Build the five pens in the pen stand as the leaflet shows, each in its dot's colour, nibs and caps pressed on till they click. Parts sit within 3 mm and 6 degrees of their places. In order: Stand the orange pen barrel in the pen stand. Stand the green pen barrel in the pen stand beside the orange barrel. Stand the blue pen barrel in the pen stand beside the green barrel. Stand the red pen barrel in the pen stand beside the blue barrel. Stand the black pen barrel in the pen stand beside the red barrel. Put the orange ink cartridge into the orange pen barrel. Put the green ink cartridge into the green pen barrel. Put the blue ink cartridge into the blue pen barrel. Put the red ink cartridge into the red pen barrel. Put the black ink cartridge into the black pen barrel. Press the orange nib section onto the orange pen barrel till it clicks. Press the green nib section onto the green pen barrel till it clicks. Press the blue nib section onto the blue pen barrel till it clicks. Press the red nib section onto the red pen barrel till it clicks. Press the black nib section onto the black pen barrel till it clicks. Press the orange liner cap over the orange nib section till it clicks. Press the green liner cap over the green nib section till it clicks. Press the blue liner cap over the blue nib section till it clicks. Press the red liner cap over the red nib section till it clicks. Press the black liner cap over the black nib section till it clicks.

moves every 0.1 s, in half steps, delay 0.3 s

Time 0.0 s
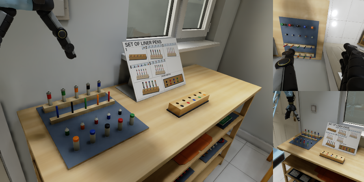C528 R440536352500600501427500431152t500408676i530590678m500590678r470590678e542422323

hold
Ri500503499r500503499
Ri500513494r500513494
Ri500520490r500520490
Ri500528482r500528482
Ri500522485r500522485
Ri500515489r500515489
Ri500508494r500508494
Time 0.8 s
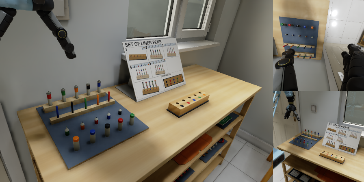C528 R440536352500600501427500431152t500408676i530605672m500590678r470605672e542422323

hold
hold
R506502513500496500500t500504500m500497500
R512508537500490500500t500507500m500493500
R519516566498482502500t500510500m500490500
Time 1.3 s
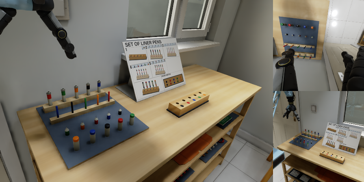C528 R440536352500600501427500431152t500407676i530624657m500590678r470624657e542422323

R523524587498474502500t500511500m500489500
R525528600498470502500t500510499m500490499
R524532604498468502500t500508499m500490499
R522538606498468502500t500506499m500490499
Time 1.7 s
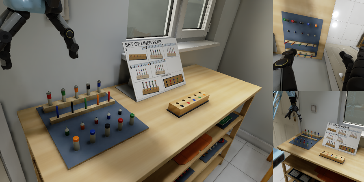C528 R442539361500600500434500425142t500416676i530625657m500581679r470625657e543423327

R518544605498468502500t500506500m500489500
R512548602498468502500t500507500m500489500
R507554599498468502500t500508500m500488500
R499560593498470502500t500508500m500488500
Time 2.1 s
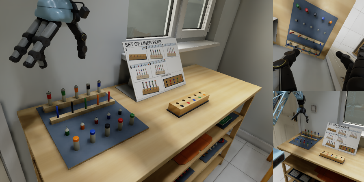C528 R447546382499600498453497412120t500425676i530625657m500568678r470625657e545430340

R491564586500470502500t500509500m500488500
R483564572500474502500t500509500m500488500
R482558556500478502500t500509500m500488500
R481546537500482502500t500509500m500488500
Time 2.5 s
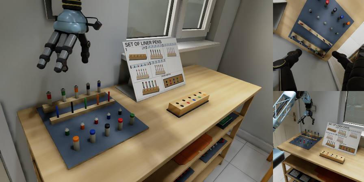C528 R447557402499600494474495404098t500433676i530625657m500555678r470625657e544443355

R484532523502488500500t500509500m500488500
R490518512502494500500t500509500m500495500
Rt500510500m500495500
Rt500511500
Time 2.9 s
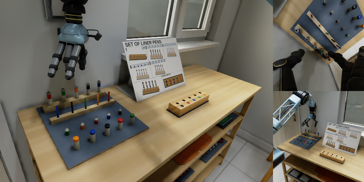C528 R444567412500600493488493401078t500441676i530625657m500542678r470625657e539457364

Rt500512500
R500500500t500512500
Rt500503499i500499501m500494499r500499501
Rt500501500i500499500m500500501r500499500
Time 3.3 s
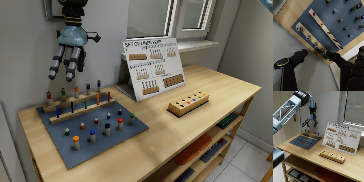C528 R443569414500600494491494401058t500453676i530625657m500535678r470625657e538460365

R500502500t500502500i500499500m500498501r500499500
R498508500t500505500i500501499m500496500r500501499
R498516502500498500500
R498522502t500505500m500494500
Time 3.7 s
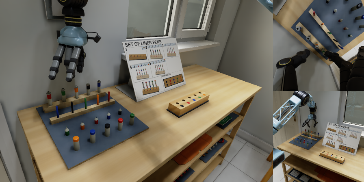C528 R443569414500600494491494401049t500460676i530623658m500532678r470623658e538460365

R498526502t500505500m500495500
R498528502t500505500m500496500
R498530502t500505500m500495500
R498532500t500505500m500495500
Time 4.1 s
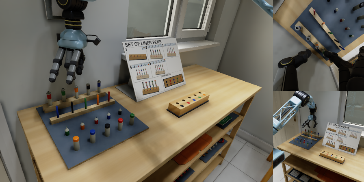C528 R443573414500600494492494401039t500465676i530625656m500527678r470625656e537461366

R500532500t500505500m500495500
R500532500t500505500m500495500
R500532500t500505500m500495500
R500536500t500505500m500495500
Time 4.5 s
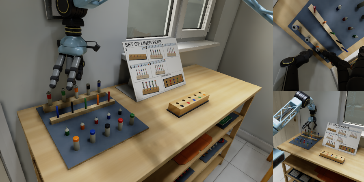C528 R442579414500600494492494401028t500470676i530625656m500522678r470625656e536464367

R500536500t500505500m500495500
R500528500t500505500m500495500
R500518500t500505500m500495500
Rt500505500m500498500
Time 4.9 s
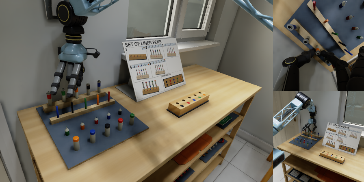C528 R442586414500600494492494401017t500476676i530625656m500516678r470625656e534467369

Rt500504499i500496504m500493497r500496504
Rt500503498i500493506m500492496r500493506
Rt500505498i500493506m500490496r500493506
Ri500492506r500492506
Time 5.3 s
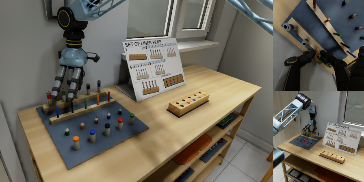C528 R442590414500600494492494401011t500480676i530625656m500514679r470625656e533470370

Ri500492506r500492506
Ri500492506r500492506
Ri500492505r500492505
R500496500i500492505m500491497r500492505
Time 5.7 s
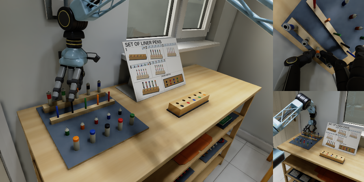C528 R442590414500600494492494401010t500479676i530617664m500513678r470617664e534469370

R500484500
R502468500i500494504r500494504
R502450500
R510440502
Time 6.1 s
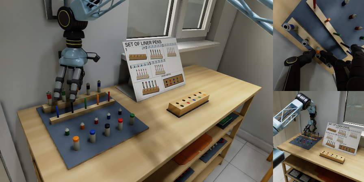C528 R442589414500600494492494401010t500479676i530607670m500513678r470607670e534469369

R535432508500502500500
R569432514500506500500i500500499r500500499
R594440519500508500500
R606454521500508500500e584444497
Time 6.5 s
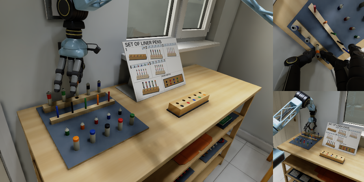C528 R443579414499600494492494401010t500479676i530602673m500513678r470602673e536465368

R612468522498506500500i500498501r500498501e584452497
R613474525498506500500e580456494
R616478523498508500500
R616482523498508500500
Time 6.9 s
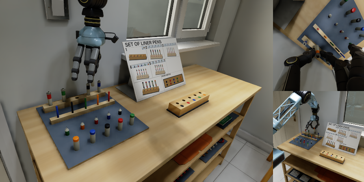C528 R462568418499600495487495401010t500479676i530602672m500513678r470602672e550452366

R617486525498508500500
R615488525500508498500
R616490523500508498500
R616492523500508500500
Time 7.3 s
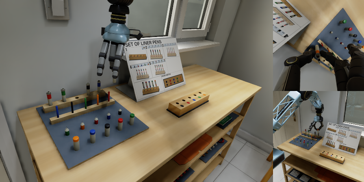C528 R486564423498600494482494402010t500479676i530600674m500513678r470600674e566443364

R617494525498508500500
R617496525498508500500
R616498523498508498500
R618500523500508498500
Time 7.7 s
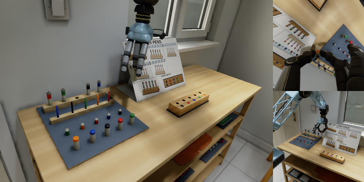C528 R506562428498600495477495403010t500479676i530600674m500513678r470600674e580437360

R616502523500508500500
R615504525500508500500
R615504525500508498500
R616508523498508498500
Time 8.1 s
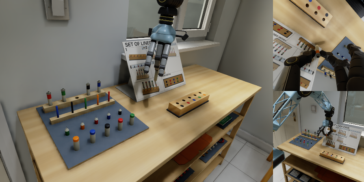C528 R533562433498600495471494405010t500479676i530600674m500513678r470600674e592433357

R616510523498508500500
R618514523500508500500
R616516523500508498500
R614520523500508498500
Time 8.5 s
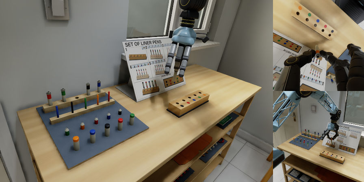C528 R557563438498600494465494406010t500479676i530600674m500513678r470600674e603433356

R610528524500508500500
R604536523500506500500
R582544517502504498500
R555548510502504498500
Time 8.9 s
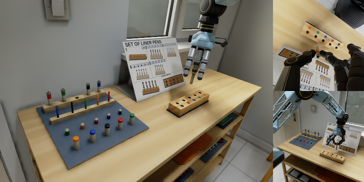C528 R580567443498600494460494408010t500479676i530600674m500513678r470600674e613434355

R528544503
R510534502
R500518500
R498506500
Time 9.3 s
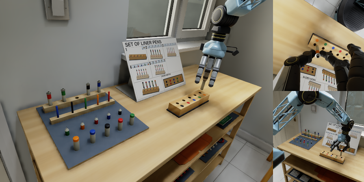C528 R595576446497600494457494410010t500479676i530600674m500513678r470600674e621439358

hold
hold
hold
R497500504
R497502506
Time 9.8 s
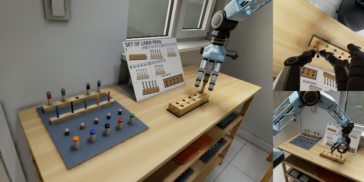C528 R596579446497600495457494410010t500479676i530600674m500513678r470600674e621441360

R497502508
R499502508500500502500
R497502508
R497504506
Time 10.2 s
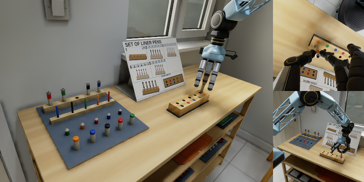C528 R596580447498600495457494410010t500479676i530600674m500513678r470600674e621442361

R497504504
R500504500
R500504500
R500506500
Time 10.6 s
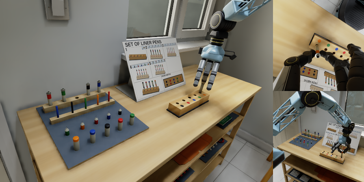C528 R595580448497600495457494410010t500479676i530600674m500513678r470600674e621443362

R500506500
R500506500
R500508500
R500510500
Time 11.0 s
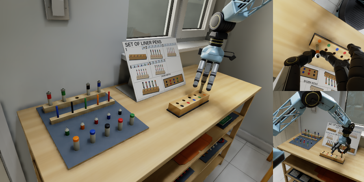C528 R595581449497600495457494410010t500479676i530600674m500513678r470600674e621444362

R500510500
R500510500
R500510498
R500510498
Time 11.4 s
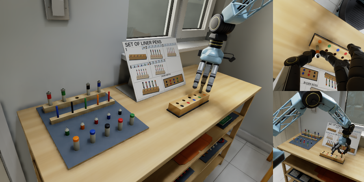C528 R595583449497600495457494410010t500479676i530600674m500513678r470600674e622445363

R500510500
R500510500
R500510500
R500510500
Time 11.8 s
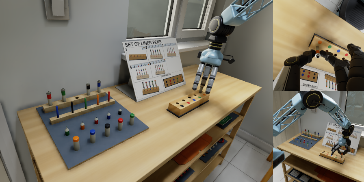C528 R595585448497600495457494410010t500479676i530600674m500513678r470600674e622445364

R498510500
R500510500
R500508500
R500506500
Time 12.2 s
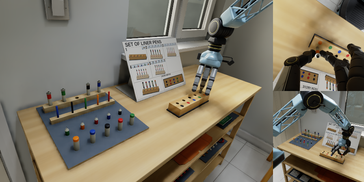C528 R595587449497600495457494410010t500479676i530600674m500513678r470600674e622447365

hold
hold
R500500500
hold
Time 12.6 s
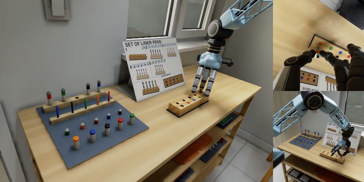C528 R595589449497600495457494410010t500480676i530600674m500513678r470600674e622448366

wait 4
R500498500t500503499m500495498
Rt500501500m500499500
Rt500499500m500501500
hold
R498498500t500499500m500501500
Rt500498500
R500494500t500495500m500504500
R500490498t500492499i500511494m500510499r500511494
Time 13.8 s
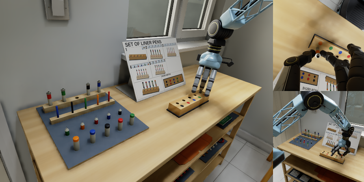C528 R595589449497600495457494410013t500478676i530600674m500514679r470600674e622447365

R500470500t500490500i500516490m500513500r500516490
R494452497t500493500i500516490m500510500r500516490
R468448488500498500500t500497500i500515489m500506500r500515489
R433460476498496500500i500511492r500511492
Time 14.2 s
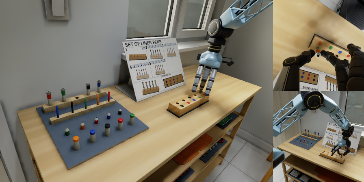C528 R595587449497600495457494410020t500474676i530601673m500518678r470601673e622447365

R404476468498496500500t500501500i500507494r500507494
R393486464500494500500i500503497r500503497
R391494462500494500500t500501500i500502498r500502498
R391496464500494500500i500505496r500505496
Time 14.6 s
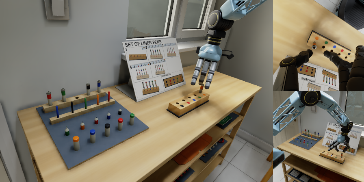C528 R591579447497600495458494409036t500468676i530619662m500528678r470619662e619441361

R391496464500496500500i500503497
R391496462500494500500i500503497r500503497
R391496464500494500500i500501499
R389498464498494500500
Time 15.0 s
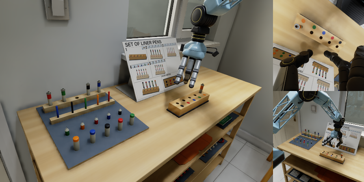C528 R570577440497600495461494408036t500469676i530621660m500528678r470621660e608437360

R389498464498494502500
R389498464500494502500
R390498466500496500500
R390498466500496500500
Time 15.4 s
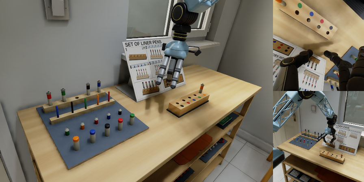C528 R544576431498600494465494406036t500469676i530625657m500528678r470625657e596436360

R390500466500494500500
R392500466500494500500
R390500468500494500500
R388500468500494502500
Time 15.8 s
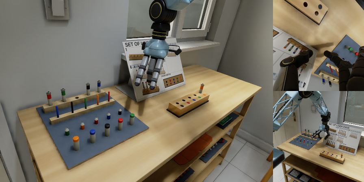C528 R522576424498600494468494405036t500469676i530625657m500528678r470625656e585436360

R388500468500494502500
R390500468
R388502470500494500500
R390502470500494500500
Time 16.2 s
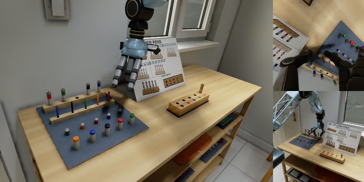C528 R499576417499600494472494404036t500469676i530625657m500528678r470625656e572439361

R387502472502494500500
R389502472502494500500
R387502473
R388504478500496502500
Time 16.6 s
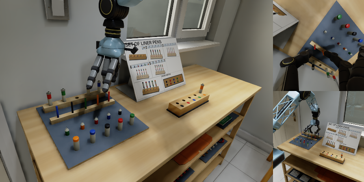C528 R479576412499600493476493403036t500469676i530625657m500528678r470625656e558444362

R390504480500494502500
R393506485
R406508493502496500500
R424510503
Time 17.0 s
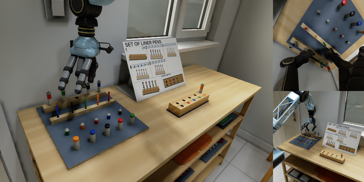C528 R454576406499600494479494402036t500469676i530625657m500528678r470625656e543452362

R454514508502498502500
R478516508
R495512505
hold
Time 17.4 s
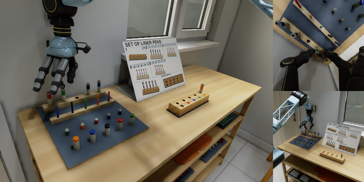C528 R434578404500600494482494402036t500469676i530625657m500528678r470625656e530462362

R500500500
hold
R500502500t500502500m500498500
R500514500t500505500m500495500
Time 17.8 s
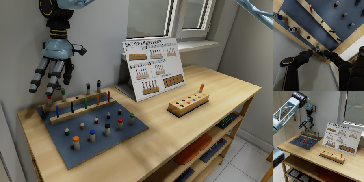C528 R431580405499600494483494402036t500469676i530625657m500528678r470625656e527465363

R500526498m500495500
R500536498t500505500m500495500
R500536500t500505500m500495500
R500530500t500505500m500495500
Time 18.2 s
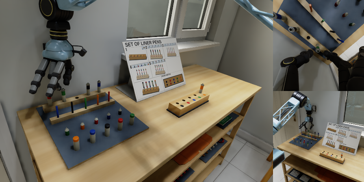C528 R431582405498600494483494402030t500472676i530625657m500526678r470625656e527465363

R500520500t500505500m500495500
Rt500505500m500495500
Rt500505500m500495500
R500500500t500505500m500495500
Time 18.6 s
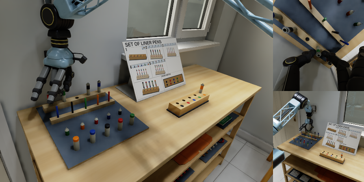C528 R431588405499600494483494402021t500477676i530625657m500521678r470625656e526469364

R500498500t500501500m500499500
R500486500t500502499i500498502m500495498r500498502
R500470500t500504498i500493506m500491496r500493506
R502452500m500492496
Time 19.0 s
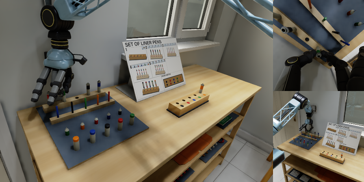C528 R431589405498600494483494402012t500481676i530625657m500516679r470625656e526469364

R508442501500502500500t500505498i500493506m500492497r500492506
R537438509500510498500i500492506r500492506
R570442517498520498500i500492506r500492506
R597452524498528500500i500493505r500492505
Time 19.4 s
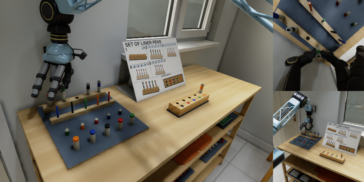C528 R431582405498600494483494402010t500481676i530619662m500515678r470619662e527466363

R609464526498532500500i500494504r500492505
R613474526500534500500i500495503r500492505
R613478526500532500500r500492505
R615482527498532500500i500496502
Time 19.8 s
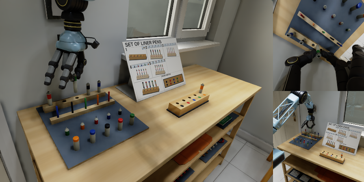C528 R446572409498600494468494405010t500482676i530611668m500515678r470610668e537455361

R615486527498532500500i500496502r500496502e571458490
R615488527498534498500e567462490
R615490527498534498500i500496502
R613492527498534500500
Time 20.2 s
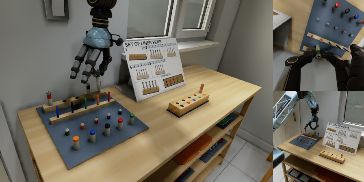C528 R469568414496600495447494415010t500482676i530605671m500515678r470601673e552443359

R615494527500532500500
R615494527500532498500
R615496525498532498500
R615498527498534498500
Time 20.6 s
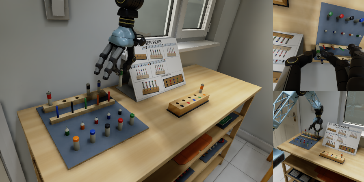C528 R492566420495600496428493430010t500482676i530602673m500515678r470600674e565435356

R615500527500534500500
R615500527500532500500
R613502525500532498500
R615502527500532498500
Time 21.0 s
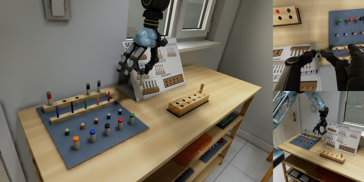C528 R516565425495600497414494449010t500482676i530601673m500515678r470600674e576430353

R613504525500534500500
R615506525500534500500
R615510525500532498500
R615512527500532498500
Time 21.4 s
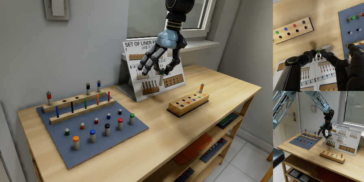C528 R539566430494600498405494470010t500482676i530601673m500515678r470600674e584427350

R613514527500532500500
R611518526500532500500
R606524523500530498500
R588532518500526498500
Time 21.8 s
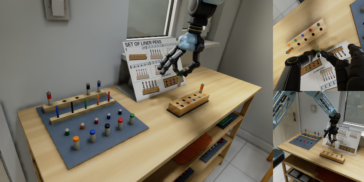C528 R563568436494600500400494493010t500482676i530601673m500515678r470600674e593427350

R565538514500520500500
R537538509
R512534502500504498500
R500520500
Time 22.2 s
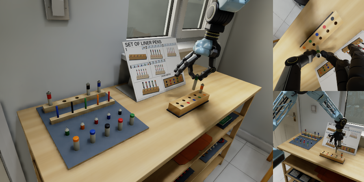C528 R583574440494600501401494513010t500482676i530601673m500515678r470600674e600429352

R498506500
hold
hold
hold
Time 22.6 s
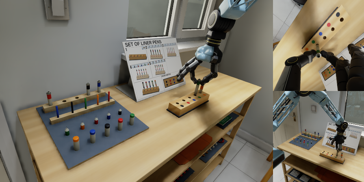C528 R586579441494600501402494517010t500482676i530601673m500515678r470600674e601432356

R498502498502500500500
R499504496504500501500
R498504498
R500504500
R500506500
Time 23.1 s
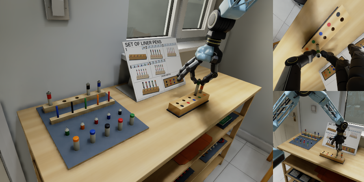C528 R586579441494600501402494517010t500482676i530601673m500515678r470600674e601432356

R500506498
R500504498
R500506500
R500508500
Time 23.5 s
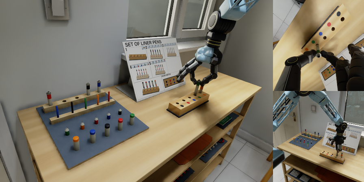C528 R586580441494600503402494516010t500482676i530601673m500515678r470600674e601432356

R500510500
R500510500
R500510500
R500510500
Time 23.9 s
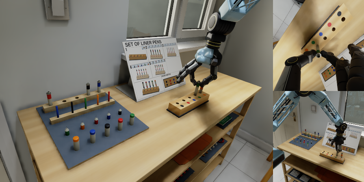C528 R586582441494600503402494516010t500482676i530601673m500515678r470600674e601433356

R500510500
R500510500
R498510500
R498510500
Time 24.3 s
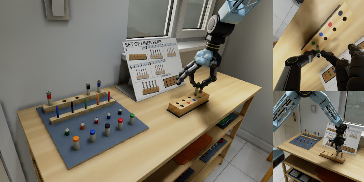C528 R586584441494600503402494516010t500482676i530601673m500515678r470600674e601434357

R500510500
R502510500
R500510500
R500508500
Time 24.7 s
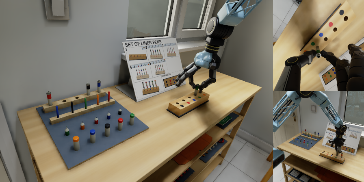C528 R585586441494600503402494516010t500482676i530601673m500515678r470600674e601435359

R500506500
hold
hold
hold
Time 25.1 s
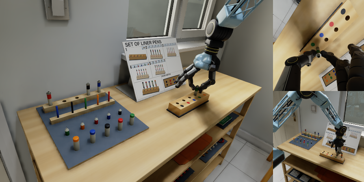C528 R585588441494600503402494516010t500482676i530601673m500515678r470600674e601436360

Rt500503499m500496499
R498498500t500501500m500499500
Rt500499500m500501500
R500498500
Rt500498500m500501500
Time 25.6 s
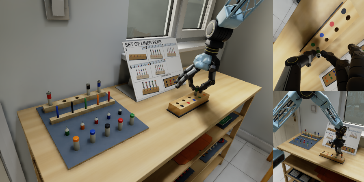C528 R586589441494600503402494516011t500482676i530601673m500515678r470600674e601436360

R500498500
R500496500t500495500i500502499m500505500r500502499
R500488500t500492500i500512493m500509500r500513492
R500468500t500491500i500516490m500510500r500516490
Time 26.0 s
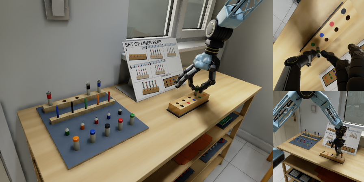C528 R586588441494600503402494516014t500480676i530601673m500517678r470600674e601436360

R495450495i500516489r500518488
R468448476500498500500i500513490r500513491
R437460456500494500500r500509493
R410474447500486500500i500506495
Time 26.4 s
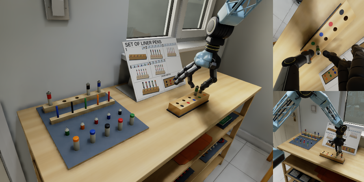C528 R585584441494600503402494516030t500473676i530613666m500525678r470612667e601435358

R399482449500480500500r500503497
R392486454498474500500
R390488458498470500500
R386490465498466500500
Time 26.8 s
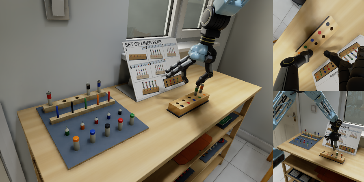C528 R572576432494600503401493510034t500470676i530624658m500528678r470623658e596428350

R388492470498464500500
R389494474498462500500
R392494478500460502500
R395496483500460502500
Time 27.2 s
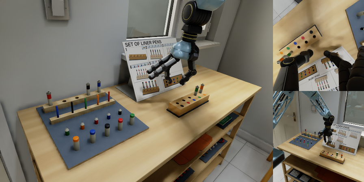C528 R550574424494600501401494488034t500470676i530624657m500528678r470625657e588425347

R399496488500460502500
R399498488500460500500
R402498490500462500500
R405500495500462500500
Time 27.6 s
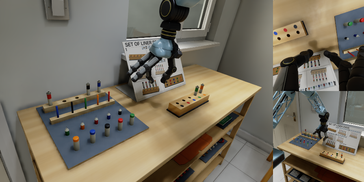C528 R528573420494600499408494461034t500470676i530624657m500528678r470625657e581427349

R407500497500460502500
R409502500500460502500
R410502502500462500500
R411504506500462500500
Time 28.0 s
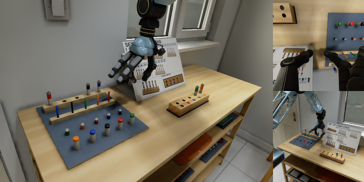C528 R508573418495600497423494437034t500470676i530624657m500528678r470625657e573431353

R411504508500460500500
R413506511500460500500
R414508517500462500500
R415510523500462502500
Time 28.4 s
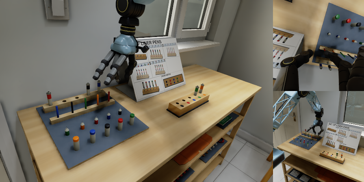C528 R489573419496600495443494418034t500470676i530624657m500528678r470625657e566438359

R421514532500462502500
R435516543502468500500
R450520550502476500500
R473522540502486500500
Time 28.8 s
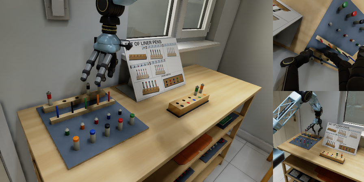C528 R472575423498600494468493405034t500470676i530624657m500528678r470625657e556449366

R492524523
R499514508
hold
hold
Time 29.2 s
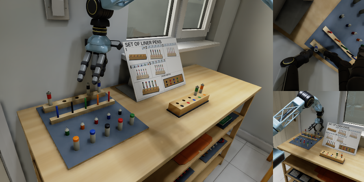C528 R463579431499600493483493402034t500470676i530624657m500528678r470625657e548462372

hold
R502512502t500504500m500496500
R501526504t500505500m500494500
R500538502t500505500
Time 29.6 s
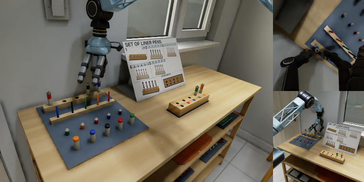C528 R463580432499600494483494402034t500470676i530624657m500528678r470625657e548463373

R500536500t500505500m500494500
R500530498t500505500m500494500
R500520500t500505500m500494500
Rt500505500m500494500
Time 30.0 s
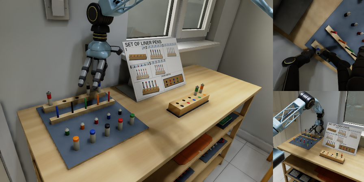C528 R463586432499600494483494402025t500474676i530624657m500522678r470625657e547465374

R500502500t500505500m500494500
Rt500505500m500494500
R500498500t500501499m500496498
R500484500t500504498i500496503m500492496r500495504
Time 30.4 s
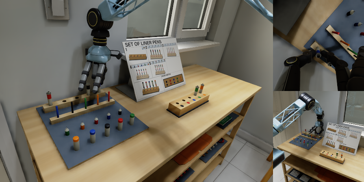C528 R463589432499600494483494402013t500480676i530624657m500516679r470625657e546467375

R500470500i500493506r500493506
R501456496t500506498i500493506m500492497r500493506
R504454489500502500500i500492506r500492506
R524458466500512500500i500492506r500492506
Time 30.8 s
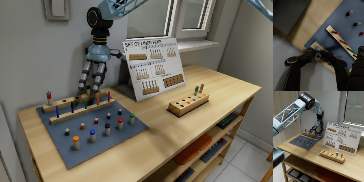C528 R463587432499600494483494402010t500480676i530622659m500514678r470622659e547467375

R546464447500524500500i500492506r500492506
R567474445500532500500i500492505m500492497r500492505
R575482459498536500500i500494504r500492505
R578488471498538500500
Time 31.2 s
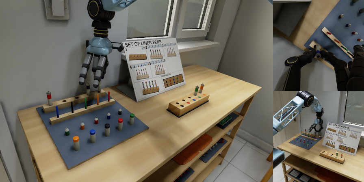C528 R466579428499600495477494403010t500481676i530613666m500514678r470613666e549460371

R579490478498538500500i500496502r500493504
R579492482498538500500
R580494486498538500500
R581494490498538500500i500497501
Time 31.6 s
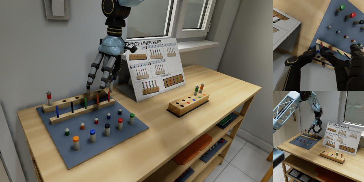C528 R481576420497600495453495412010t500481676i530606671m500514678r470605671e559445364

R581494492498538500500
R583496493498538500500
R584498495498538500500
R586496497500538500500
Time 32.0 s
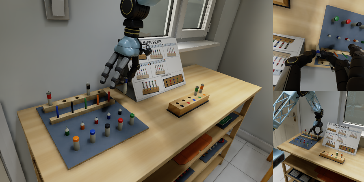C528 R497574417495600496431494428010t500481676i530602673m500514678r470601674e567436357

R587498502500538498500
R587498503500538498500
R588500506498538500500
R592500507498538500500
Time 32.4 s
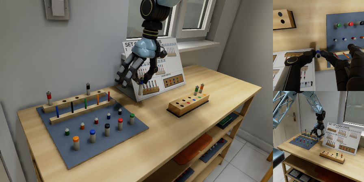C528 R515574416494600497414493449010t500481676i530601673m500514678r470601674e574430352

R598500510498538498500
R597500513500538498500
R602504518500538500500
R607504525500536500500
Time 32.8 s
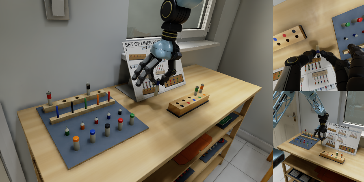C528 R533574418493600498404493474010t500481676i530601673m500514678r470601674e580426348

R608504532500534500500
R603506537500530498500
R598508540500524498500
R584508544500516498500
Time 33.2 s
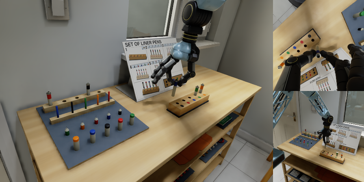C528 R554574422493600500400493500010t500481676i530601673m500514678r470601674e587424346

R564508538500508500500
R536516525
R515522509
R502516500500500498500
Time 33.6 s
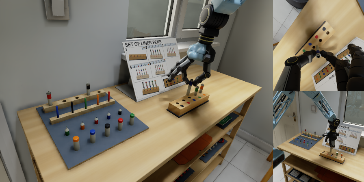C528 R573576430494600501401494515010t500481676i530601673m500514678r470601674e594426348

R500506500
hold
hold
R498500500
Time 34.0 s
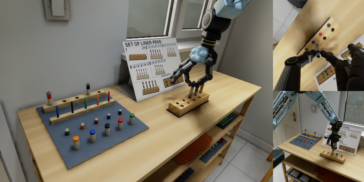C528 R576579432494600501401494516010t500481676i530601673m500514678r470601674e596429352

R498502500502500500500
R498504498
R498506498502500500500
hold
R500506500
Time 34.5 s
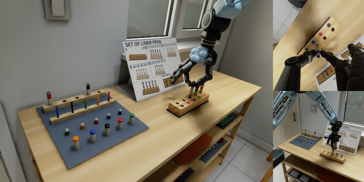C528 R576580432494600501401494516010t500481676i530601673m500514678r470601674e596429352

R500506500
R500506500
R500506500
R500508500
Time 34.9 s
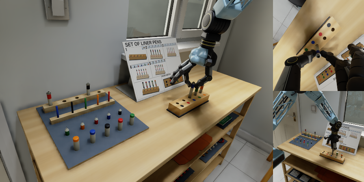C528 R576581432494600502401494516010t500481676i530601673m500514678r470601674e596429352

R500510500
R500510498
R500510498
R500510500
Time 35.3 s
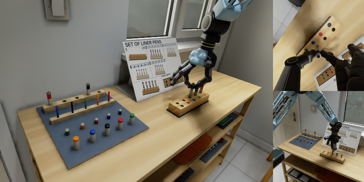C528 R576582432494600502401494516010t500481676i530601673m500514678r470601674e596429353

R500510500
R500510500
R500510500
R498510500
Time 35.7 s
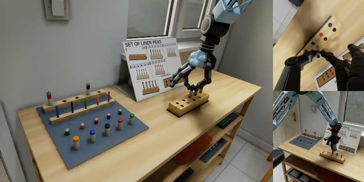C528 R576584432494600502401494516010t500481676i530601673m500514678r470601674e596430354

R500510500
R500510500
R500510500
R500508500
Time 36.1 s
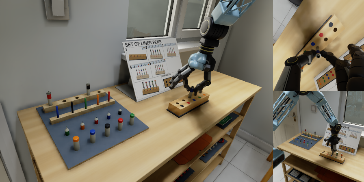C528 R576586432494600502401494516010t500481676i530601673m500514678r470601674e596432355

R500506498
R500504500
hold
hold
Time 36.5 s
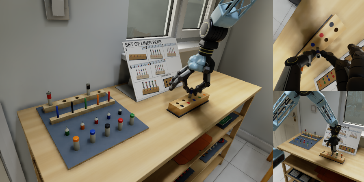C528 R576588432494600502401494516010t500481676i530601673m500514678r470601674e596433356

hold
R500500498t500503499m500496499
R500498500t500499500m500499500
R500498500m500501500
Rt500499500
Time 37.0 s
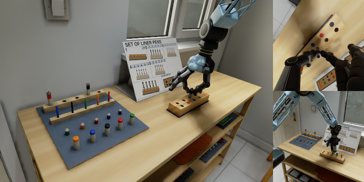C528 R576589432494600502401494516010t500481676i530601673m500514678r470601674e596433357

Rt500499500m500501500
R500498500t500499500m500501500
R500496500t500495500i500502499m500505500r500502499
R500488500t500492500i500512493m500510500r500512493
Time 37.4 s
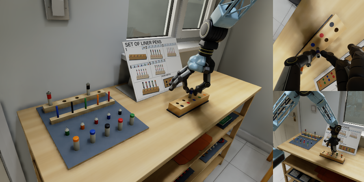C528 R576588432494600502401493516013t500479676i530601673m500516679r470601674e596433356

R500470500t500490500i500518489m500511500r500516490
R494452499t500493500i500518488r500516489
R463448491500496500500t500497500i500513491r500513490
R428460483500492500500i500507494r500509492
R400476478500488500500i500504496r500506495
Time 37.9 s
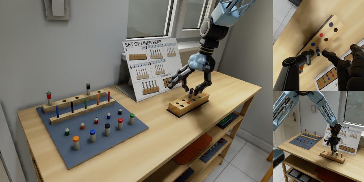C528 R576586432494600502401494516028t500473676i530610668m500524679r470610669e596431355

R392488477498486500500i500502498
R389492476498486500500i500505496r500502499
R387494475500486500500
R387496473500486500500i500504497
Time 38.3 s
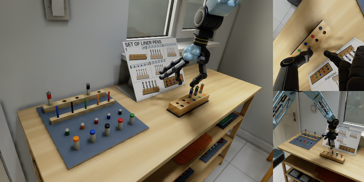C528 R564578429494600502401493511035t500470676i530621660m500528679r470622658e591427350

R387496473500484500500i500501499
R387498475500486500500
R387498475500486500500
R387498473500486502500
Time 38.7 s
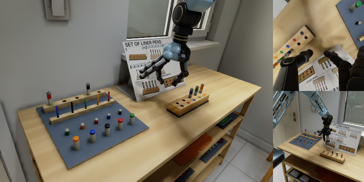C528 R541576424494600501400494501035t500470676i530625657m500528679r470625657e581427349

R387498473500486502500i500502498
R387498475500486500500
R387498475500486500500
R387502473500484502500
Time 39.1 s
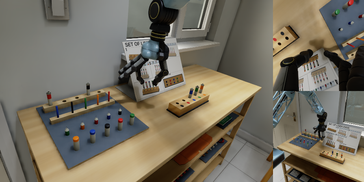C528 R518576419494600500401494491035t500470676i530623658m500528679r470624657e570428349

R389500474500484502500
R387500475500486500500
R387500475500486500500
R387500475500486502500
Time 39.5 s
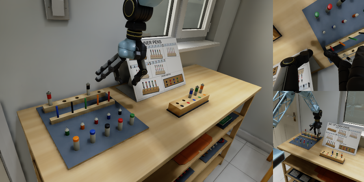C528 R497576414494600499402494482035t500470676i530623659m500528679r470624657e559432350

R389500474500486502500
R387502473502486500500
R385502473502486500500
R387502473500486502500
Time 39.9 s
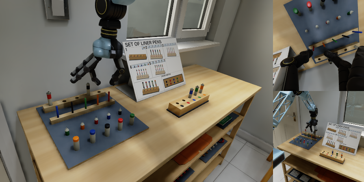C528 R472576409494600498405494471035t500470676i530623659m500528679r470624657e547438351

R389504476500486502500
R390506476500486500500
R393506475502486500500
R406506479502488502500
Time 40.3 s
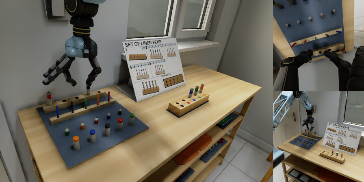C528 R448576403494600498408494461035t500470676i530623659m500528679r470624657e534446351

R424508482500490502500
R451514489
R476520496
R494514499502498502500
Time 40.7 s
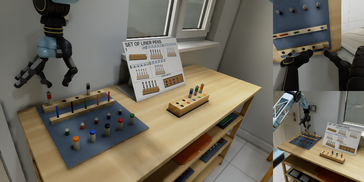C528 R427577398495600497412494453035t500470676i530623659m500528679r470624657e521456351

hold
hold
hold
R501514496t500502500i500502498m500497500
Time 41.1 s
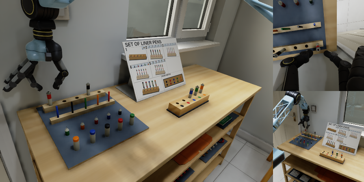C528 R420580397495600497413494450035t500470676i530623659m500528679r470624657e516461351

R501528494500502500500t500506500m500493500
R501538494
R500538498t500506500m500493500
R502530500t500506500m500493500
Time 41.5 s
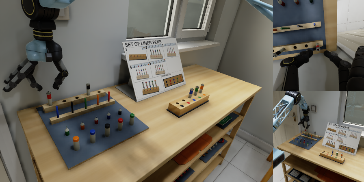C528 R420581397494600497414493450034t500470676i530623659m500528679r470624657e516461351

R500520500t500506500m500493500
R500508500t500506500m500493499
Rt500506500m500493499
Rt500501500m500498499
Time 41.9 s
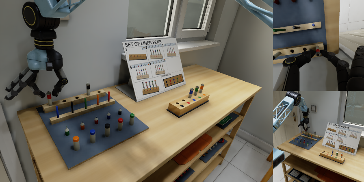C528 R420588396494600497413494451020t500476676i530622659m500519679r470624657e515464352

R502498500t500503498i500501499m500493497r500499501
R500484500t500504497i500497503m500491496r500494505
R500468500t500505498i500494505r500491507
R502450500t500506498i500493506r500491507
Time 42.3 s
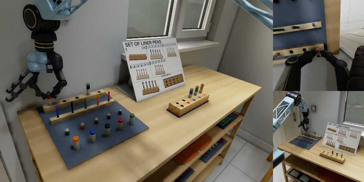C528 R420589396494600497413493451011t500481677i530622659m500515679r470624657e515465352

R510444502i500493505r500492506
R539440509500504498500i500495504r500492505
R573440513500510498500i500497502r500492505
R598450518498514500500r500492505
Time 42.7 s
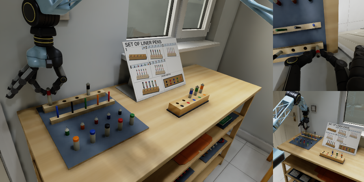C528 R420584396494600497413493451010t500481676i530617664m500514678r470616664e516462351

R610462522498516500500r500492505e581436500
R614474523498516500500
R616478521498516500500
R618482521500516500500
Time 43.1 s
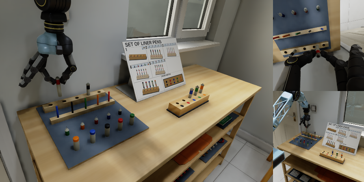C528 R433572398494600498411494456010t500481676i530609670m500514678r470607670e526450349

R618486523500516498500
R618490523498514498500
R616490523498514498500
R618492523498516500500
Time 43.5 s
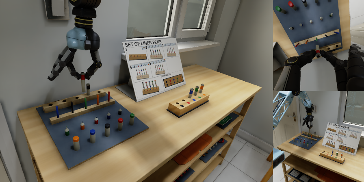C528 R456568403493600499406493466010t500481676i530607671m500514678r470602673e542438348

R618494521498516500500
R620496522500516498500
R618498523500516498500
R616500521500516500500
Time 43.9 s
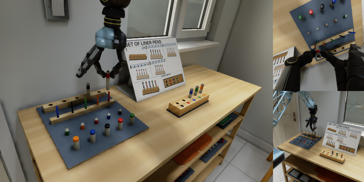C528 R480566407493600499403493476010t500481676i530607671m500514678r470602673e555430345

R618502521498516500500
R618504523498516498500
R618502523498516498500
R618506521500516498500
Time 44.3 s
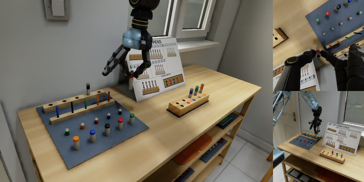C528 R504565412493600500401493487010t500481676i530607671m500514678r470602673e567425343

R618508521500516498500
R616512523500516498500
R616514523500516500500
R614520521500516500500
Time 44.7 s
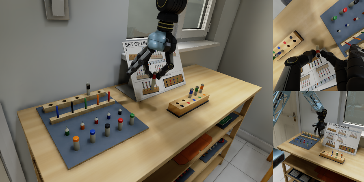C528 R528566417494600500400494499010t500481676i530607671m500514678r470602673e577422341

R608524520500514500500
R591534516500512498500
R569538512500510498500
R537538507
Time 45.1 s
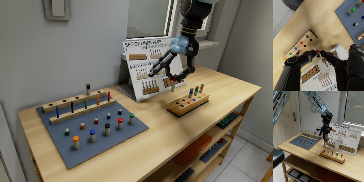C528 R552569421493600501401493510010t500481676i530607671m500514678r470601673e586421342

R512534502
R502520500
R500508500
hold
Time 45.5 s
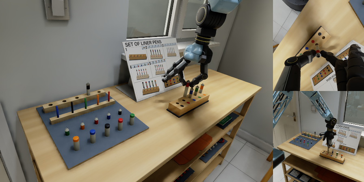C528 R566577424494600501402494517010t500481676i530607671m500514678r470601673e591424346

hold
hold
R498500498
R498504498502500502500
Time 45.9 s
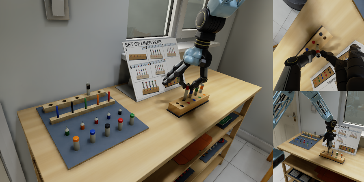C528 R567579424494600501402494517010t500481676i530607671m500514678r470601673e591425348

R498506500
R500506500
R500504502
R500504500
R500506500
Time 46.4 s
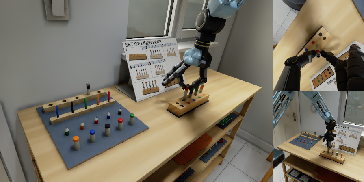C528 R566580424493600502402493517010t500481676i530607671m500514678r470601673e591425348

R500506500
R500508500
R500508500
R500510500
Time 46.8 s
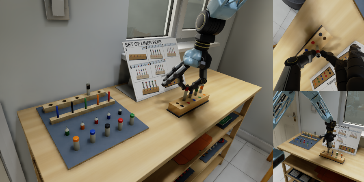C528 R566581424493600502402493517010t500481676i530607671m500514678r470601673e591426348

R500510500
R500510500
R500510500
R500510500
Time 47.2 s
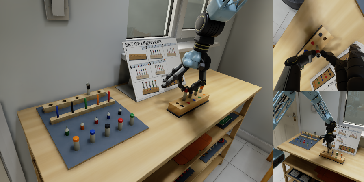C528 R566583424493600502402493517010t500481676i530607671m500514678r470601673e591427350

R500512500
R500512500
R500510500
R500510498
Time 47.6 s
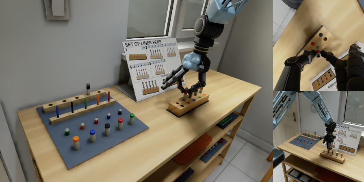C528 R566585424493600502402493517010t500481676i530607671m500514678r470601673e591428351

R500510498
R498508500
R498504500
R500502500
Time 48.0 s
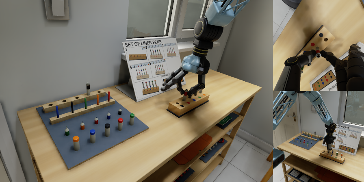C528 R566587424493600502402493517010t500481676i530607671m500514678r470601673e591429352

hold
hold
hold
Rt500504499i500503498m500494499r500499500
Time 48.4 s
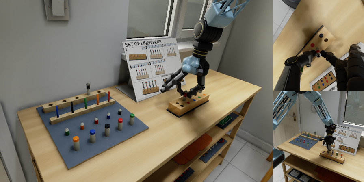C528 R566589424493600502402493517010t500481676i530607671m500514678r470601673e591430353

R500498500t500501500i500501499m500498500
Rt500499500i500501500m500500499r500501500
Rm500500499r500501500
R500498500i500501499m500501499
Rt500499500m500501500
R500494500t500497500m500503500
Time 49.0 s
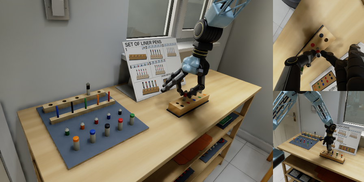C528 R566589424493600502402493517012t500480676i530606671m500515679r470601673e591430353

R500490500t500492500i500505497m500508500r500507495
R500470500t500490500i500512492m500511500r500514491
R494450499i500512491r500516489
R462446499500494500500t500496500i500507494r500515490
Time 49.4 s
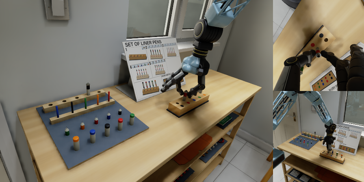C528 R566588424493600502402493517015t500479676i530607671m500517678r470602673e591429353

R425460499498488500500i500505496r500510492
R396478500498482500500i500505496r500507494
R387488498498480500500
R382492499500478500500i500505496
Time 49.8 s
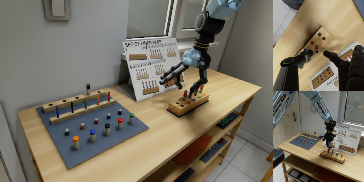C528 R566581424493600502402493517033t500470676i530617664m500526678r470615665e591426348

R382496499500480500500i500504496r500501499
R382498501500480500500r500501499
R382498499500480500500i500504497
R382498499500480500500i500503497
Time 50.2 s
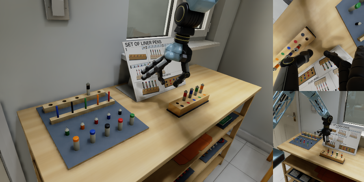C528 R542576424493600500400493502035t500470676i530621660m500528678r470624658e581427349

R383498497500480500500i500504496
R382500499502480502500i500502498
R382500499502478502500i500501499
R382500499500478500500
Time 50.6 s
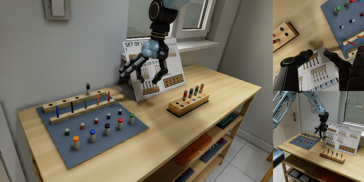C528 R521576424494600499401494490035t500470676i530623659m500528678r470624657e571431352

R382502499500480500500
R382504499500480502500
R385504497502480502500
R384504499502480500500
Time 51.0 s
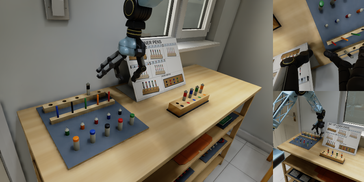C528 R494576423494600498404494473035t500470676i530625657m500528678r470625657e559437356

R389506498502480500500
R403508499500484500500
R423508500500486502500
R449514499
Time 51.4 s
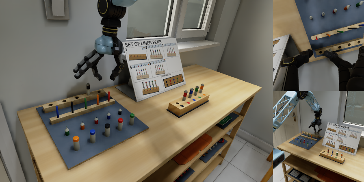C528 R470576423494600497409494460035t500470676i530625657m500528678r470625657e547446359

R476520500502496500500
R492516499
hold
hold
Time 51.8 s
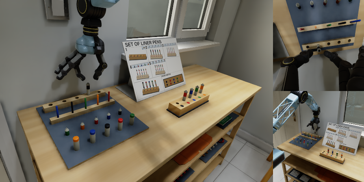C528 R454578423495600496413494451035t500470676i530625657m500528678r470625657e537455362

hold
R502512502t500502500m500498500
R499526504t500505500m500495500
R499538504t500505500
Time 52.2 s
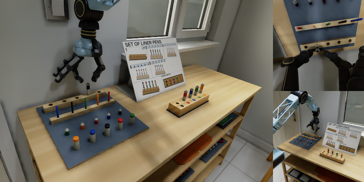C528 R452581423495600497413494451035t500470676i530625657m500528678r470625657e536456362

R500536502t500505500m500495500
R502528500t500505500m500495500
R502520500t500505500m500495500
Rt500505500m500495500
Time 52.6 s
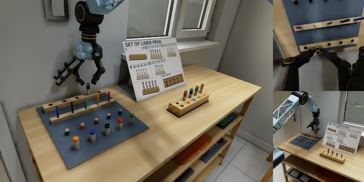C528 R452585423495600497413494451028t500473676i530625657m500524678r470625657e535459363

Rt500505500m500495500
Rt500505500m500495500
R500496500t500505500m500495500
R500484500t500501499m500498499
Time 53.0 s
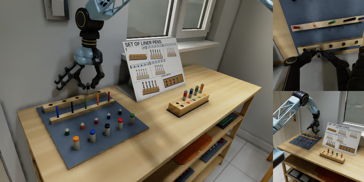C528 R452590423495600497413494451017t500478676i530625657m500519678r470625657e534461364

R500468498t500503498i500496503m500493497r500496503
R504454499t500504498i500493506m500492496r500493506
R514448499500502502500t500506498i500493506m500492497r500492506
R549454497500508500500i500492506r500492506
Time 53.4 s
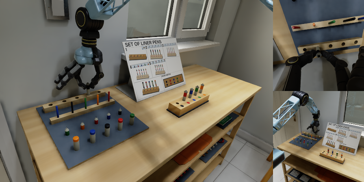C528 R452588423495600497413494451011t500481676i530625657m500516679r470625657e534460364

R587464493500514500500i500492506r500492506
R609476491498518500500i500492506r500493505
R617482493498518500500i500492505r500493505
R619488493498520500500i500492505r500492505
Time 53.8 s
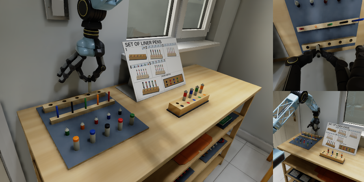C528 R456579423494600498412494452010t500482676i530617663m500515678r470617663e539453361

R619490491498520500500i500492505r500493505
R619492493498520500500i500493504r500493504
R619494493500518498500r500494503
R619496491500520498500
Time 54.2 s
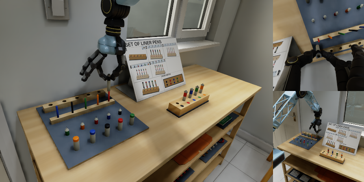C528 R479575421494600498407493464010t500482676i530607670m500515678r470608669e553441357

R620496489498520500500
R619498493498520500500
R619500493498520500500
R618500491498518498500
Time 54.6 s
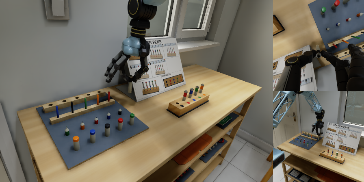C528 R504574420493600499403494477010t500482676i530601673m500515678r470600673e565431351

R619502491498518498500
R617504493500520500500
R613506492500520500500
R599506491500516498500
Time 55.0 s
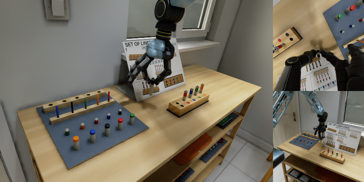C528 R528574418493600500401493491010t500482676i530601673m500515678r470600674e576426346

R578512494498512498500
R547520496498508500500
R520526500
R504518499
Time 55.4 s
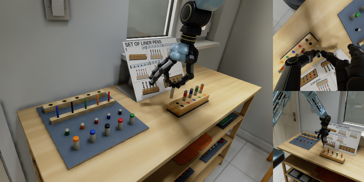C528 R551575416493600501400493504010t500482676i530601673m500515678r470600674e586422343

R498508500
hold
hold
R500500500
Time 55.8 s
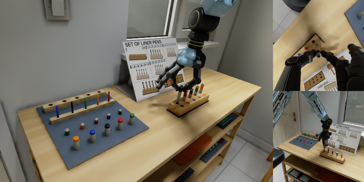C528 R557579416493600500401493508010t500482676i530601673m500515678r470600674e588423345

R500502498502500500500
R502504498
R502506498
R500506500
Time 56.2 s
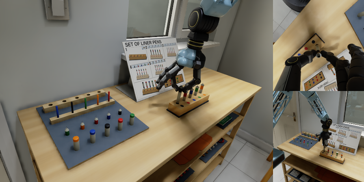C528 R557579416493600500401493508010t500482676i530601673m500515678r470600674e588423345

R500506500
R500504500
R500504500
R500506500
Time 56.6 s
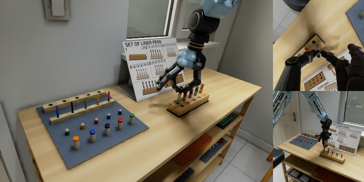C528 R557581416493600501401493508010t500482676i530601673m500515678r470600674e588424345

R498508500
R500510500
R500510500
R500510500
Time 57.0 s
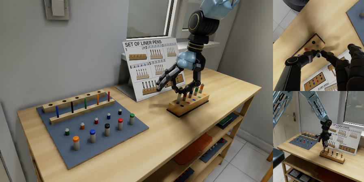C528 R557582416493600501401493508010t500482676i530601673m500515678r470600674e588424346

R500510500
R500510500
R500510500
R500510500
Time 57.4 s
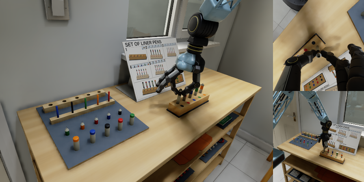C528 R557584416493600501401493508010t500482676i530601673m500515678r470600674e588425347

R500510500
R500510500
R500510500
R500510500
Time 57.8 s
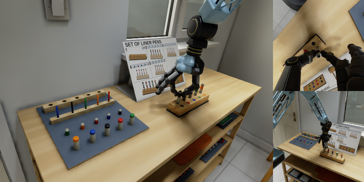C528 R557586416493600501401493508010t500482676i530601673m500515678r470600674e587426349

R500508500
R500506500
hold
hold
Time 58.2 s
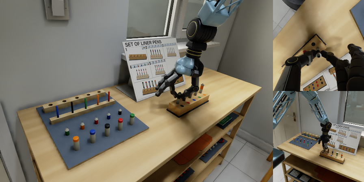C528 R557588416493600501401493508010t500482676i530601673m500515678r470600674e587427350

hold
Rt500502500m500496499
R500498500t500501500m500499500
Rt500499500m500501500
hold
Rt500499499m500501499
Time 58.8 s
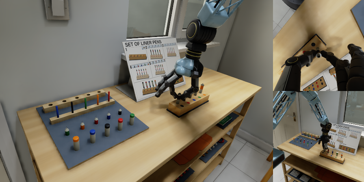C528 R557589416493600501401493508011t500482676i530601673m500516678r470600674e587428350

R500498500t500498500m500501500
R500496500t500494500i500502499m500505500r500502499
R500488500t500493500i500512493m500507500r500513493
R500468500i500516490r500515491
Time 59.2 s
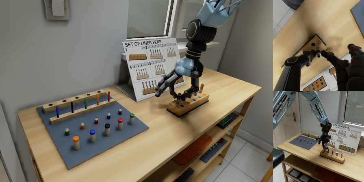C528 R557589416493600501401493508014t500480676i530601673m500517678r470600674e587428350

R494448499i500516489r500516489
R460448495i500513490r500513490
R423462490i500509493r500510492
R394478489i500506495r500507495
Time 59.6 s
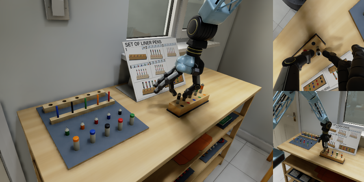C528 R557584416493600501401493508026t500474676i530613666m500523678r470612667e587426348

R384488487
R382496487
R380500488i500501499
R380500487500500502500
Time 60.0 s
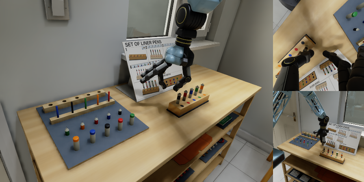C528 R541577414493600501401493508028t500473676i530623658m500524678r470624657e582423343

R380500487
R382502487
R382504487r500500499
R382506487
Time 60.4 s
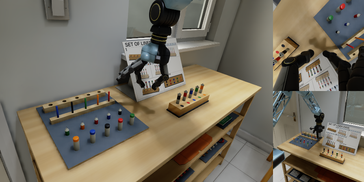C528 R517577412493600501401493508028t500473676i530624657m500524678r470624657e569425344

R382508487r500501499
R382510487r500505496
R388512488500502502500r500505496
R402516488r500503497
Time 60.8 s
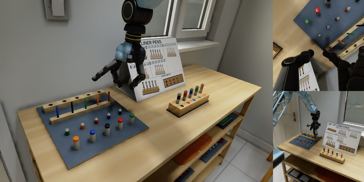C528 R493578409493600501401493508028t500473676i530624657m500524678r470621660e557430346

R422520492
R452526495
R480526498r500503497
R496518499
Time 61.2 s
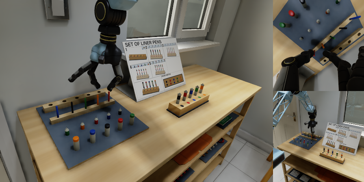C528 R471581406493600500401493509028t500473676i530624657m500524678r470624658e544436347

R500506500
hold
Rr500503497
R502502500t500501500m500498500r500502498
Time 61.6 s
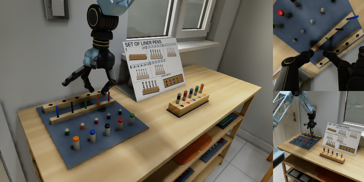C528 R467585406492600500401492509028t500473676i530624657m500524678r470622659e539441349

R500508500t500505500m500495500
R500518500
R500524500m500495500
R502526498t500505500m500495500
R500520500t500505500m500495500
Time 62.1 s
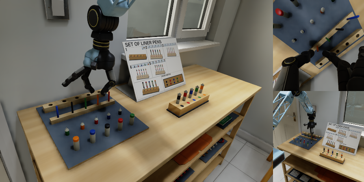C528 R467586406492600501401492509023t500475676i530624657m500522678r470622660e539441349

R500514500m500495500
Rt500505500m500495500
Rt500504500m500495500
Rt500504500m500495500
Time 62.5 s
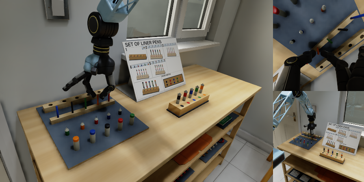C528 R467591406492600500401492509012t500481676i530624657m500516678r470622660e537443351

R500498500t500505500m500495500
R500484500t500501499i500499501m500497498
R500468500t500503499i500494505m500494497r500499500
R504448501t500503498i500493506r500496503
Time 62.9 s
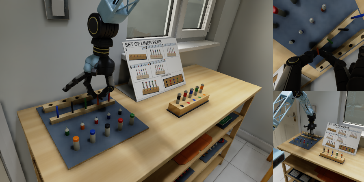C528 R467591406492600500401492509004t500484676i530624657m500512679r470622660e537444351

R513436504t500505498i500492506m500493497r500495504
R540428513i500492506m500493498r500498502
R569428525i500492506
R592440533500500500500i500493505r500501499
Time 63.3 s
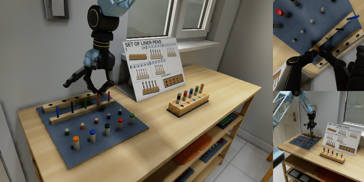C528 R467585406492600501401492509003t500485676i530620661m500511678r470617663e539441349

R601452537i500492505
R605464537
R607470538t500504499r500497502
R609476538
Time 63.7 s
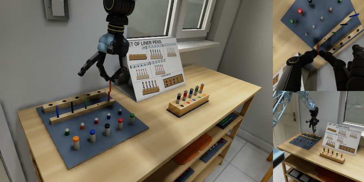C528 R482571411492600501401492509002t500485676i530610668m500511678r470614666e550432345

R611480538r500496503
R611482538
R611484540
R611488540
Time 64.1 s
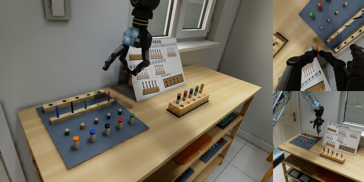C528 R504565419492600501401491509003t500485676i530606670m500511678r470612667e563427344

R611490538r500501499
R611490538500498498500
R611492538
R611494540r500498501
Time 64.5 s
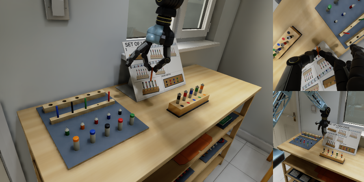C528 R526562427492600501401492509003t500485676i530606670m500511678r470610669e574424344

R611496538
R611498538
R611500538r500497502
R611502540
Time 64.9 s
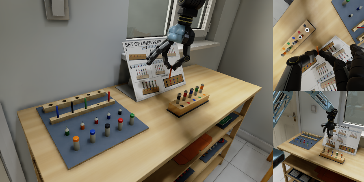C528 R549560435492600501401492508003t500485676i530606670m500511678r470610669e584424345

R611504540
R609508538
R605510537
R592516531
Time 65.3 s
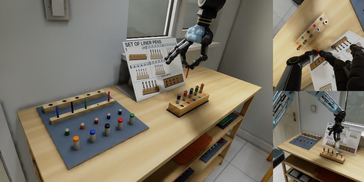C528 R572560443492600501401492508003t500485676i530606670m500511678r470607671e593426348

R573520523
R542526514
R515528505
R500520502
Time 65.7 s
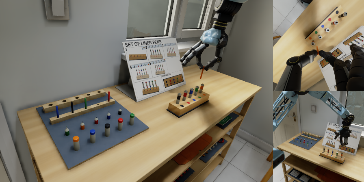C528 R590562449492600500401492508003t500485676i530606670m500511678r470606671e603430353

hold
hold
hold
R501500496
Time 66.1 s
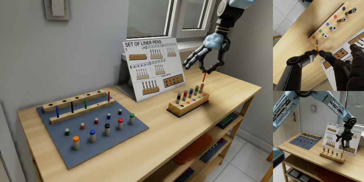C528 R595567452492600501401492508003t500485676i530606670m500511678r470606671e605433356

R499502494502500502500
R499502492
R500502490500500502500
R500502490500500502500
R500502490
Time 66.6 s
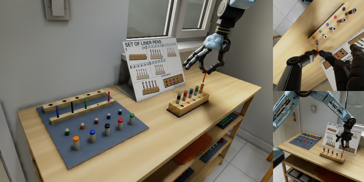C528 R595568451492600501401492508003t500485676i530606670m500511678r470606671e605433355

R501502492500500502500
R499502496
R500504500
R500506500
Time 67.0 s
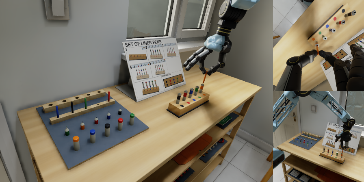C528 R595568449491600501401491508003t500485676i530606670m500511678r470606671e606432354

R500506500
R500506500
R500506500
R500508500
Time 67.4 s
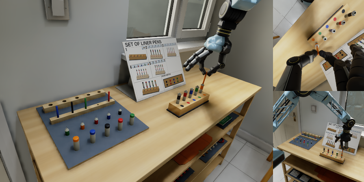C528 R595569449490600501401490508003t500485676i530606670m500511678r470606671e607432354

R500510500
R498512500
R498512500
R500510500
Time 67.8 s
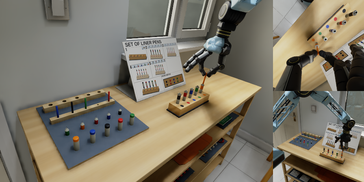C528 R595571449490600501401490508003t500485676i530606670m500511678r470606671e607433355

R500510500
R500510500
R500510500
R500510500
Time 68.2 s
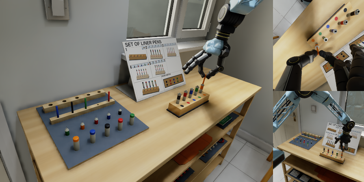C528 R595573449490600501401490508003t500485676i530606670m500511678r470606671e607434356

R500510498
R500510500
R500510500
R500512500
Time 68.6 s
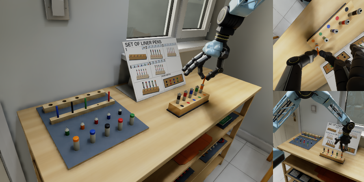C528 R595575449490600501401490508003t500485676i530606670m500511678r470606671e607435357

R498512500
R500510500
R500510500
R500510498
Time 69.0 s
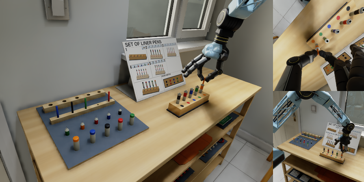C528 R595577449490600501401490508003t500485676i530606670m500511678r470606671e607436358

R500510500
R500510500
R500510500
R498512500
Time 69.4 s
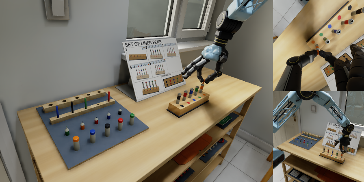C528 R595579449490600501401490508003t500485676i530606670m500511678r470606671e607437359

R498510500
R500508500
hold
R500502498
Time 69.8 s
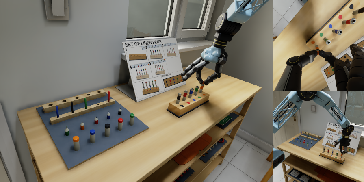C528 R595582449490600501401490508003t500485676i530606670m500511678r470606671e607438360

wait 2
R500500500
Rt500502499m500497499
R500498500t500499500m500499500
R500496500m500501500
R500496500t500499500
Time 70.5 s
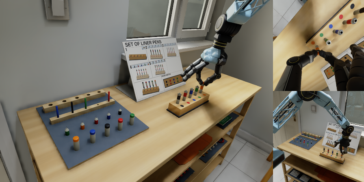C528 R595583449490600501401490508003t500485676i530606670m500511678r470606671e607438361

R498484500t500499500m500501500
R496462499t500499500m500501500
R474450489t500495500i500501499m500505500r500501499
R437458476t500492500i500510494m500509500r500509494
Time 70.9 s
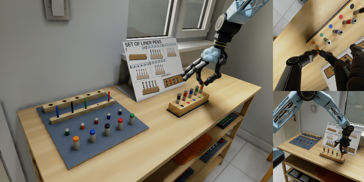C528 R595582449490600501401490508005t500483676i530606670m500512679r470606671e607438361

R403476464t500490500i500513491m500512500r500514490
R391486460t500493500i500513491r500514489
R392490458i500510492m500505499r500510492
R391492460r500506495
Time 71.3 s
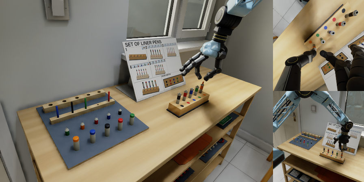C528 R589574446490599501401490508013t500480676i530608669m500516679r470608670e604433356

R391494460i500504496r500504497
R391496460
R391498460500500500500i500502499
R389500460
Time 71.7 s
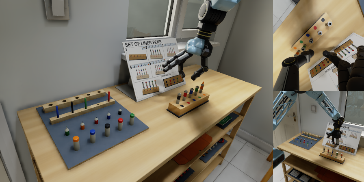C528 R567572438490600501401490508028t500473676i530622659m500524678r470623659e594428351

R389498460
R391498460500500500500
R391500460
R391504460
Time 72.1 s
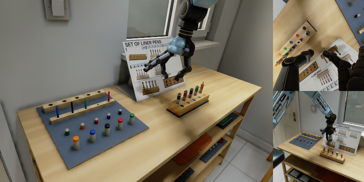C528 R545572430491600501401491508028t500473676i530625657m500525678r470625657e583426348

R392504458498500500500
R392504458
R391504460500500500500
R391506460
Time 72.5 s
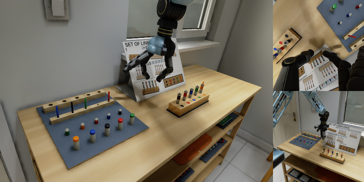C528 R523572422491600501401491508028t500473676i530625657m500525678r470624657e572426346

R391508460
R391510460500500500500
R391512460
R391512460
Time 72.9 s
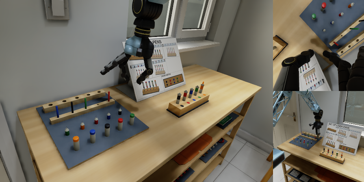C528 R501573413492600501401491508028t500473676i530625657m500525678r470624657e560428344

R393516460500500500500
R397520461
R407526465
R424530472
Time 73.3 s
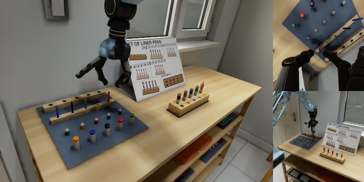C528 R478575405492600501401492508028t500473676i530625657m500525678r470624657e547432343

R449532481
R475532491
R492524497
R500512500
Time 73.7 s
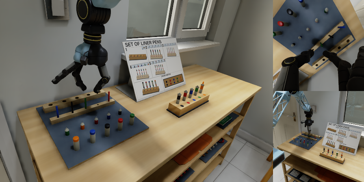C528 R461579399493600501401493509028t500473676i530625657m500525678r470624657e535438342

hold
hold
hold
R502508500t500504499m500497500
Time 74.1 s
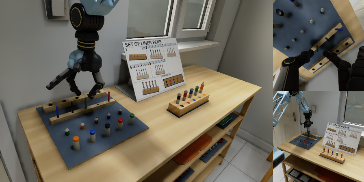C528 R456585397492600501401492509028t500473676i530625657m500525678r470624657e531441343

R502518500t500506499m500496500
R502526500m500496500
R502526500t500505500m500496500
R502518500t500504500m500496500
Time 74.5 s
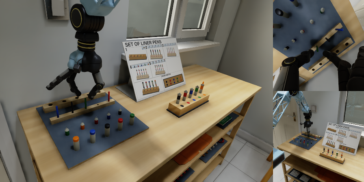C528 R456586397492600501401492509026t500474676i530625657m500524678r470624657e531441344

R500512500t500504500m500496500
R500506500t500504500m500496500
Rt500504500m500496500
Rt500504500m500496500
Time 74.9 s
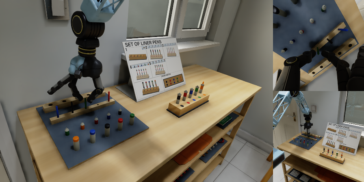C528 R456591397492600501401492509016t500480676i530625657m500519678r470624657e530443345

R500496500t500504500m500496500
R500484500t500504500m500496500
R500468500t500504500m500495500
R506450501t500501500m500498499
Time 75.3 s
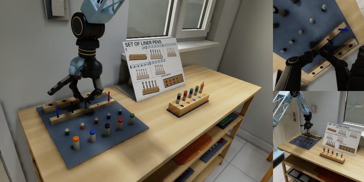C528 R456591397492600501401492509007t500484676i530625657m500514678r470624657e530444346

R515438507t500503498i500495504m500494497r500497503
R544434516i500493506r500494505
R574436528t500505498i500493506m500493497r500492506
R596448534i500492506m500494498r500493505
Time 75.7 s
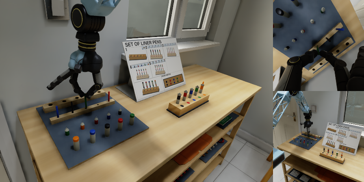C528 R456585397492600501401492508004t500486676i530625657m500513679r470624657e532441344

R603458537i500492506r500492506
R605470537t500504499i500493505r500492505
R609474538i500493504r500492505
R611478538
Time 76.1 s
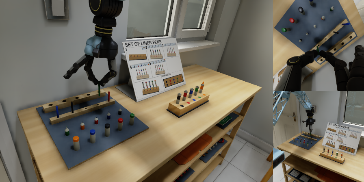C528 R472572403492600501401492508003t500486675i530616664m500512678r470616664e543432341

R609482540i500496502m500493498r500496502
R609486540i500497502
R611488540
R611488538
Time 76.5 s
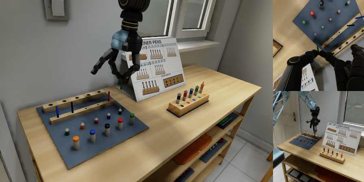C528 R494567410492600501401491508003t500486676i530607669m500512678r470608669e557426341

R611488538
R611490540
R611494540
R611494540
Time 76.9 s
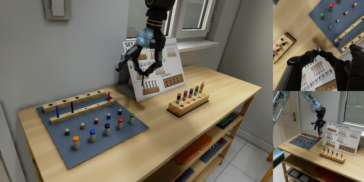C528 R517564418492600501401492508003t500486676i530605671m500512678r470605670e568423341

R611494540
R611496540
R611498538
R611500538
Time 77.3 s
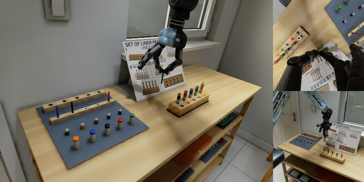C528 R539563427492600501401492508003t500486676i530605671m500512678r470605670e579422342

R609500538
R607502540
R603504537
R592506533
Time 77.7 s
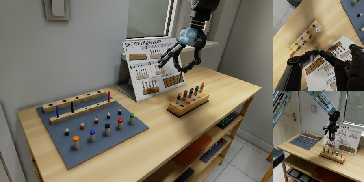C528 R562562435492600501401492508003t500486676i530605671m500512678r470605670e588423345

R575510526502498498500
R544520516
R517524505
R502518500
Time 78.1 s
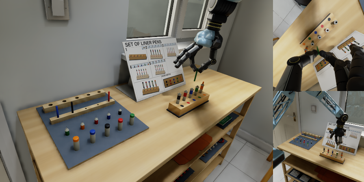C528 R582563442492600500401492508003t500486676i530605671m500512678r470605670e597426348

hold
R500500500
R500500500
hold
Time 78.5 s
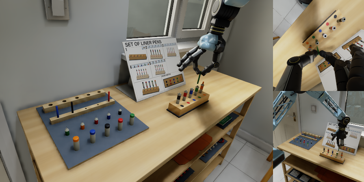C528 R586567443492600501401492507003t500486676i530605671m500512678r470605670e600428351

R501500496
R499502492500500502500
R500502490
R500502490500500502500
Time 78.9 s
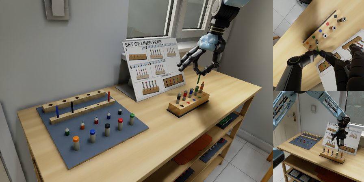C528 R586567443492600501401492507003t500486676i530605671m500512678r470605670e600428351

R500502490500500502500
R500504490
R501504494502500502500
R500504498
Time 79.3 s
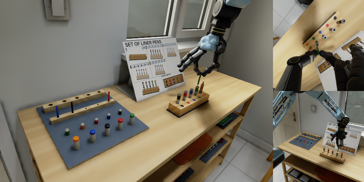C528 R586568441491600501401491508003t500486676i530605671m500512678r470605670e600428350

R500504500
R500506500
R500506500
R500506500
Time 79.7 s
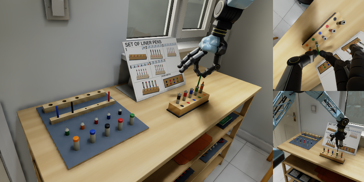C528 R586569440490599502401490507003t500486676i530605671m500512678r470605670e601427349

R500508500
R500510500
R500510500
R500510500
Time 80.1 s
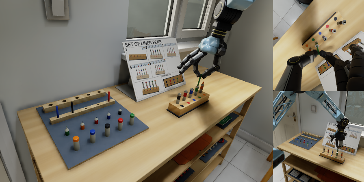C528 R586570440490599502401490507003t500486676i530605671m500512678r470605670e601428350

R498510500
R500510498
R500510498
R500512500
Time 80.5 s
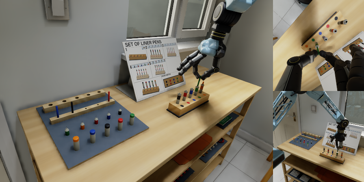C528 R586572441490599502401490507003t500486676i530605671m500512678r470605670e601429351

R500512500
R500512500
R500510500
R498510500
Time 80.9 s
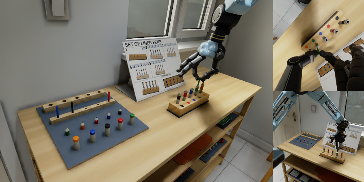C528 R586574440490599502401490507003t500486676i530605671m500512678r470605670e602430352

R498510500
R500510498
R500510500
R500512500
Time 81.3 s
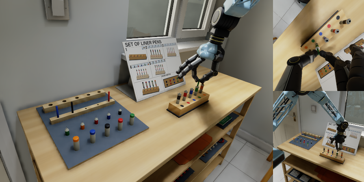C528 R586577441490599502401490507003t500486676i530605671m500512678r470605670e602431354

R500512500
R500510500
R500510500
R500510500
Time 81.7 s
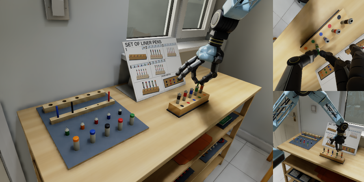C528 R586579441490599502401490507003t500486676i530605671m500512678r470605670e602432355

R500512500
R500510500
R500508500
R500506498
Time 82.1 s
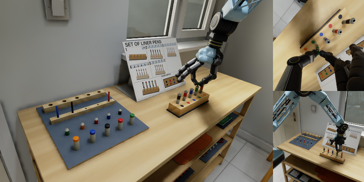C528 R586581441490599502401490507003t500486676i530605671m500512678r470605670e602433356

hold
hold
R500500500
hold
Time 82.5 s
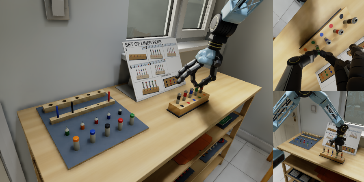C528 R586583440490599502401490507002t500486676i530605671m500512678r470605670e602434357

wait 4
R498498500t500502499m500496499
Rt500501500m500499500
R500496500t500499500m500501500
R500492500
R496474499t500499500m500501500
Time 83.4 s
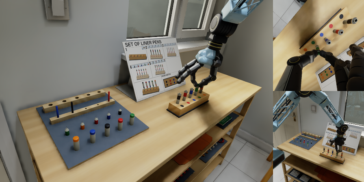C528 R586582440490599502401490507003t500486676i530605671m500512678r470605670e602434357

R487458494t500498500m500501500
R453460481t500495500m500505500
R417476467t500492500i500509494m500508500r500509494
R392492458498500500500t500490499i500514490m500510499r500512493
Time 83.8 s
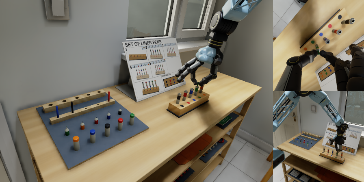C528 R585580440490599502401490507006t500485676i530605671m500514679r470605670e602432355

R388496455i500515490r500512492
R392496456t500495500i500511492r500510493
R390496456i500507494m500502500r500508494
R390496456
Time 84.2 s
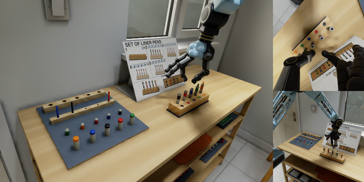C528 R569575434490600502401490508022t500476676i530614665m500522678r470615665e595428350

R390500456i500504496
R392500456500500498500i500505496r500501499
R392500456
R390500456i500505496
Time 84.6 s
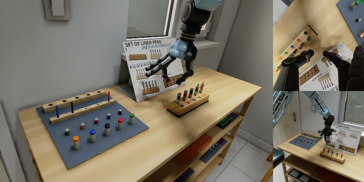C528 R546574425490600502401490508028t500473676i530619662m500524678r470624658e584425347

R392500456i500502498
R392500456
R390500456
R392502456498500500500i500502498
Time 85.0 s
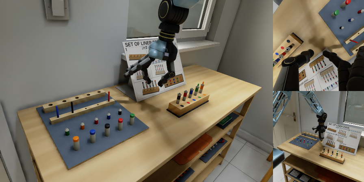C528 R524574416491600502401491508028t500473676i530625657m500524678r470623659e572424343

R392504456
R392504456
R392504456i500503497
R392504456
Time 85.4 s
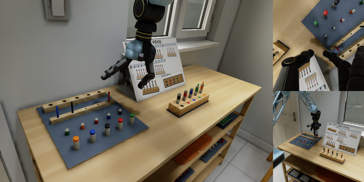C528 R502575406492600501401492508028t500473676i530623659m500524678r470623659e561425341

R392506458
R392508456
R392508456
R392508456
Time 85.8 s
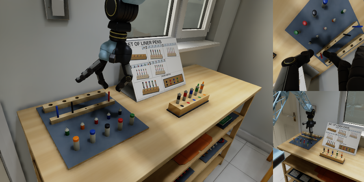C528 R480575397492600501401492508028t500473676i530622659m500524678r470623659e549428339

R392510456500500500500
R394514456
R398516459
R413520464
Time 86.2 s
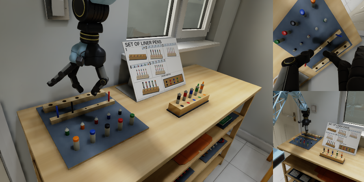C528 R458577389492600501401492508028t500473676i530622659m500524678r470623659e536433337

R430522471
R458526482
R483526493
R496516499
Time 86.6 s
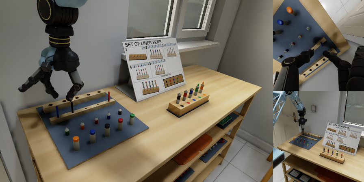C528 R439581381493600501401493508028t500473676i530622659m500525678r470623659e523440334

R500506500
hold
hold
R502508500t500502500i500502498m500499500
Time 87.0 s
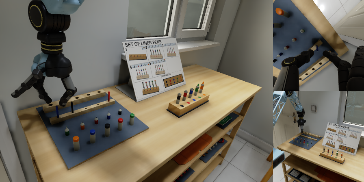C528 R434585379492600501401492508028t500473676i530622659m500525678r470623659e518444334

R504518499t500506500m500496500
R504526499
R502526500t500506500i500503497m500496500
R500520500t500506500m500496500
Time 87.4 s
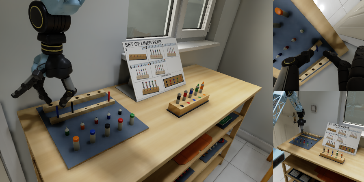C528 R435586379492600501401492508027t500473676i530622660m500524678r470623659e518444334

R500512500t500505500m500496500
R500504500t500505500m500496500
R500502500t500505500m500496500
Rt500505500m500496500
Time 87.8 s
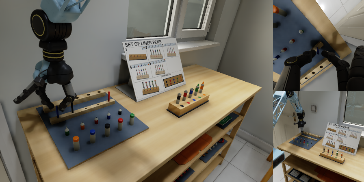C528 R435591379492600501401492508016t500480676i530621660m500519678r470623659e517446336

R500498500t500505500m500496500
R502484500t500505500m500496500
R502468500t500501500m500499500
R506448501t500503498i500502498m500495498r500500499
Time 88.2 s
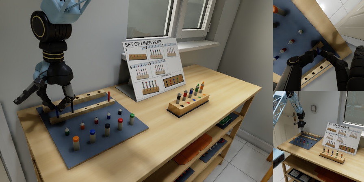C528 R435591379492600501401492508007t500485676i530621660m500515678r470623659e517447336

R515436507t500503498i500499501m500494497r500496503
R545434518t500505498i500497503m500493497r500494505
R578438530i500496503r500496503
R599450538i500496503m500494498r500499501
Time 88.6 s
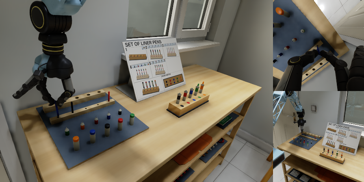C528 R436584379492600501401492508004t500487676i530620661m500514678r470621660e519443334

R604460541i500497503
R606472542i500495503r500501499
R610476544i500497502
R610480544i500499500
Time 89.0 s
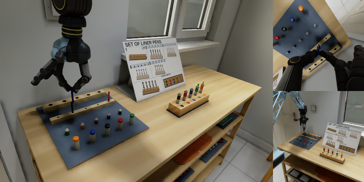C528 R451572385491600501401491508003t500488676i530616665m500514678r470613667e531434333

R610482544r500498501
R610484544r500496502
R610486544
R610488544r500495503
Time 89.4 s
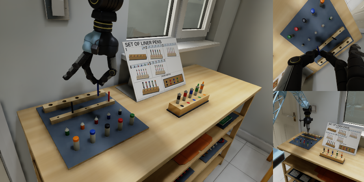C528 R473568394491600501401491508003t500488676i530608670m500514678r470613666e545427334

R610490542
R610490542
R610490544
R610494544
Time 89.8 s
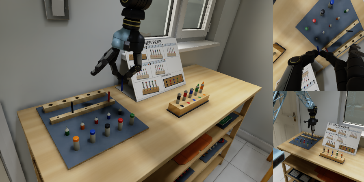C528 R496565403492600501401492508003t500488676i530608670m500514678r470608669e557422335

R610494544
R610496544
R610496544
R610498544
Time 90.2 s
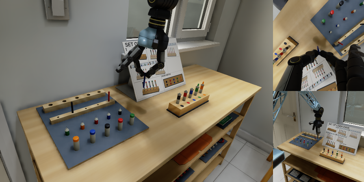C528 R518563412492600501401492508003t500488676i530608670m500514678r470606670e568420336

R612498545
R612498543
R610500542
R608502542
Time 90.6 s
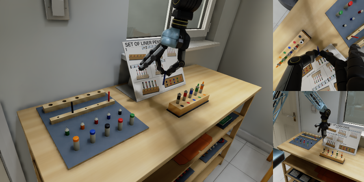C528 R538563420492600501401492508003t500488676i530608670m500514678r470606670e578420338

R604504541
R593508537
R574512530
R543518518
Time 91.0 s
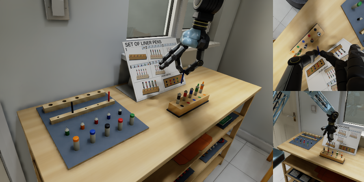C528 R563563430492600501401492508003t500488676i530608670m500514678r470606670e588421341

R517524507
R502518500
hold
hold
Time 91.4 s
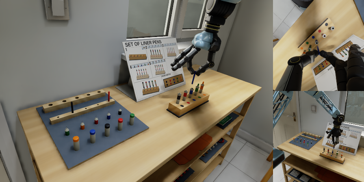C528 R576566435492600500401492508003t500488676i530608670m500514678r470606670e594424345

hold
hold
R501502496
R501502492502500502500
R502502488
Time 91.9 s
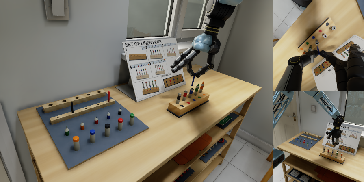C528 R576567435492600501401492508003t500488676i530608670m500514678r470606670e594425347

R502502488502500502500
R502502490
R502504490502500502500
hold
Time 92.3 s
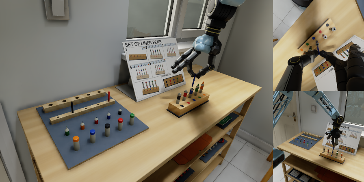C528 R577568434491600501401491508003t500488676i530608670m500514678r470606670e595424346

R500504498
R500506500
R500508500
R500506500
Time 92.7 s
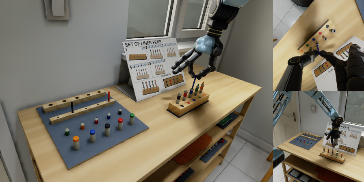C528 R577568432490599502401490508003t500488676i530608670m500514678r470606670e596423344

R500506500
R500508500
R500508500
R500510500
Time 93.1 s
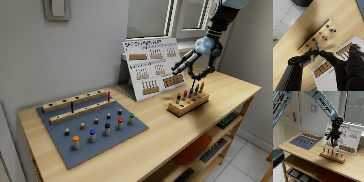C528 R577570432490599502401490508003t500488676i530608670m500514678r470606670e596424345

R500510500
R500510500
R500510500
R498512500
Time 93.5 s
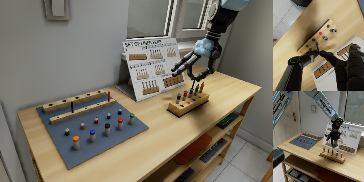C528 R577572432490599502401490508003t500488676i530608670m500514678r470606670e596425346

R498512500
R500512498
R500510498
R500510500
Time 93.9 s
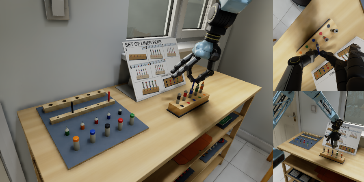C528 R577574432490599502401490508003t500488676i530608670m500514678r470606670e596426348

R500510500
R500510500
R500510500
R500510500
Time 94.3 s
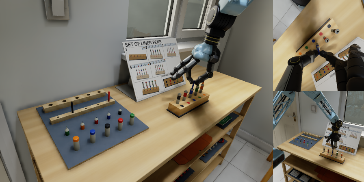C528 R577576432490599502401490508003t500488676i530608670m500514678r470606670e596426349

R500512500
R500512500
R500512500
R500510500
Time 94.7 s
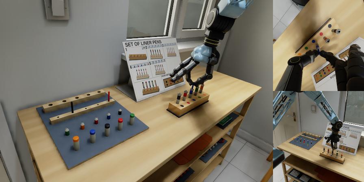C528 R577578432490599502401490508003t500488676i530608670m500514678r470606670e596427350

R500510500
R498510500
R498510500
R500508500
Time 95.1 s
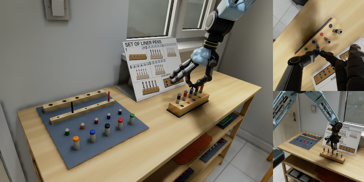C528 R577581432490599502401490508003t500488676i530608670m500514678r470606670e596429351

R500506500
hold
hold
R500500498
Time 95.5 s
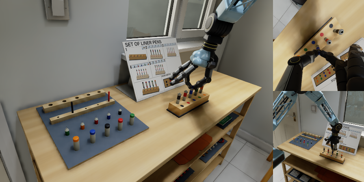C528 R577583432490599502401490508003t500488676i530608670m500514678r470606670e596430353

hold
hold
hold
R500498500t500502499i500503498m500497499r500499500
R500496500t500499500i500501500m500499500r500499500
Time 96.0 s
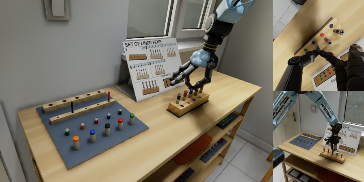C528 R577583432490599502401490508003t500488676i530608670m500514678r470606670e596430353

R500496500m500501500r500501500
R500492500t500499500r500501500
R496474499t500499500i500499500m500501500
R489456496t500499500i500501500m500502500
R452458485t500495500m500505500r500501499
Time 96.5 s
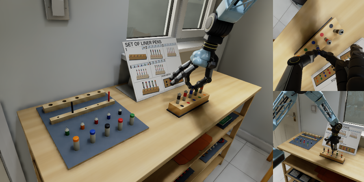C528 R577582432490599502401490508005t500486676i530608670m500515678r470607670e596429353

R415476475t500490500i500508495m500508500r500509494
R390492468498500498500t500489499i500512491m500510500r500513490
R386496467t500491499m500506500r500514490
R388498468t500495499i500509493r500510492e437494489
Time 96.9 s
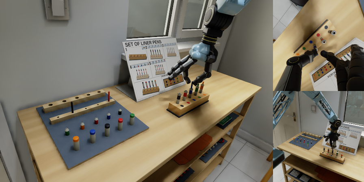C528 R571575430490599502401490508013t500482677i530609669m500518678r470607670e594426348

R388498469t500498500i500506495r500506495
R388500470i500504496
R389502472r500502498
R389504474i500502498
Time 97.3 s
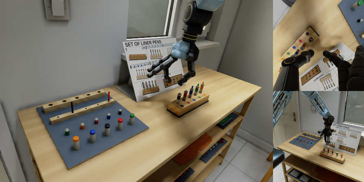C528 R548574424491600502401491509028t500473676i530621660m500525678r470622659e582424345

R387506473498500500500
R387506474i500503497
R386508477i500505496
R386512479
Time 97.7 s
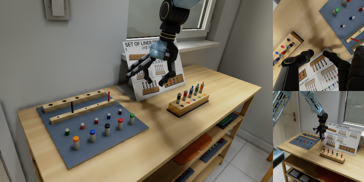C528 R525575418491600502401491509029t500473676i530621661m500525678r470624657e571425344

R385514483500500500500
R388518488
R393518495
R410524504
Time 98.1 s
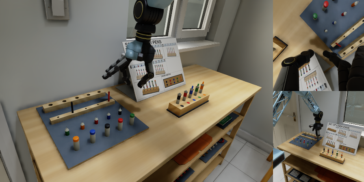C528 R502577413492600501401492509029t500473676i530623659m500525678r470624657e558428344

R431526512
R459528515
R480524511
R495514505
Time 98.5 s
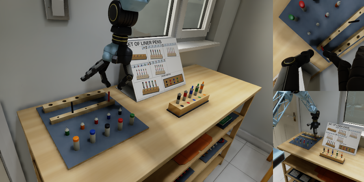C528 R482581413492600501401492509029t500473676i530624658m500525678r470624657e545435347

hold
hold
hold
hold
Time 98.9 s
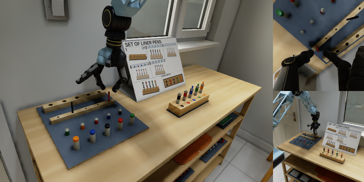C528 R477585415492600501401492509029t500473676i530624658m500525678r470624657e541440350

R500510500500500498500t500504500i500501499m500496500
R500518502t500505500m500495500
R498526502t500505500m500495500
R500524502t500505500m500495500
R500520500t500505500m500495500
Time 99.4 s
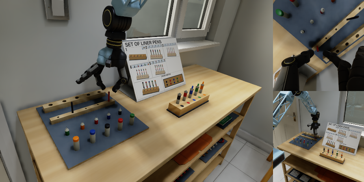C528 R478586415492600501401492509028t500473676i530624658m500524678r470624657e541440350

R500512500t500505500m500495500
Rt500505500m500495500
Rt500505500m500495500
R500500500t500505500m500495500
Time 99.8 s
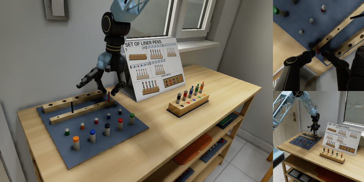C528 R477590415493600501401493509017t500478676i530623659m500519678r470624657e539443352

R500498500t500505500m500495500
R500486500t500501500m500499500
R502468500t500503498i500500499m500494497r500497503
R504446501i500497503m500493496r500494505
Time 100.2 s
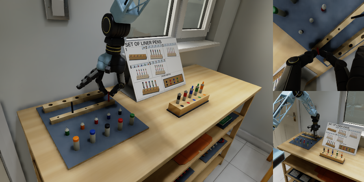C528 R477591415493600501401492509005t500484676i530623659m500513678r470624657e539443352

R514434501t500505498i500495504m500492497r500493506
R542428504i500496503r500492506
R574428509i500496503m500494498r500492506
R597436515i500494504m500493498r500492506
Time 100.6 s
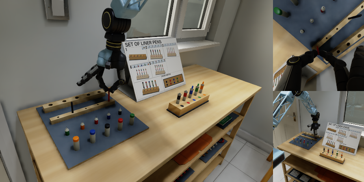C528 R478585415492600501401492509003t500485676i530620661m500511678r470622659e541440350

R607452515i500494504r500492505
R613466514498498500500i500495504r500493504
R615472515i500494503r500495503
R617478515i500496502m500493497
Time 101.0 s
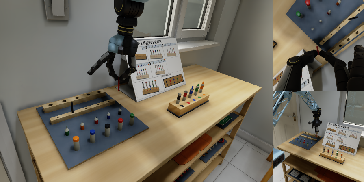C528 R491571417492600502401492509003t500486676i530615665m500512678r470613666e552431344

R617482517i500500499
R619486517i500498501
R619488515
R617492515
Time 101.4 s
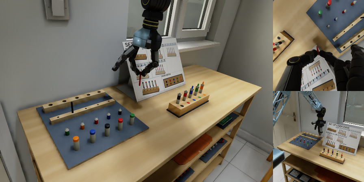C528 R514565420492600501401492508002t500486676i530607670m500511678r470606670e565424341

R617494515
R617498517
R613502516
R599506512
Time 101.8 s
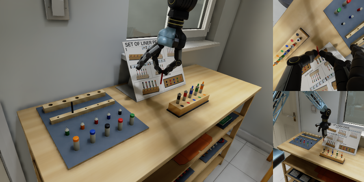C528 R538563423492600501401492508002t500486676i530606670m500511678r470606671e576421339

R579512510
R546520506
R518526503
R502518500
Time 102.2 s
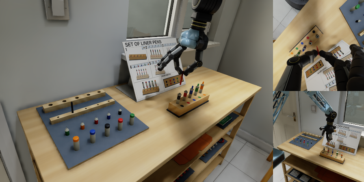C528 R558563426492600501401492508002t500486676i530605671m500511678r470606671e586420340

R500508500
hold
hold
hold
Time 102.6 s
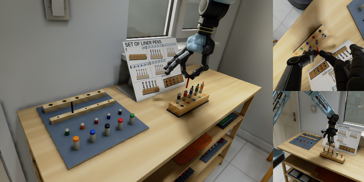C528 R567567427492600500401492508002t500486676i530605671m500511678r470606671e588421342

R499500496
R499500492502500502500
R500502490
R502502488502500502500
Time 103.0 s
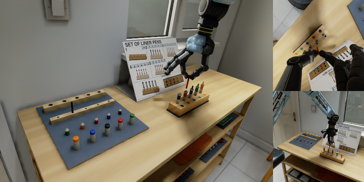C528 R567567427493600501401493508002t500486676i530605671m500511678r470606671e588421342

R500504488
R500502490502500502500
R499502494
R500504498
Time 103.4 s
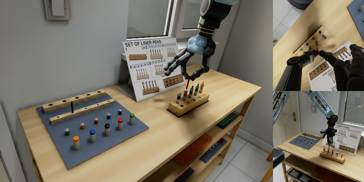C528 R567568425491600501401491508002t500486676i530605671m500511678r470606671e589421341

R500506500
R500506500
R500506498
R500506498
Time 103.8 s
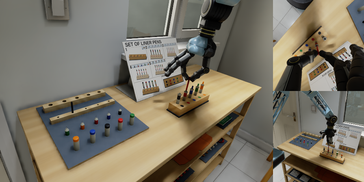C528 R566569424490600502401490508002t500486676i530605671m500511678r470606671e589420340

R502508500
R502510500
R500512500
R500512500
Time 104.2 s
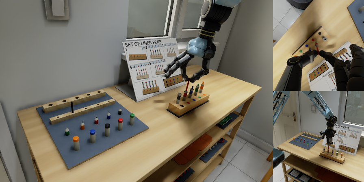C528 R567570424490600502401490508002t500486676i530605671m500511678r470606671e589421341

R500510500
R500510500
R500510500
R500510500
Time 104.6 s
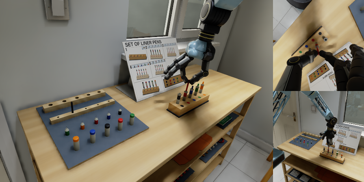C528 R567572424490600502401490508002t500486676i530605671m500511678r470606671e590422342

R500510500
R500510500
R500512500
R500512500
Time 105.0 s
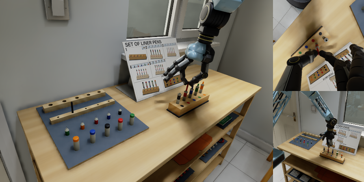C528 R567574424490600502401490508002t500486676i530605671m500511678r470606671e590422344

R500512500
R500510500
R500510500
R500510500
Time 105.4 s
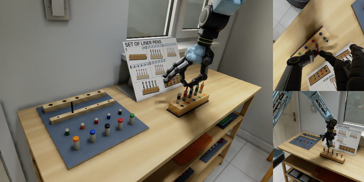C528 R567576424490600502401490508002t500486676i530605671m500511678r470606671e589423345

R500510500
R500510500
R500510500
R500512500
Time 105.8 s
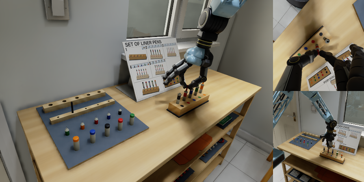C528 R567579424490600502401490508002t500486676i530605671m500511678r470606671e589424347

R500512500
R500510498
R500508498
R500506500
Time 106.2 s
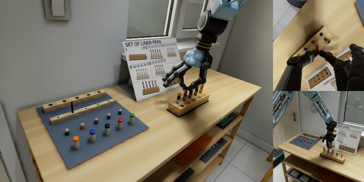C528 R567581424490600502401490508002t500486676i530605671m500511678r470606671e589425348

hold
hold
hold
R500498500t500502500m500496499
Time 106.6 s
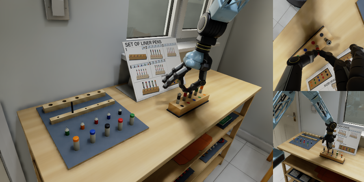C528 R567583424490600502401490508002t500486676i530605671m500511678r470606671e589426349

Rt500501500m500499500
R500496500t500499500m500501500
R500492500
R496474499t500499499m500501499
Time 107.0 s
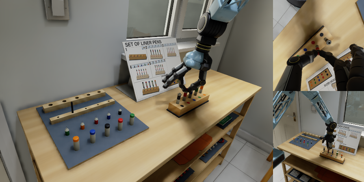C528 R567583424490600502401490508003t500485676i530605671m500512678r470606671e589426349

R487456496t500498500m500501500
R452460485t500494500i500501499m500506500r500501499
R415478475t500492500i500510494m500509500r500510494e451486477
R388492468t500490499i500513491m500511499r500514491e438494483
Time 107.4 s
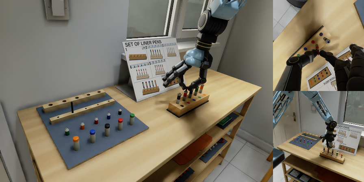C528 R566579424490599502401490508006t500484676i530605671m500513678r470606671e589425348

R382496467498500498500i500514490m500507500r500514490e440496485
R388496466t500496500i500510492m500504500r500509493e445500488
R390498466t500499500i500507494r500505495e447500488
R386500465r500504496
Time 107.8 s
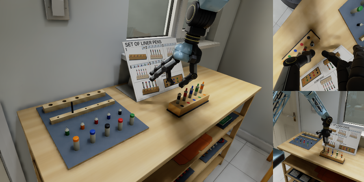C528 R549575419490600502401490508024t500475676i530615665m500522678r470617664e582422342

R386500465t500501500i500503498
R388502468r500502498
R388502468
R388502468500500500500
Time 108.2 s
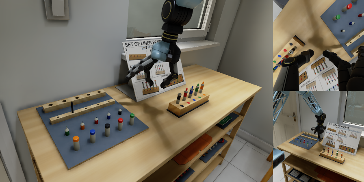C528 R526574412491600502401491508028t500473676i530623658m500524678r470623658e570422340

R388504466
R388504468
R388506468
R388506468500500500500
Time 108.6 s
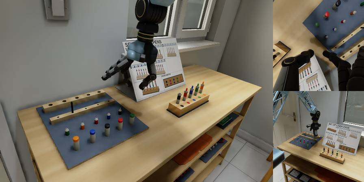C528 R503575405492600502401492508028t500473676i530625657m500524678r470624657e559424338

R388508466
R390508466
R390510468
R392514468
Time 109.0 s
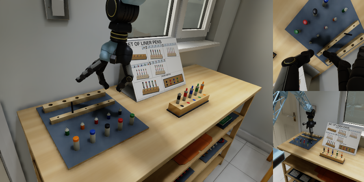C528 R481576398492600501401492509028t500473676i530625657m500524678r470624657e546428337

R396518469
R410522471500500500500
R429524479
R457528488
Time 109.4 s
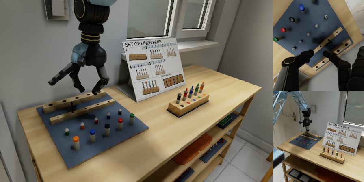C528 R458578392493600501401492508028t500473676i530625657m500524678r470624657e533434335

R483528495500500502500
R496518499
hold
R500500500
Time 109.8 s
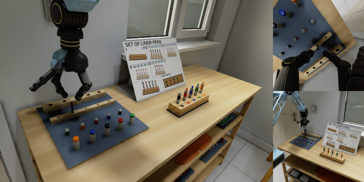C528 R446584388493600501401493509028t500473676i530625657m500524678r470624657e523441335

hold
Rt500502500m500498500
R502508498t500505500m500495500
R502518498
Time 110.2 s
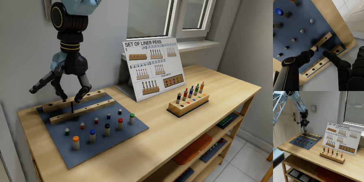C528 R445585388492600501401492509028t500473676i530625657m500524678r470624657e522442336

R502524498t500505500m500495500
R500524500t500505500m500495500
R500518500t500505500m500495500
R500514500t500505500m500495500
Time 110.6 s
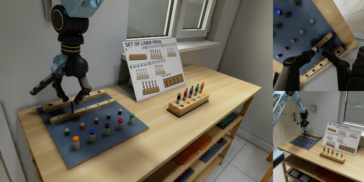C528 R446588388492600501401492509020t500477676i530625657m500520678r470624657e522442336

Rt500505500m500495500
Rt500505500m500495500
Rt500505500m500495500
R502498500t500501500m500499500
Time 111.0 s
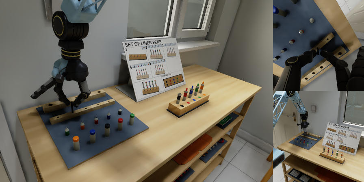C528 R446591388492600501401492509009t500482676i530625657m500515678r470624657e521444338

R500484500t500502499i500498501m500495498r500498502
R502468500t500503498i500495505m500493496r500494505
R506448501t500505498i500493506m500492497r500493506
R516436503i500492506r500492506
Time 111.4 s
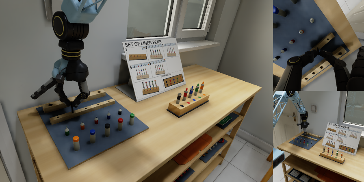C528 R446591388492600501401492509004t500485676i530625657m500513679r470624657e521444338

R545428512500498500500i500492506r500492506
R575432522i500492506r500492506
R600444530i500492505r500493505
R606456531498498500500i500493504r500493505
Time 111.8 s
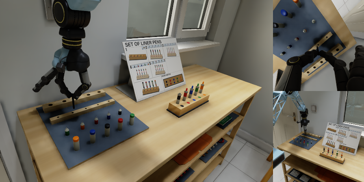C528 R447582388492600501401492508003t500485676i530618663m500511678r470618662e525439335

R610468530498496500500
R614474531i500497502r500496502
R614478533500498498500e558470492
R614482533500498498500e554474492
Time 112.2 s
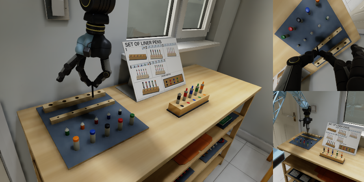C528 R468569394492600501401492507002t500486676i530607670m500511678r470608669e539429333

R614484531498496498500
R616488531
R616488533500498500500
R614492531500498500500
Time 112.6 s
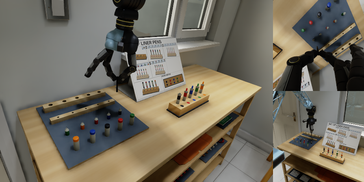C528 R491565400492600501400492504002t500486676i530605671m500511678r470605671e552422332

R616492533
R614496533498498498500
R614498533500496498500
R614498531
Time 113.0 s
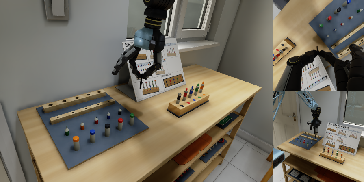C528 R514563407491600501400491502002t500486676i530605671m500511678r470605671e564419332

R614500531500498500500
R610502530
R597508528500498498500
R579510522500498498500
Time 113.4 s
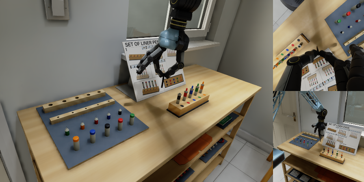C528 R538563413492600501400492500002t500486676i530605671m500511678r470605671e574417332

R547520512
R519524506
R502518500
R498508500
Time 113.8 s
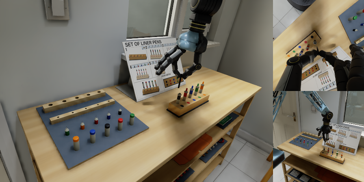C528 R556564418492600500400492499002t500486676i530605671m500511678r470605671e582418335

hold
hold
hold
R499500496
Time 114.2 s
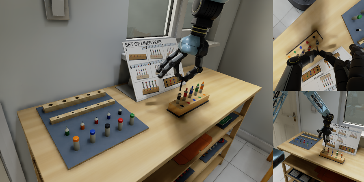C528 R557567419492600500400492499002t500486676i530605671m500511678r470605671e583419337

R499502492
R500502488502500502500
R502502488
R502502488502500502500
R500502490
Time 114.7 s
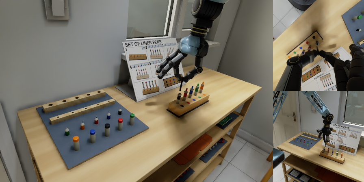C528 R557568418492600500400492499002t500486676i530605671m500511678r470605671e583419337

R499504494500500502500
R500504498
R502506500
R502506500
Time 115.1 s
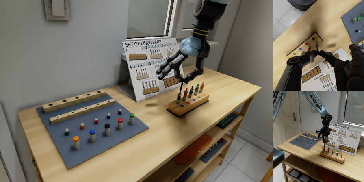C528 R557568416491600502400491499002t500486676i530605671m500511678r470605671e584418335

R500506498
R500506500
R500508500
R500508500
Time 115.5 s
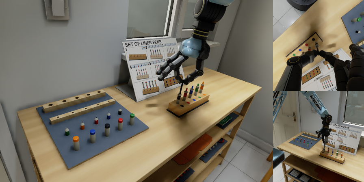C528 R557569415490600501400490499002t500486676i530605671m500511678r470605671e584418336

R500510500
R500510500
R500512500
R500512500
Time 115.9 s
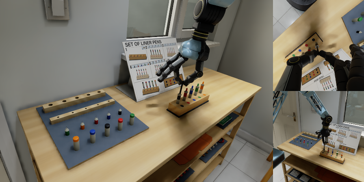C528 R557571415490600501400490499002t500486676i530605671m500511678r470605671e584419337

R500510500
R500510500
R500510500
R502510500
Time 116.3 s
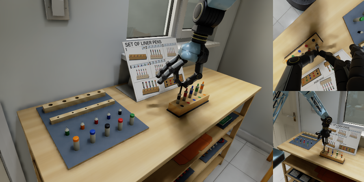C528 R557573415490600501400490499002t500486676i530605671m500511678r470605671e584420339

R502510500
R500510500
R500512500
R500510500
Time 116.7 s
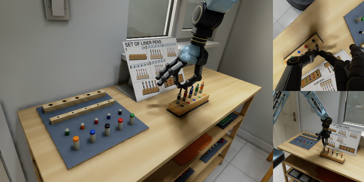C528 R557575416490600501400490499002t500486676i530605671m500511678r470605671e584421340

R500510500
R500510500
R500512500
R500510500
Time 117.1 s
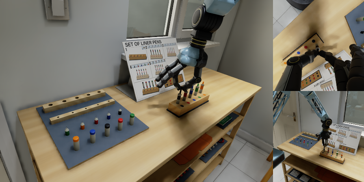C528 R558578416490600501400490499002t500486676i530605671m500511678r470605671e584422342

R500510500
R500510500
R500510500
R500510500
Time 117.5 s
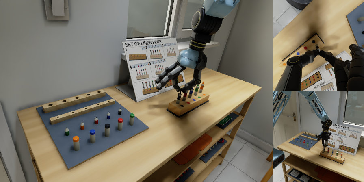C528 R558580416490600501400490499002t500486676i530605671m500511678r470605671e584423343

R500508498
R500506498
hold
R500502500
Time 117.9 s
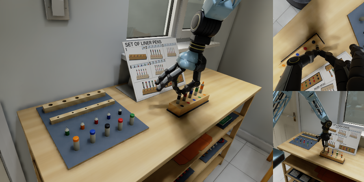C528 R557582416490599501401490499002t500486676i530605671m500511678r470605671e584424345

hold
hold
R500498500t500503499m500495498
R500496500t500501500m500498500
R500496500t500499500m500501500
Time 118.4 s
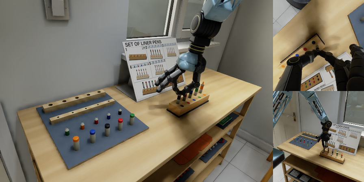C528 R557583416490599501401490499002t500486676i530605671m500511678r470605671e584424345

R500492500
R498474500t500499500
R491458496t500499500m500501500
R457460480t500497500m500503500
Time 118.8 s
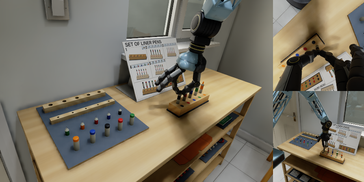C528 R557582416490599501401490499005t500485676i530605671m500513679r470605671e584424345

R421476463t500493500i500506496m500507500r500506496
R399492453t500490499i500513491m500510499r500512492
R395496451t500488499i500515490m500511499r500515490
R397500453498500498500i500512491m500510500r500513491
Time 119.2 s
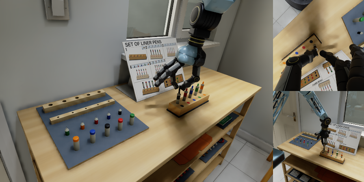C528 R553575413490599501401490499010t500481677i530605671m500514679r470605671e583421340

R397500453t500494500i500508494r500508494
R395504453t500498500i500504497r500504496
R397504451i500505496m500501500
R399506451500500500500
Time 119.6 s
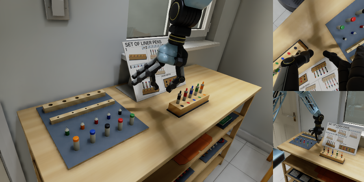C528 R534575405491600501400491499030t500472676i530621661m500525678r470620661e573419335

R397506453
R397508453
R399510453500500500500r500501500e438512485
R399512453i500502498
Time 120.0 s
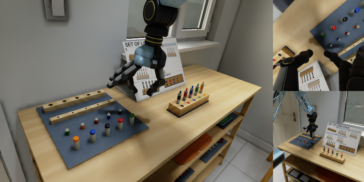C528 R510576394492600501400492499035t500470676i530624658m500528678r470624657e562419332

R399516453
R399518453500500500500
R401522454
R403528454500500500500
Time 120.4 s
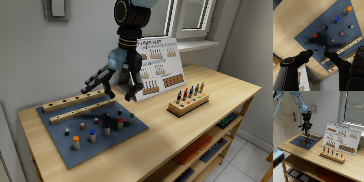C528 R489578384492600501400492500035t500470676i530623659m500528678r470625656e550422329

R412536460
R431544467
R449546477500500500500
R472540487
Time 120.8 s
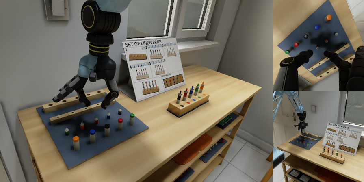C528 R469583374493600500400493500035t500470676i530623659m500528678r470625657e537427327

R491532494
R500520498
R502506500
Ri500503497
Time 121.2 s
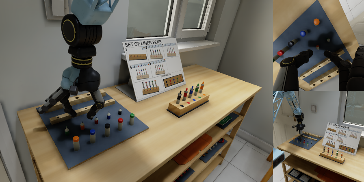C528 R460591370494600500400494500035t500470676i530623659m500528678r470625657e526434328

hold
R500502500t500501500i500502498m500498500
R500514500t500505500m500495500
R500526502
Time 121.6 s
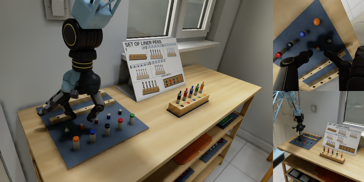C528 R460593370493600501400493500035t500470676i530623659m500528678r470625657e525435329

R502536502m500495500
R502538500t500504500m500495500
R500530500t500504500m500495500
R500520500t500504500m500495500
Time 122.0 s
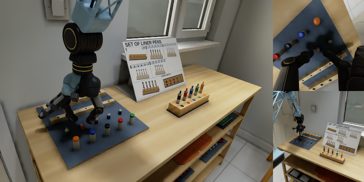C528 R460597370493600500400493500027t500473676i530622660m500524678r470625657e524436330

Rt500504500m500495500
Rt500504500m500495500
Rt500504500m500495500
Rt500504500m500495500
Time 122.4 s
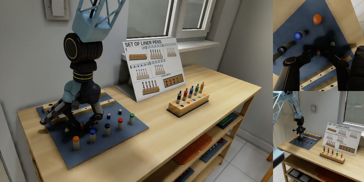C528 R460602371493600500400493500018t500477676i530622660m500518678r470625657e521440332

Rt500504500m500499500
R500498500t500501499i500502498m500495498r500499501
R500484500t500502499i500499501m500494497r500496504
R502466500t500503499i500497503m500492497r500494505
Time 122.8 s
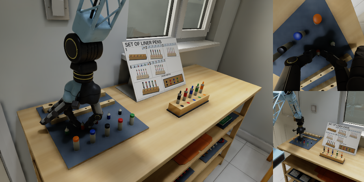C528 R460602371493600500400493500010t500481676i530622660m500515679r470625657e521440332

R513442506i500496503r500493506
R530430516i500496503m500494498r500494505
R555428532i500497502r500494504
R579436547498500500500i500495503r500497502
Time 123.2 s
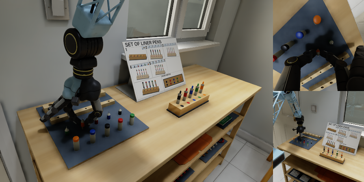C528 R460599371493600501400493500010t500481676i530620661m500514678r470622660e523438331

R594450556i500495503r500498501
R600460557i500494504r500495503
R600470557
R599472559i500496502r500495503
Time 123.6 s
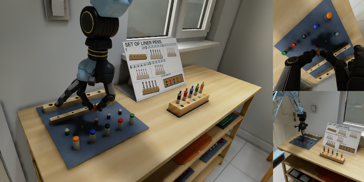C528 R473584378493600500400493500009t500481676i530614666m500513678r470614665e535429330

R601478559
R603480559
R603484559500500500500e551490511
R603484561
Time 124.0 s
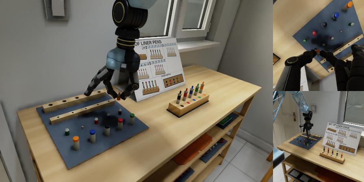C528 R493578390493600500400493500009t500481676i530608669m500513678r470609668e549424332

R603486559
R603488559
R603490559
R603490559
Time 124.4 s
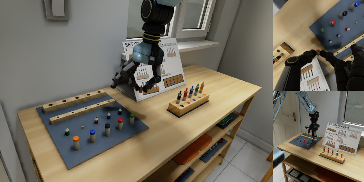C528 R514574402492600500400492499009t500481676i530607669m500513678r470609669e561421335

R603492559
R605494560
R605494560
R603496559
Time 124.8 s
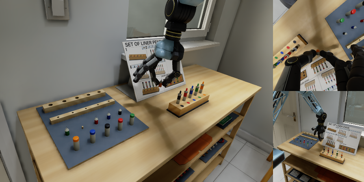C528 R535572414492600500400492499009t500481676i530607669m500513678r470609669e571421339

R603496559
R603498559
R605498560
R603500561
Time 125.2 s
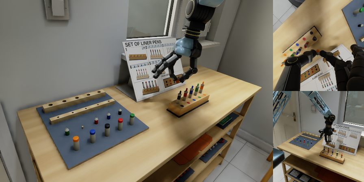C528 R556571426493600500400493499009t500481676i530607669m500513678r470609669e581423344

R601502559
R598504556
R589506549
R572510541502498498500
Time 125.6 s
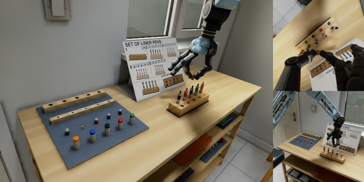C528 R578571439493600500400493499009t500481676i530607669m500513678r470609669e590427350

R542518526
R516524511
R502520500
hold
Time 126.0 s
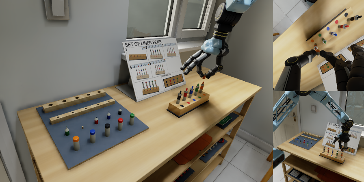C528 R594572448493600500400493499009t500481676i530607669m500513678r470609669e599433356

R498500498500500500500
R498498500
hold
R500500500
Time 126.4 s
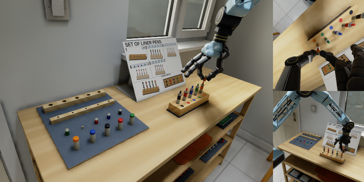C528 R595576449493600500400493499009t500481676i530607669m500513678r470609669e600435358

R500502500500500502500
R500506502499500504500
R500508502
R500510500
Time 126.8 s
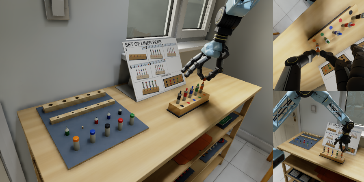C528 R595576449493600500400493499009t500481676i530607669m500513678r470609669e600435358

R498510500
R500512498
R500512500
R500510500
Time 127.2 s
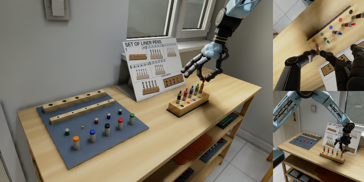C528 R595577449491600500400491499009t500481676i530607669m500513678r470609669e601436359

hold
hold
hold
R500500498t500510496i500502500m500487495r500501500
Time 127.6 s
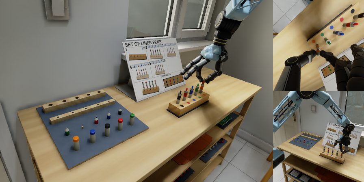C528 R595580449491600500400491499009t500481676i530607669m500513678r470609669e601437360

Rt500517493i500500501m500476490r500499501
R498500498t500523489i500495503m500467483r500494503
R498500498i500494504m500467482r500493504
R500502500498500500500i500493504m500467482r500492504
R500506500i500493504r500492504
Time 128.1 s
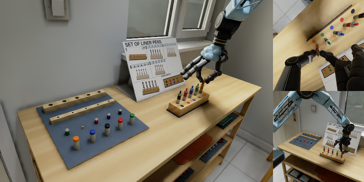C528 R595580449491600500400491499007t500482675i530609669m500513678r470609669e601437360

R500508500i500495502e493504505
R500508498i500496502r500495503
R500506500i500497501
R500508500i500496501r500498501
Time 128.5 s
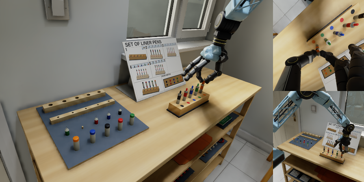C528 R595580449491600499400491499006t500483675i530601674m500513678r470600673e601437361

R500510500
R498510498
R500512498
R500514498
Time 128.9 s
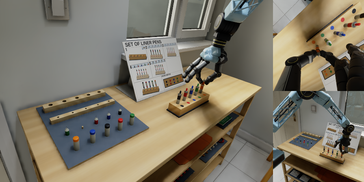C528 R595581449491600499400491499006t500483675i530597675m500513678r470596676e600438361

R500516498
hold
hold
R498506498t500515494m500474487
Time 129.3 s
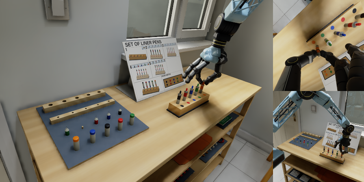C528 R595582449491600499400491499006t500484674i530594676m500513678r470595676e600438362

R498502500t500505498m500490496
R498502500t500499500m500499500
R500502498m500501500
R500500498
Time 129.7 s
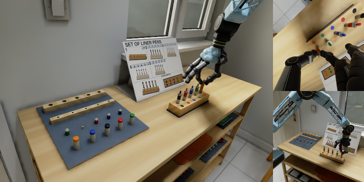C528 R595582449491600499400491499006t500484674i530594676m500513678r470595676e600438362

R500492498t500499500
R500472500t500497500i500504498m500502499r500504498
R494450497t500491500i500512494m500508499r500512494
R469448482t500486501i500516491m500514499r500517491
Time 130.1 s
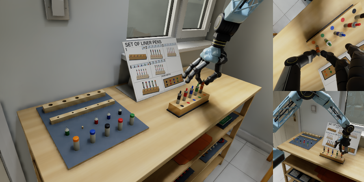C528 R595582449491600499400491499010t500482675i530594676m500516679r470595676e600438361

R436460462i500521488m500511500r500516490
R410478447t500493501i500514491r500516489
R403490442t500498500i500511492r500513490
R401498439t500501500i500508494r500510492
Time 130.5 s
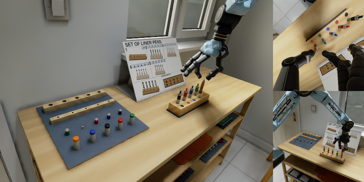C528 R591573446491600499400491499028t500473675i530606670m500525678r470608670e599434357

R399498441500500500500r500506495
R397498439i500504496
R397498439
R399500439i500501499
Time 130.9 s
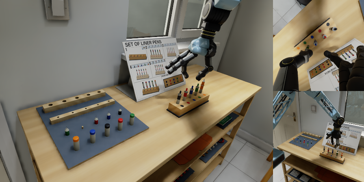C528 R571571434492600499400492499036t500469676i530622659m500528678r470622659e590427350

R399502439
R399502439
R399502441
R399504439
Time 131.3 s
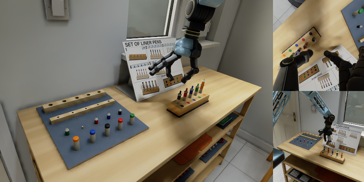C528 R551571422492600500400492499035t500470676i530625657m500528678r470625657e581423343

R399506441500500500500
R399506439
R399506439
R399506439500500500500
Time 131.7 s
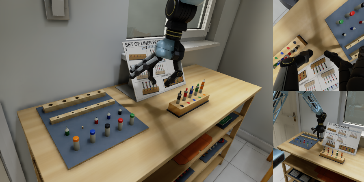C528 R530572410492600500400492499035t500470676i530625657m500528678r470625657e572421338

R399508439
R399508439
R401510441
R401512441e440510481
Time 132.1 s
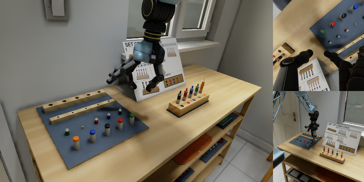C528 R509573397493600500400493499035t500470676i530625657m500528678r470625657e562420334

R399514441500500500500
R399514439
R401516439
R401520441
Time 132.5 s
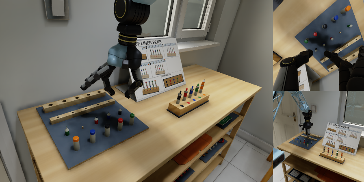C528 R489576385493600500400493499035t500470676i530625657m500528678r470625657e551422330

R401524441
R405530442500502500500
R412536446
R427544456
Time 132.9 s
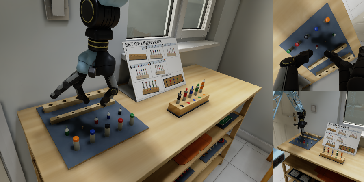C528 R469579373493600500400493499035t500470676i530625657m500528678r470625657e538425326

R447546468
R472542485
R489534494
R498518500
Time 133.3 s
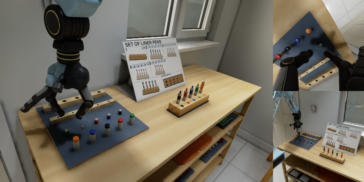C528 R452587363494600500400494500035t500470676i530625657m500528678r470625657e525432324

hold
hold
R502500500
hold
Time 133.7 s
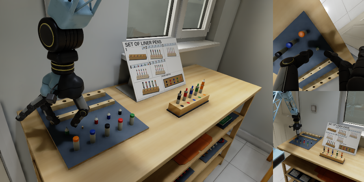C528 R449593361493600500400493500035t500470676i530625657m500528678r470625657e520436325

hold
R500512500t500503500m500497500
R500528500t500504500m500495500
R500540500
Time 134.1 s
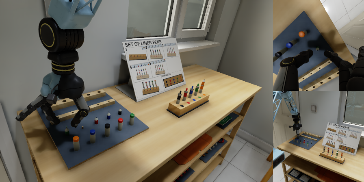C528 R449593361493600500400493500035t500470676i530625657m500528678r470625657e520436325

R500538500t500504500m500495500
R502530500t500504500m500495500
R500520500t500504500m500495500
Rt500504500m500495500
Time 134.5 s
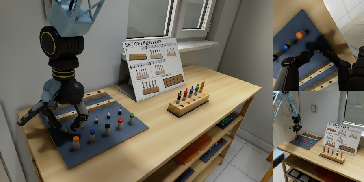C528 R449599361493600500400493500028t500473675i530625657m500524678r470625657e518439326

Rt500504500m500495500
Rt500504500m500495500
Rt500504500m500495500
Rt500504500m500495500
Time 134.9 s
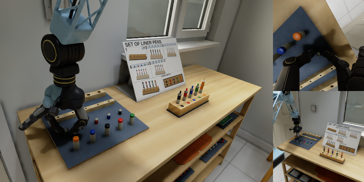C528 R449602361493600500400493500018t500477675i530625657m500518678r470625657e516442328

R500498500t500499500m500499500
R500486500t500501499i500498502m500496498r500498502
R502470502t500502499i500493506m500495497r500495505
R511448506t500504499i500493506m500495498r500493506
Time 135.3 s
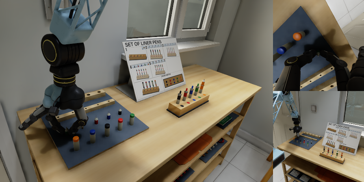C528 R449602361493600500400493500010t500481676i530625657m500514679r470625657e516442328

R524432514i500492506r500494505
R548428527i500492506r500495504
R572436541i500493505r500495504
R586450552i500493505
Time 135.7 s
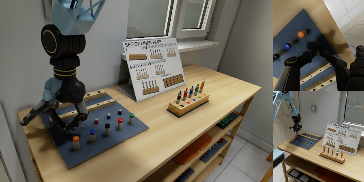C528 R450597362493600500400493500010t500480675i530620661m500513677r470621661e519438326

R592460553498502500500
R594468554
R596472556
R595476558500502498500
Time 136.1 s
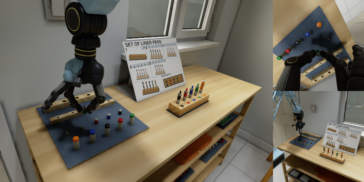C528 R465583371493600500400493500010t500481675i530611668m500514678r470614666e532429326

R595480558
R598482556500502498500
R600484557500502500500
R598486556500502500500e547490509
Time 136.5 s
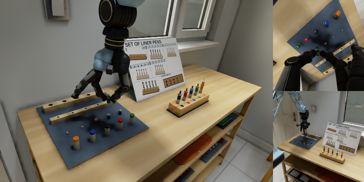C528 R484577382493600500400493501010t500481675i530609669m500514678r470614666e545423329

R598488556
R598490556500502498500
R597490558
R598492556500504500500
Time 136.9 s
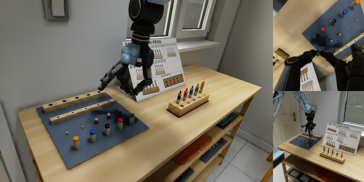C528 R502574392492600500400492502010t500481675i530609669m500514678r470614666e557420331

R598492556
R600494557
R599494559500502498500
R597496558
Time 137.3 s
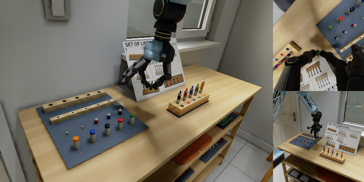C528 R524572405492600500400492504010t500481675i530609669m500514678r470614666e566420334

R598496556
R598498556500502500500
R599498559
R600500557500502498500
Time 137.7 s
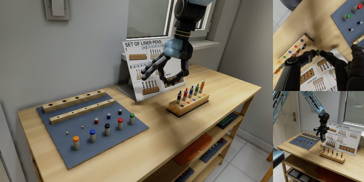C528 R544571417493600500400493505009t500481675i530609669m500514678r470614666e575421339

R598500556
R594502554500502498500
R592504553
R581508547502502500500
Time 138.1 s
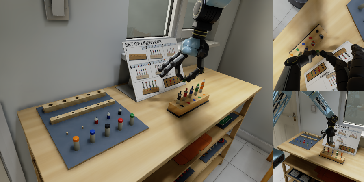C528 R565571429493600500400493506009t500481675i530609669m500514678r470614666e584423344

R562512538
R535518521
R513524506
R502516500
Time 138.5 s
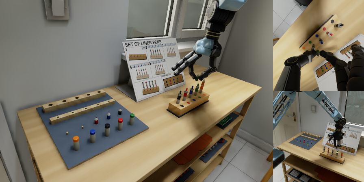C528 R582572439493600500401493508009t500481675i530609669m500514678r470614666e592428350

R500506500
hold
hold
R500502500500500502500t500508497m500488495r500501499
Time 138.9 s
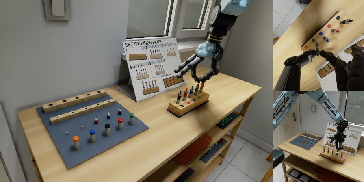C528 R585576441493600501401493508010t500481675i530609669m500514678r470614666e594430354

R500504498499500506500t500515493i500498501m500477489r500499500
R502508498499500506500t500522490i500496502m500468483r500497502
R500510498499500504500i500494504r500493505
R500510498t500520491i500492504r500492505
R500510500i500492504m500468483r500492505
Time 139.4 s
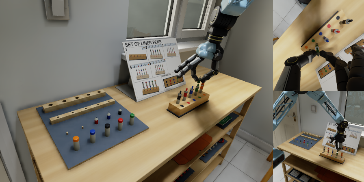C528 R585576441491600500401491507008t500482675i530608669m500513677r470614666e595431354

R500510500i500495502
R500510500t500517492i500495502m500471485r500494503
R498508500t500512495i500494503m500479490r500494503
R500498500t500513495i500496502m500478490
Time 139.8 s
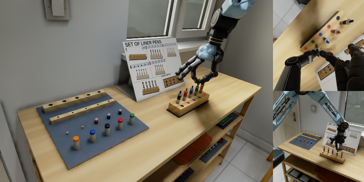C528 R585578440490599500401490508006t500483674i530600674m500513677r470605671e597432355

R500498500r500496502
Rr500497501
Rr500497501
hold
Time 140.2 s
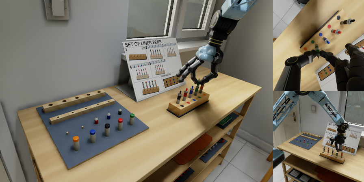C528 R585579440490599500401490508006t500483674i530594677m500513677r470599675e597432355

hold
R500486500t500509497i500499500m500484493r500497501
R500476500t500508497m500486494r500498501
R500480500i500501500
hold
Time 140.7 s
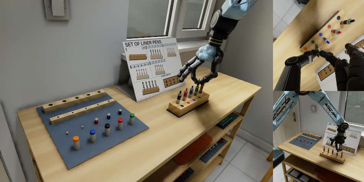C528 R585579440490599500401490508006t500483675i530594677m500513677r470595676e597432355

hold
hold
hold
R498502498504500501500
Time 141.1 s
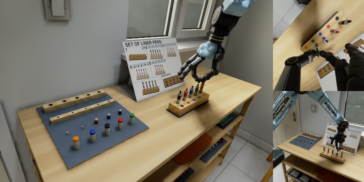C528 R585576440490599500401490507007t500482675i530594677m500513678r470594677e597431354

R498504498510500500500
R501506496
R500510498504500501500
R500512502
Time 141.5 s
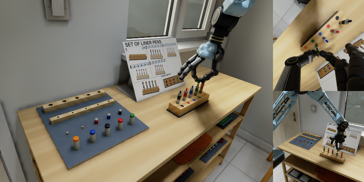C528 R585576440490599502401489507007t500482675i530595677m500513678r470594677e597430354

R500512500
R498510500
R500512500
R500508500
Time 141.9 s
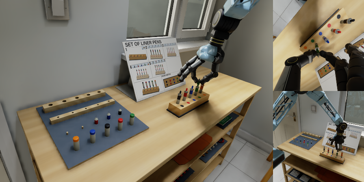C528 R585578440489599505401489507007t500482675i530595677m500513678r470594677e597430353

hold
hold
hold
hold
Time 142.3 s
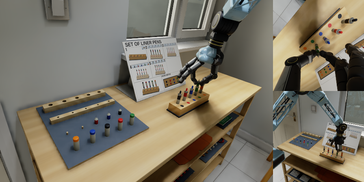C528 R585580440489599505401489507007t500482675i530595677m500513678r470594677e597431354

R502502498
hold
hold
R500502500
R500506500
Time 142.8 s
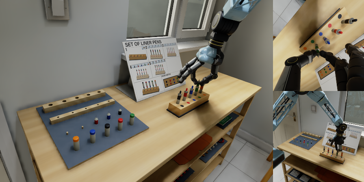C528 R585580440489599505401489507007t500482675i530595677m500513678r470594677e597431354

R500508500
R500508500t500509496m500484493r500501499
R500510500t500511495m500480491
R500514500t500513495m500477489
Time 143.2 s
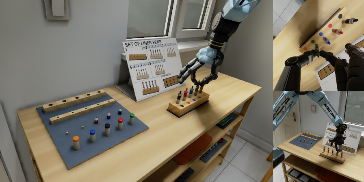C528 R585581440489599505401489507007t500483675i530595677m500513677r470594677e597431354

R500516500t500515494m500474487
R500516500t500514494i500499500m500476488
R500512500t500515494m500475488
R500514500t500517493m500472486
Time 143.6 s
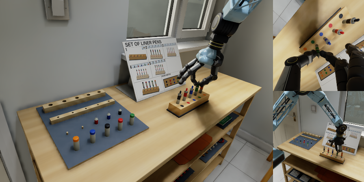C528 R586582440489599505401489507005t500483674i530595677m500512677r470594676e598432355

R500514500t500518492i500501500m500469483
R500514502
R500514502
hold
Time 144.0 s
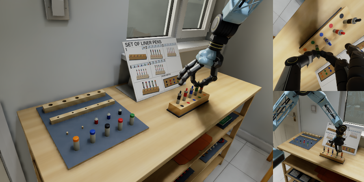C528 R586583440489599505401489507005t500484674i530594677m500512677r470594676e598432356

hold
R500506502t500509496m500484493
R500502502t500499500m500499500
R500502502m500501500
hold
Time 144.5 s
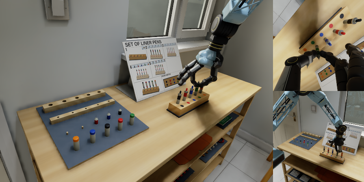C528 R586583440489599505401489507004t500484673i530595677m500512677r470594676e598432356

R500500500t500499500
R500492500m500500499
R500472500t500495500i500502499m500504500r500502499
R494452499t500488501i500516491m500512500r500514493
R468448486t500485502i500517491m500515501r500517491
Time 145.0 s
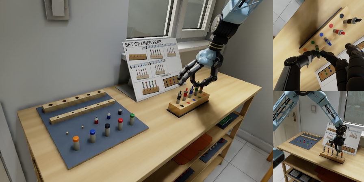C528 R586583440489599505401489507009t500483674i530595677m500515677r470594676e598432356

R438460471500500498500t500490502i500516490m500510501r500520488
R412476458t500496501i500514490r500518488
R401488452498500498500r500513490
R397498449t500501500i500511491r500508493
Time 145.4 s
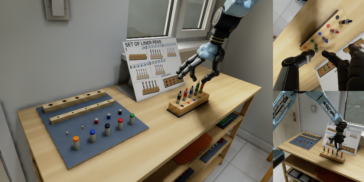C528 R583575439489599505401489507027t500473675i530607671m500524677r470605671e596428351

R397500449
R397502449498500500500r500502498
R397502449
R397506449498500500500
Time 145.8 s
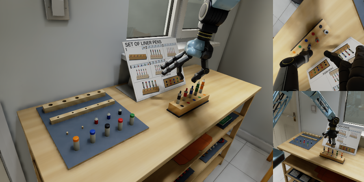C528 R564572430491599505401490507036t500469676i530620661m500528678r470622659e587423345

R399506449498500500500
R399508449498500500500
R397510449498500500500
R397512449498500500500
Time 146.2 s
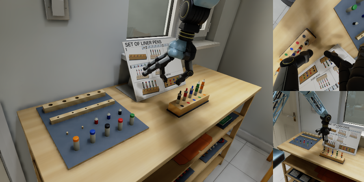C528 R544573419491600504401491508035t500470676i530624657m500528678r470624657e577421340

R397512449498500500500
R399514451498500500500
R399518449498500500500
R399522449498500500500
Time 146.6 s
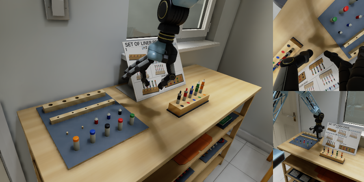C528 R523575409492600503401492508035t500470676i530624657m500528678r470624657e566422337

R401528450
R407534455498500500500
R414540458
R431548467
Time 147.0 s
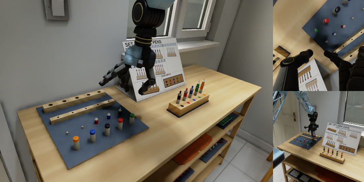C528 R502578399493600502401493508035t500470676i530624657m500528678r470624657e555424336

R452550475
R476544488
R492534497
R500518500
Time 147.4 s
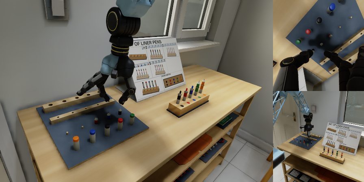C528 R485586390494600501401493509035t500470676i530624657m500528678r470624657e542429336

hold
hold
hold
R500514502t500501500m500498500
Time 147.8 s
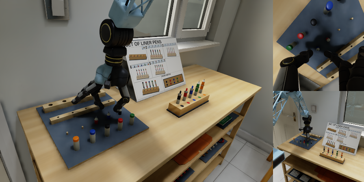C528 R482594388493600501401493509035t500470676i530624657m500528678r470624657e538433339

R500528502t500505500m500495500e482516509
R500538502
R500536500m500495500
R500528500t500505500m500495500
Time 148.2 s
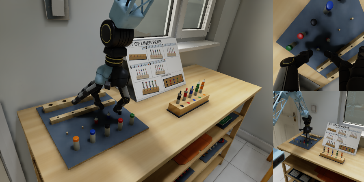C528 R482594388493600501401493509035t500470676i530624657m500528678r470624657e538434339

R500518500m500495500
R500508500t500504500m500495500
Rt500504500m500495500
Rt500504500m500495500
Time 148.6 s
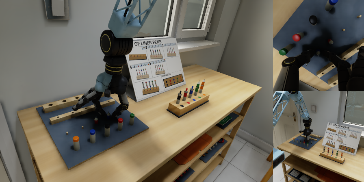C528 R481602389493600501401493509024t500475676i530624657m500522678r470624657e534438342

Rt500504500m500495500
Rt500504500m500495500
R500498500t500501500m500498500
R500486500t500502499i500498502m500496498r500499502
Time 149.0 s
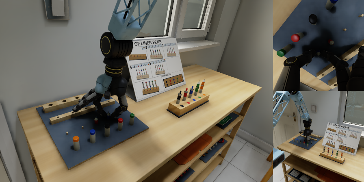C528 R481603389493600501401493509015t500479676i530624657m500517678r470624657e534439343

R502468500i500493505m500495498r500495504
R509440504t500504499i500493506m500494498r500493506
R525422511i500492506r500492506
R549420523i500492506r500493505
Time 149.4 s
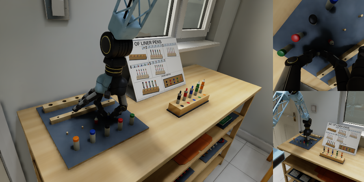C528 R481602389493600501401493509010t500481676i530624657m500515679r470624657e534438342

R573428534r500493505
R592442543i500493505r500494504
R599452546
R603464549r500496503
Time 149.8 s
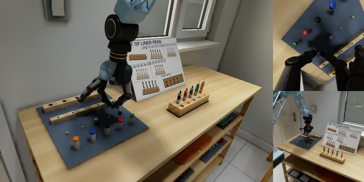C528 R486588391493600501401493508009t500481676i530615664m500514678r470616664e542430337

R605470549
R607476548
R607478548
R605482549
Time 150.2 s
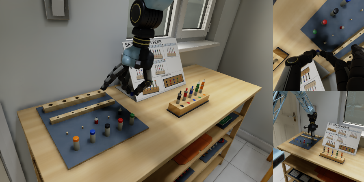C528 R506578400492600501401492508009t500481676i530609669m500514678r470610668e557423336

R607486550
R607490550
R609492550
R609494550500498498500
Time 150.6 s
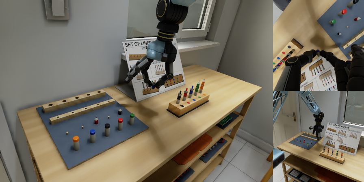C528 R528573410493600501401493508009t500481676i530608669m500514678r470608669e569421338

R607496550
R605498547
R603500547
R590506541e533516522
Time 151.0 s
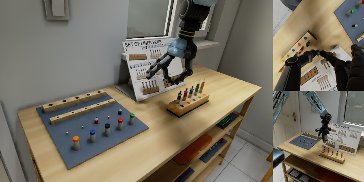C528 R550571420493600501401493508009t500481676i530608669m500514678r470608669e579421341

R573512534e524516523
R541520520e513514521
R519524509e505512517
R502520500e498508510
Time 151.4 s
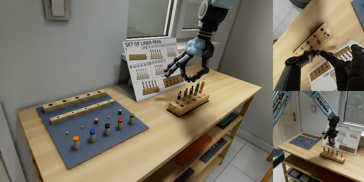C528 R570571430493600501401493507009t500481676i530608669m500514678r470608669e588424345

hold
hold
hold
hold
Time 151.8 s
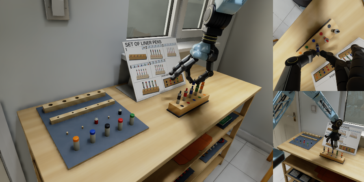C528 R576575433493600500401493508009t500481676i530608669m500514678r470608669e590427349

R500500500500500502500t500509497i500501499m500487495r500501499
R500502498501500504500t500516493i500499500m500476488r500499501
R502506498501500506500t500522489i500496502m500467481r500495503
R502510498i500492504r500492505
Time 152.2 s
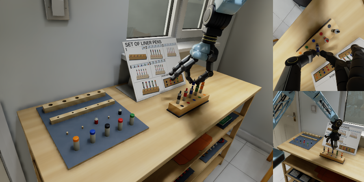C528 R576576432493600501400493507009t500481676i530608669m500514678r470608669e589427349

R502512500t500521490i500492505m500467482
R498512500i500492504r500494503
R498510500i500494503r500495502
R500510500
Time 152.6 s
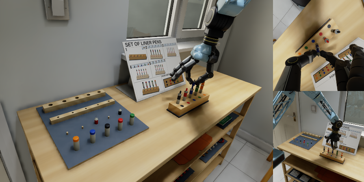C528 R576577432490600501401490508006t500483675i530603672m500513678r470603672e592427349

R500508500i500497501r500496502
hold
hold
R500500500
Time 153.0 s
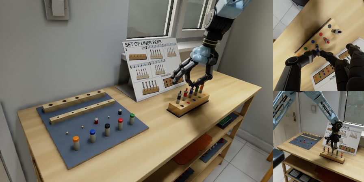C528 R576579432490600501401490507006t500483675i530597675m500513678r470597675e592428351

hold
R500502500
R500504500
R500506500498500500500
R500506498
R500506500
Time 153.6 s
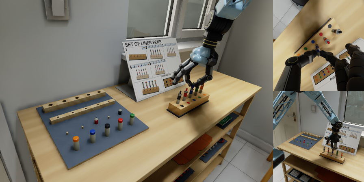C528 R576580432490600501401490507006t500483675i530595676m500513678r470595676e592428351

R500506500
R500508500
R500508500
R500508500
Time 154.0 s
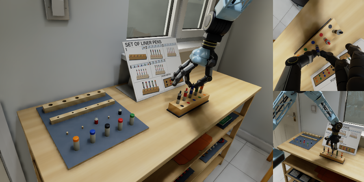C528 R576581432491600500401491508006t500483675i530595676m500513678r470595676e592429352

R500512500
R500514498
R500514498
R500516498
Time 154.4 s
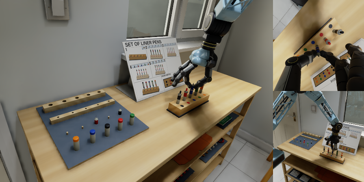C528 R576582432490600500401490508006t500484675i530595676m500513678r470595676e592430353

hold
hold
hold
R500508498t500510496m500482492
R500502498t500499500m500499500
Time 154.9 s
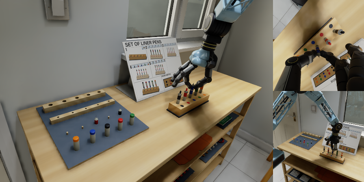C528 R576582432490600501401490508006t500484674i530595676m500513678r470595676e592430353

Rm500500501
R498502500m500500499
R498500500t500499500m500500499
R500492500t500499500i500502499m500500499r500502499
R500472500t500495500i500504498m500505500r500504498
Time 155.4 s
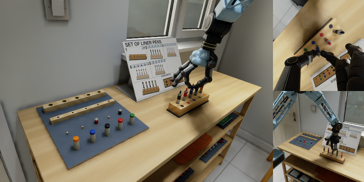C528 R576582432490600500401490508010t500482675i530595676m500516679r470595676e592430353

R494452497t500489501i500516492m500510500r500516491
R468448484t500486501i500520489m500513500r500517490
R437460468t500491501i500516490m500509500r500516490
R410476457t500496500i500515489m500504500r500515489
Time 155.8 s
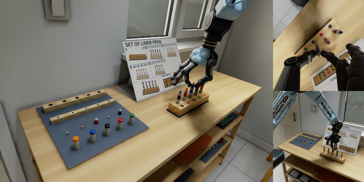C528 R576579432491600500401491508015t500480675i530597675m500518678r470597675e592429352

R399490451500500498500i500510492r500512491
R397498449i500508494r500509493
R396500447i500504497
R397500449498500500500
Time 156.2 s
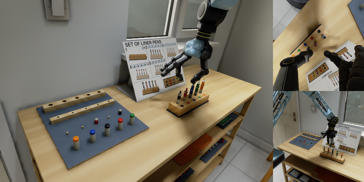C528 R563572426491600501401491508035t500470676i530619662m500528678r470618663e587423344

R397502449
R395506449
R396506447500500500500i500501499
R397508449
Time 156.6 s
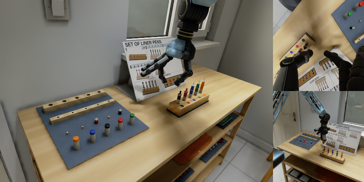C528 R542572415492600501401492508035t500470675i530624658m500528678r470624657e577421339

R397510449500500500500
R397512449i500502498
R397512449
R397514449500500500500
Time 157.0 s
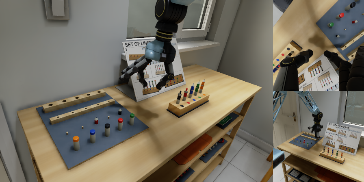C528 R521573405492600501401492508035t500470675i530623658m500528678r470624657e567420336

R399518451
R399524451500500500500
R399528449
R403534450500500500500
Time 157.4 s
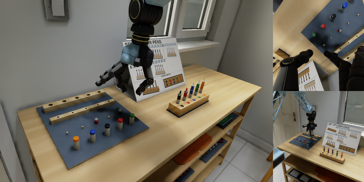C528 R500576394493600500401493508035t500470675i530623659m500528678r470624657e556422333

R410540455
R431550465500500500500
R451552477e446532505
R476546488
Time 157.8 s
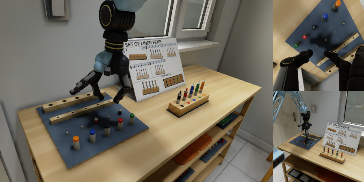C528 R480582384493600500401493509035t500470675i530623659m500528678r470624657e543426332

R493534495
R500518500
hold
hold
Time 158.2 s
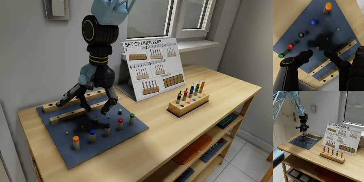C528 R471592380494600500401494509035t500470675i530623659m500528678r470624657e532433333

hold
R500514500t500501500i500502498m500498500
R500528498t500504500m500495500
R500538498
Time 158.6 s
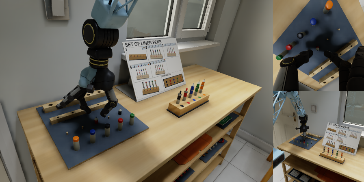C528 R471593380493600500401493509035t500470675i530623659m500528678r470624657e531434334

R502536500t500504500m500495500
R502528500t500504500m500495500
R500520502t500504500m500495500
R500510500t500504500m500495500
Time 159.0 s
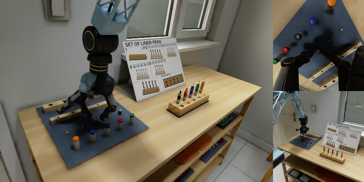C528 R471599379493600500401493509028t500473675i530622659m500524678r470624657e529437336

Rt500504500m500495500
Rt500504500m500495500
Rt500504500m500495500
Rt500504500m500495500
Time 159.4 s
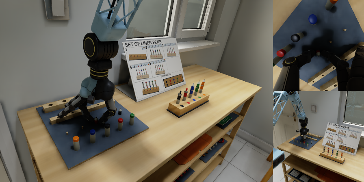C528 R471603380493600500401493509018t500477675i530622659m500518678r470624657e527439338

R500498500t500504501m500495500
R500486500t500501500i500502498m500497499
R502470500t500502499i500499501m500495497r500496503
R508448503t500505498i500497503m500492497r500494505
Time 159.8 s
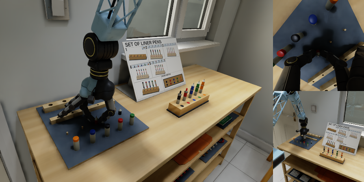C528 R471603380493600500401493509010t500480676i530622659m500514679r470624657e527439338

R517432507i500496503r500494505
R540424517i500496503m500493498r500492506
R564428530i500497503r500493506
R582440539i500495504r500494504
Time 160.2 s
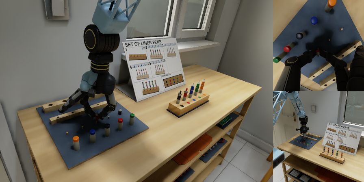C528 R471597380493600500401493509009t500481676i530620661m500513678r470621660e530436336

R590452543i500496503r500496503
R594462543i500499501r500499501
R597468546r500498501
R599474546r500499500
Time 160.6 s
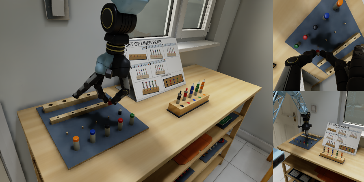C528 R485582386493600501401493508009t500481676i530614666m500513678r470612667e543427332

R599478546r500501499
R597482546r500499501
R599486546
R599488546
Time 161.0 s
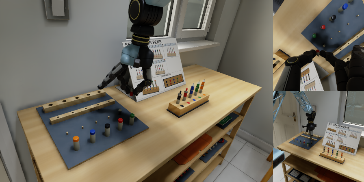C528 R505575395493600501401493508009t500481676i530614666m500513678r470610668e556422333

R601488547r500500499
R601490547
R601494547
R599496546r500499501
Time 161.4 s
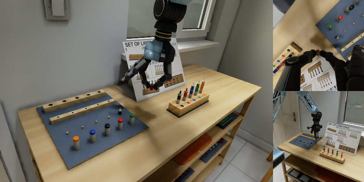C528 R522573404493600500401493508009t500481676i530614666m500513678r470610669e566420334

R599498546500498500500
R597500546
R594502543
R581506537
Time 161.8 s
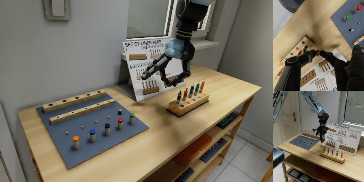C528 R545571414493600500401493508009t500481676i530614666m500513678r470610668e576420337

R564512530
R538520517
R513524504
R500516498
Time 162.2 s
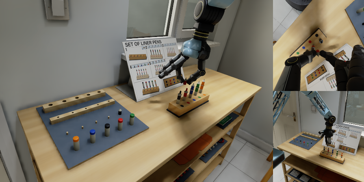C528 R563572423492600500401493508009t500481676i530614666m500513678r470608669e585421342

R498508500
hold
hold
Rt500506498m500490496r500501499
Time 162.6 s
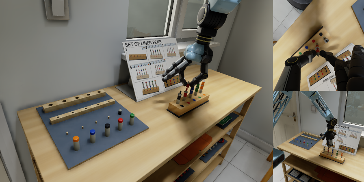C528 R567576424493600500401493507009t500481676i530614666m500513678r470608670e587424345

R500502498502500502500t500513495m500480491r500500499
R502506498501500506500t500520491i500499500m500469484r500498501e506502501
R502508498t500523489i500497502m500466481r500493504e505504505
R500510500i500496503m500466481r500492504
R498510500i500499501r500492505
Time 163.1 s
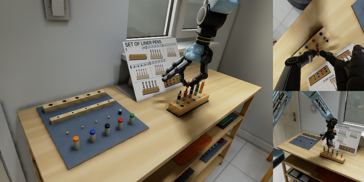C528 R566576424492600501401492507008t500482676i530614666m500513678r470608669e587424345

R500510500r500493504
R500510500i500499500r500495503
R500510500
hold
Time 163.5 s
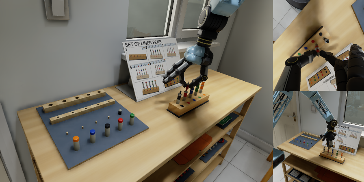C528 R567578424490600500401490508006t500483675i530609670m500512678r470601673e587425346

Ri500495503r500498500
R500500498i500493504
hold
R500502500
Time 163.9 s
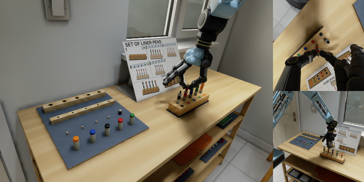C528 R567580424490600501401490507006t500483675i530607670m500512678r470596676e587425347

R500502500i500497501
R502504500
R502506498i500497501
R500506500i500496501
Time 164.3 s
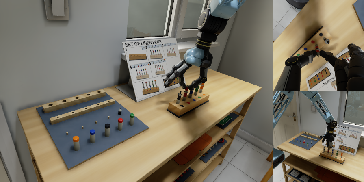C528 R567580424490600501401490507006t500483675i530601674m500512678r470594676e587425347

R498508500
R500508500
R500512498
R500514500
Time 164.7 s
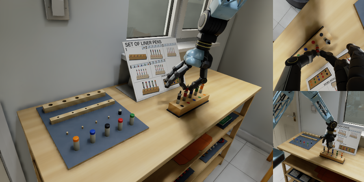C528 R567581424490600501401490507006t500483675i530597675m500512678r470594676e587426348

R500516500
R500518500
R500520498
R498522498
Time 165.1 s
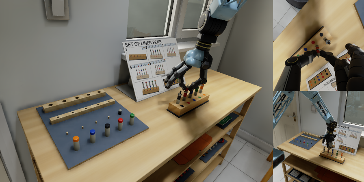C528 R567581424490599501401490507006t500483675i530595676m500512678r470594676e588426348

R500502502
R500500500
hold
hold
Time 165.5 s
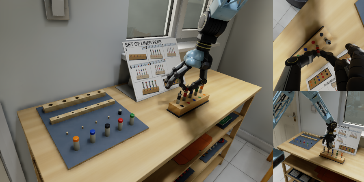C528 R567582424490599501401490507006t500484674i530595676m500513678r470594676e588426349

hold
hold
R500502500t500518492m500468483
Rt500508497m500485494
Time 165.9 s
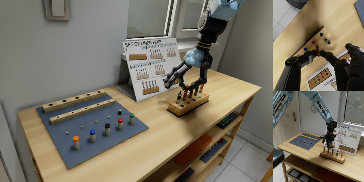C528 R567581424490600501401490507006t500484674i530595676m500513678r470594676e588426348

R498502500t500499500m500499500
Rm500501500
hold
Rt500499500m500500499
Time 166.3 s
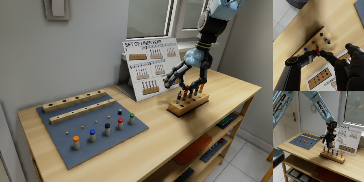C528 R567581424490600501401490507006t500483674i530595676m500513678r470594676e588426348

R500500500498500498500t500498500i500502499m500501500r500502499
R500498500499500494500t500493500i500507497m500506499r500507497
Rt500491501i500518490m500509500r500518490
Ri500520488m500507500r500520489
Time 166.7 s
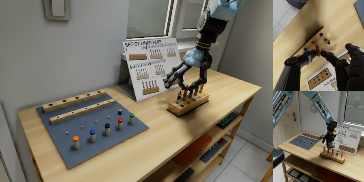C528 R567581424490600500401490507010t500482675i530595676m500516678r470594676e587426348

Rt500497501i500516490m500503500r500519487
Rt500500501i500511492r500514490
Ri500510492m500498500r500510492
R500504500t500504500m500495500
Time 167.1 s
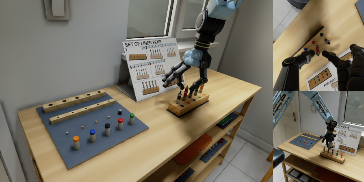C528 R567581424493600500401493507023t500476675i530606670m500522678r470605671e585426348

R500506500t500505500i500505496
Rt500505500m500495500
Rt500505500m500495500
Rt500505500m500495500
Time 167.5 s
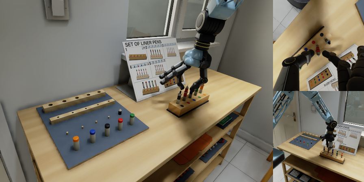C528 R567581424493600500401493508025t500474676i530621660m500522678r470624658e585426348

Rt500505500m500495500
Rt500505500m500495500
Rt500507497i500497503m500488495r500499501
R500504500t500515493i500493506m500476488r500495504
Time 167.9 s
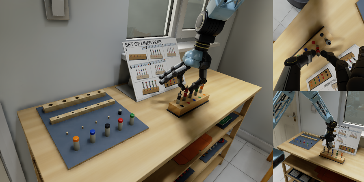C528 R567582424493600500401493508012t500480676i530625657m500516678r470625657e585426349

R500506500t500521489i500493506m500466480r500492507
R500506500i500492506m500468482r500492506
R500508500t500521490i500492506m500467482r500492506
R500508500i500492506r500492506
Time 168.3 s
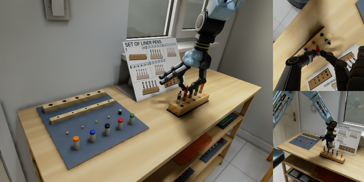C528 R567582424493600500401493508008t500483676i530622659m500514678r470623658e585426349

R500510500i500492505r500492505
R500512500i500492505r500492505
R500512498i500492505r500492505
R500512498i500492505r500492505
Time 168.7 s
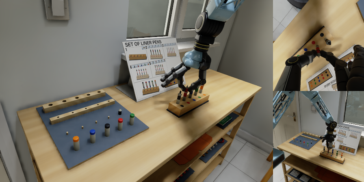C528 R567582424493600500401493508006t500484675i530613666m500513677r470613666e585427349

Ri500492504r500492504
hold
hold
R500506500t500510496i500501500m500482493r500501500
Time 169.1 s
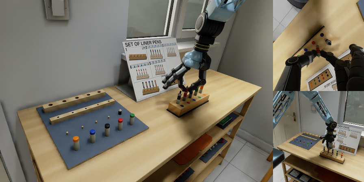C528 R567583424493600500401493507006t500484675i530603672m500513677r470604672e585427349

R500504500t500501500i500503499m500499500r500503499
R500504500t500499500m500501500
hold
R500500500t500499500
R500492500t500499500m500500499
R500470500t500495500i500502499m500504500r500502499
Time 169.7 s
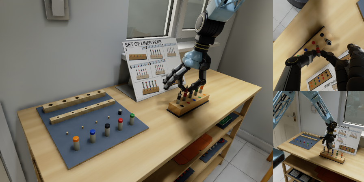C528 R567583424493600500401493507009t500483675i530600674m500516678r470601674e585427349

R494452497t500489500i500513492m500510500r500512492
R468448488t500486500i500516490m500513500r500515490
R437460478t500491500i500518487m500509500r500518487
R408478469500502498500i500512490r500514490
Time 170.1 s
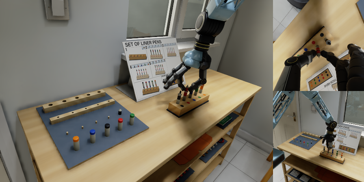C528 R567581424493600500401493507013t500481675i530601674m500517678r470601674e586426348

R399490465i500508493r500509493
R393500462500500500500i500505496r500505496
R393504462i500503497
R393508462i500502499
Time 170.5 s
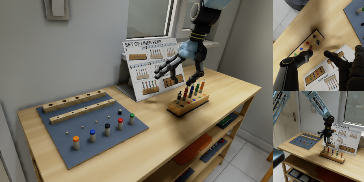C528 R558573421493600500401493508035t500470675i530617663m500528678r470617663e581421341

R393512462
R393516462
R395518463
R395522463
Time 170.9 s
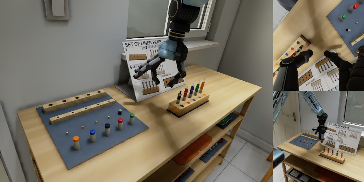C528 R534573413493600501401493508035t500469675i530624657m500528678r470624657e571421338

R397528463
R404540466
R414548470
R435554476500502500500
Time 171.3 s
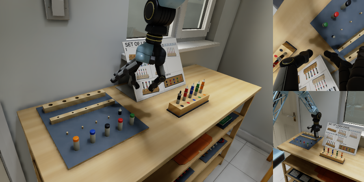C528 R515576406494600501401493508035t500469675i530625657m500528678r470624657e560424338

R456554484
R479548492
R494536497
R500518500
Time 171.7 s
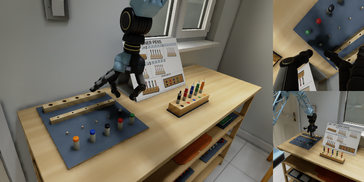C528 R495586399494600500401494508035t500469675i530625657m500528678r470624657e547430340

hold
R500500500
hold
R502502500m500499500
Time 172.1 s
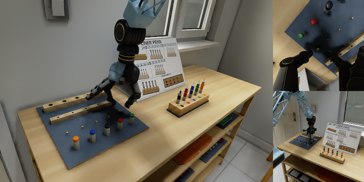C528 R492594398494600500401494509035t500469675i530625657m500528678r470624657e543434344

R500514500t500504500m500495500
R500526500
R500536502m500495500
R500536502t500504500m500495500
R500530500m500495500
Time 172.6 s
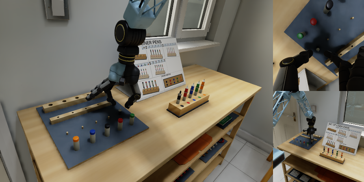C528 R492595398494600501401493509034t500470675i530625657m500527678r470624657e543434344

R500518500t500503501m500495500
R500508500t500504501m500495500
Rm500495500
Rt500505500m500495500
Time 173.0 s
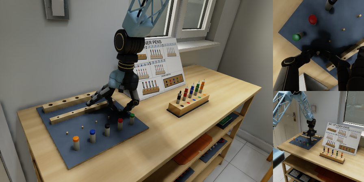C528 R492602398494600500401494509023t500474675i530625657m500521678r470624657e541438348

R500500498t500506500m500495500
Rm500495500
R502498500t500501500m500499500
R502486500t500503498i500497502m500494497r500498501
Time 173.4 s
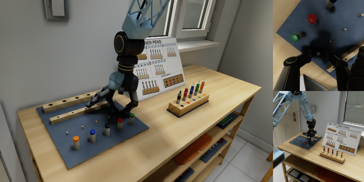C528 R492603398494600500401494509014t500478676i530625657m500515678r470624657e540439348

R502472500i500494505r500495504
R504448501t500505498i500493506m500493497r500494505
R511430504500498502500i500492506m500494498r500492506
R533420510i500492506r500492506e543452465
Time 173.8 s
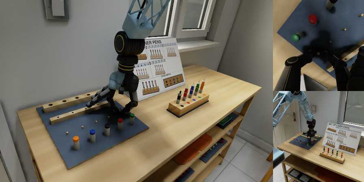C528 R492602398494600500401493509010t500480676i530624658m500514679r470624658e541438348

R556420516500498500500i500493505r500492506e551452465
R573430521500498500500t500504499i500494504r500493505
R587442524500496500500
R597456528498496500500
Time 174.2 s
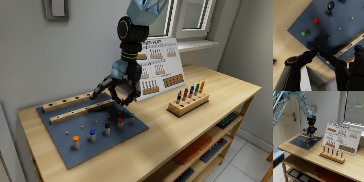C528 R494591398493600501401493508009t500481676i530616664m500513678r470617663e547431342

R599464528498496500500
R601474528498496498500
R605478529500496498500
R604484529500496500500
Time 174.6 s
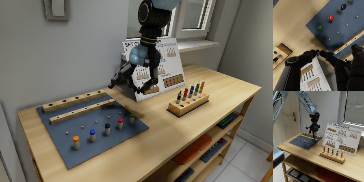C528 R512577404492600501400492506009t500481676i530609668m500513678r470609669e560423337

R605490529500496500500
R603496529500496500500
R597500528500496498500
R583506523
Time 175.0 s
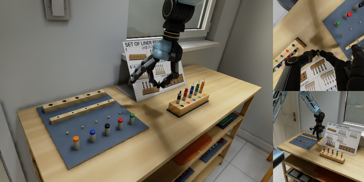C528 R533572409492600501400492502009t500481676i530609669m500513678r470609669e572420336

R564514518498498498500
R537522509
R513524504
R500516500
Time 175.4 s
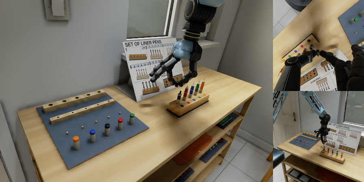C528 R552572415493600500400493500009t500481676i530609669m500513678r470609669e581420338

hold
R500500500502500500500
hold
hold
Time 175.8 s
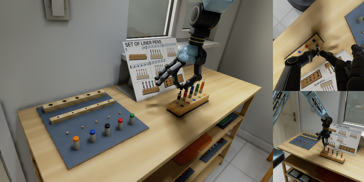C528 R557576416493600499400493499009t500481676i530609669m500513678r470609669e583422342

R500500498t500506498m500490496
R500504498499500504500t500513495m500480491
R502506498501500508500t500520491i500496502m500469484r500497502
R502510498t500523490i500492504m500466482r500494503
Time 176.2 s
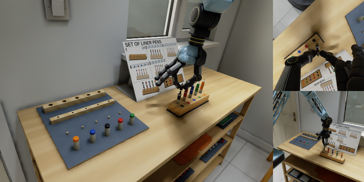C528 R557576416493600500400493499009t500481676i530609669m500513678r470609669e583421341

R502510498i500492505r500493504
R498510500i500493504m500467482r500493504
R500508500i500493504r500493504
R500508500i500494503m500466481
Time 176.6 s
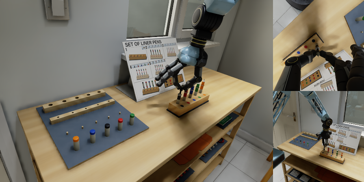C528 R558577416489599500401489499006t500482675i530606670m500512677r470606671e585422342

R500508500
R500506500
hold
R500500500
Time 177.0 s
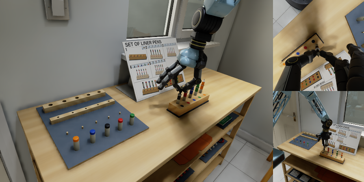C528 R557579416489599500401489499006t500483675i530597675m500512678r470598675e585423343

hold
hold
hold
R500502500
R500504500
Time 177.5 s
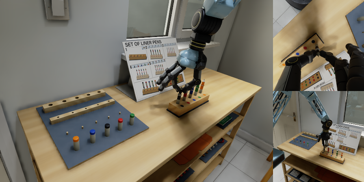C528 R557580416489599500401489499006t500483675i530596676m500512678r470597676e585423344

R500506500
R500508500
R500508500
R500508500
R500508500
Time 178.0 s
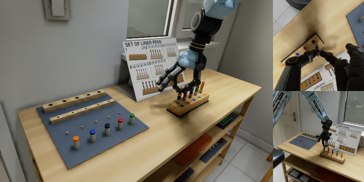C528 R557581416489599500401489499006t500483675i530596676m500512678r470597676e585423344

R500510500
R500512500
R500512498
R500514498
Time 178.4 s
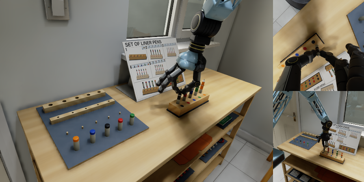C528 R557582416489599501401489499006t500483675i530596676m500512678r470597676e585424345

hold
hold
R500506500t500516493i500499500m500474487r500499500
R500502500t500505498m500490496
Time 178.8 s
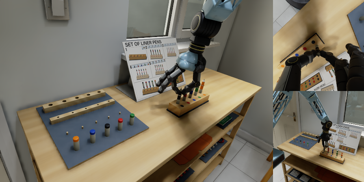C528 R557582416489599501401489499006t500483675i530596676m500513678r470597676e585424346

Rt500499500i500501500m500499500r500501500
R500502498i500501500m500500499r500501500
R500500498t500499500m500500499
R500494500t500499500
R500472500t500497500m500502500
R494452497t500492500i500509495m500508500r500509495
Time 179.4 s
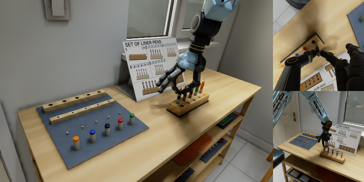C528 R557582416489599501401489499010t500482675i530596676m500514678r470597676e585424345

R471448479t500487500i500517490m500513500r500515491
R444460459498502500500t500487500i500517490m500513500r500520487
R421476445t500492500i500516489r500518487
R410488435498502498500t500497500i500513490r500513490
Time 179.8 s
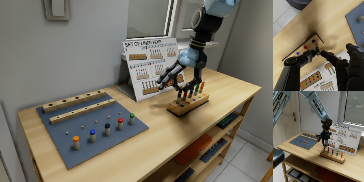C528 R557577416489599501401489499015t500479675i530597675m500517678r470598675e585422342

R407496432500502498500i500511492r500508493
R407500432500502498500
R409500433498502500500r500502498
R407502432498502500500i500501499r500502499
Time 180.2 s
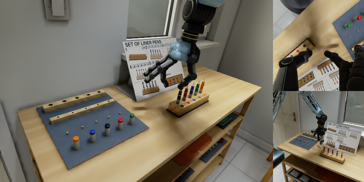C528 R543571406490599500401490501039t500467675i530617663m500529678r470620661e579417334

R407502432500502500500
R407504432500502500500
R408506433498504500500
R408508435
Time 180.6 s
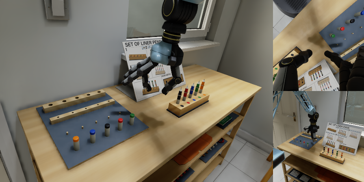C528 R524572392491600500400491502039t500467675i530624657m500530678r470624657e570415328

R407510432500502498500
R407510432500502498500
R407512432
R408514435500502500500
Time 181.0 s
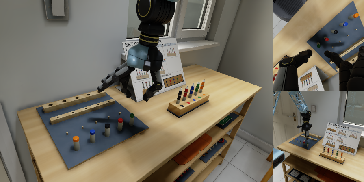C528 R505573378492600500400492505039t500467675i530625657m500530678r470625657e561415323

R410518435500502500500
R409522433498502500500
R412528435498502500500e432522482
R419534441500502500500e432526482
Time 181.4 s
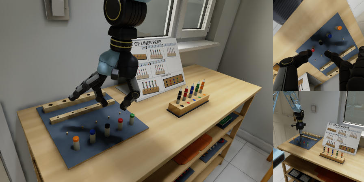C528 R486575364493600501400493506039t500467675i530625657m500530678r470625657e549417319

R434540451
R453544465
R477540484
R491532492
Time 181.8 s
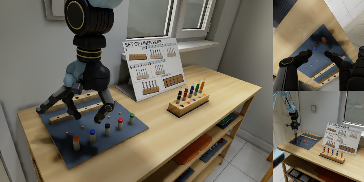C528 R468581351494600500400494508039t500467675i530625657m500530678r470625657e535422315

R500518500
hold
hold
R500500500
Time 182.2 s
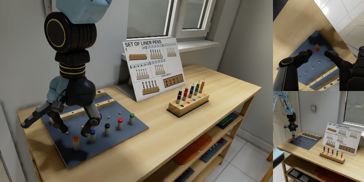C528 R462589346494600500400494508039t500467675i530625657m500530678r470625657e527427316

R500502500t500501500m500499500
R502512498500502500500t500504500m500496500
R504522499
R504530499t500504500m500496500
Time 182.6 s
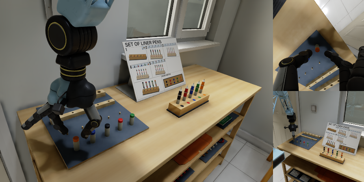C528 R462590347494600500401494508039t500467675i530625657m500530678r470625657e527427316

R502532498t500504500m500496500
R500526500t500504500m500496500
R500516500t500504500m500496500
Rt500504500m500496500
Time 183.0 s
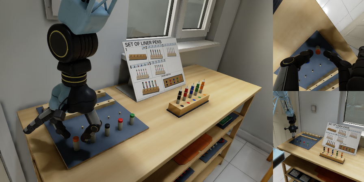C528 R462594346494600500401494509032t500471675i530625657m500526678r470625657e525429318

Rt500504500m500496500
R500500500t500504500m500496500
R500498500t500504500m500496500
R500486500t500504500m500496500
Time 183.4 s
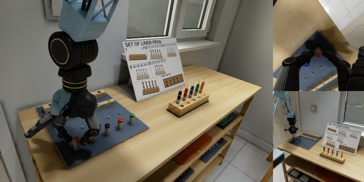C528 R462597346494600500401494509023t500475675i530625657m500522678r470625657e523431319

R502470500t500504500m500496500
R507448505t500501500m500498499
R518432513t500502499i500496503m500494498r500497502
R539426531t500504498i500493506m500491496r500493506
R561432548i500493506m500492497r500493506
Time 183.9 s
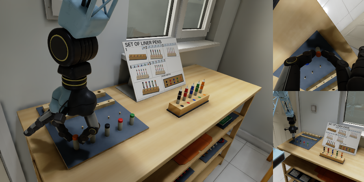C528 R462595346494600500401494509015t500480676i530625657m500518678r470625657e525430318

R575442558t500505498i500492506m500492497r500492506
R582454562i500492506r500492506
R586464564i500492506r500492506
R587470569i500492505r500492505
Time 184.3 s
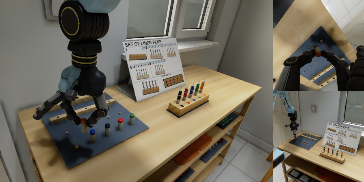C528 R470581352494600501401494509013t500480675i530619662m500516677r470620661e537421316

R587474569i500492505r500492505
R590476567i500492505r500492505
R589478569i500492505r500492505
R589482569i500492504r500492504
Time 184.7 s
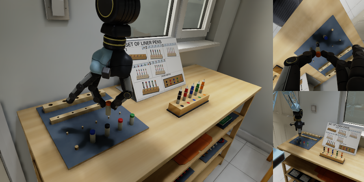C528 R487573365493600501401493509013t500480675i530610668m500516677r470610668e550416317

R587484569i500495502r500496502
R589486569i500497501r500497501
R589486569500498498500i500496501r500497501
R591488569
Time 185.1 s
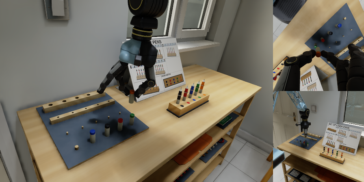C528 R505568379494600500401494509013t500480675i530600674m500516677r470601674e561414320

R589490569
R589492569
R589492569
R591492569
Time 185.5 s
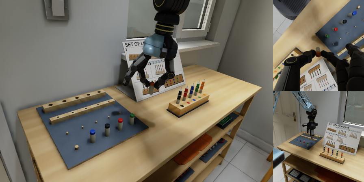C528 R521565391494600500400494508013t500480675i530596676m500516677r470597676e569414324

R591492569
R591496567
R590496567e525514533
R589496569e525516533
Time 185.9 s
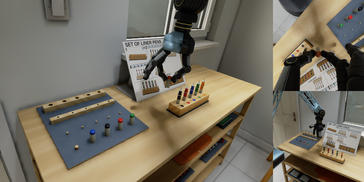C528 R542563407494600500400494508013t500480675i530594676m500516677r470596676e576415329

R589498569e528520538
R591500569e532522538
R591500569
R589500569
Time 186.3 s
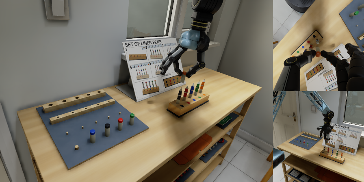C528 R560562421494600500400494508013t500480675i530594676m500516677r470596676e582418336

R588502567
R584504564
R573506556
R559510545
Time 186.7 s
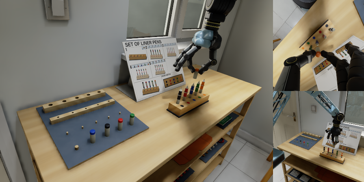C528 R578562435494600500400494508013t500480675i530594676m500516677r470595676e589423344

R534518526
R513524508
R500518500
hold
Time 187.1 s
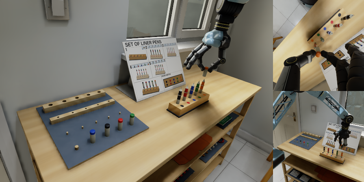C528 R594564447494600500400494508013t500480675i530594676m500516677r470595676e595429352

R500500500
hold
Rt500508498i500503499m500489497r500501499
R500502500502500502500t500514494i500506498m500479491r500505498
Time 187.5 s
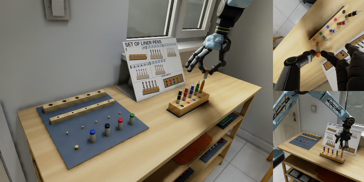C528 R595567448494600500400494508013t500480675i530594676m500516677r470595676e596431354

R500506500t500522490i500505498m500469484r500504498
R500508500500500502500i500501500m500468483r500501500
R500510500i500498501r500497501
R500508500i500497502r500496502
R500508500i500497501
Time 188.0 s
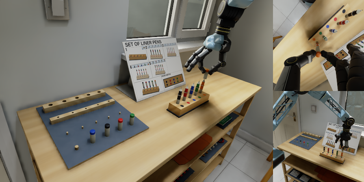C528 R595568449494600501401494508011t500481675i530599674m500516677r470599674e596431354

R498508500
R500510500
R500510498
R500508498
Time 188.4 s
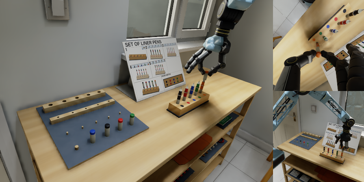C528 R595569449493600500401493508011t500481675i530596676m500516677r470596676e597432355

R500508500
R500508500
R500510500
R500512500
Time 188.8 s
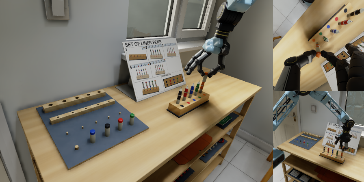C528 R595571448493600500401493508011t500481675i530595676m500516677r470595676e597433356

R500510500
R500508500
R500508500
R500510500
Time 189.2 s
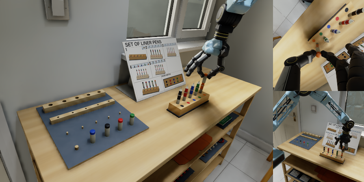C528 R595573449493600500401493508011t500481675i530595676m500516677r470595676e597434357

R500510500
R500510498
R500510500
R500510500
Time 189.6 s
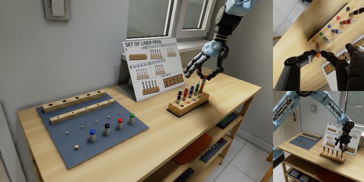C528 R595575449493600500401493508011t500481675i530595676m500516677r470595676e597434358

R500512500
R498514500
R498514500
R500516498
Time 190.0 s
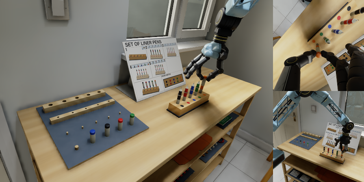C528 R595577449493600500401493508011t500482674i530595676m500516677r470595676e597435359

hold
hold
hold
R498508500t500515494m500475489
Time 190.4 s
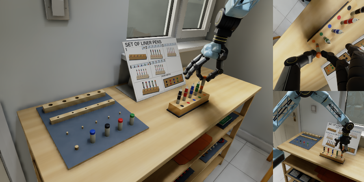C528 R595577449493600501401493508010t500482674i530595676m500516677r470595676e597435359

R498500500t500505498m500491497
Rt500499500m500499500
Rm500500499
R500502500t500499500m500500499
R500500500
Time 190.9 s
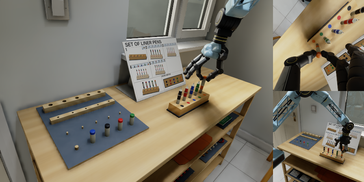C528 R595577449493600501401493508011t500482674i530595676m500516677r470595676e597435359

R500496500t500497500m500502500
R500490500t500492501i500510495m500508501r500510495
R500470500t500486501i500517491m500513501r500517491
R495450495t500489501i500517490m500510501r500517490
R464452473t500494501i500516489r500516489
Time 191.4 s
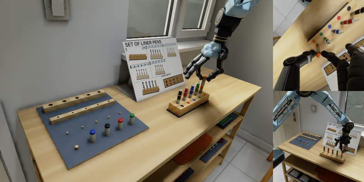C528 R595577449493600500401493508017t500479674i530595676m500519677r470595676e597435359

R428472446i500514490m500501500r500513490
R407488432r500511491
R403494430i500507495r500507494
R405498430
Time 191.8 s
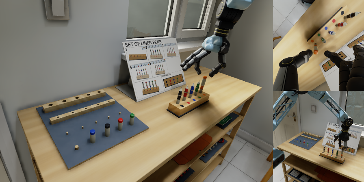C528 R591568445493600501401493508039t500468676i530615664m500530678r470615665e596431354

R403502430
R403504430i500502498
R405506428
R405506428
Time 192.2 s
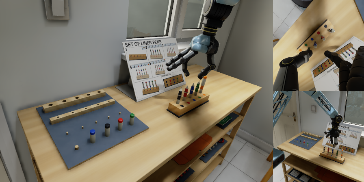C528 R571568431493600501401493508038t500468676i530623659m500530678r470624657e588424345

R405508430500500500500
R405510430
R405512430
R405514430498500500500
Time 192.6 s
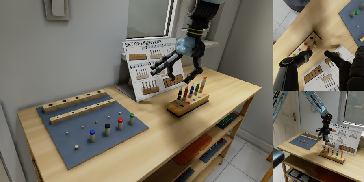C528 R554569418493600501401493508038t500468676i530623659m500530678r470624657e580419337

R405518430
R405524432
R409528433500500500500e446504486
R412536435e441510491
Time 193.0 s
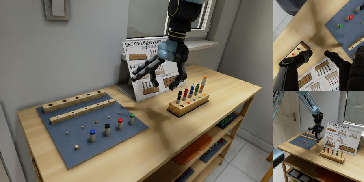C528 R532571402494600501401494508038t500468676i530623659m500530678r470624657e571417332

R418544438
R434552451
R455554466
R477548484
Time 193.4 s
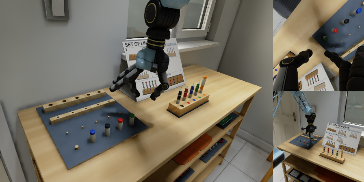C528 R514578388495600501401495508038t500468676i530623659m500530678r470624657e560418329

R491536492
R500520500
hold
hold
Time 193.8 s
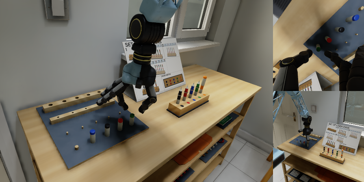C528 R505588382495600501401495508038t500468676i530623659m500530678r470624657e551423332

R500498500
R500500500t500502500i500502498m500498500
R498510502t500505500m500495500
R498522502
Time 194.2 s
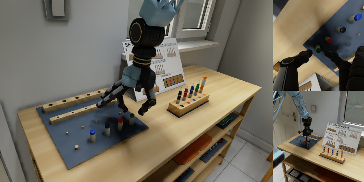C528 R506590382494600501401494508038t500468676i530623659m500530678r470624657e550424334

R498530502t500505500m500495500
R500530502t500505500m500495500
R500524500t500505500m500495500
R500516500t500505500m500495500
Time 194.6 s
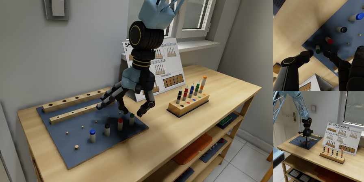C528 R505592382494600501401494508032t500471676i530622659m500526678r470624657e549425335

Rt500505500m500495500
R500502500t500505500m500495500
Rt500505500m500495500
R500498500t500501500m500499500
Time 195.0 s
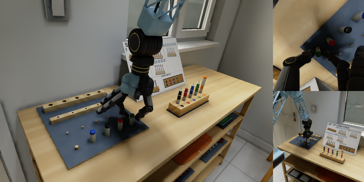C528 R505597383494600500401494508020t500477676i530622659m500520678r470624657e547428338

R500486500t500502499i500501499m500495498r500498502
R502468500t500505498i500497502m500490496r500493506
R508442503i500493506m500491496
R514424511t500506498i500492506m500491497r500492506
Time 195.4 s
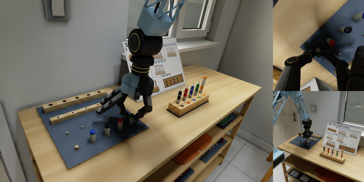C528 R505597383494600501401494508015t500480676i530622659m500518679r470624657e547428338

R534416526500502500500i500494504r500492506
R556420541i500495503r500492506
R574432552498502500500i500493504r500492505
R581444559498502500500i500492505r500492505
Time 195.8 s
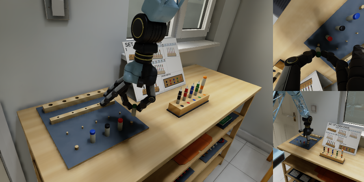C528 R507585384494600501401494508013t500480676i530613667m500516678r470616664e552423332

R586456562498504500500i500492505r500492505
R590464565i500493504r500492505
R593470568500504498500r500492505
R593474568
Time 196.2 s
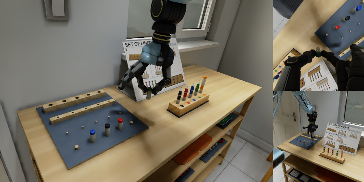C528 R522571395494600501401494510013t500480676i530605672m500517678r470607670e564417328

R594480566i500498501r500497501
R594484566500502500500
R595486568500504500500
R595488570i500498501r500497501
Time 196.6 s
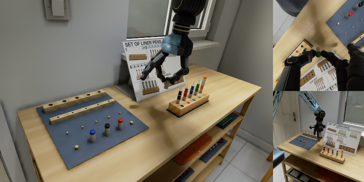C528 R541565408494600501401494512013t500480676i530600674m500517678r470598675e573416330

R595492568500504498500
R593496568
R592498565502502500500e526520535
R590502563502502500500
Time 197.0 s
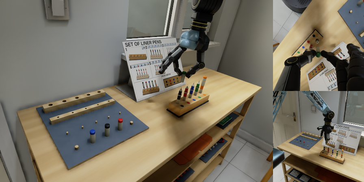C528 R560563422494600500401494514013t500480676i530598675m500517678r470596676e580418335

R579506555
R563512546500502498500
R538520527
R514524511
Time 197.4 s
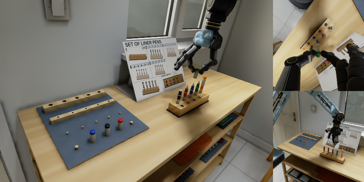C528 R579562436494600501401494515013t500480676i530598676m500517678r470595676e586422343

R502518500
hold
R500500500502502500500
hold
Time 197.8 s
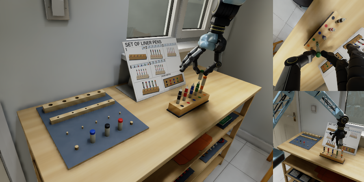C528 R585567440494600500401494516013t500480676i530597676m500517678r470595676e590426349

hold
Rt500508497i500501499m500489496r500502499
R500502498t500515494i500503498m500478491r500505497
R501504496502500500500t500522490i500502499m500468484r500504498
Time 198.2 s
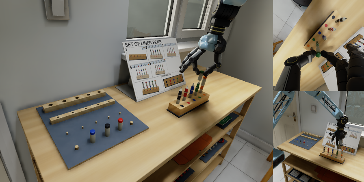C528 R586567441494600501402494517013t500480676i530597676m500517678r470595676e590426349

R501508496t500522490i500499500m500468483r500501500
R500508498t500522490i500497501m500468483r500498501
R500510498
R500510500i500498501r500497501
R500510500
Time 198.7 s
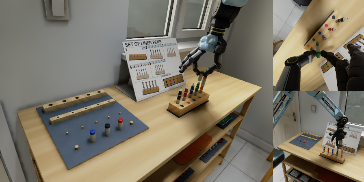C528 R586568440494600502402494517011t500482675i530600674m500516678r470598674e590426349

R500510500
R500510500
R500510500
R500508500
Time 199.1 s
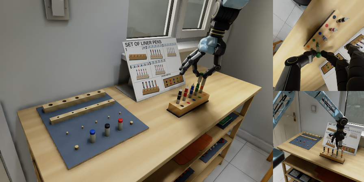C528 R586570440494600502402494517011t500482675i530596676m500516678r470595676e590427350

R500508498
R500508498
R500510500
R500510500
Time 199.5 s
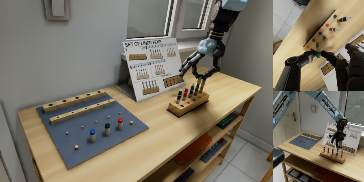C528 R586572440494600502402494517011t500482675i530595676m500516678r470595676e590428351

R500510500
R500510500
R500510500
R500510500
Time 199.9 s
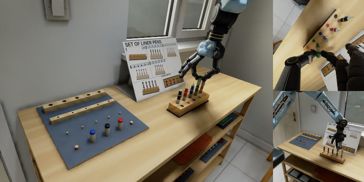C528 R586574440494600502402494517011t500482675i530595676m500516678r470595676e590429352

R500508500
R498510500
R500510500
R500510498
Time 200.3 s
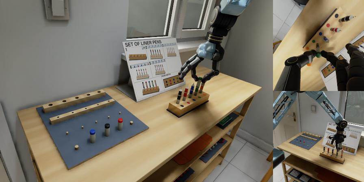C528 R586576440494600502402494517011t500482675i530595676m500516678r470595676e590429353

R500512498
R498514498
R498514500
R500514500
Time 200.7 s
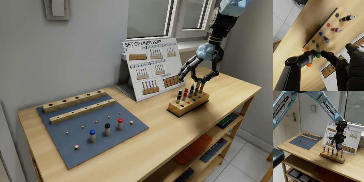C528 R586577440494600502402494517010t500482675i530595676m500516677r470595676e590430353

hold
hold
hold
R500506498t500511496m500483493
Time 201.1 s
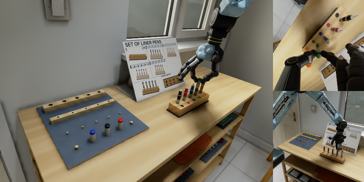C528 R586577440494600503402494517010t500483675i530595676m500516677r470595676e590430354

R500500498t500499500m500499500
R500500500m500499500
Rt500499500m500500499
Rm500500499
R498500498t500499500
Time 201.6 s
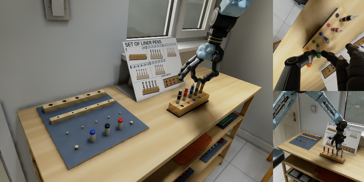C528 R586577440494600502402494517013t500481675i530595676m500517678r470595676e590430353

R498496498t500495500i500502499m500504500r500502499
R500490500t500489500i500515492m500510500r500514493
R500470500t500486500i500517491m500513500r500520489
R494454497t500491501i500519488m500509501
R468454476i500515489m500504501r500516489
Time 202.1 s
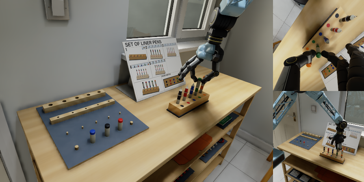C528 R586577440494600502402494517017t500479675i530596676m500519677r470595676e590430353

R436472452i500512490r500511491
R414486438i500508493r500509493
R409492433i500505496
R409496431498500500500r500505496
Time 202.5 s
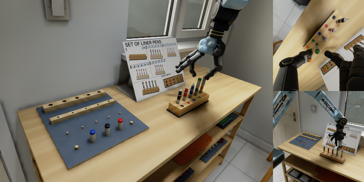C528 R584569438494600502402494517039t500468676i530616664m500531678r470616665e589426348

R409500431
R409502433r500502498
R409502433
R409502431
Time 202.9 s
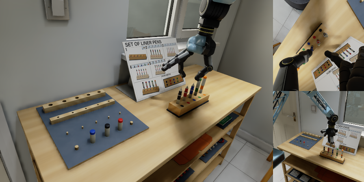C528 R566567425494600502402494517040t500467676i530625657m500530678r470623659e582420339

R409502431
R409504433
R409506433
R409506433
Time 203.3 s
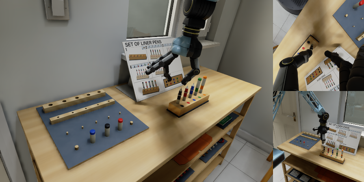C528 R547568411494600502402494517040t500467676i530625657m500530678r470624657e575417332

R411508431
R410510433
R409512431
R409512433
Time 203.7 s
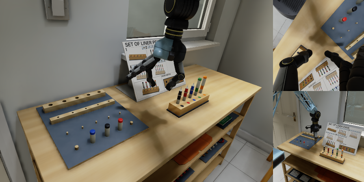C528 R528569397495600502402494517040t500467676i530625657m500530678r470625657e567415326

R409514433
R410516433
R410518433498500500500
R412522433
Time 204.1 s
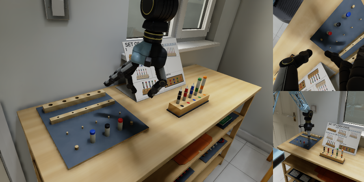C528 R510571383495600502402494517040t500467676i530625657m500530678r470625657e559415321

R412526435
R416534436
R421540441
R439546454
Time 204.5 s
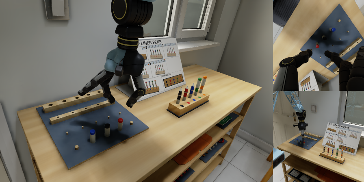C528 R492575369495600501402495517040t500467676i530625657m500530678r470625657e549417318

R457548468
R479542484
R491534492
R500518500
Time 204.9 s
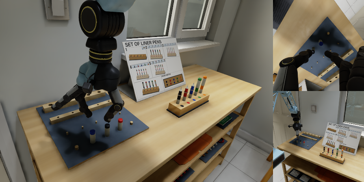C528 R477582359495600501402495517040t500467676i530625657m500530678r470625657e537422317

hold
hold
hold
R500512500t500502500m500498500
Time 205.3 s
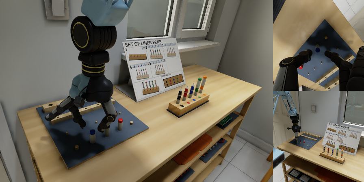C528 R473590355495600501402495517040t500467676i530625657m500530678r470625657e531426319

R500522500t500505500m500495500
R500530500t500505500m500495500
R502530500t500505500m500495500
R502524500t500505500m500495500
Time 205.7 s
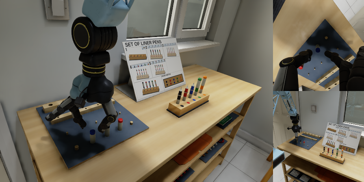C528 R473591355494600501402494517039t500468676i530625657m500530678r470625657e531426320

R500516500t500505500m500495500
R500506500t500505500m500495500
Rt500505500m500495500
Rt500505500m500495500
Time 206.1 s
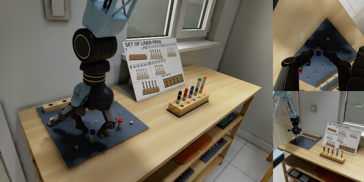C528 R473597355495600501402495517028t500473676i530625657m500524678r470625657e528429322

R500498500t500505500m500495500
R500486500t500505500m500495500
R500470500t500502499m500496498r500499501e513482482
R506448503t500504498i500496503m500491496r500495505e529470475
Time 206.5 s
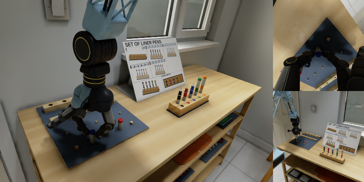C528 R473597355495600501402494517018t500478676i530625657m500519678r470625657e527430322

R513432508t500505497i500491507m500490495r500493506e543462473
R534424524t500507498m500490497r500493506e560458480
R554426540i500492506m500491497r500490508e569460488
R572436554i500492506r500493505e572466495
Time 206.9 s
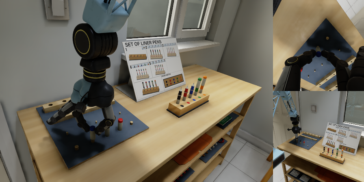C528 R473593355494600501402494517014t500480676i530625657m500518679r470624657e530426320

R579448559t500506498i500492505r500494504e567472500
R584460562i500492505e560478505
R586466566i500492505r500496502e553482508
R586470566i500492505r500495503e549486509
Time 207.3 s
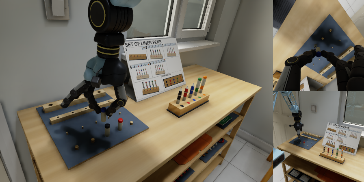C528 R483577363494600502402494517013t500481676i530614666m500517678r470612667e544418316

R586474564i500492505r500494503e545490510
R588478565i500492504r500494503e543494510
R590482567e540496513
R590484567500500500500r500495502e536498517
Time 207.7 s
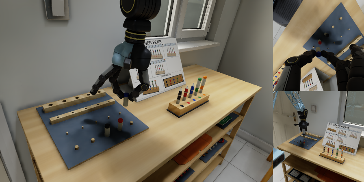C528 R500570376494600501402494517013t500481676i530604672m500517678r470606671e556414318

R588486567i500497501r500495502
R588488565
R590490567r500496502
R591492567
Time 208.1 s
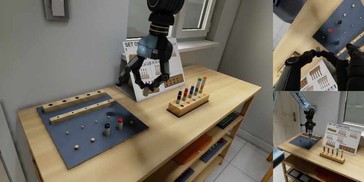C528 R516566388494600501402494517013t500481676i530597675m500517678r470601674e564413320

R590492567
R590494567
R590496567
R590498567
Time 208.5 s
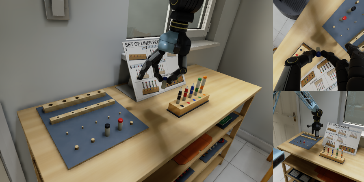C528 R537563403494600501402494517013t500481676i530594676m500517678r470595676e571414325

R590500565
R588500565
R584504562
R572506554
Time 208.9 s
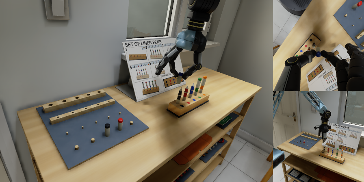C528 R555562417494600500402494517013t500481676i530594676m500517678r470594677e578416332

R557510543
R532518524
R513524508
R500518500
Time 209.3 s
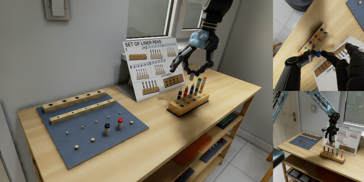C528 R572563429494600500402494517013t500481676i530594676m500517678r470594677e584420340

hold
hold
hold
R500502498t500511495i500505498m500483493r500505498
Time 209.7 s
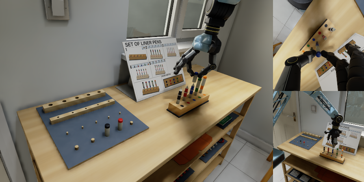C528 R576567432494600501402494517013t500481676i530594676m500517678r470594677e585423344

R505504497502500502500t500519492i500506497m500472487r500506497
R505506497t500522490i500503499m500466483r500503498
R504508499i500499500r500499500
R500510500i500497501r500497501
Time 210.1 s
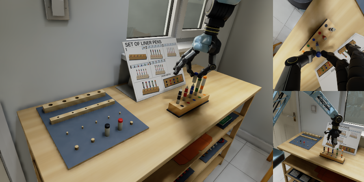C528 R576567432494600501402494517012t500481676i530595676m500517678r470595676e585423344

R500510500i500497501m500467483
R500510500i500498501r500498501
R500510500
R500510500
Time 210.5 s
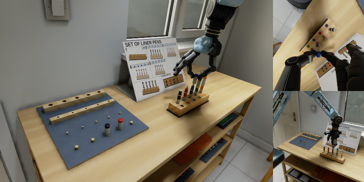C528 R577569432493600501402493517011t500482675i530596675m500516678r470597675e586423344

R500508500
R500508500
R500508500
R500508500
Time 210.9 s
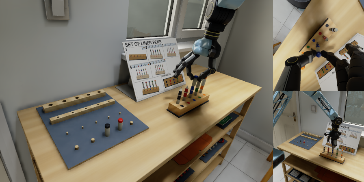C528 R577571432493600501402493517011t500482675i530595676m500516678r470595676e586424346

R500508500
R500510500
R500510500
R500510500
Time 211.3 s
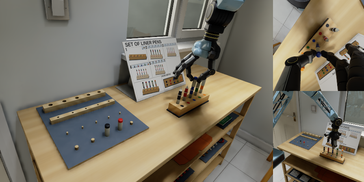C528 R577573432493600501402493517011t500482675i530595676m500516678r470595676e586425347

R500510500
R500510500
R500510500
R500510498
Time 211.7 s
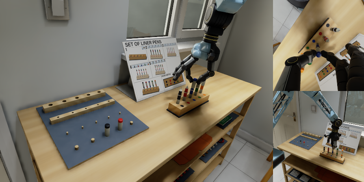C528 R577575432493600502402493517011t500482675i530595676m500516678r470595676e586426348

R500510498
R500510500
R500512500
R500514500
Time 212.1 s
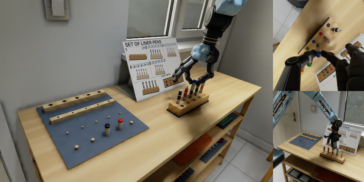C528 R577577432493600502402493517010t500482675i530595676m500516678r470595676e586426349

R500514498
hold
hold
R500506498t500511496m500482493
R500500498t500499500m500499500
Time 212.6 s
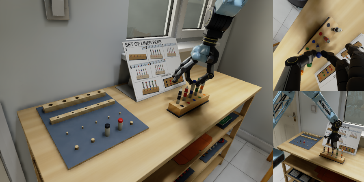C528 R577577432493600502402493517010t500483675i530595676m500516678r470595676e586427350

Rm500500501
R500502500t500499500m500500499
Rm500500499
R500498500t500499500m500500499
R500496500t500495500i500502499m500504500r500502499
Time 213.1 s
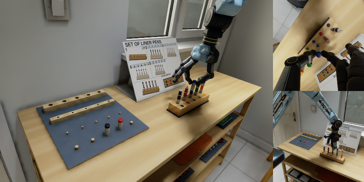C528 R577577432493600502402493517014t500481675i530595676m500518678r470595676e586427349

R500490500t500489500i500515492m500509500r500515492
R500472500t500486500i500517491m500512500r500517491
R495454495t500491500i500516490m500509500r500516490
R469454478i500515489m500504500r500515489
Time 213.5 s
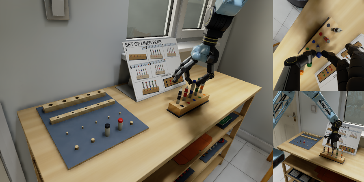C528 R577577432493600502402493517016t500480675i530595676m500519678r470595676e586427349

R439470456i500513490r500513490
R417486442i500509493r500509493
R412492437i500505496r500505496
R410498437i500503498
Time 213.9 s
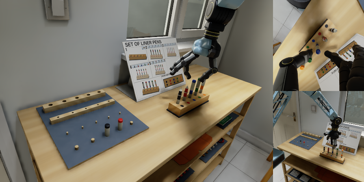C528 R575570431493600502402493517039t500468675i530614665m500530678r470614665e586423344

R408502435r500502499
R408504435
R410504435
R412508435
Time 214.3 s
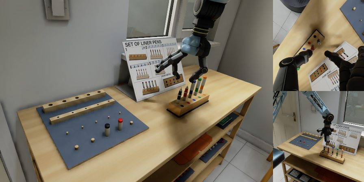C528 R557568418493600502402493517039t500468675i530624658m500530678r470623658e579418336

R412510437
R410512437498500500500
R410514437
R410516437
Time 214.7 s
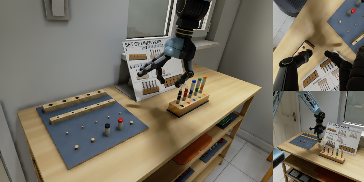C528 R539569405493600502402493517039t500468675i530625657m500530678r470625657e571416329

R412520435500500500500
R414524436
R414530438e443512488
R419538443
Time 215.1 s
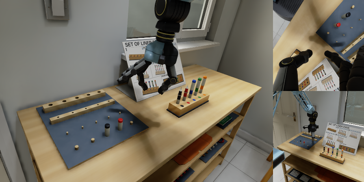C528 R521572392494600501402494517039t500468675i530625657m500530678r470625657e563416326

R426546448
R446552462
R464552475500500500500
R484544487
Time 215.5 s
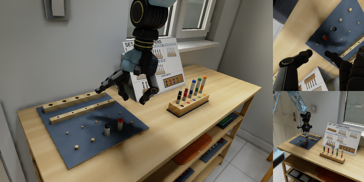C528 R503578379494600502402494517039t500468675i530625657m500530678r470625657e552418323

R495532495
R500518500
hold
R500500500
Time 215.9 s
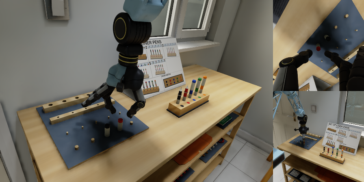C528 R495588373495600501402495517039t500468675i530625657m500530678r470625657e543423326

hold
hold
hold
R500510500t500502500m500497500
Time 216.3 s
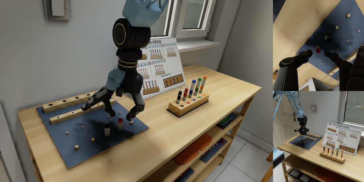C528 R495590373495600501402494517039t500468675i530625657m500530678r470625657e542424327

R500522502t500504500m500495500
R498532502
R498532502t500504500m500495500
R500524500t500504500m500495500
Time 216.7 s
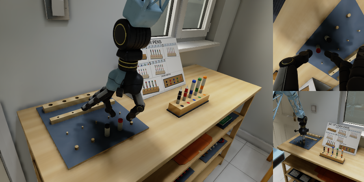C528 R495591373494600501402494517037t500469675i530625657m500529678r470625657e542424328

R502514500m500495500
R502508500t500504500m500495500
Rm500495500
Rt500504500m500495500
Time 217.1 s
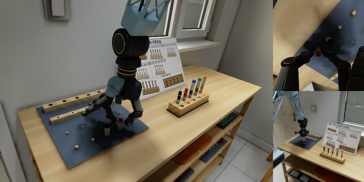C528 R494597374495600501402494517026t500473675i530625657m500523678r470625657e539428331

R500496500t500504501m500495500
R500484498m500495500
R500466500t500504500m500495500
R506442503t500502499m500496498r500499501
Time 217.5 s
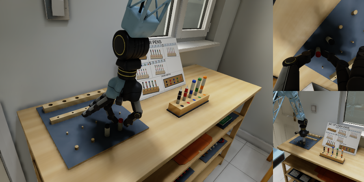C528 R495598374494600501402494517017t500477675i530625657m500517678r470625657e538428332

R514422511t500504498i500496503m500492496r500496504
R534414524t500505498i500491507m500491496r500493506
R556416539t500506498m500491497r500492507
R574428552498498500500i500492506r500492506
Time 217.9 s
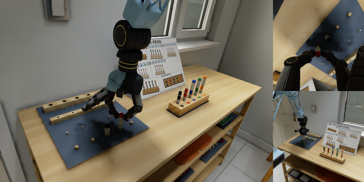C528 R495591374494600502402494517014t500478676i530625657m500516679r470625657e542425328

R583442560i500492506r500492506
R588454563i500492505r500492506
R592462565i500492505r500492505
R594470566i500492505r500493504
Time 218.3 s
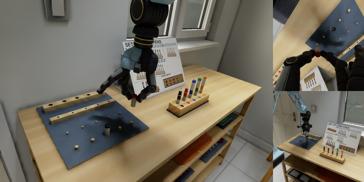C528 R507573382494600501402494516013t500479676i530615665m500515678r470615665e555417322

R593476568i500492505r500497502
R596482566i500492505r500495503
R597484568i500493504r500495503
R598488566r500497502
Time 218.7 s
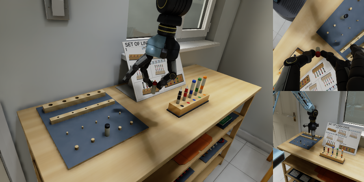C528 R526566395494600501402494516013t500479676i530605671m500515678r470606671e566414323

R595492568r500498501
R594496566
R592500565t500506498i500499500r500500499
R581506557r500499500
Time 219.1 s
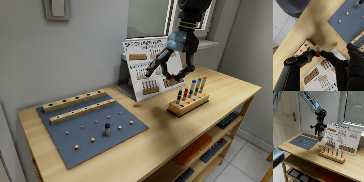C528 R545563409494600501402494516013t500479676i530598675m500515678r470603673e574415328

R567510545i500499500r500498501
R538520527i500498500r500495502e504514525
R514524511
R500520500
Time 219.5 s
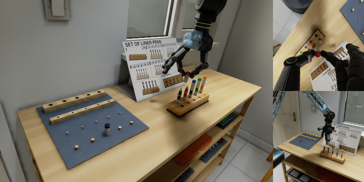C528 R563563422494600501402494516013t500479676i530596676m500515678r470601674e580418335

Rr500498501
hold
hold
Rt500508497i500503499m500488495r500501499
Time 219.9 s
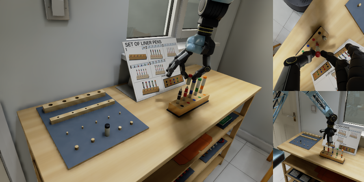C528 R566567424494600501402494517013t500479676i530594676m500515678r470596676e581420339

R500502500500500498500t500515494i500506498m500478490r500505497
R498506500501500496500t500522490i500505498m500467483r500504498
R496508499501500496500i500501500r500501500
R498510500i500497501r500498501
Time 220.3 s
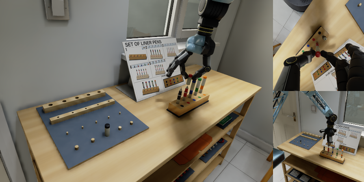C528 R566567424494600501402494517013t500479676i530595676m500515678r470595676e580420339

R502510500i500496502m500468483r500497502
R502510500r500497501
R500508500
R500508500
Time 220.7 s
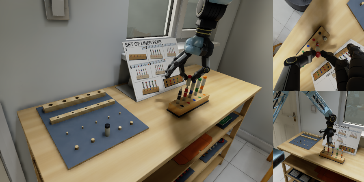C528 R566568424497600501401496517010t500480675i530598675m500514678r470598675e579421340

R500510500
R500510500
R500508498
R500508498
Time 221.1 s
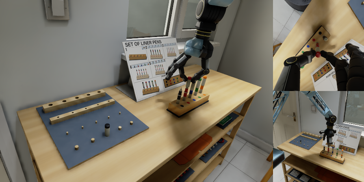C528 R566571424497600501401496517010t500480675i530595676m500514678r470595676e579421341

R500508500
R500510500
R500510500
R500510500
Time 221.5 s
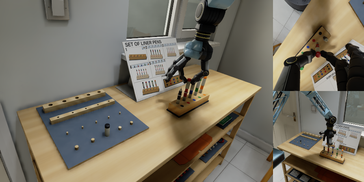C528 R566573424497600501401496517010t500480675i530595676m500514678r470595676e579422342

R500510500
R500510500
R500510498
R500510500
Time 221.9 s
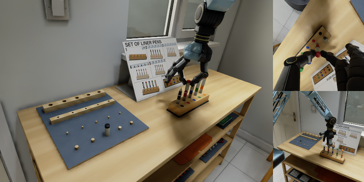C528 R566575424497600501401496517010t500480675i530595676m500514678r470595676e579423343

R500510500
R500510500
R500508500
R500510500
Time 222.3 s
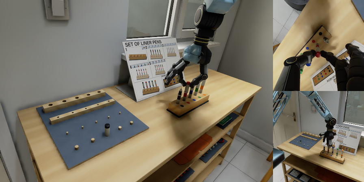C528 R566577424497600501401496517010t500480675i530595676m500514678r470595676e579424344

R500512500
R500514498
hold
hold
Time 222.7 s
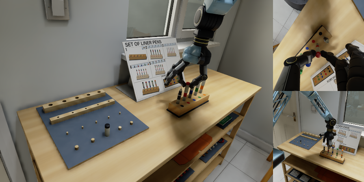C528 R566577424496600501401496517010t500481675i530595676m500514678r470595676e578424345

hold
R500506500t500510496m500482493
R500500500t500499500m500499500
Rm500501500
R500502498
Rt500500499
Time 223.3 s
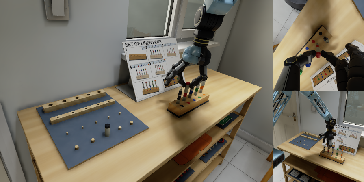C528 R566578424496600502401496517010t500481674i530595676m500514677r470595676e579424345

R500500500t500499500m500500499
R500496500t500495500i500502499m500504500r500502499
R500490500t500489501i500515492m500512500r500514492
R500470500t500485501i500519489m500515500r500520489
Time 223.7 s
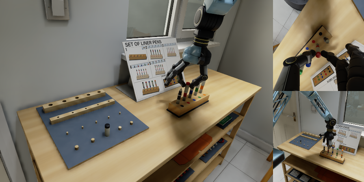C528 R566577424496600501401496517015t500479675i530595676m500517678r470595676e579424345

R494454497t500491501i500519488m500510500r500518490
R470456476t500496501i500516489r500513491
R439470456t500501500i500511491r500511491
R417486440i500508494r500509493
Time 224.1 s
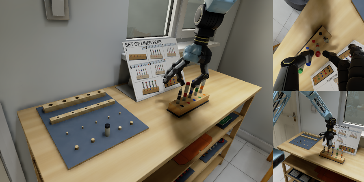C528 R566575424496600501401496517032t500471675i530607670m500526678r470606670e579423343

R410492437t500501500
R410498435r500503498
R408500435500500502500
R408504435
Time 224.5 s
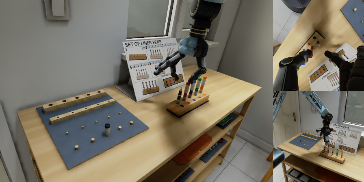C528 R558568418496600502401496517040t500467676i530621660m500530678r470620661e575418335

R410506435
R410508435
R410510435
R410510435
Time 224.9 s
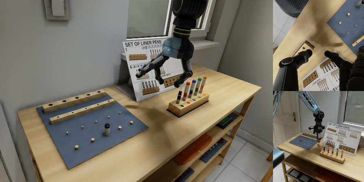C528 R540568405496600502401496517040t500467676i530624657m500530678r470624658e569416328

R412512435500500502500
R412516435
R412520437
R412526437
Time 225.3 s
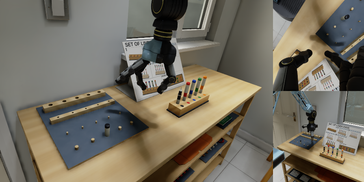C528 R519570390496600502402496517040t500467676i530624657m500530678r470624658e561415323

R414530438
R419536441500500502500
R426544448
R444550461
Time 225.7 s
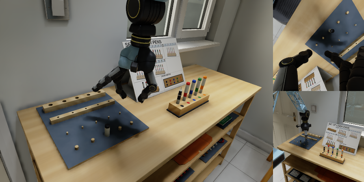C528 R501574377496600502402495517040t500467676i530624657m500530678r470624658e552416320

R462552473500500502500e453528512
R482544487e467524514
R493534495e479518513
R500518498e492510511
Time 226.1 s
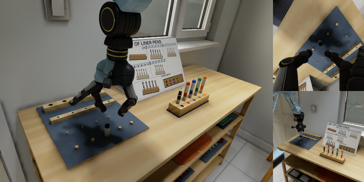C528 R486583366495600502402495517040t500467676i530624657m500530678r470624658e541421320

R502506500e499502504
Re502500500
hold
R500502500t500501500m500499500
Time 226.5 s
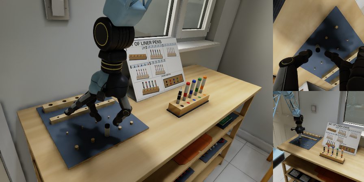C528 R484590364495600501402495517040t500467676i530624657m500530678r470624658e536425322

R500510500t500504500m500496500
R500522500
R500530500t500504500m500496500
R502532500t500504500m500496500
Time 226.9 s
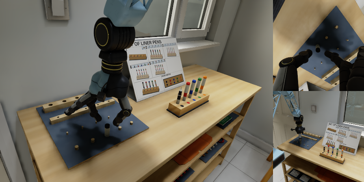C528 R484590365494600502402494517039t500467676i530624657m500530678r470624658e536425322

R502524500t500504500m500496500
R502516500t500504500m500496500
Rt500504500m500496500
R500502500t500504500m500496500
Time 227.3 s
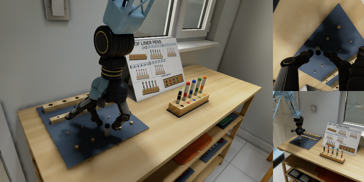C528 R484595365495600501402494517032t500471676i530624657m500526678r470624658e533428325

Rt500504500m500496500
R500496500t500504500m500496500
R500484500t500504500m500496500
R500466500t500504500m500496500
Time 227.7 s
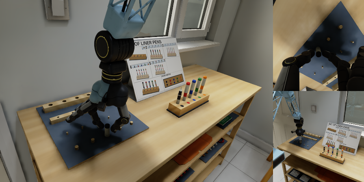C528 R484598365495600501402494517023t500476675i530624657m500522678r470624658e532429326

R506442503t500499500m500499500
R516422511t500502499i500498502m500495498r500499500
R536412527498498500500t500504498i500493506m500491496r500495505
R558416541t500505498m500492497r500491507
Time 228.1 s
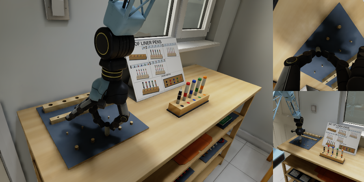C528 R484595365494600502402494517015t500480676i530624657m500518678r470624658e534427325

R574430554498498500500t500506498i500492507r500491507
R585442560500498500500i500492506r500492506
R590454563500496500500i500492506r500492505
R594462566i500493505r500493505
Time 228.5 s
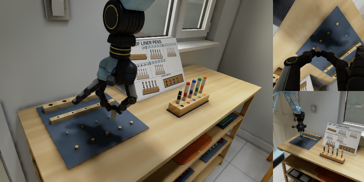C528 R491578369494600501401494516013t500480675i530619662m500516677r470618663e546418319

R596470566498496500500r500494504
R595476568r500494504
R595482568500496498500i500501499r500498501
R595486568
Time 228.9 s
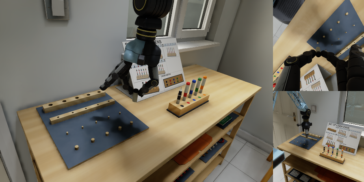C528 R509568382494600501401494514013t500480675i530608670m500517677r470608670e560414319

R597488568500496498500r500500499
R599492569r500498501
R597496568500496500500r500496502
R594500566r500495503e523510533
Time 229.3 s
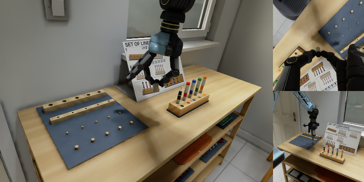C528 R528564396494600501401494511013t500480675i530605672m500517677r470604672e569413322

R583504558e519512532
R565510546502498498500
R540522527
R516526511
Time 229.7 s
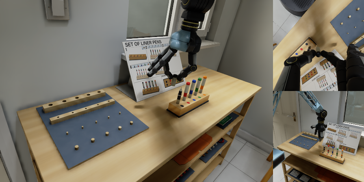C528 R545562408494600500401494509013t500480675i530603673m500517677r470602673e575415328

R502520500
hold
R500498500500500500500
hold
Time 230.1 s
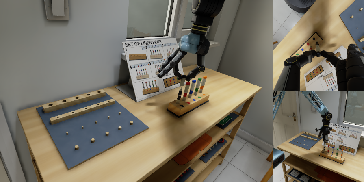C528 R557566416494600500400494508013t500480675i530603673m500517677r470599675e578417334

hold
Rt500507498i500506496m500489496r500501499
R500502498502500500500t500514495i500508495m500479491r500503498
R502506498502500502500t500521491i500507495m500468484r500502498
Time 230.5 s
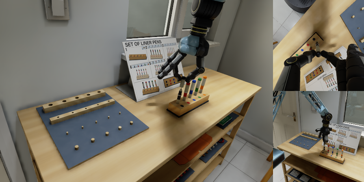C528 R557567416494600500400494508013t500480675i530603673m500517677r470599675e577418334

R502508498502500502500i500505497r500499500
R502510498t500521491i500501499m500468484r500497501
R500510500r500496502
R500510500r500496502
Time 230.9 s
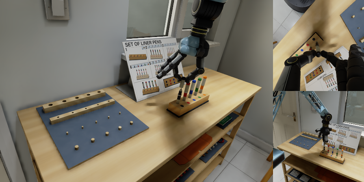C528 R557568416493600501401493507011t500481675i530607671m500516677r470600674e578418334

R502508500
R500508498
R500508498
R500510500
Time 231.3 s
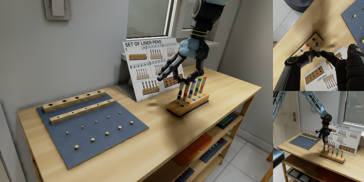C528 R557570416493600501401493507011t500482675i530604673m500516677r470596676e578418336

R500510500
R500508500
R500508500
R500510500
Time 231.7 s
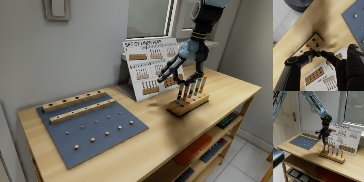C528 R557572416493600501401493508011t500482675i530604673m500516677r470595676e578419337

R500510500
R500510500
R500508500
R500510500
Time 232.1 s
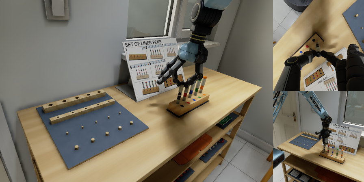C528 R557574416493600501401493508011t500482675i530604673m500516677r470595676e578420338

R500510500
R500510500
R500510500
R500510500
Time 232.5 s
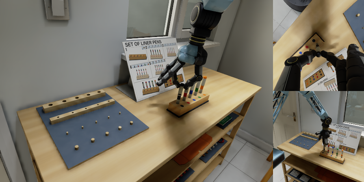C528 R557576416493600501401493508011t500482675i530604673m500516677r470595676e577421339

R500510500
R500512500
R500514500
R500514498
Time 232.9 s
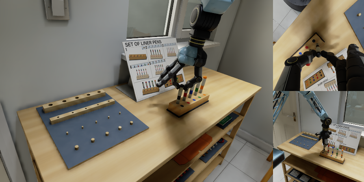C528 R557577416493600502401493508010t500482675i530604673m500516677r470595676e577421340

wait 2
R498506500t500510496i500502499m500483493
R498502500t500499500i500501500m500499500
R498502500m500500501
R500502498t500499500m500500499
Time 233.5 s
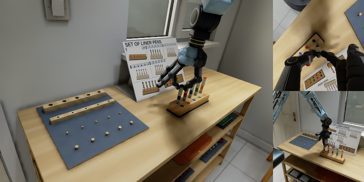C528 R558577416493600502401493508010t500482675i530604673m500516677r470595676e577421341

Ri500499501m500500499
R500500500t500499500i500500501m500501499r500502499
R500496500t500494500i500503498m500505500r500505497
R500490500t500489500i500511492m500510500r500516491
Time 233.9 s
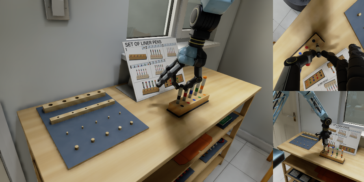C528 R557577416493600502401493508014t500481675i530604673m500518678r470595676e577421340

R500472500500498500500t500485501i500516488m500512501r500520488
R500450500500496500500t500486501i500515489m500512501r500519488
R500424498500488498500t500487501i500511492m500511501r500513490
R501406496501478496500t500490500m500510500r500509493
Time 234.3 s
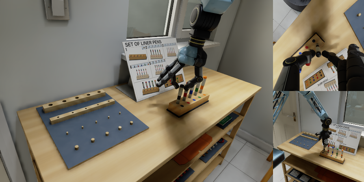C528 R557576416493600501401493507023t500476675i530605672m500523677r470601673e577421340

R503400494501470496500t500493500i500505496r500506495
R508402491499468496500i500505495r500504497
R512414488499466496500i500505495m500502500
R515428482499466496500i500505496r500501499
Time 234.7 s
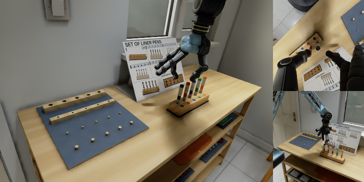C528 R558563416494600502400494499052t500461676i530618663m500536678r470620660e579416331

R518446477499466496500
R521460473499466494500
R521476475499472496500i500504496
R518490479499478496500
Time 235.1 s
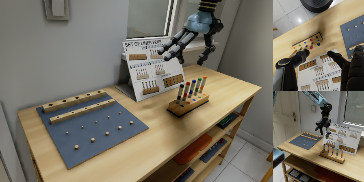C528 R559546414496600501402497479059t500458676i530619662m500540678r470625657e583410320

R512498488498488498500i500503497
R503500494i500504496
R500500498500500500500
R500500500
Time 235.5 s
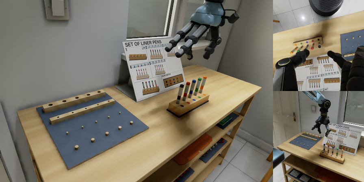C528 R564539408500600500410500456059t500458676i530622660m500540678r470625657e585408313

hold
hold
hold
hold
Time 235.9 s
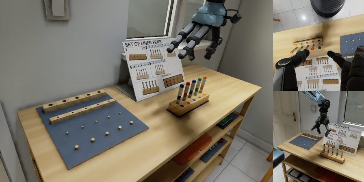C528 R565539407500600500411500455059t500458676i530622660m500540678r470625657e585407312

hold
hold
hold
hold
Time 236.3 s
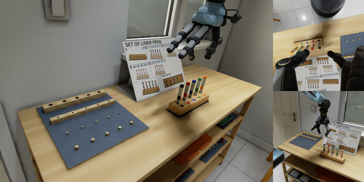C528 R565539407500600500411500455059t500458676i530622660m500540678r470625657e585407312

hold
hold
hold
hold
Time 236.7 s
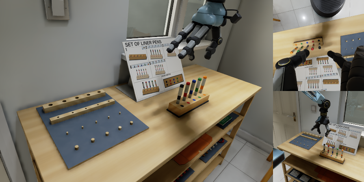C528 R565539407500600500411500455059t500458676i530622660m500540678r470625657e585407312

done
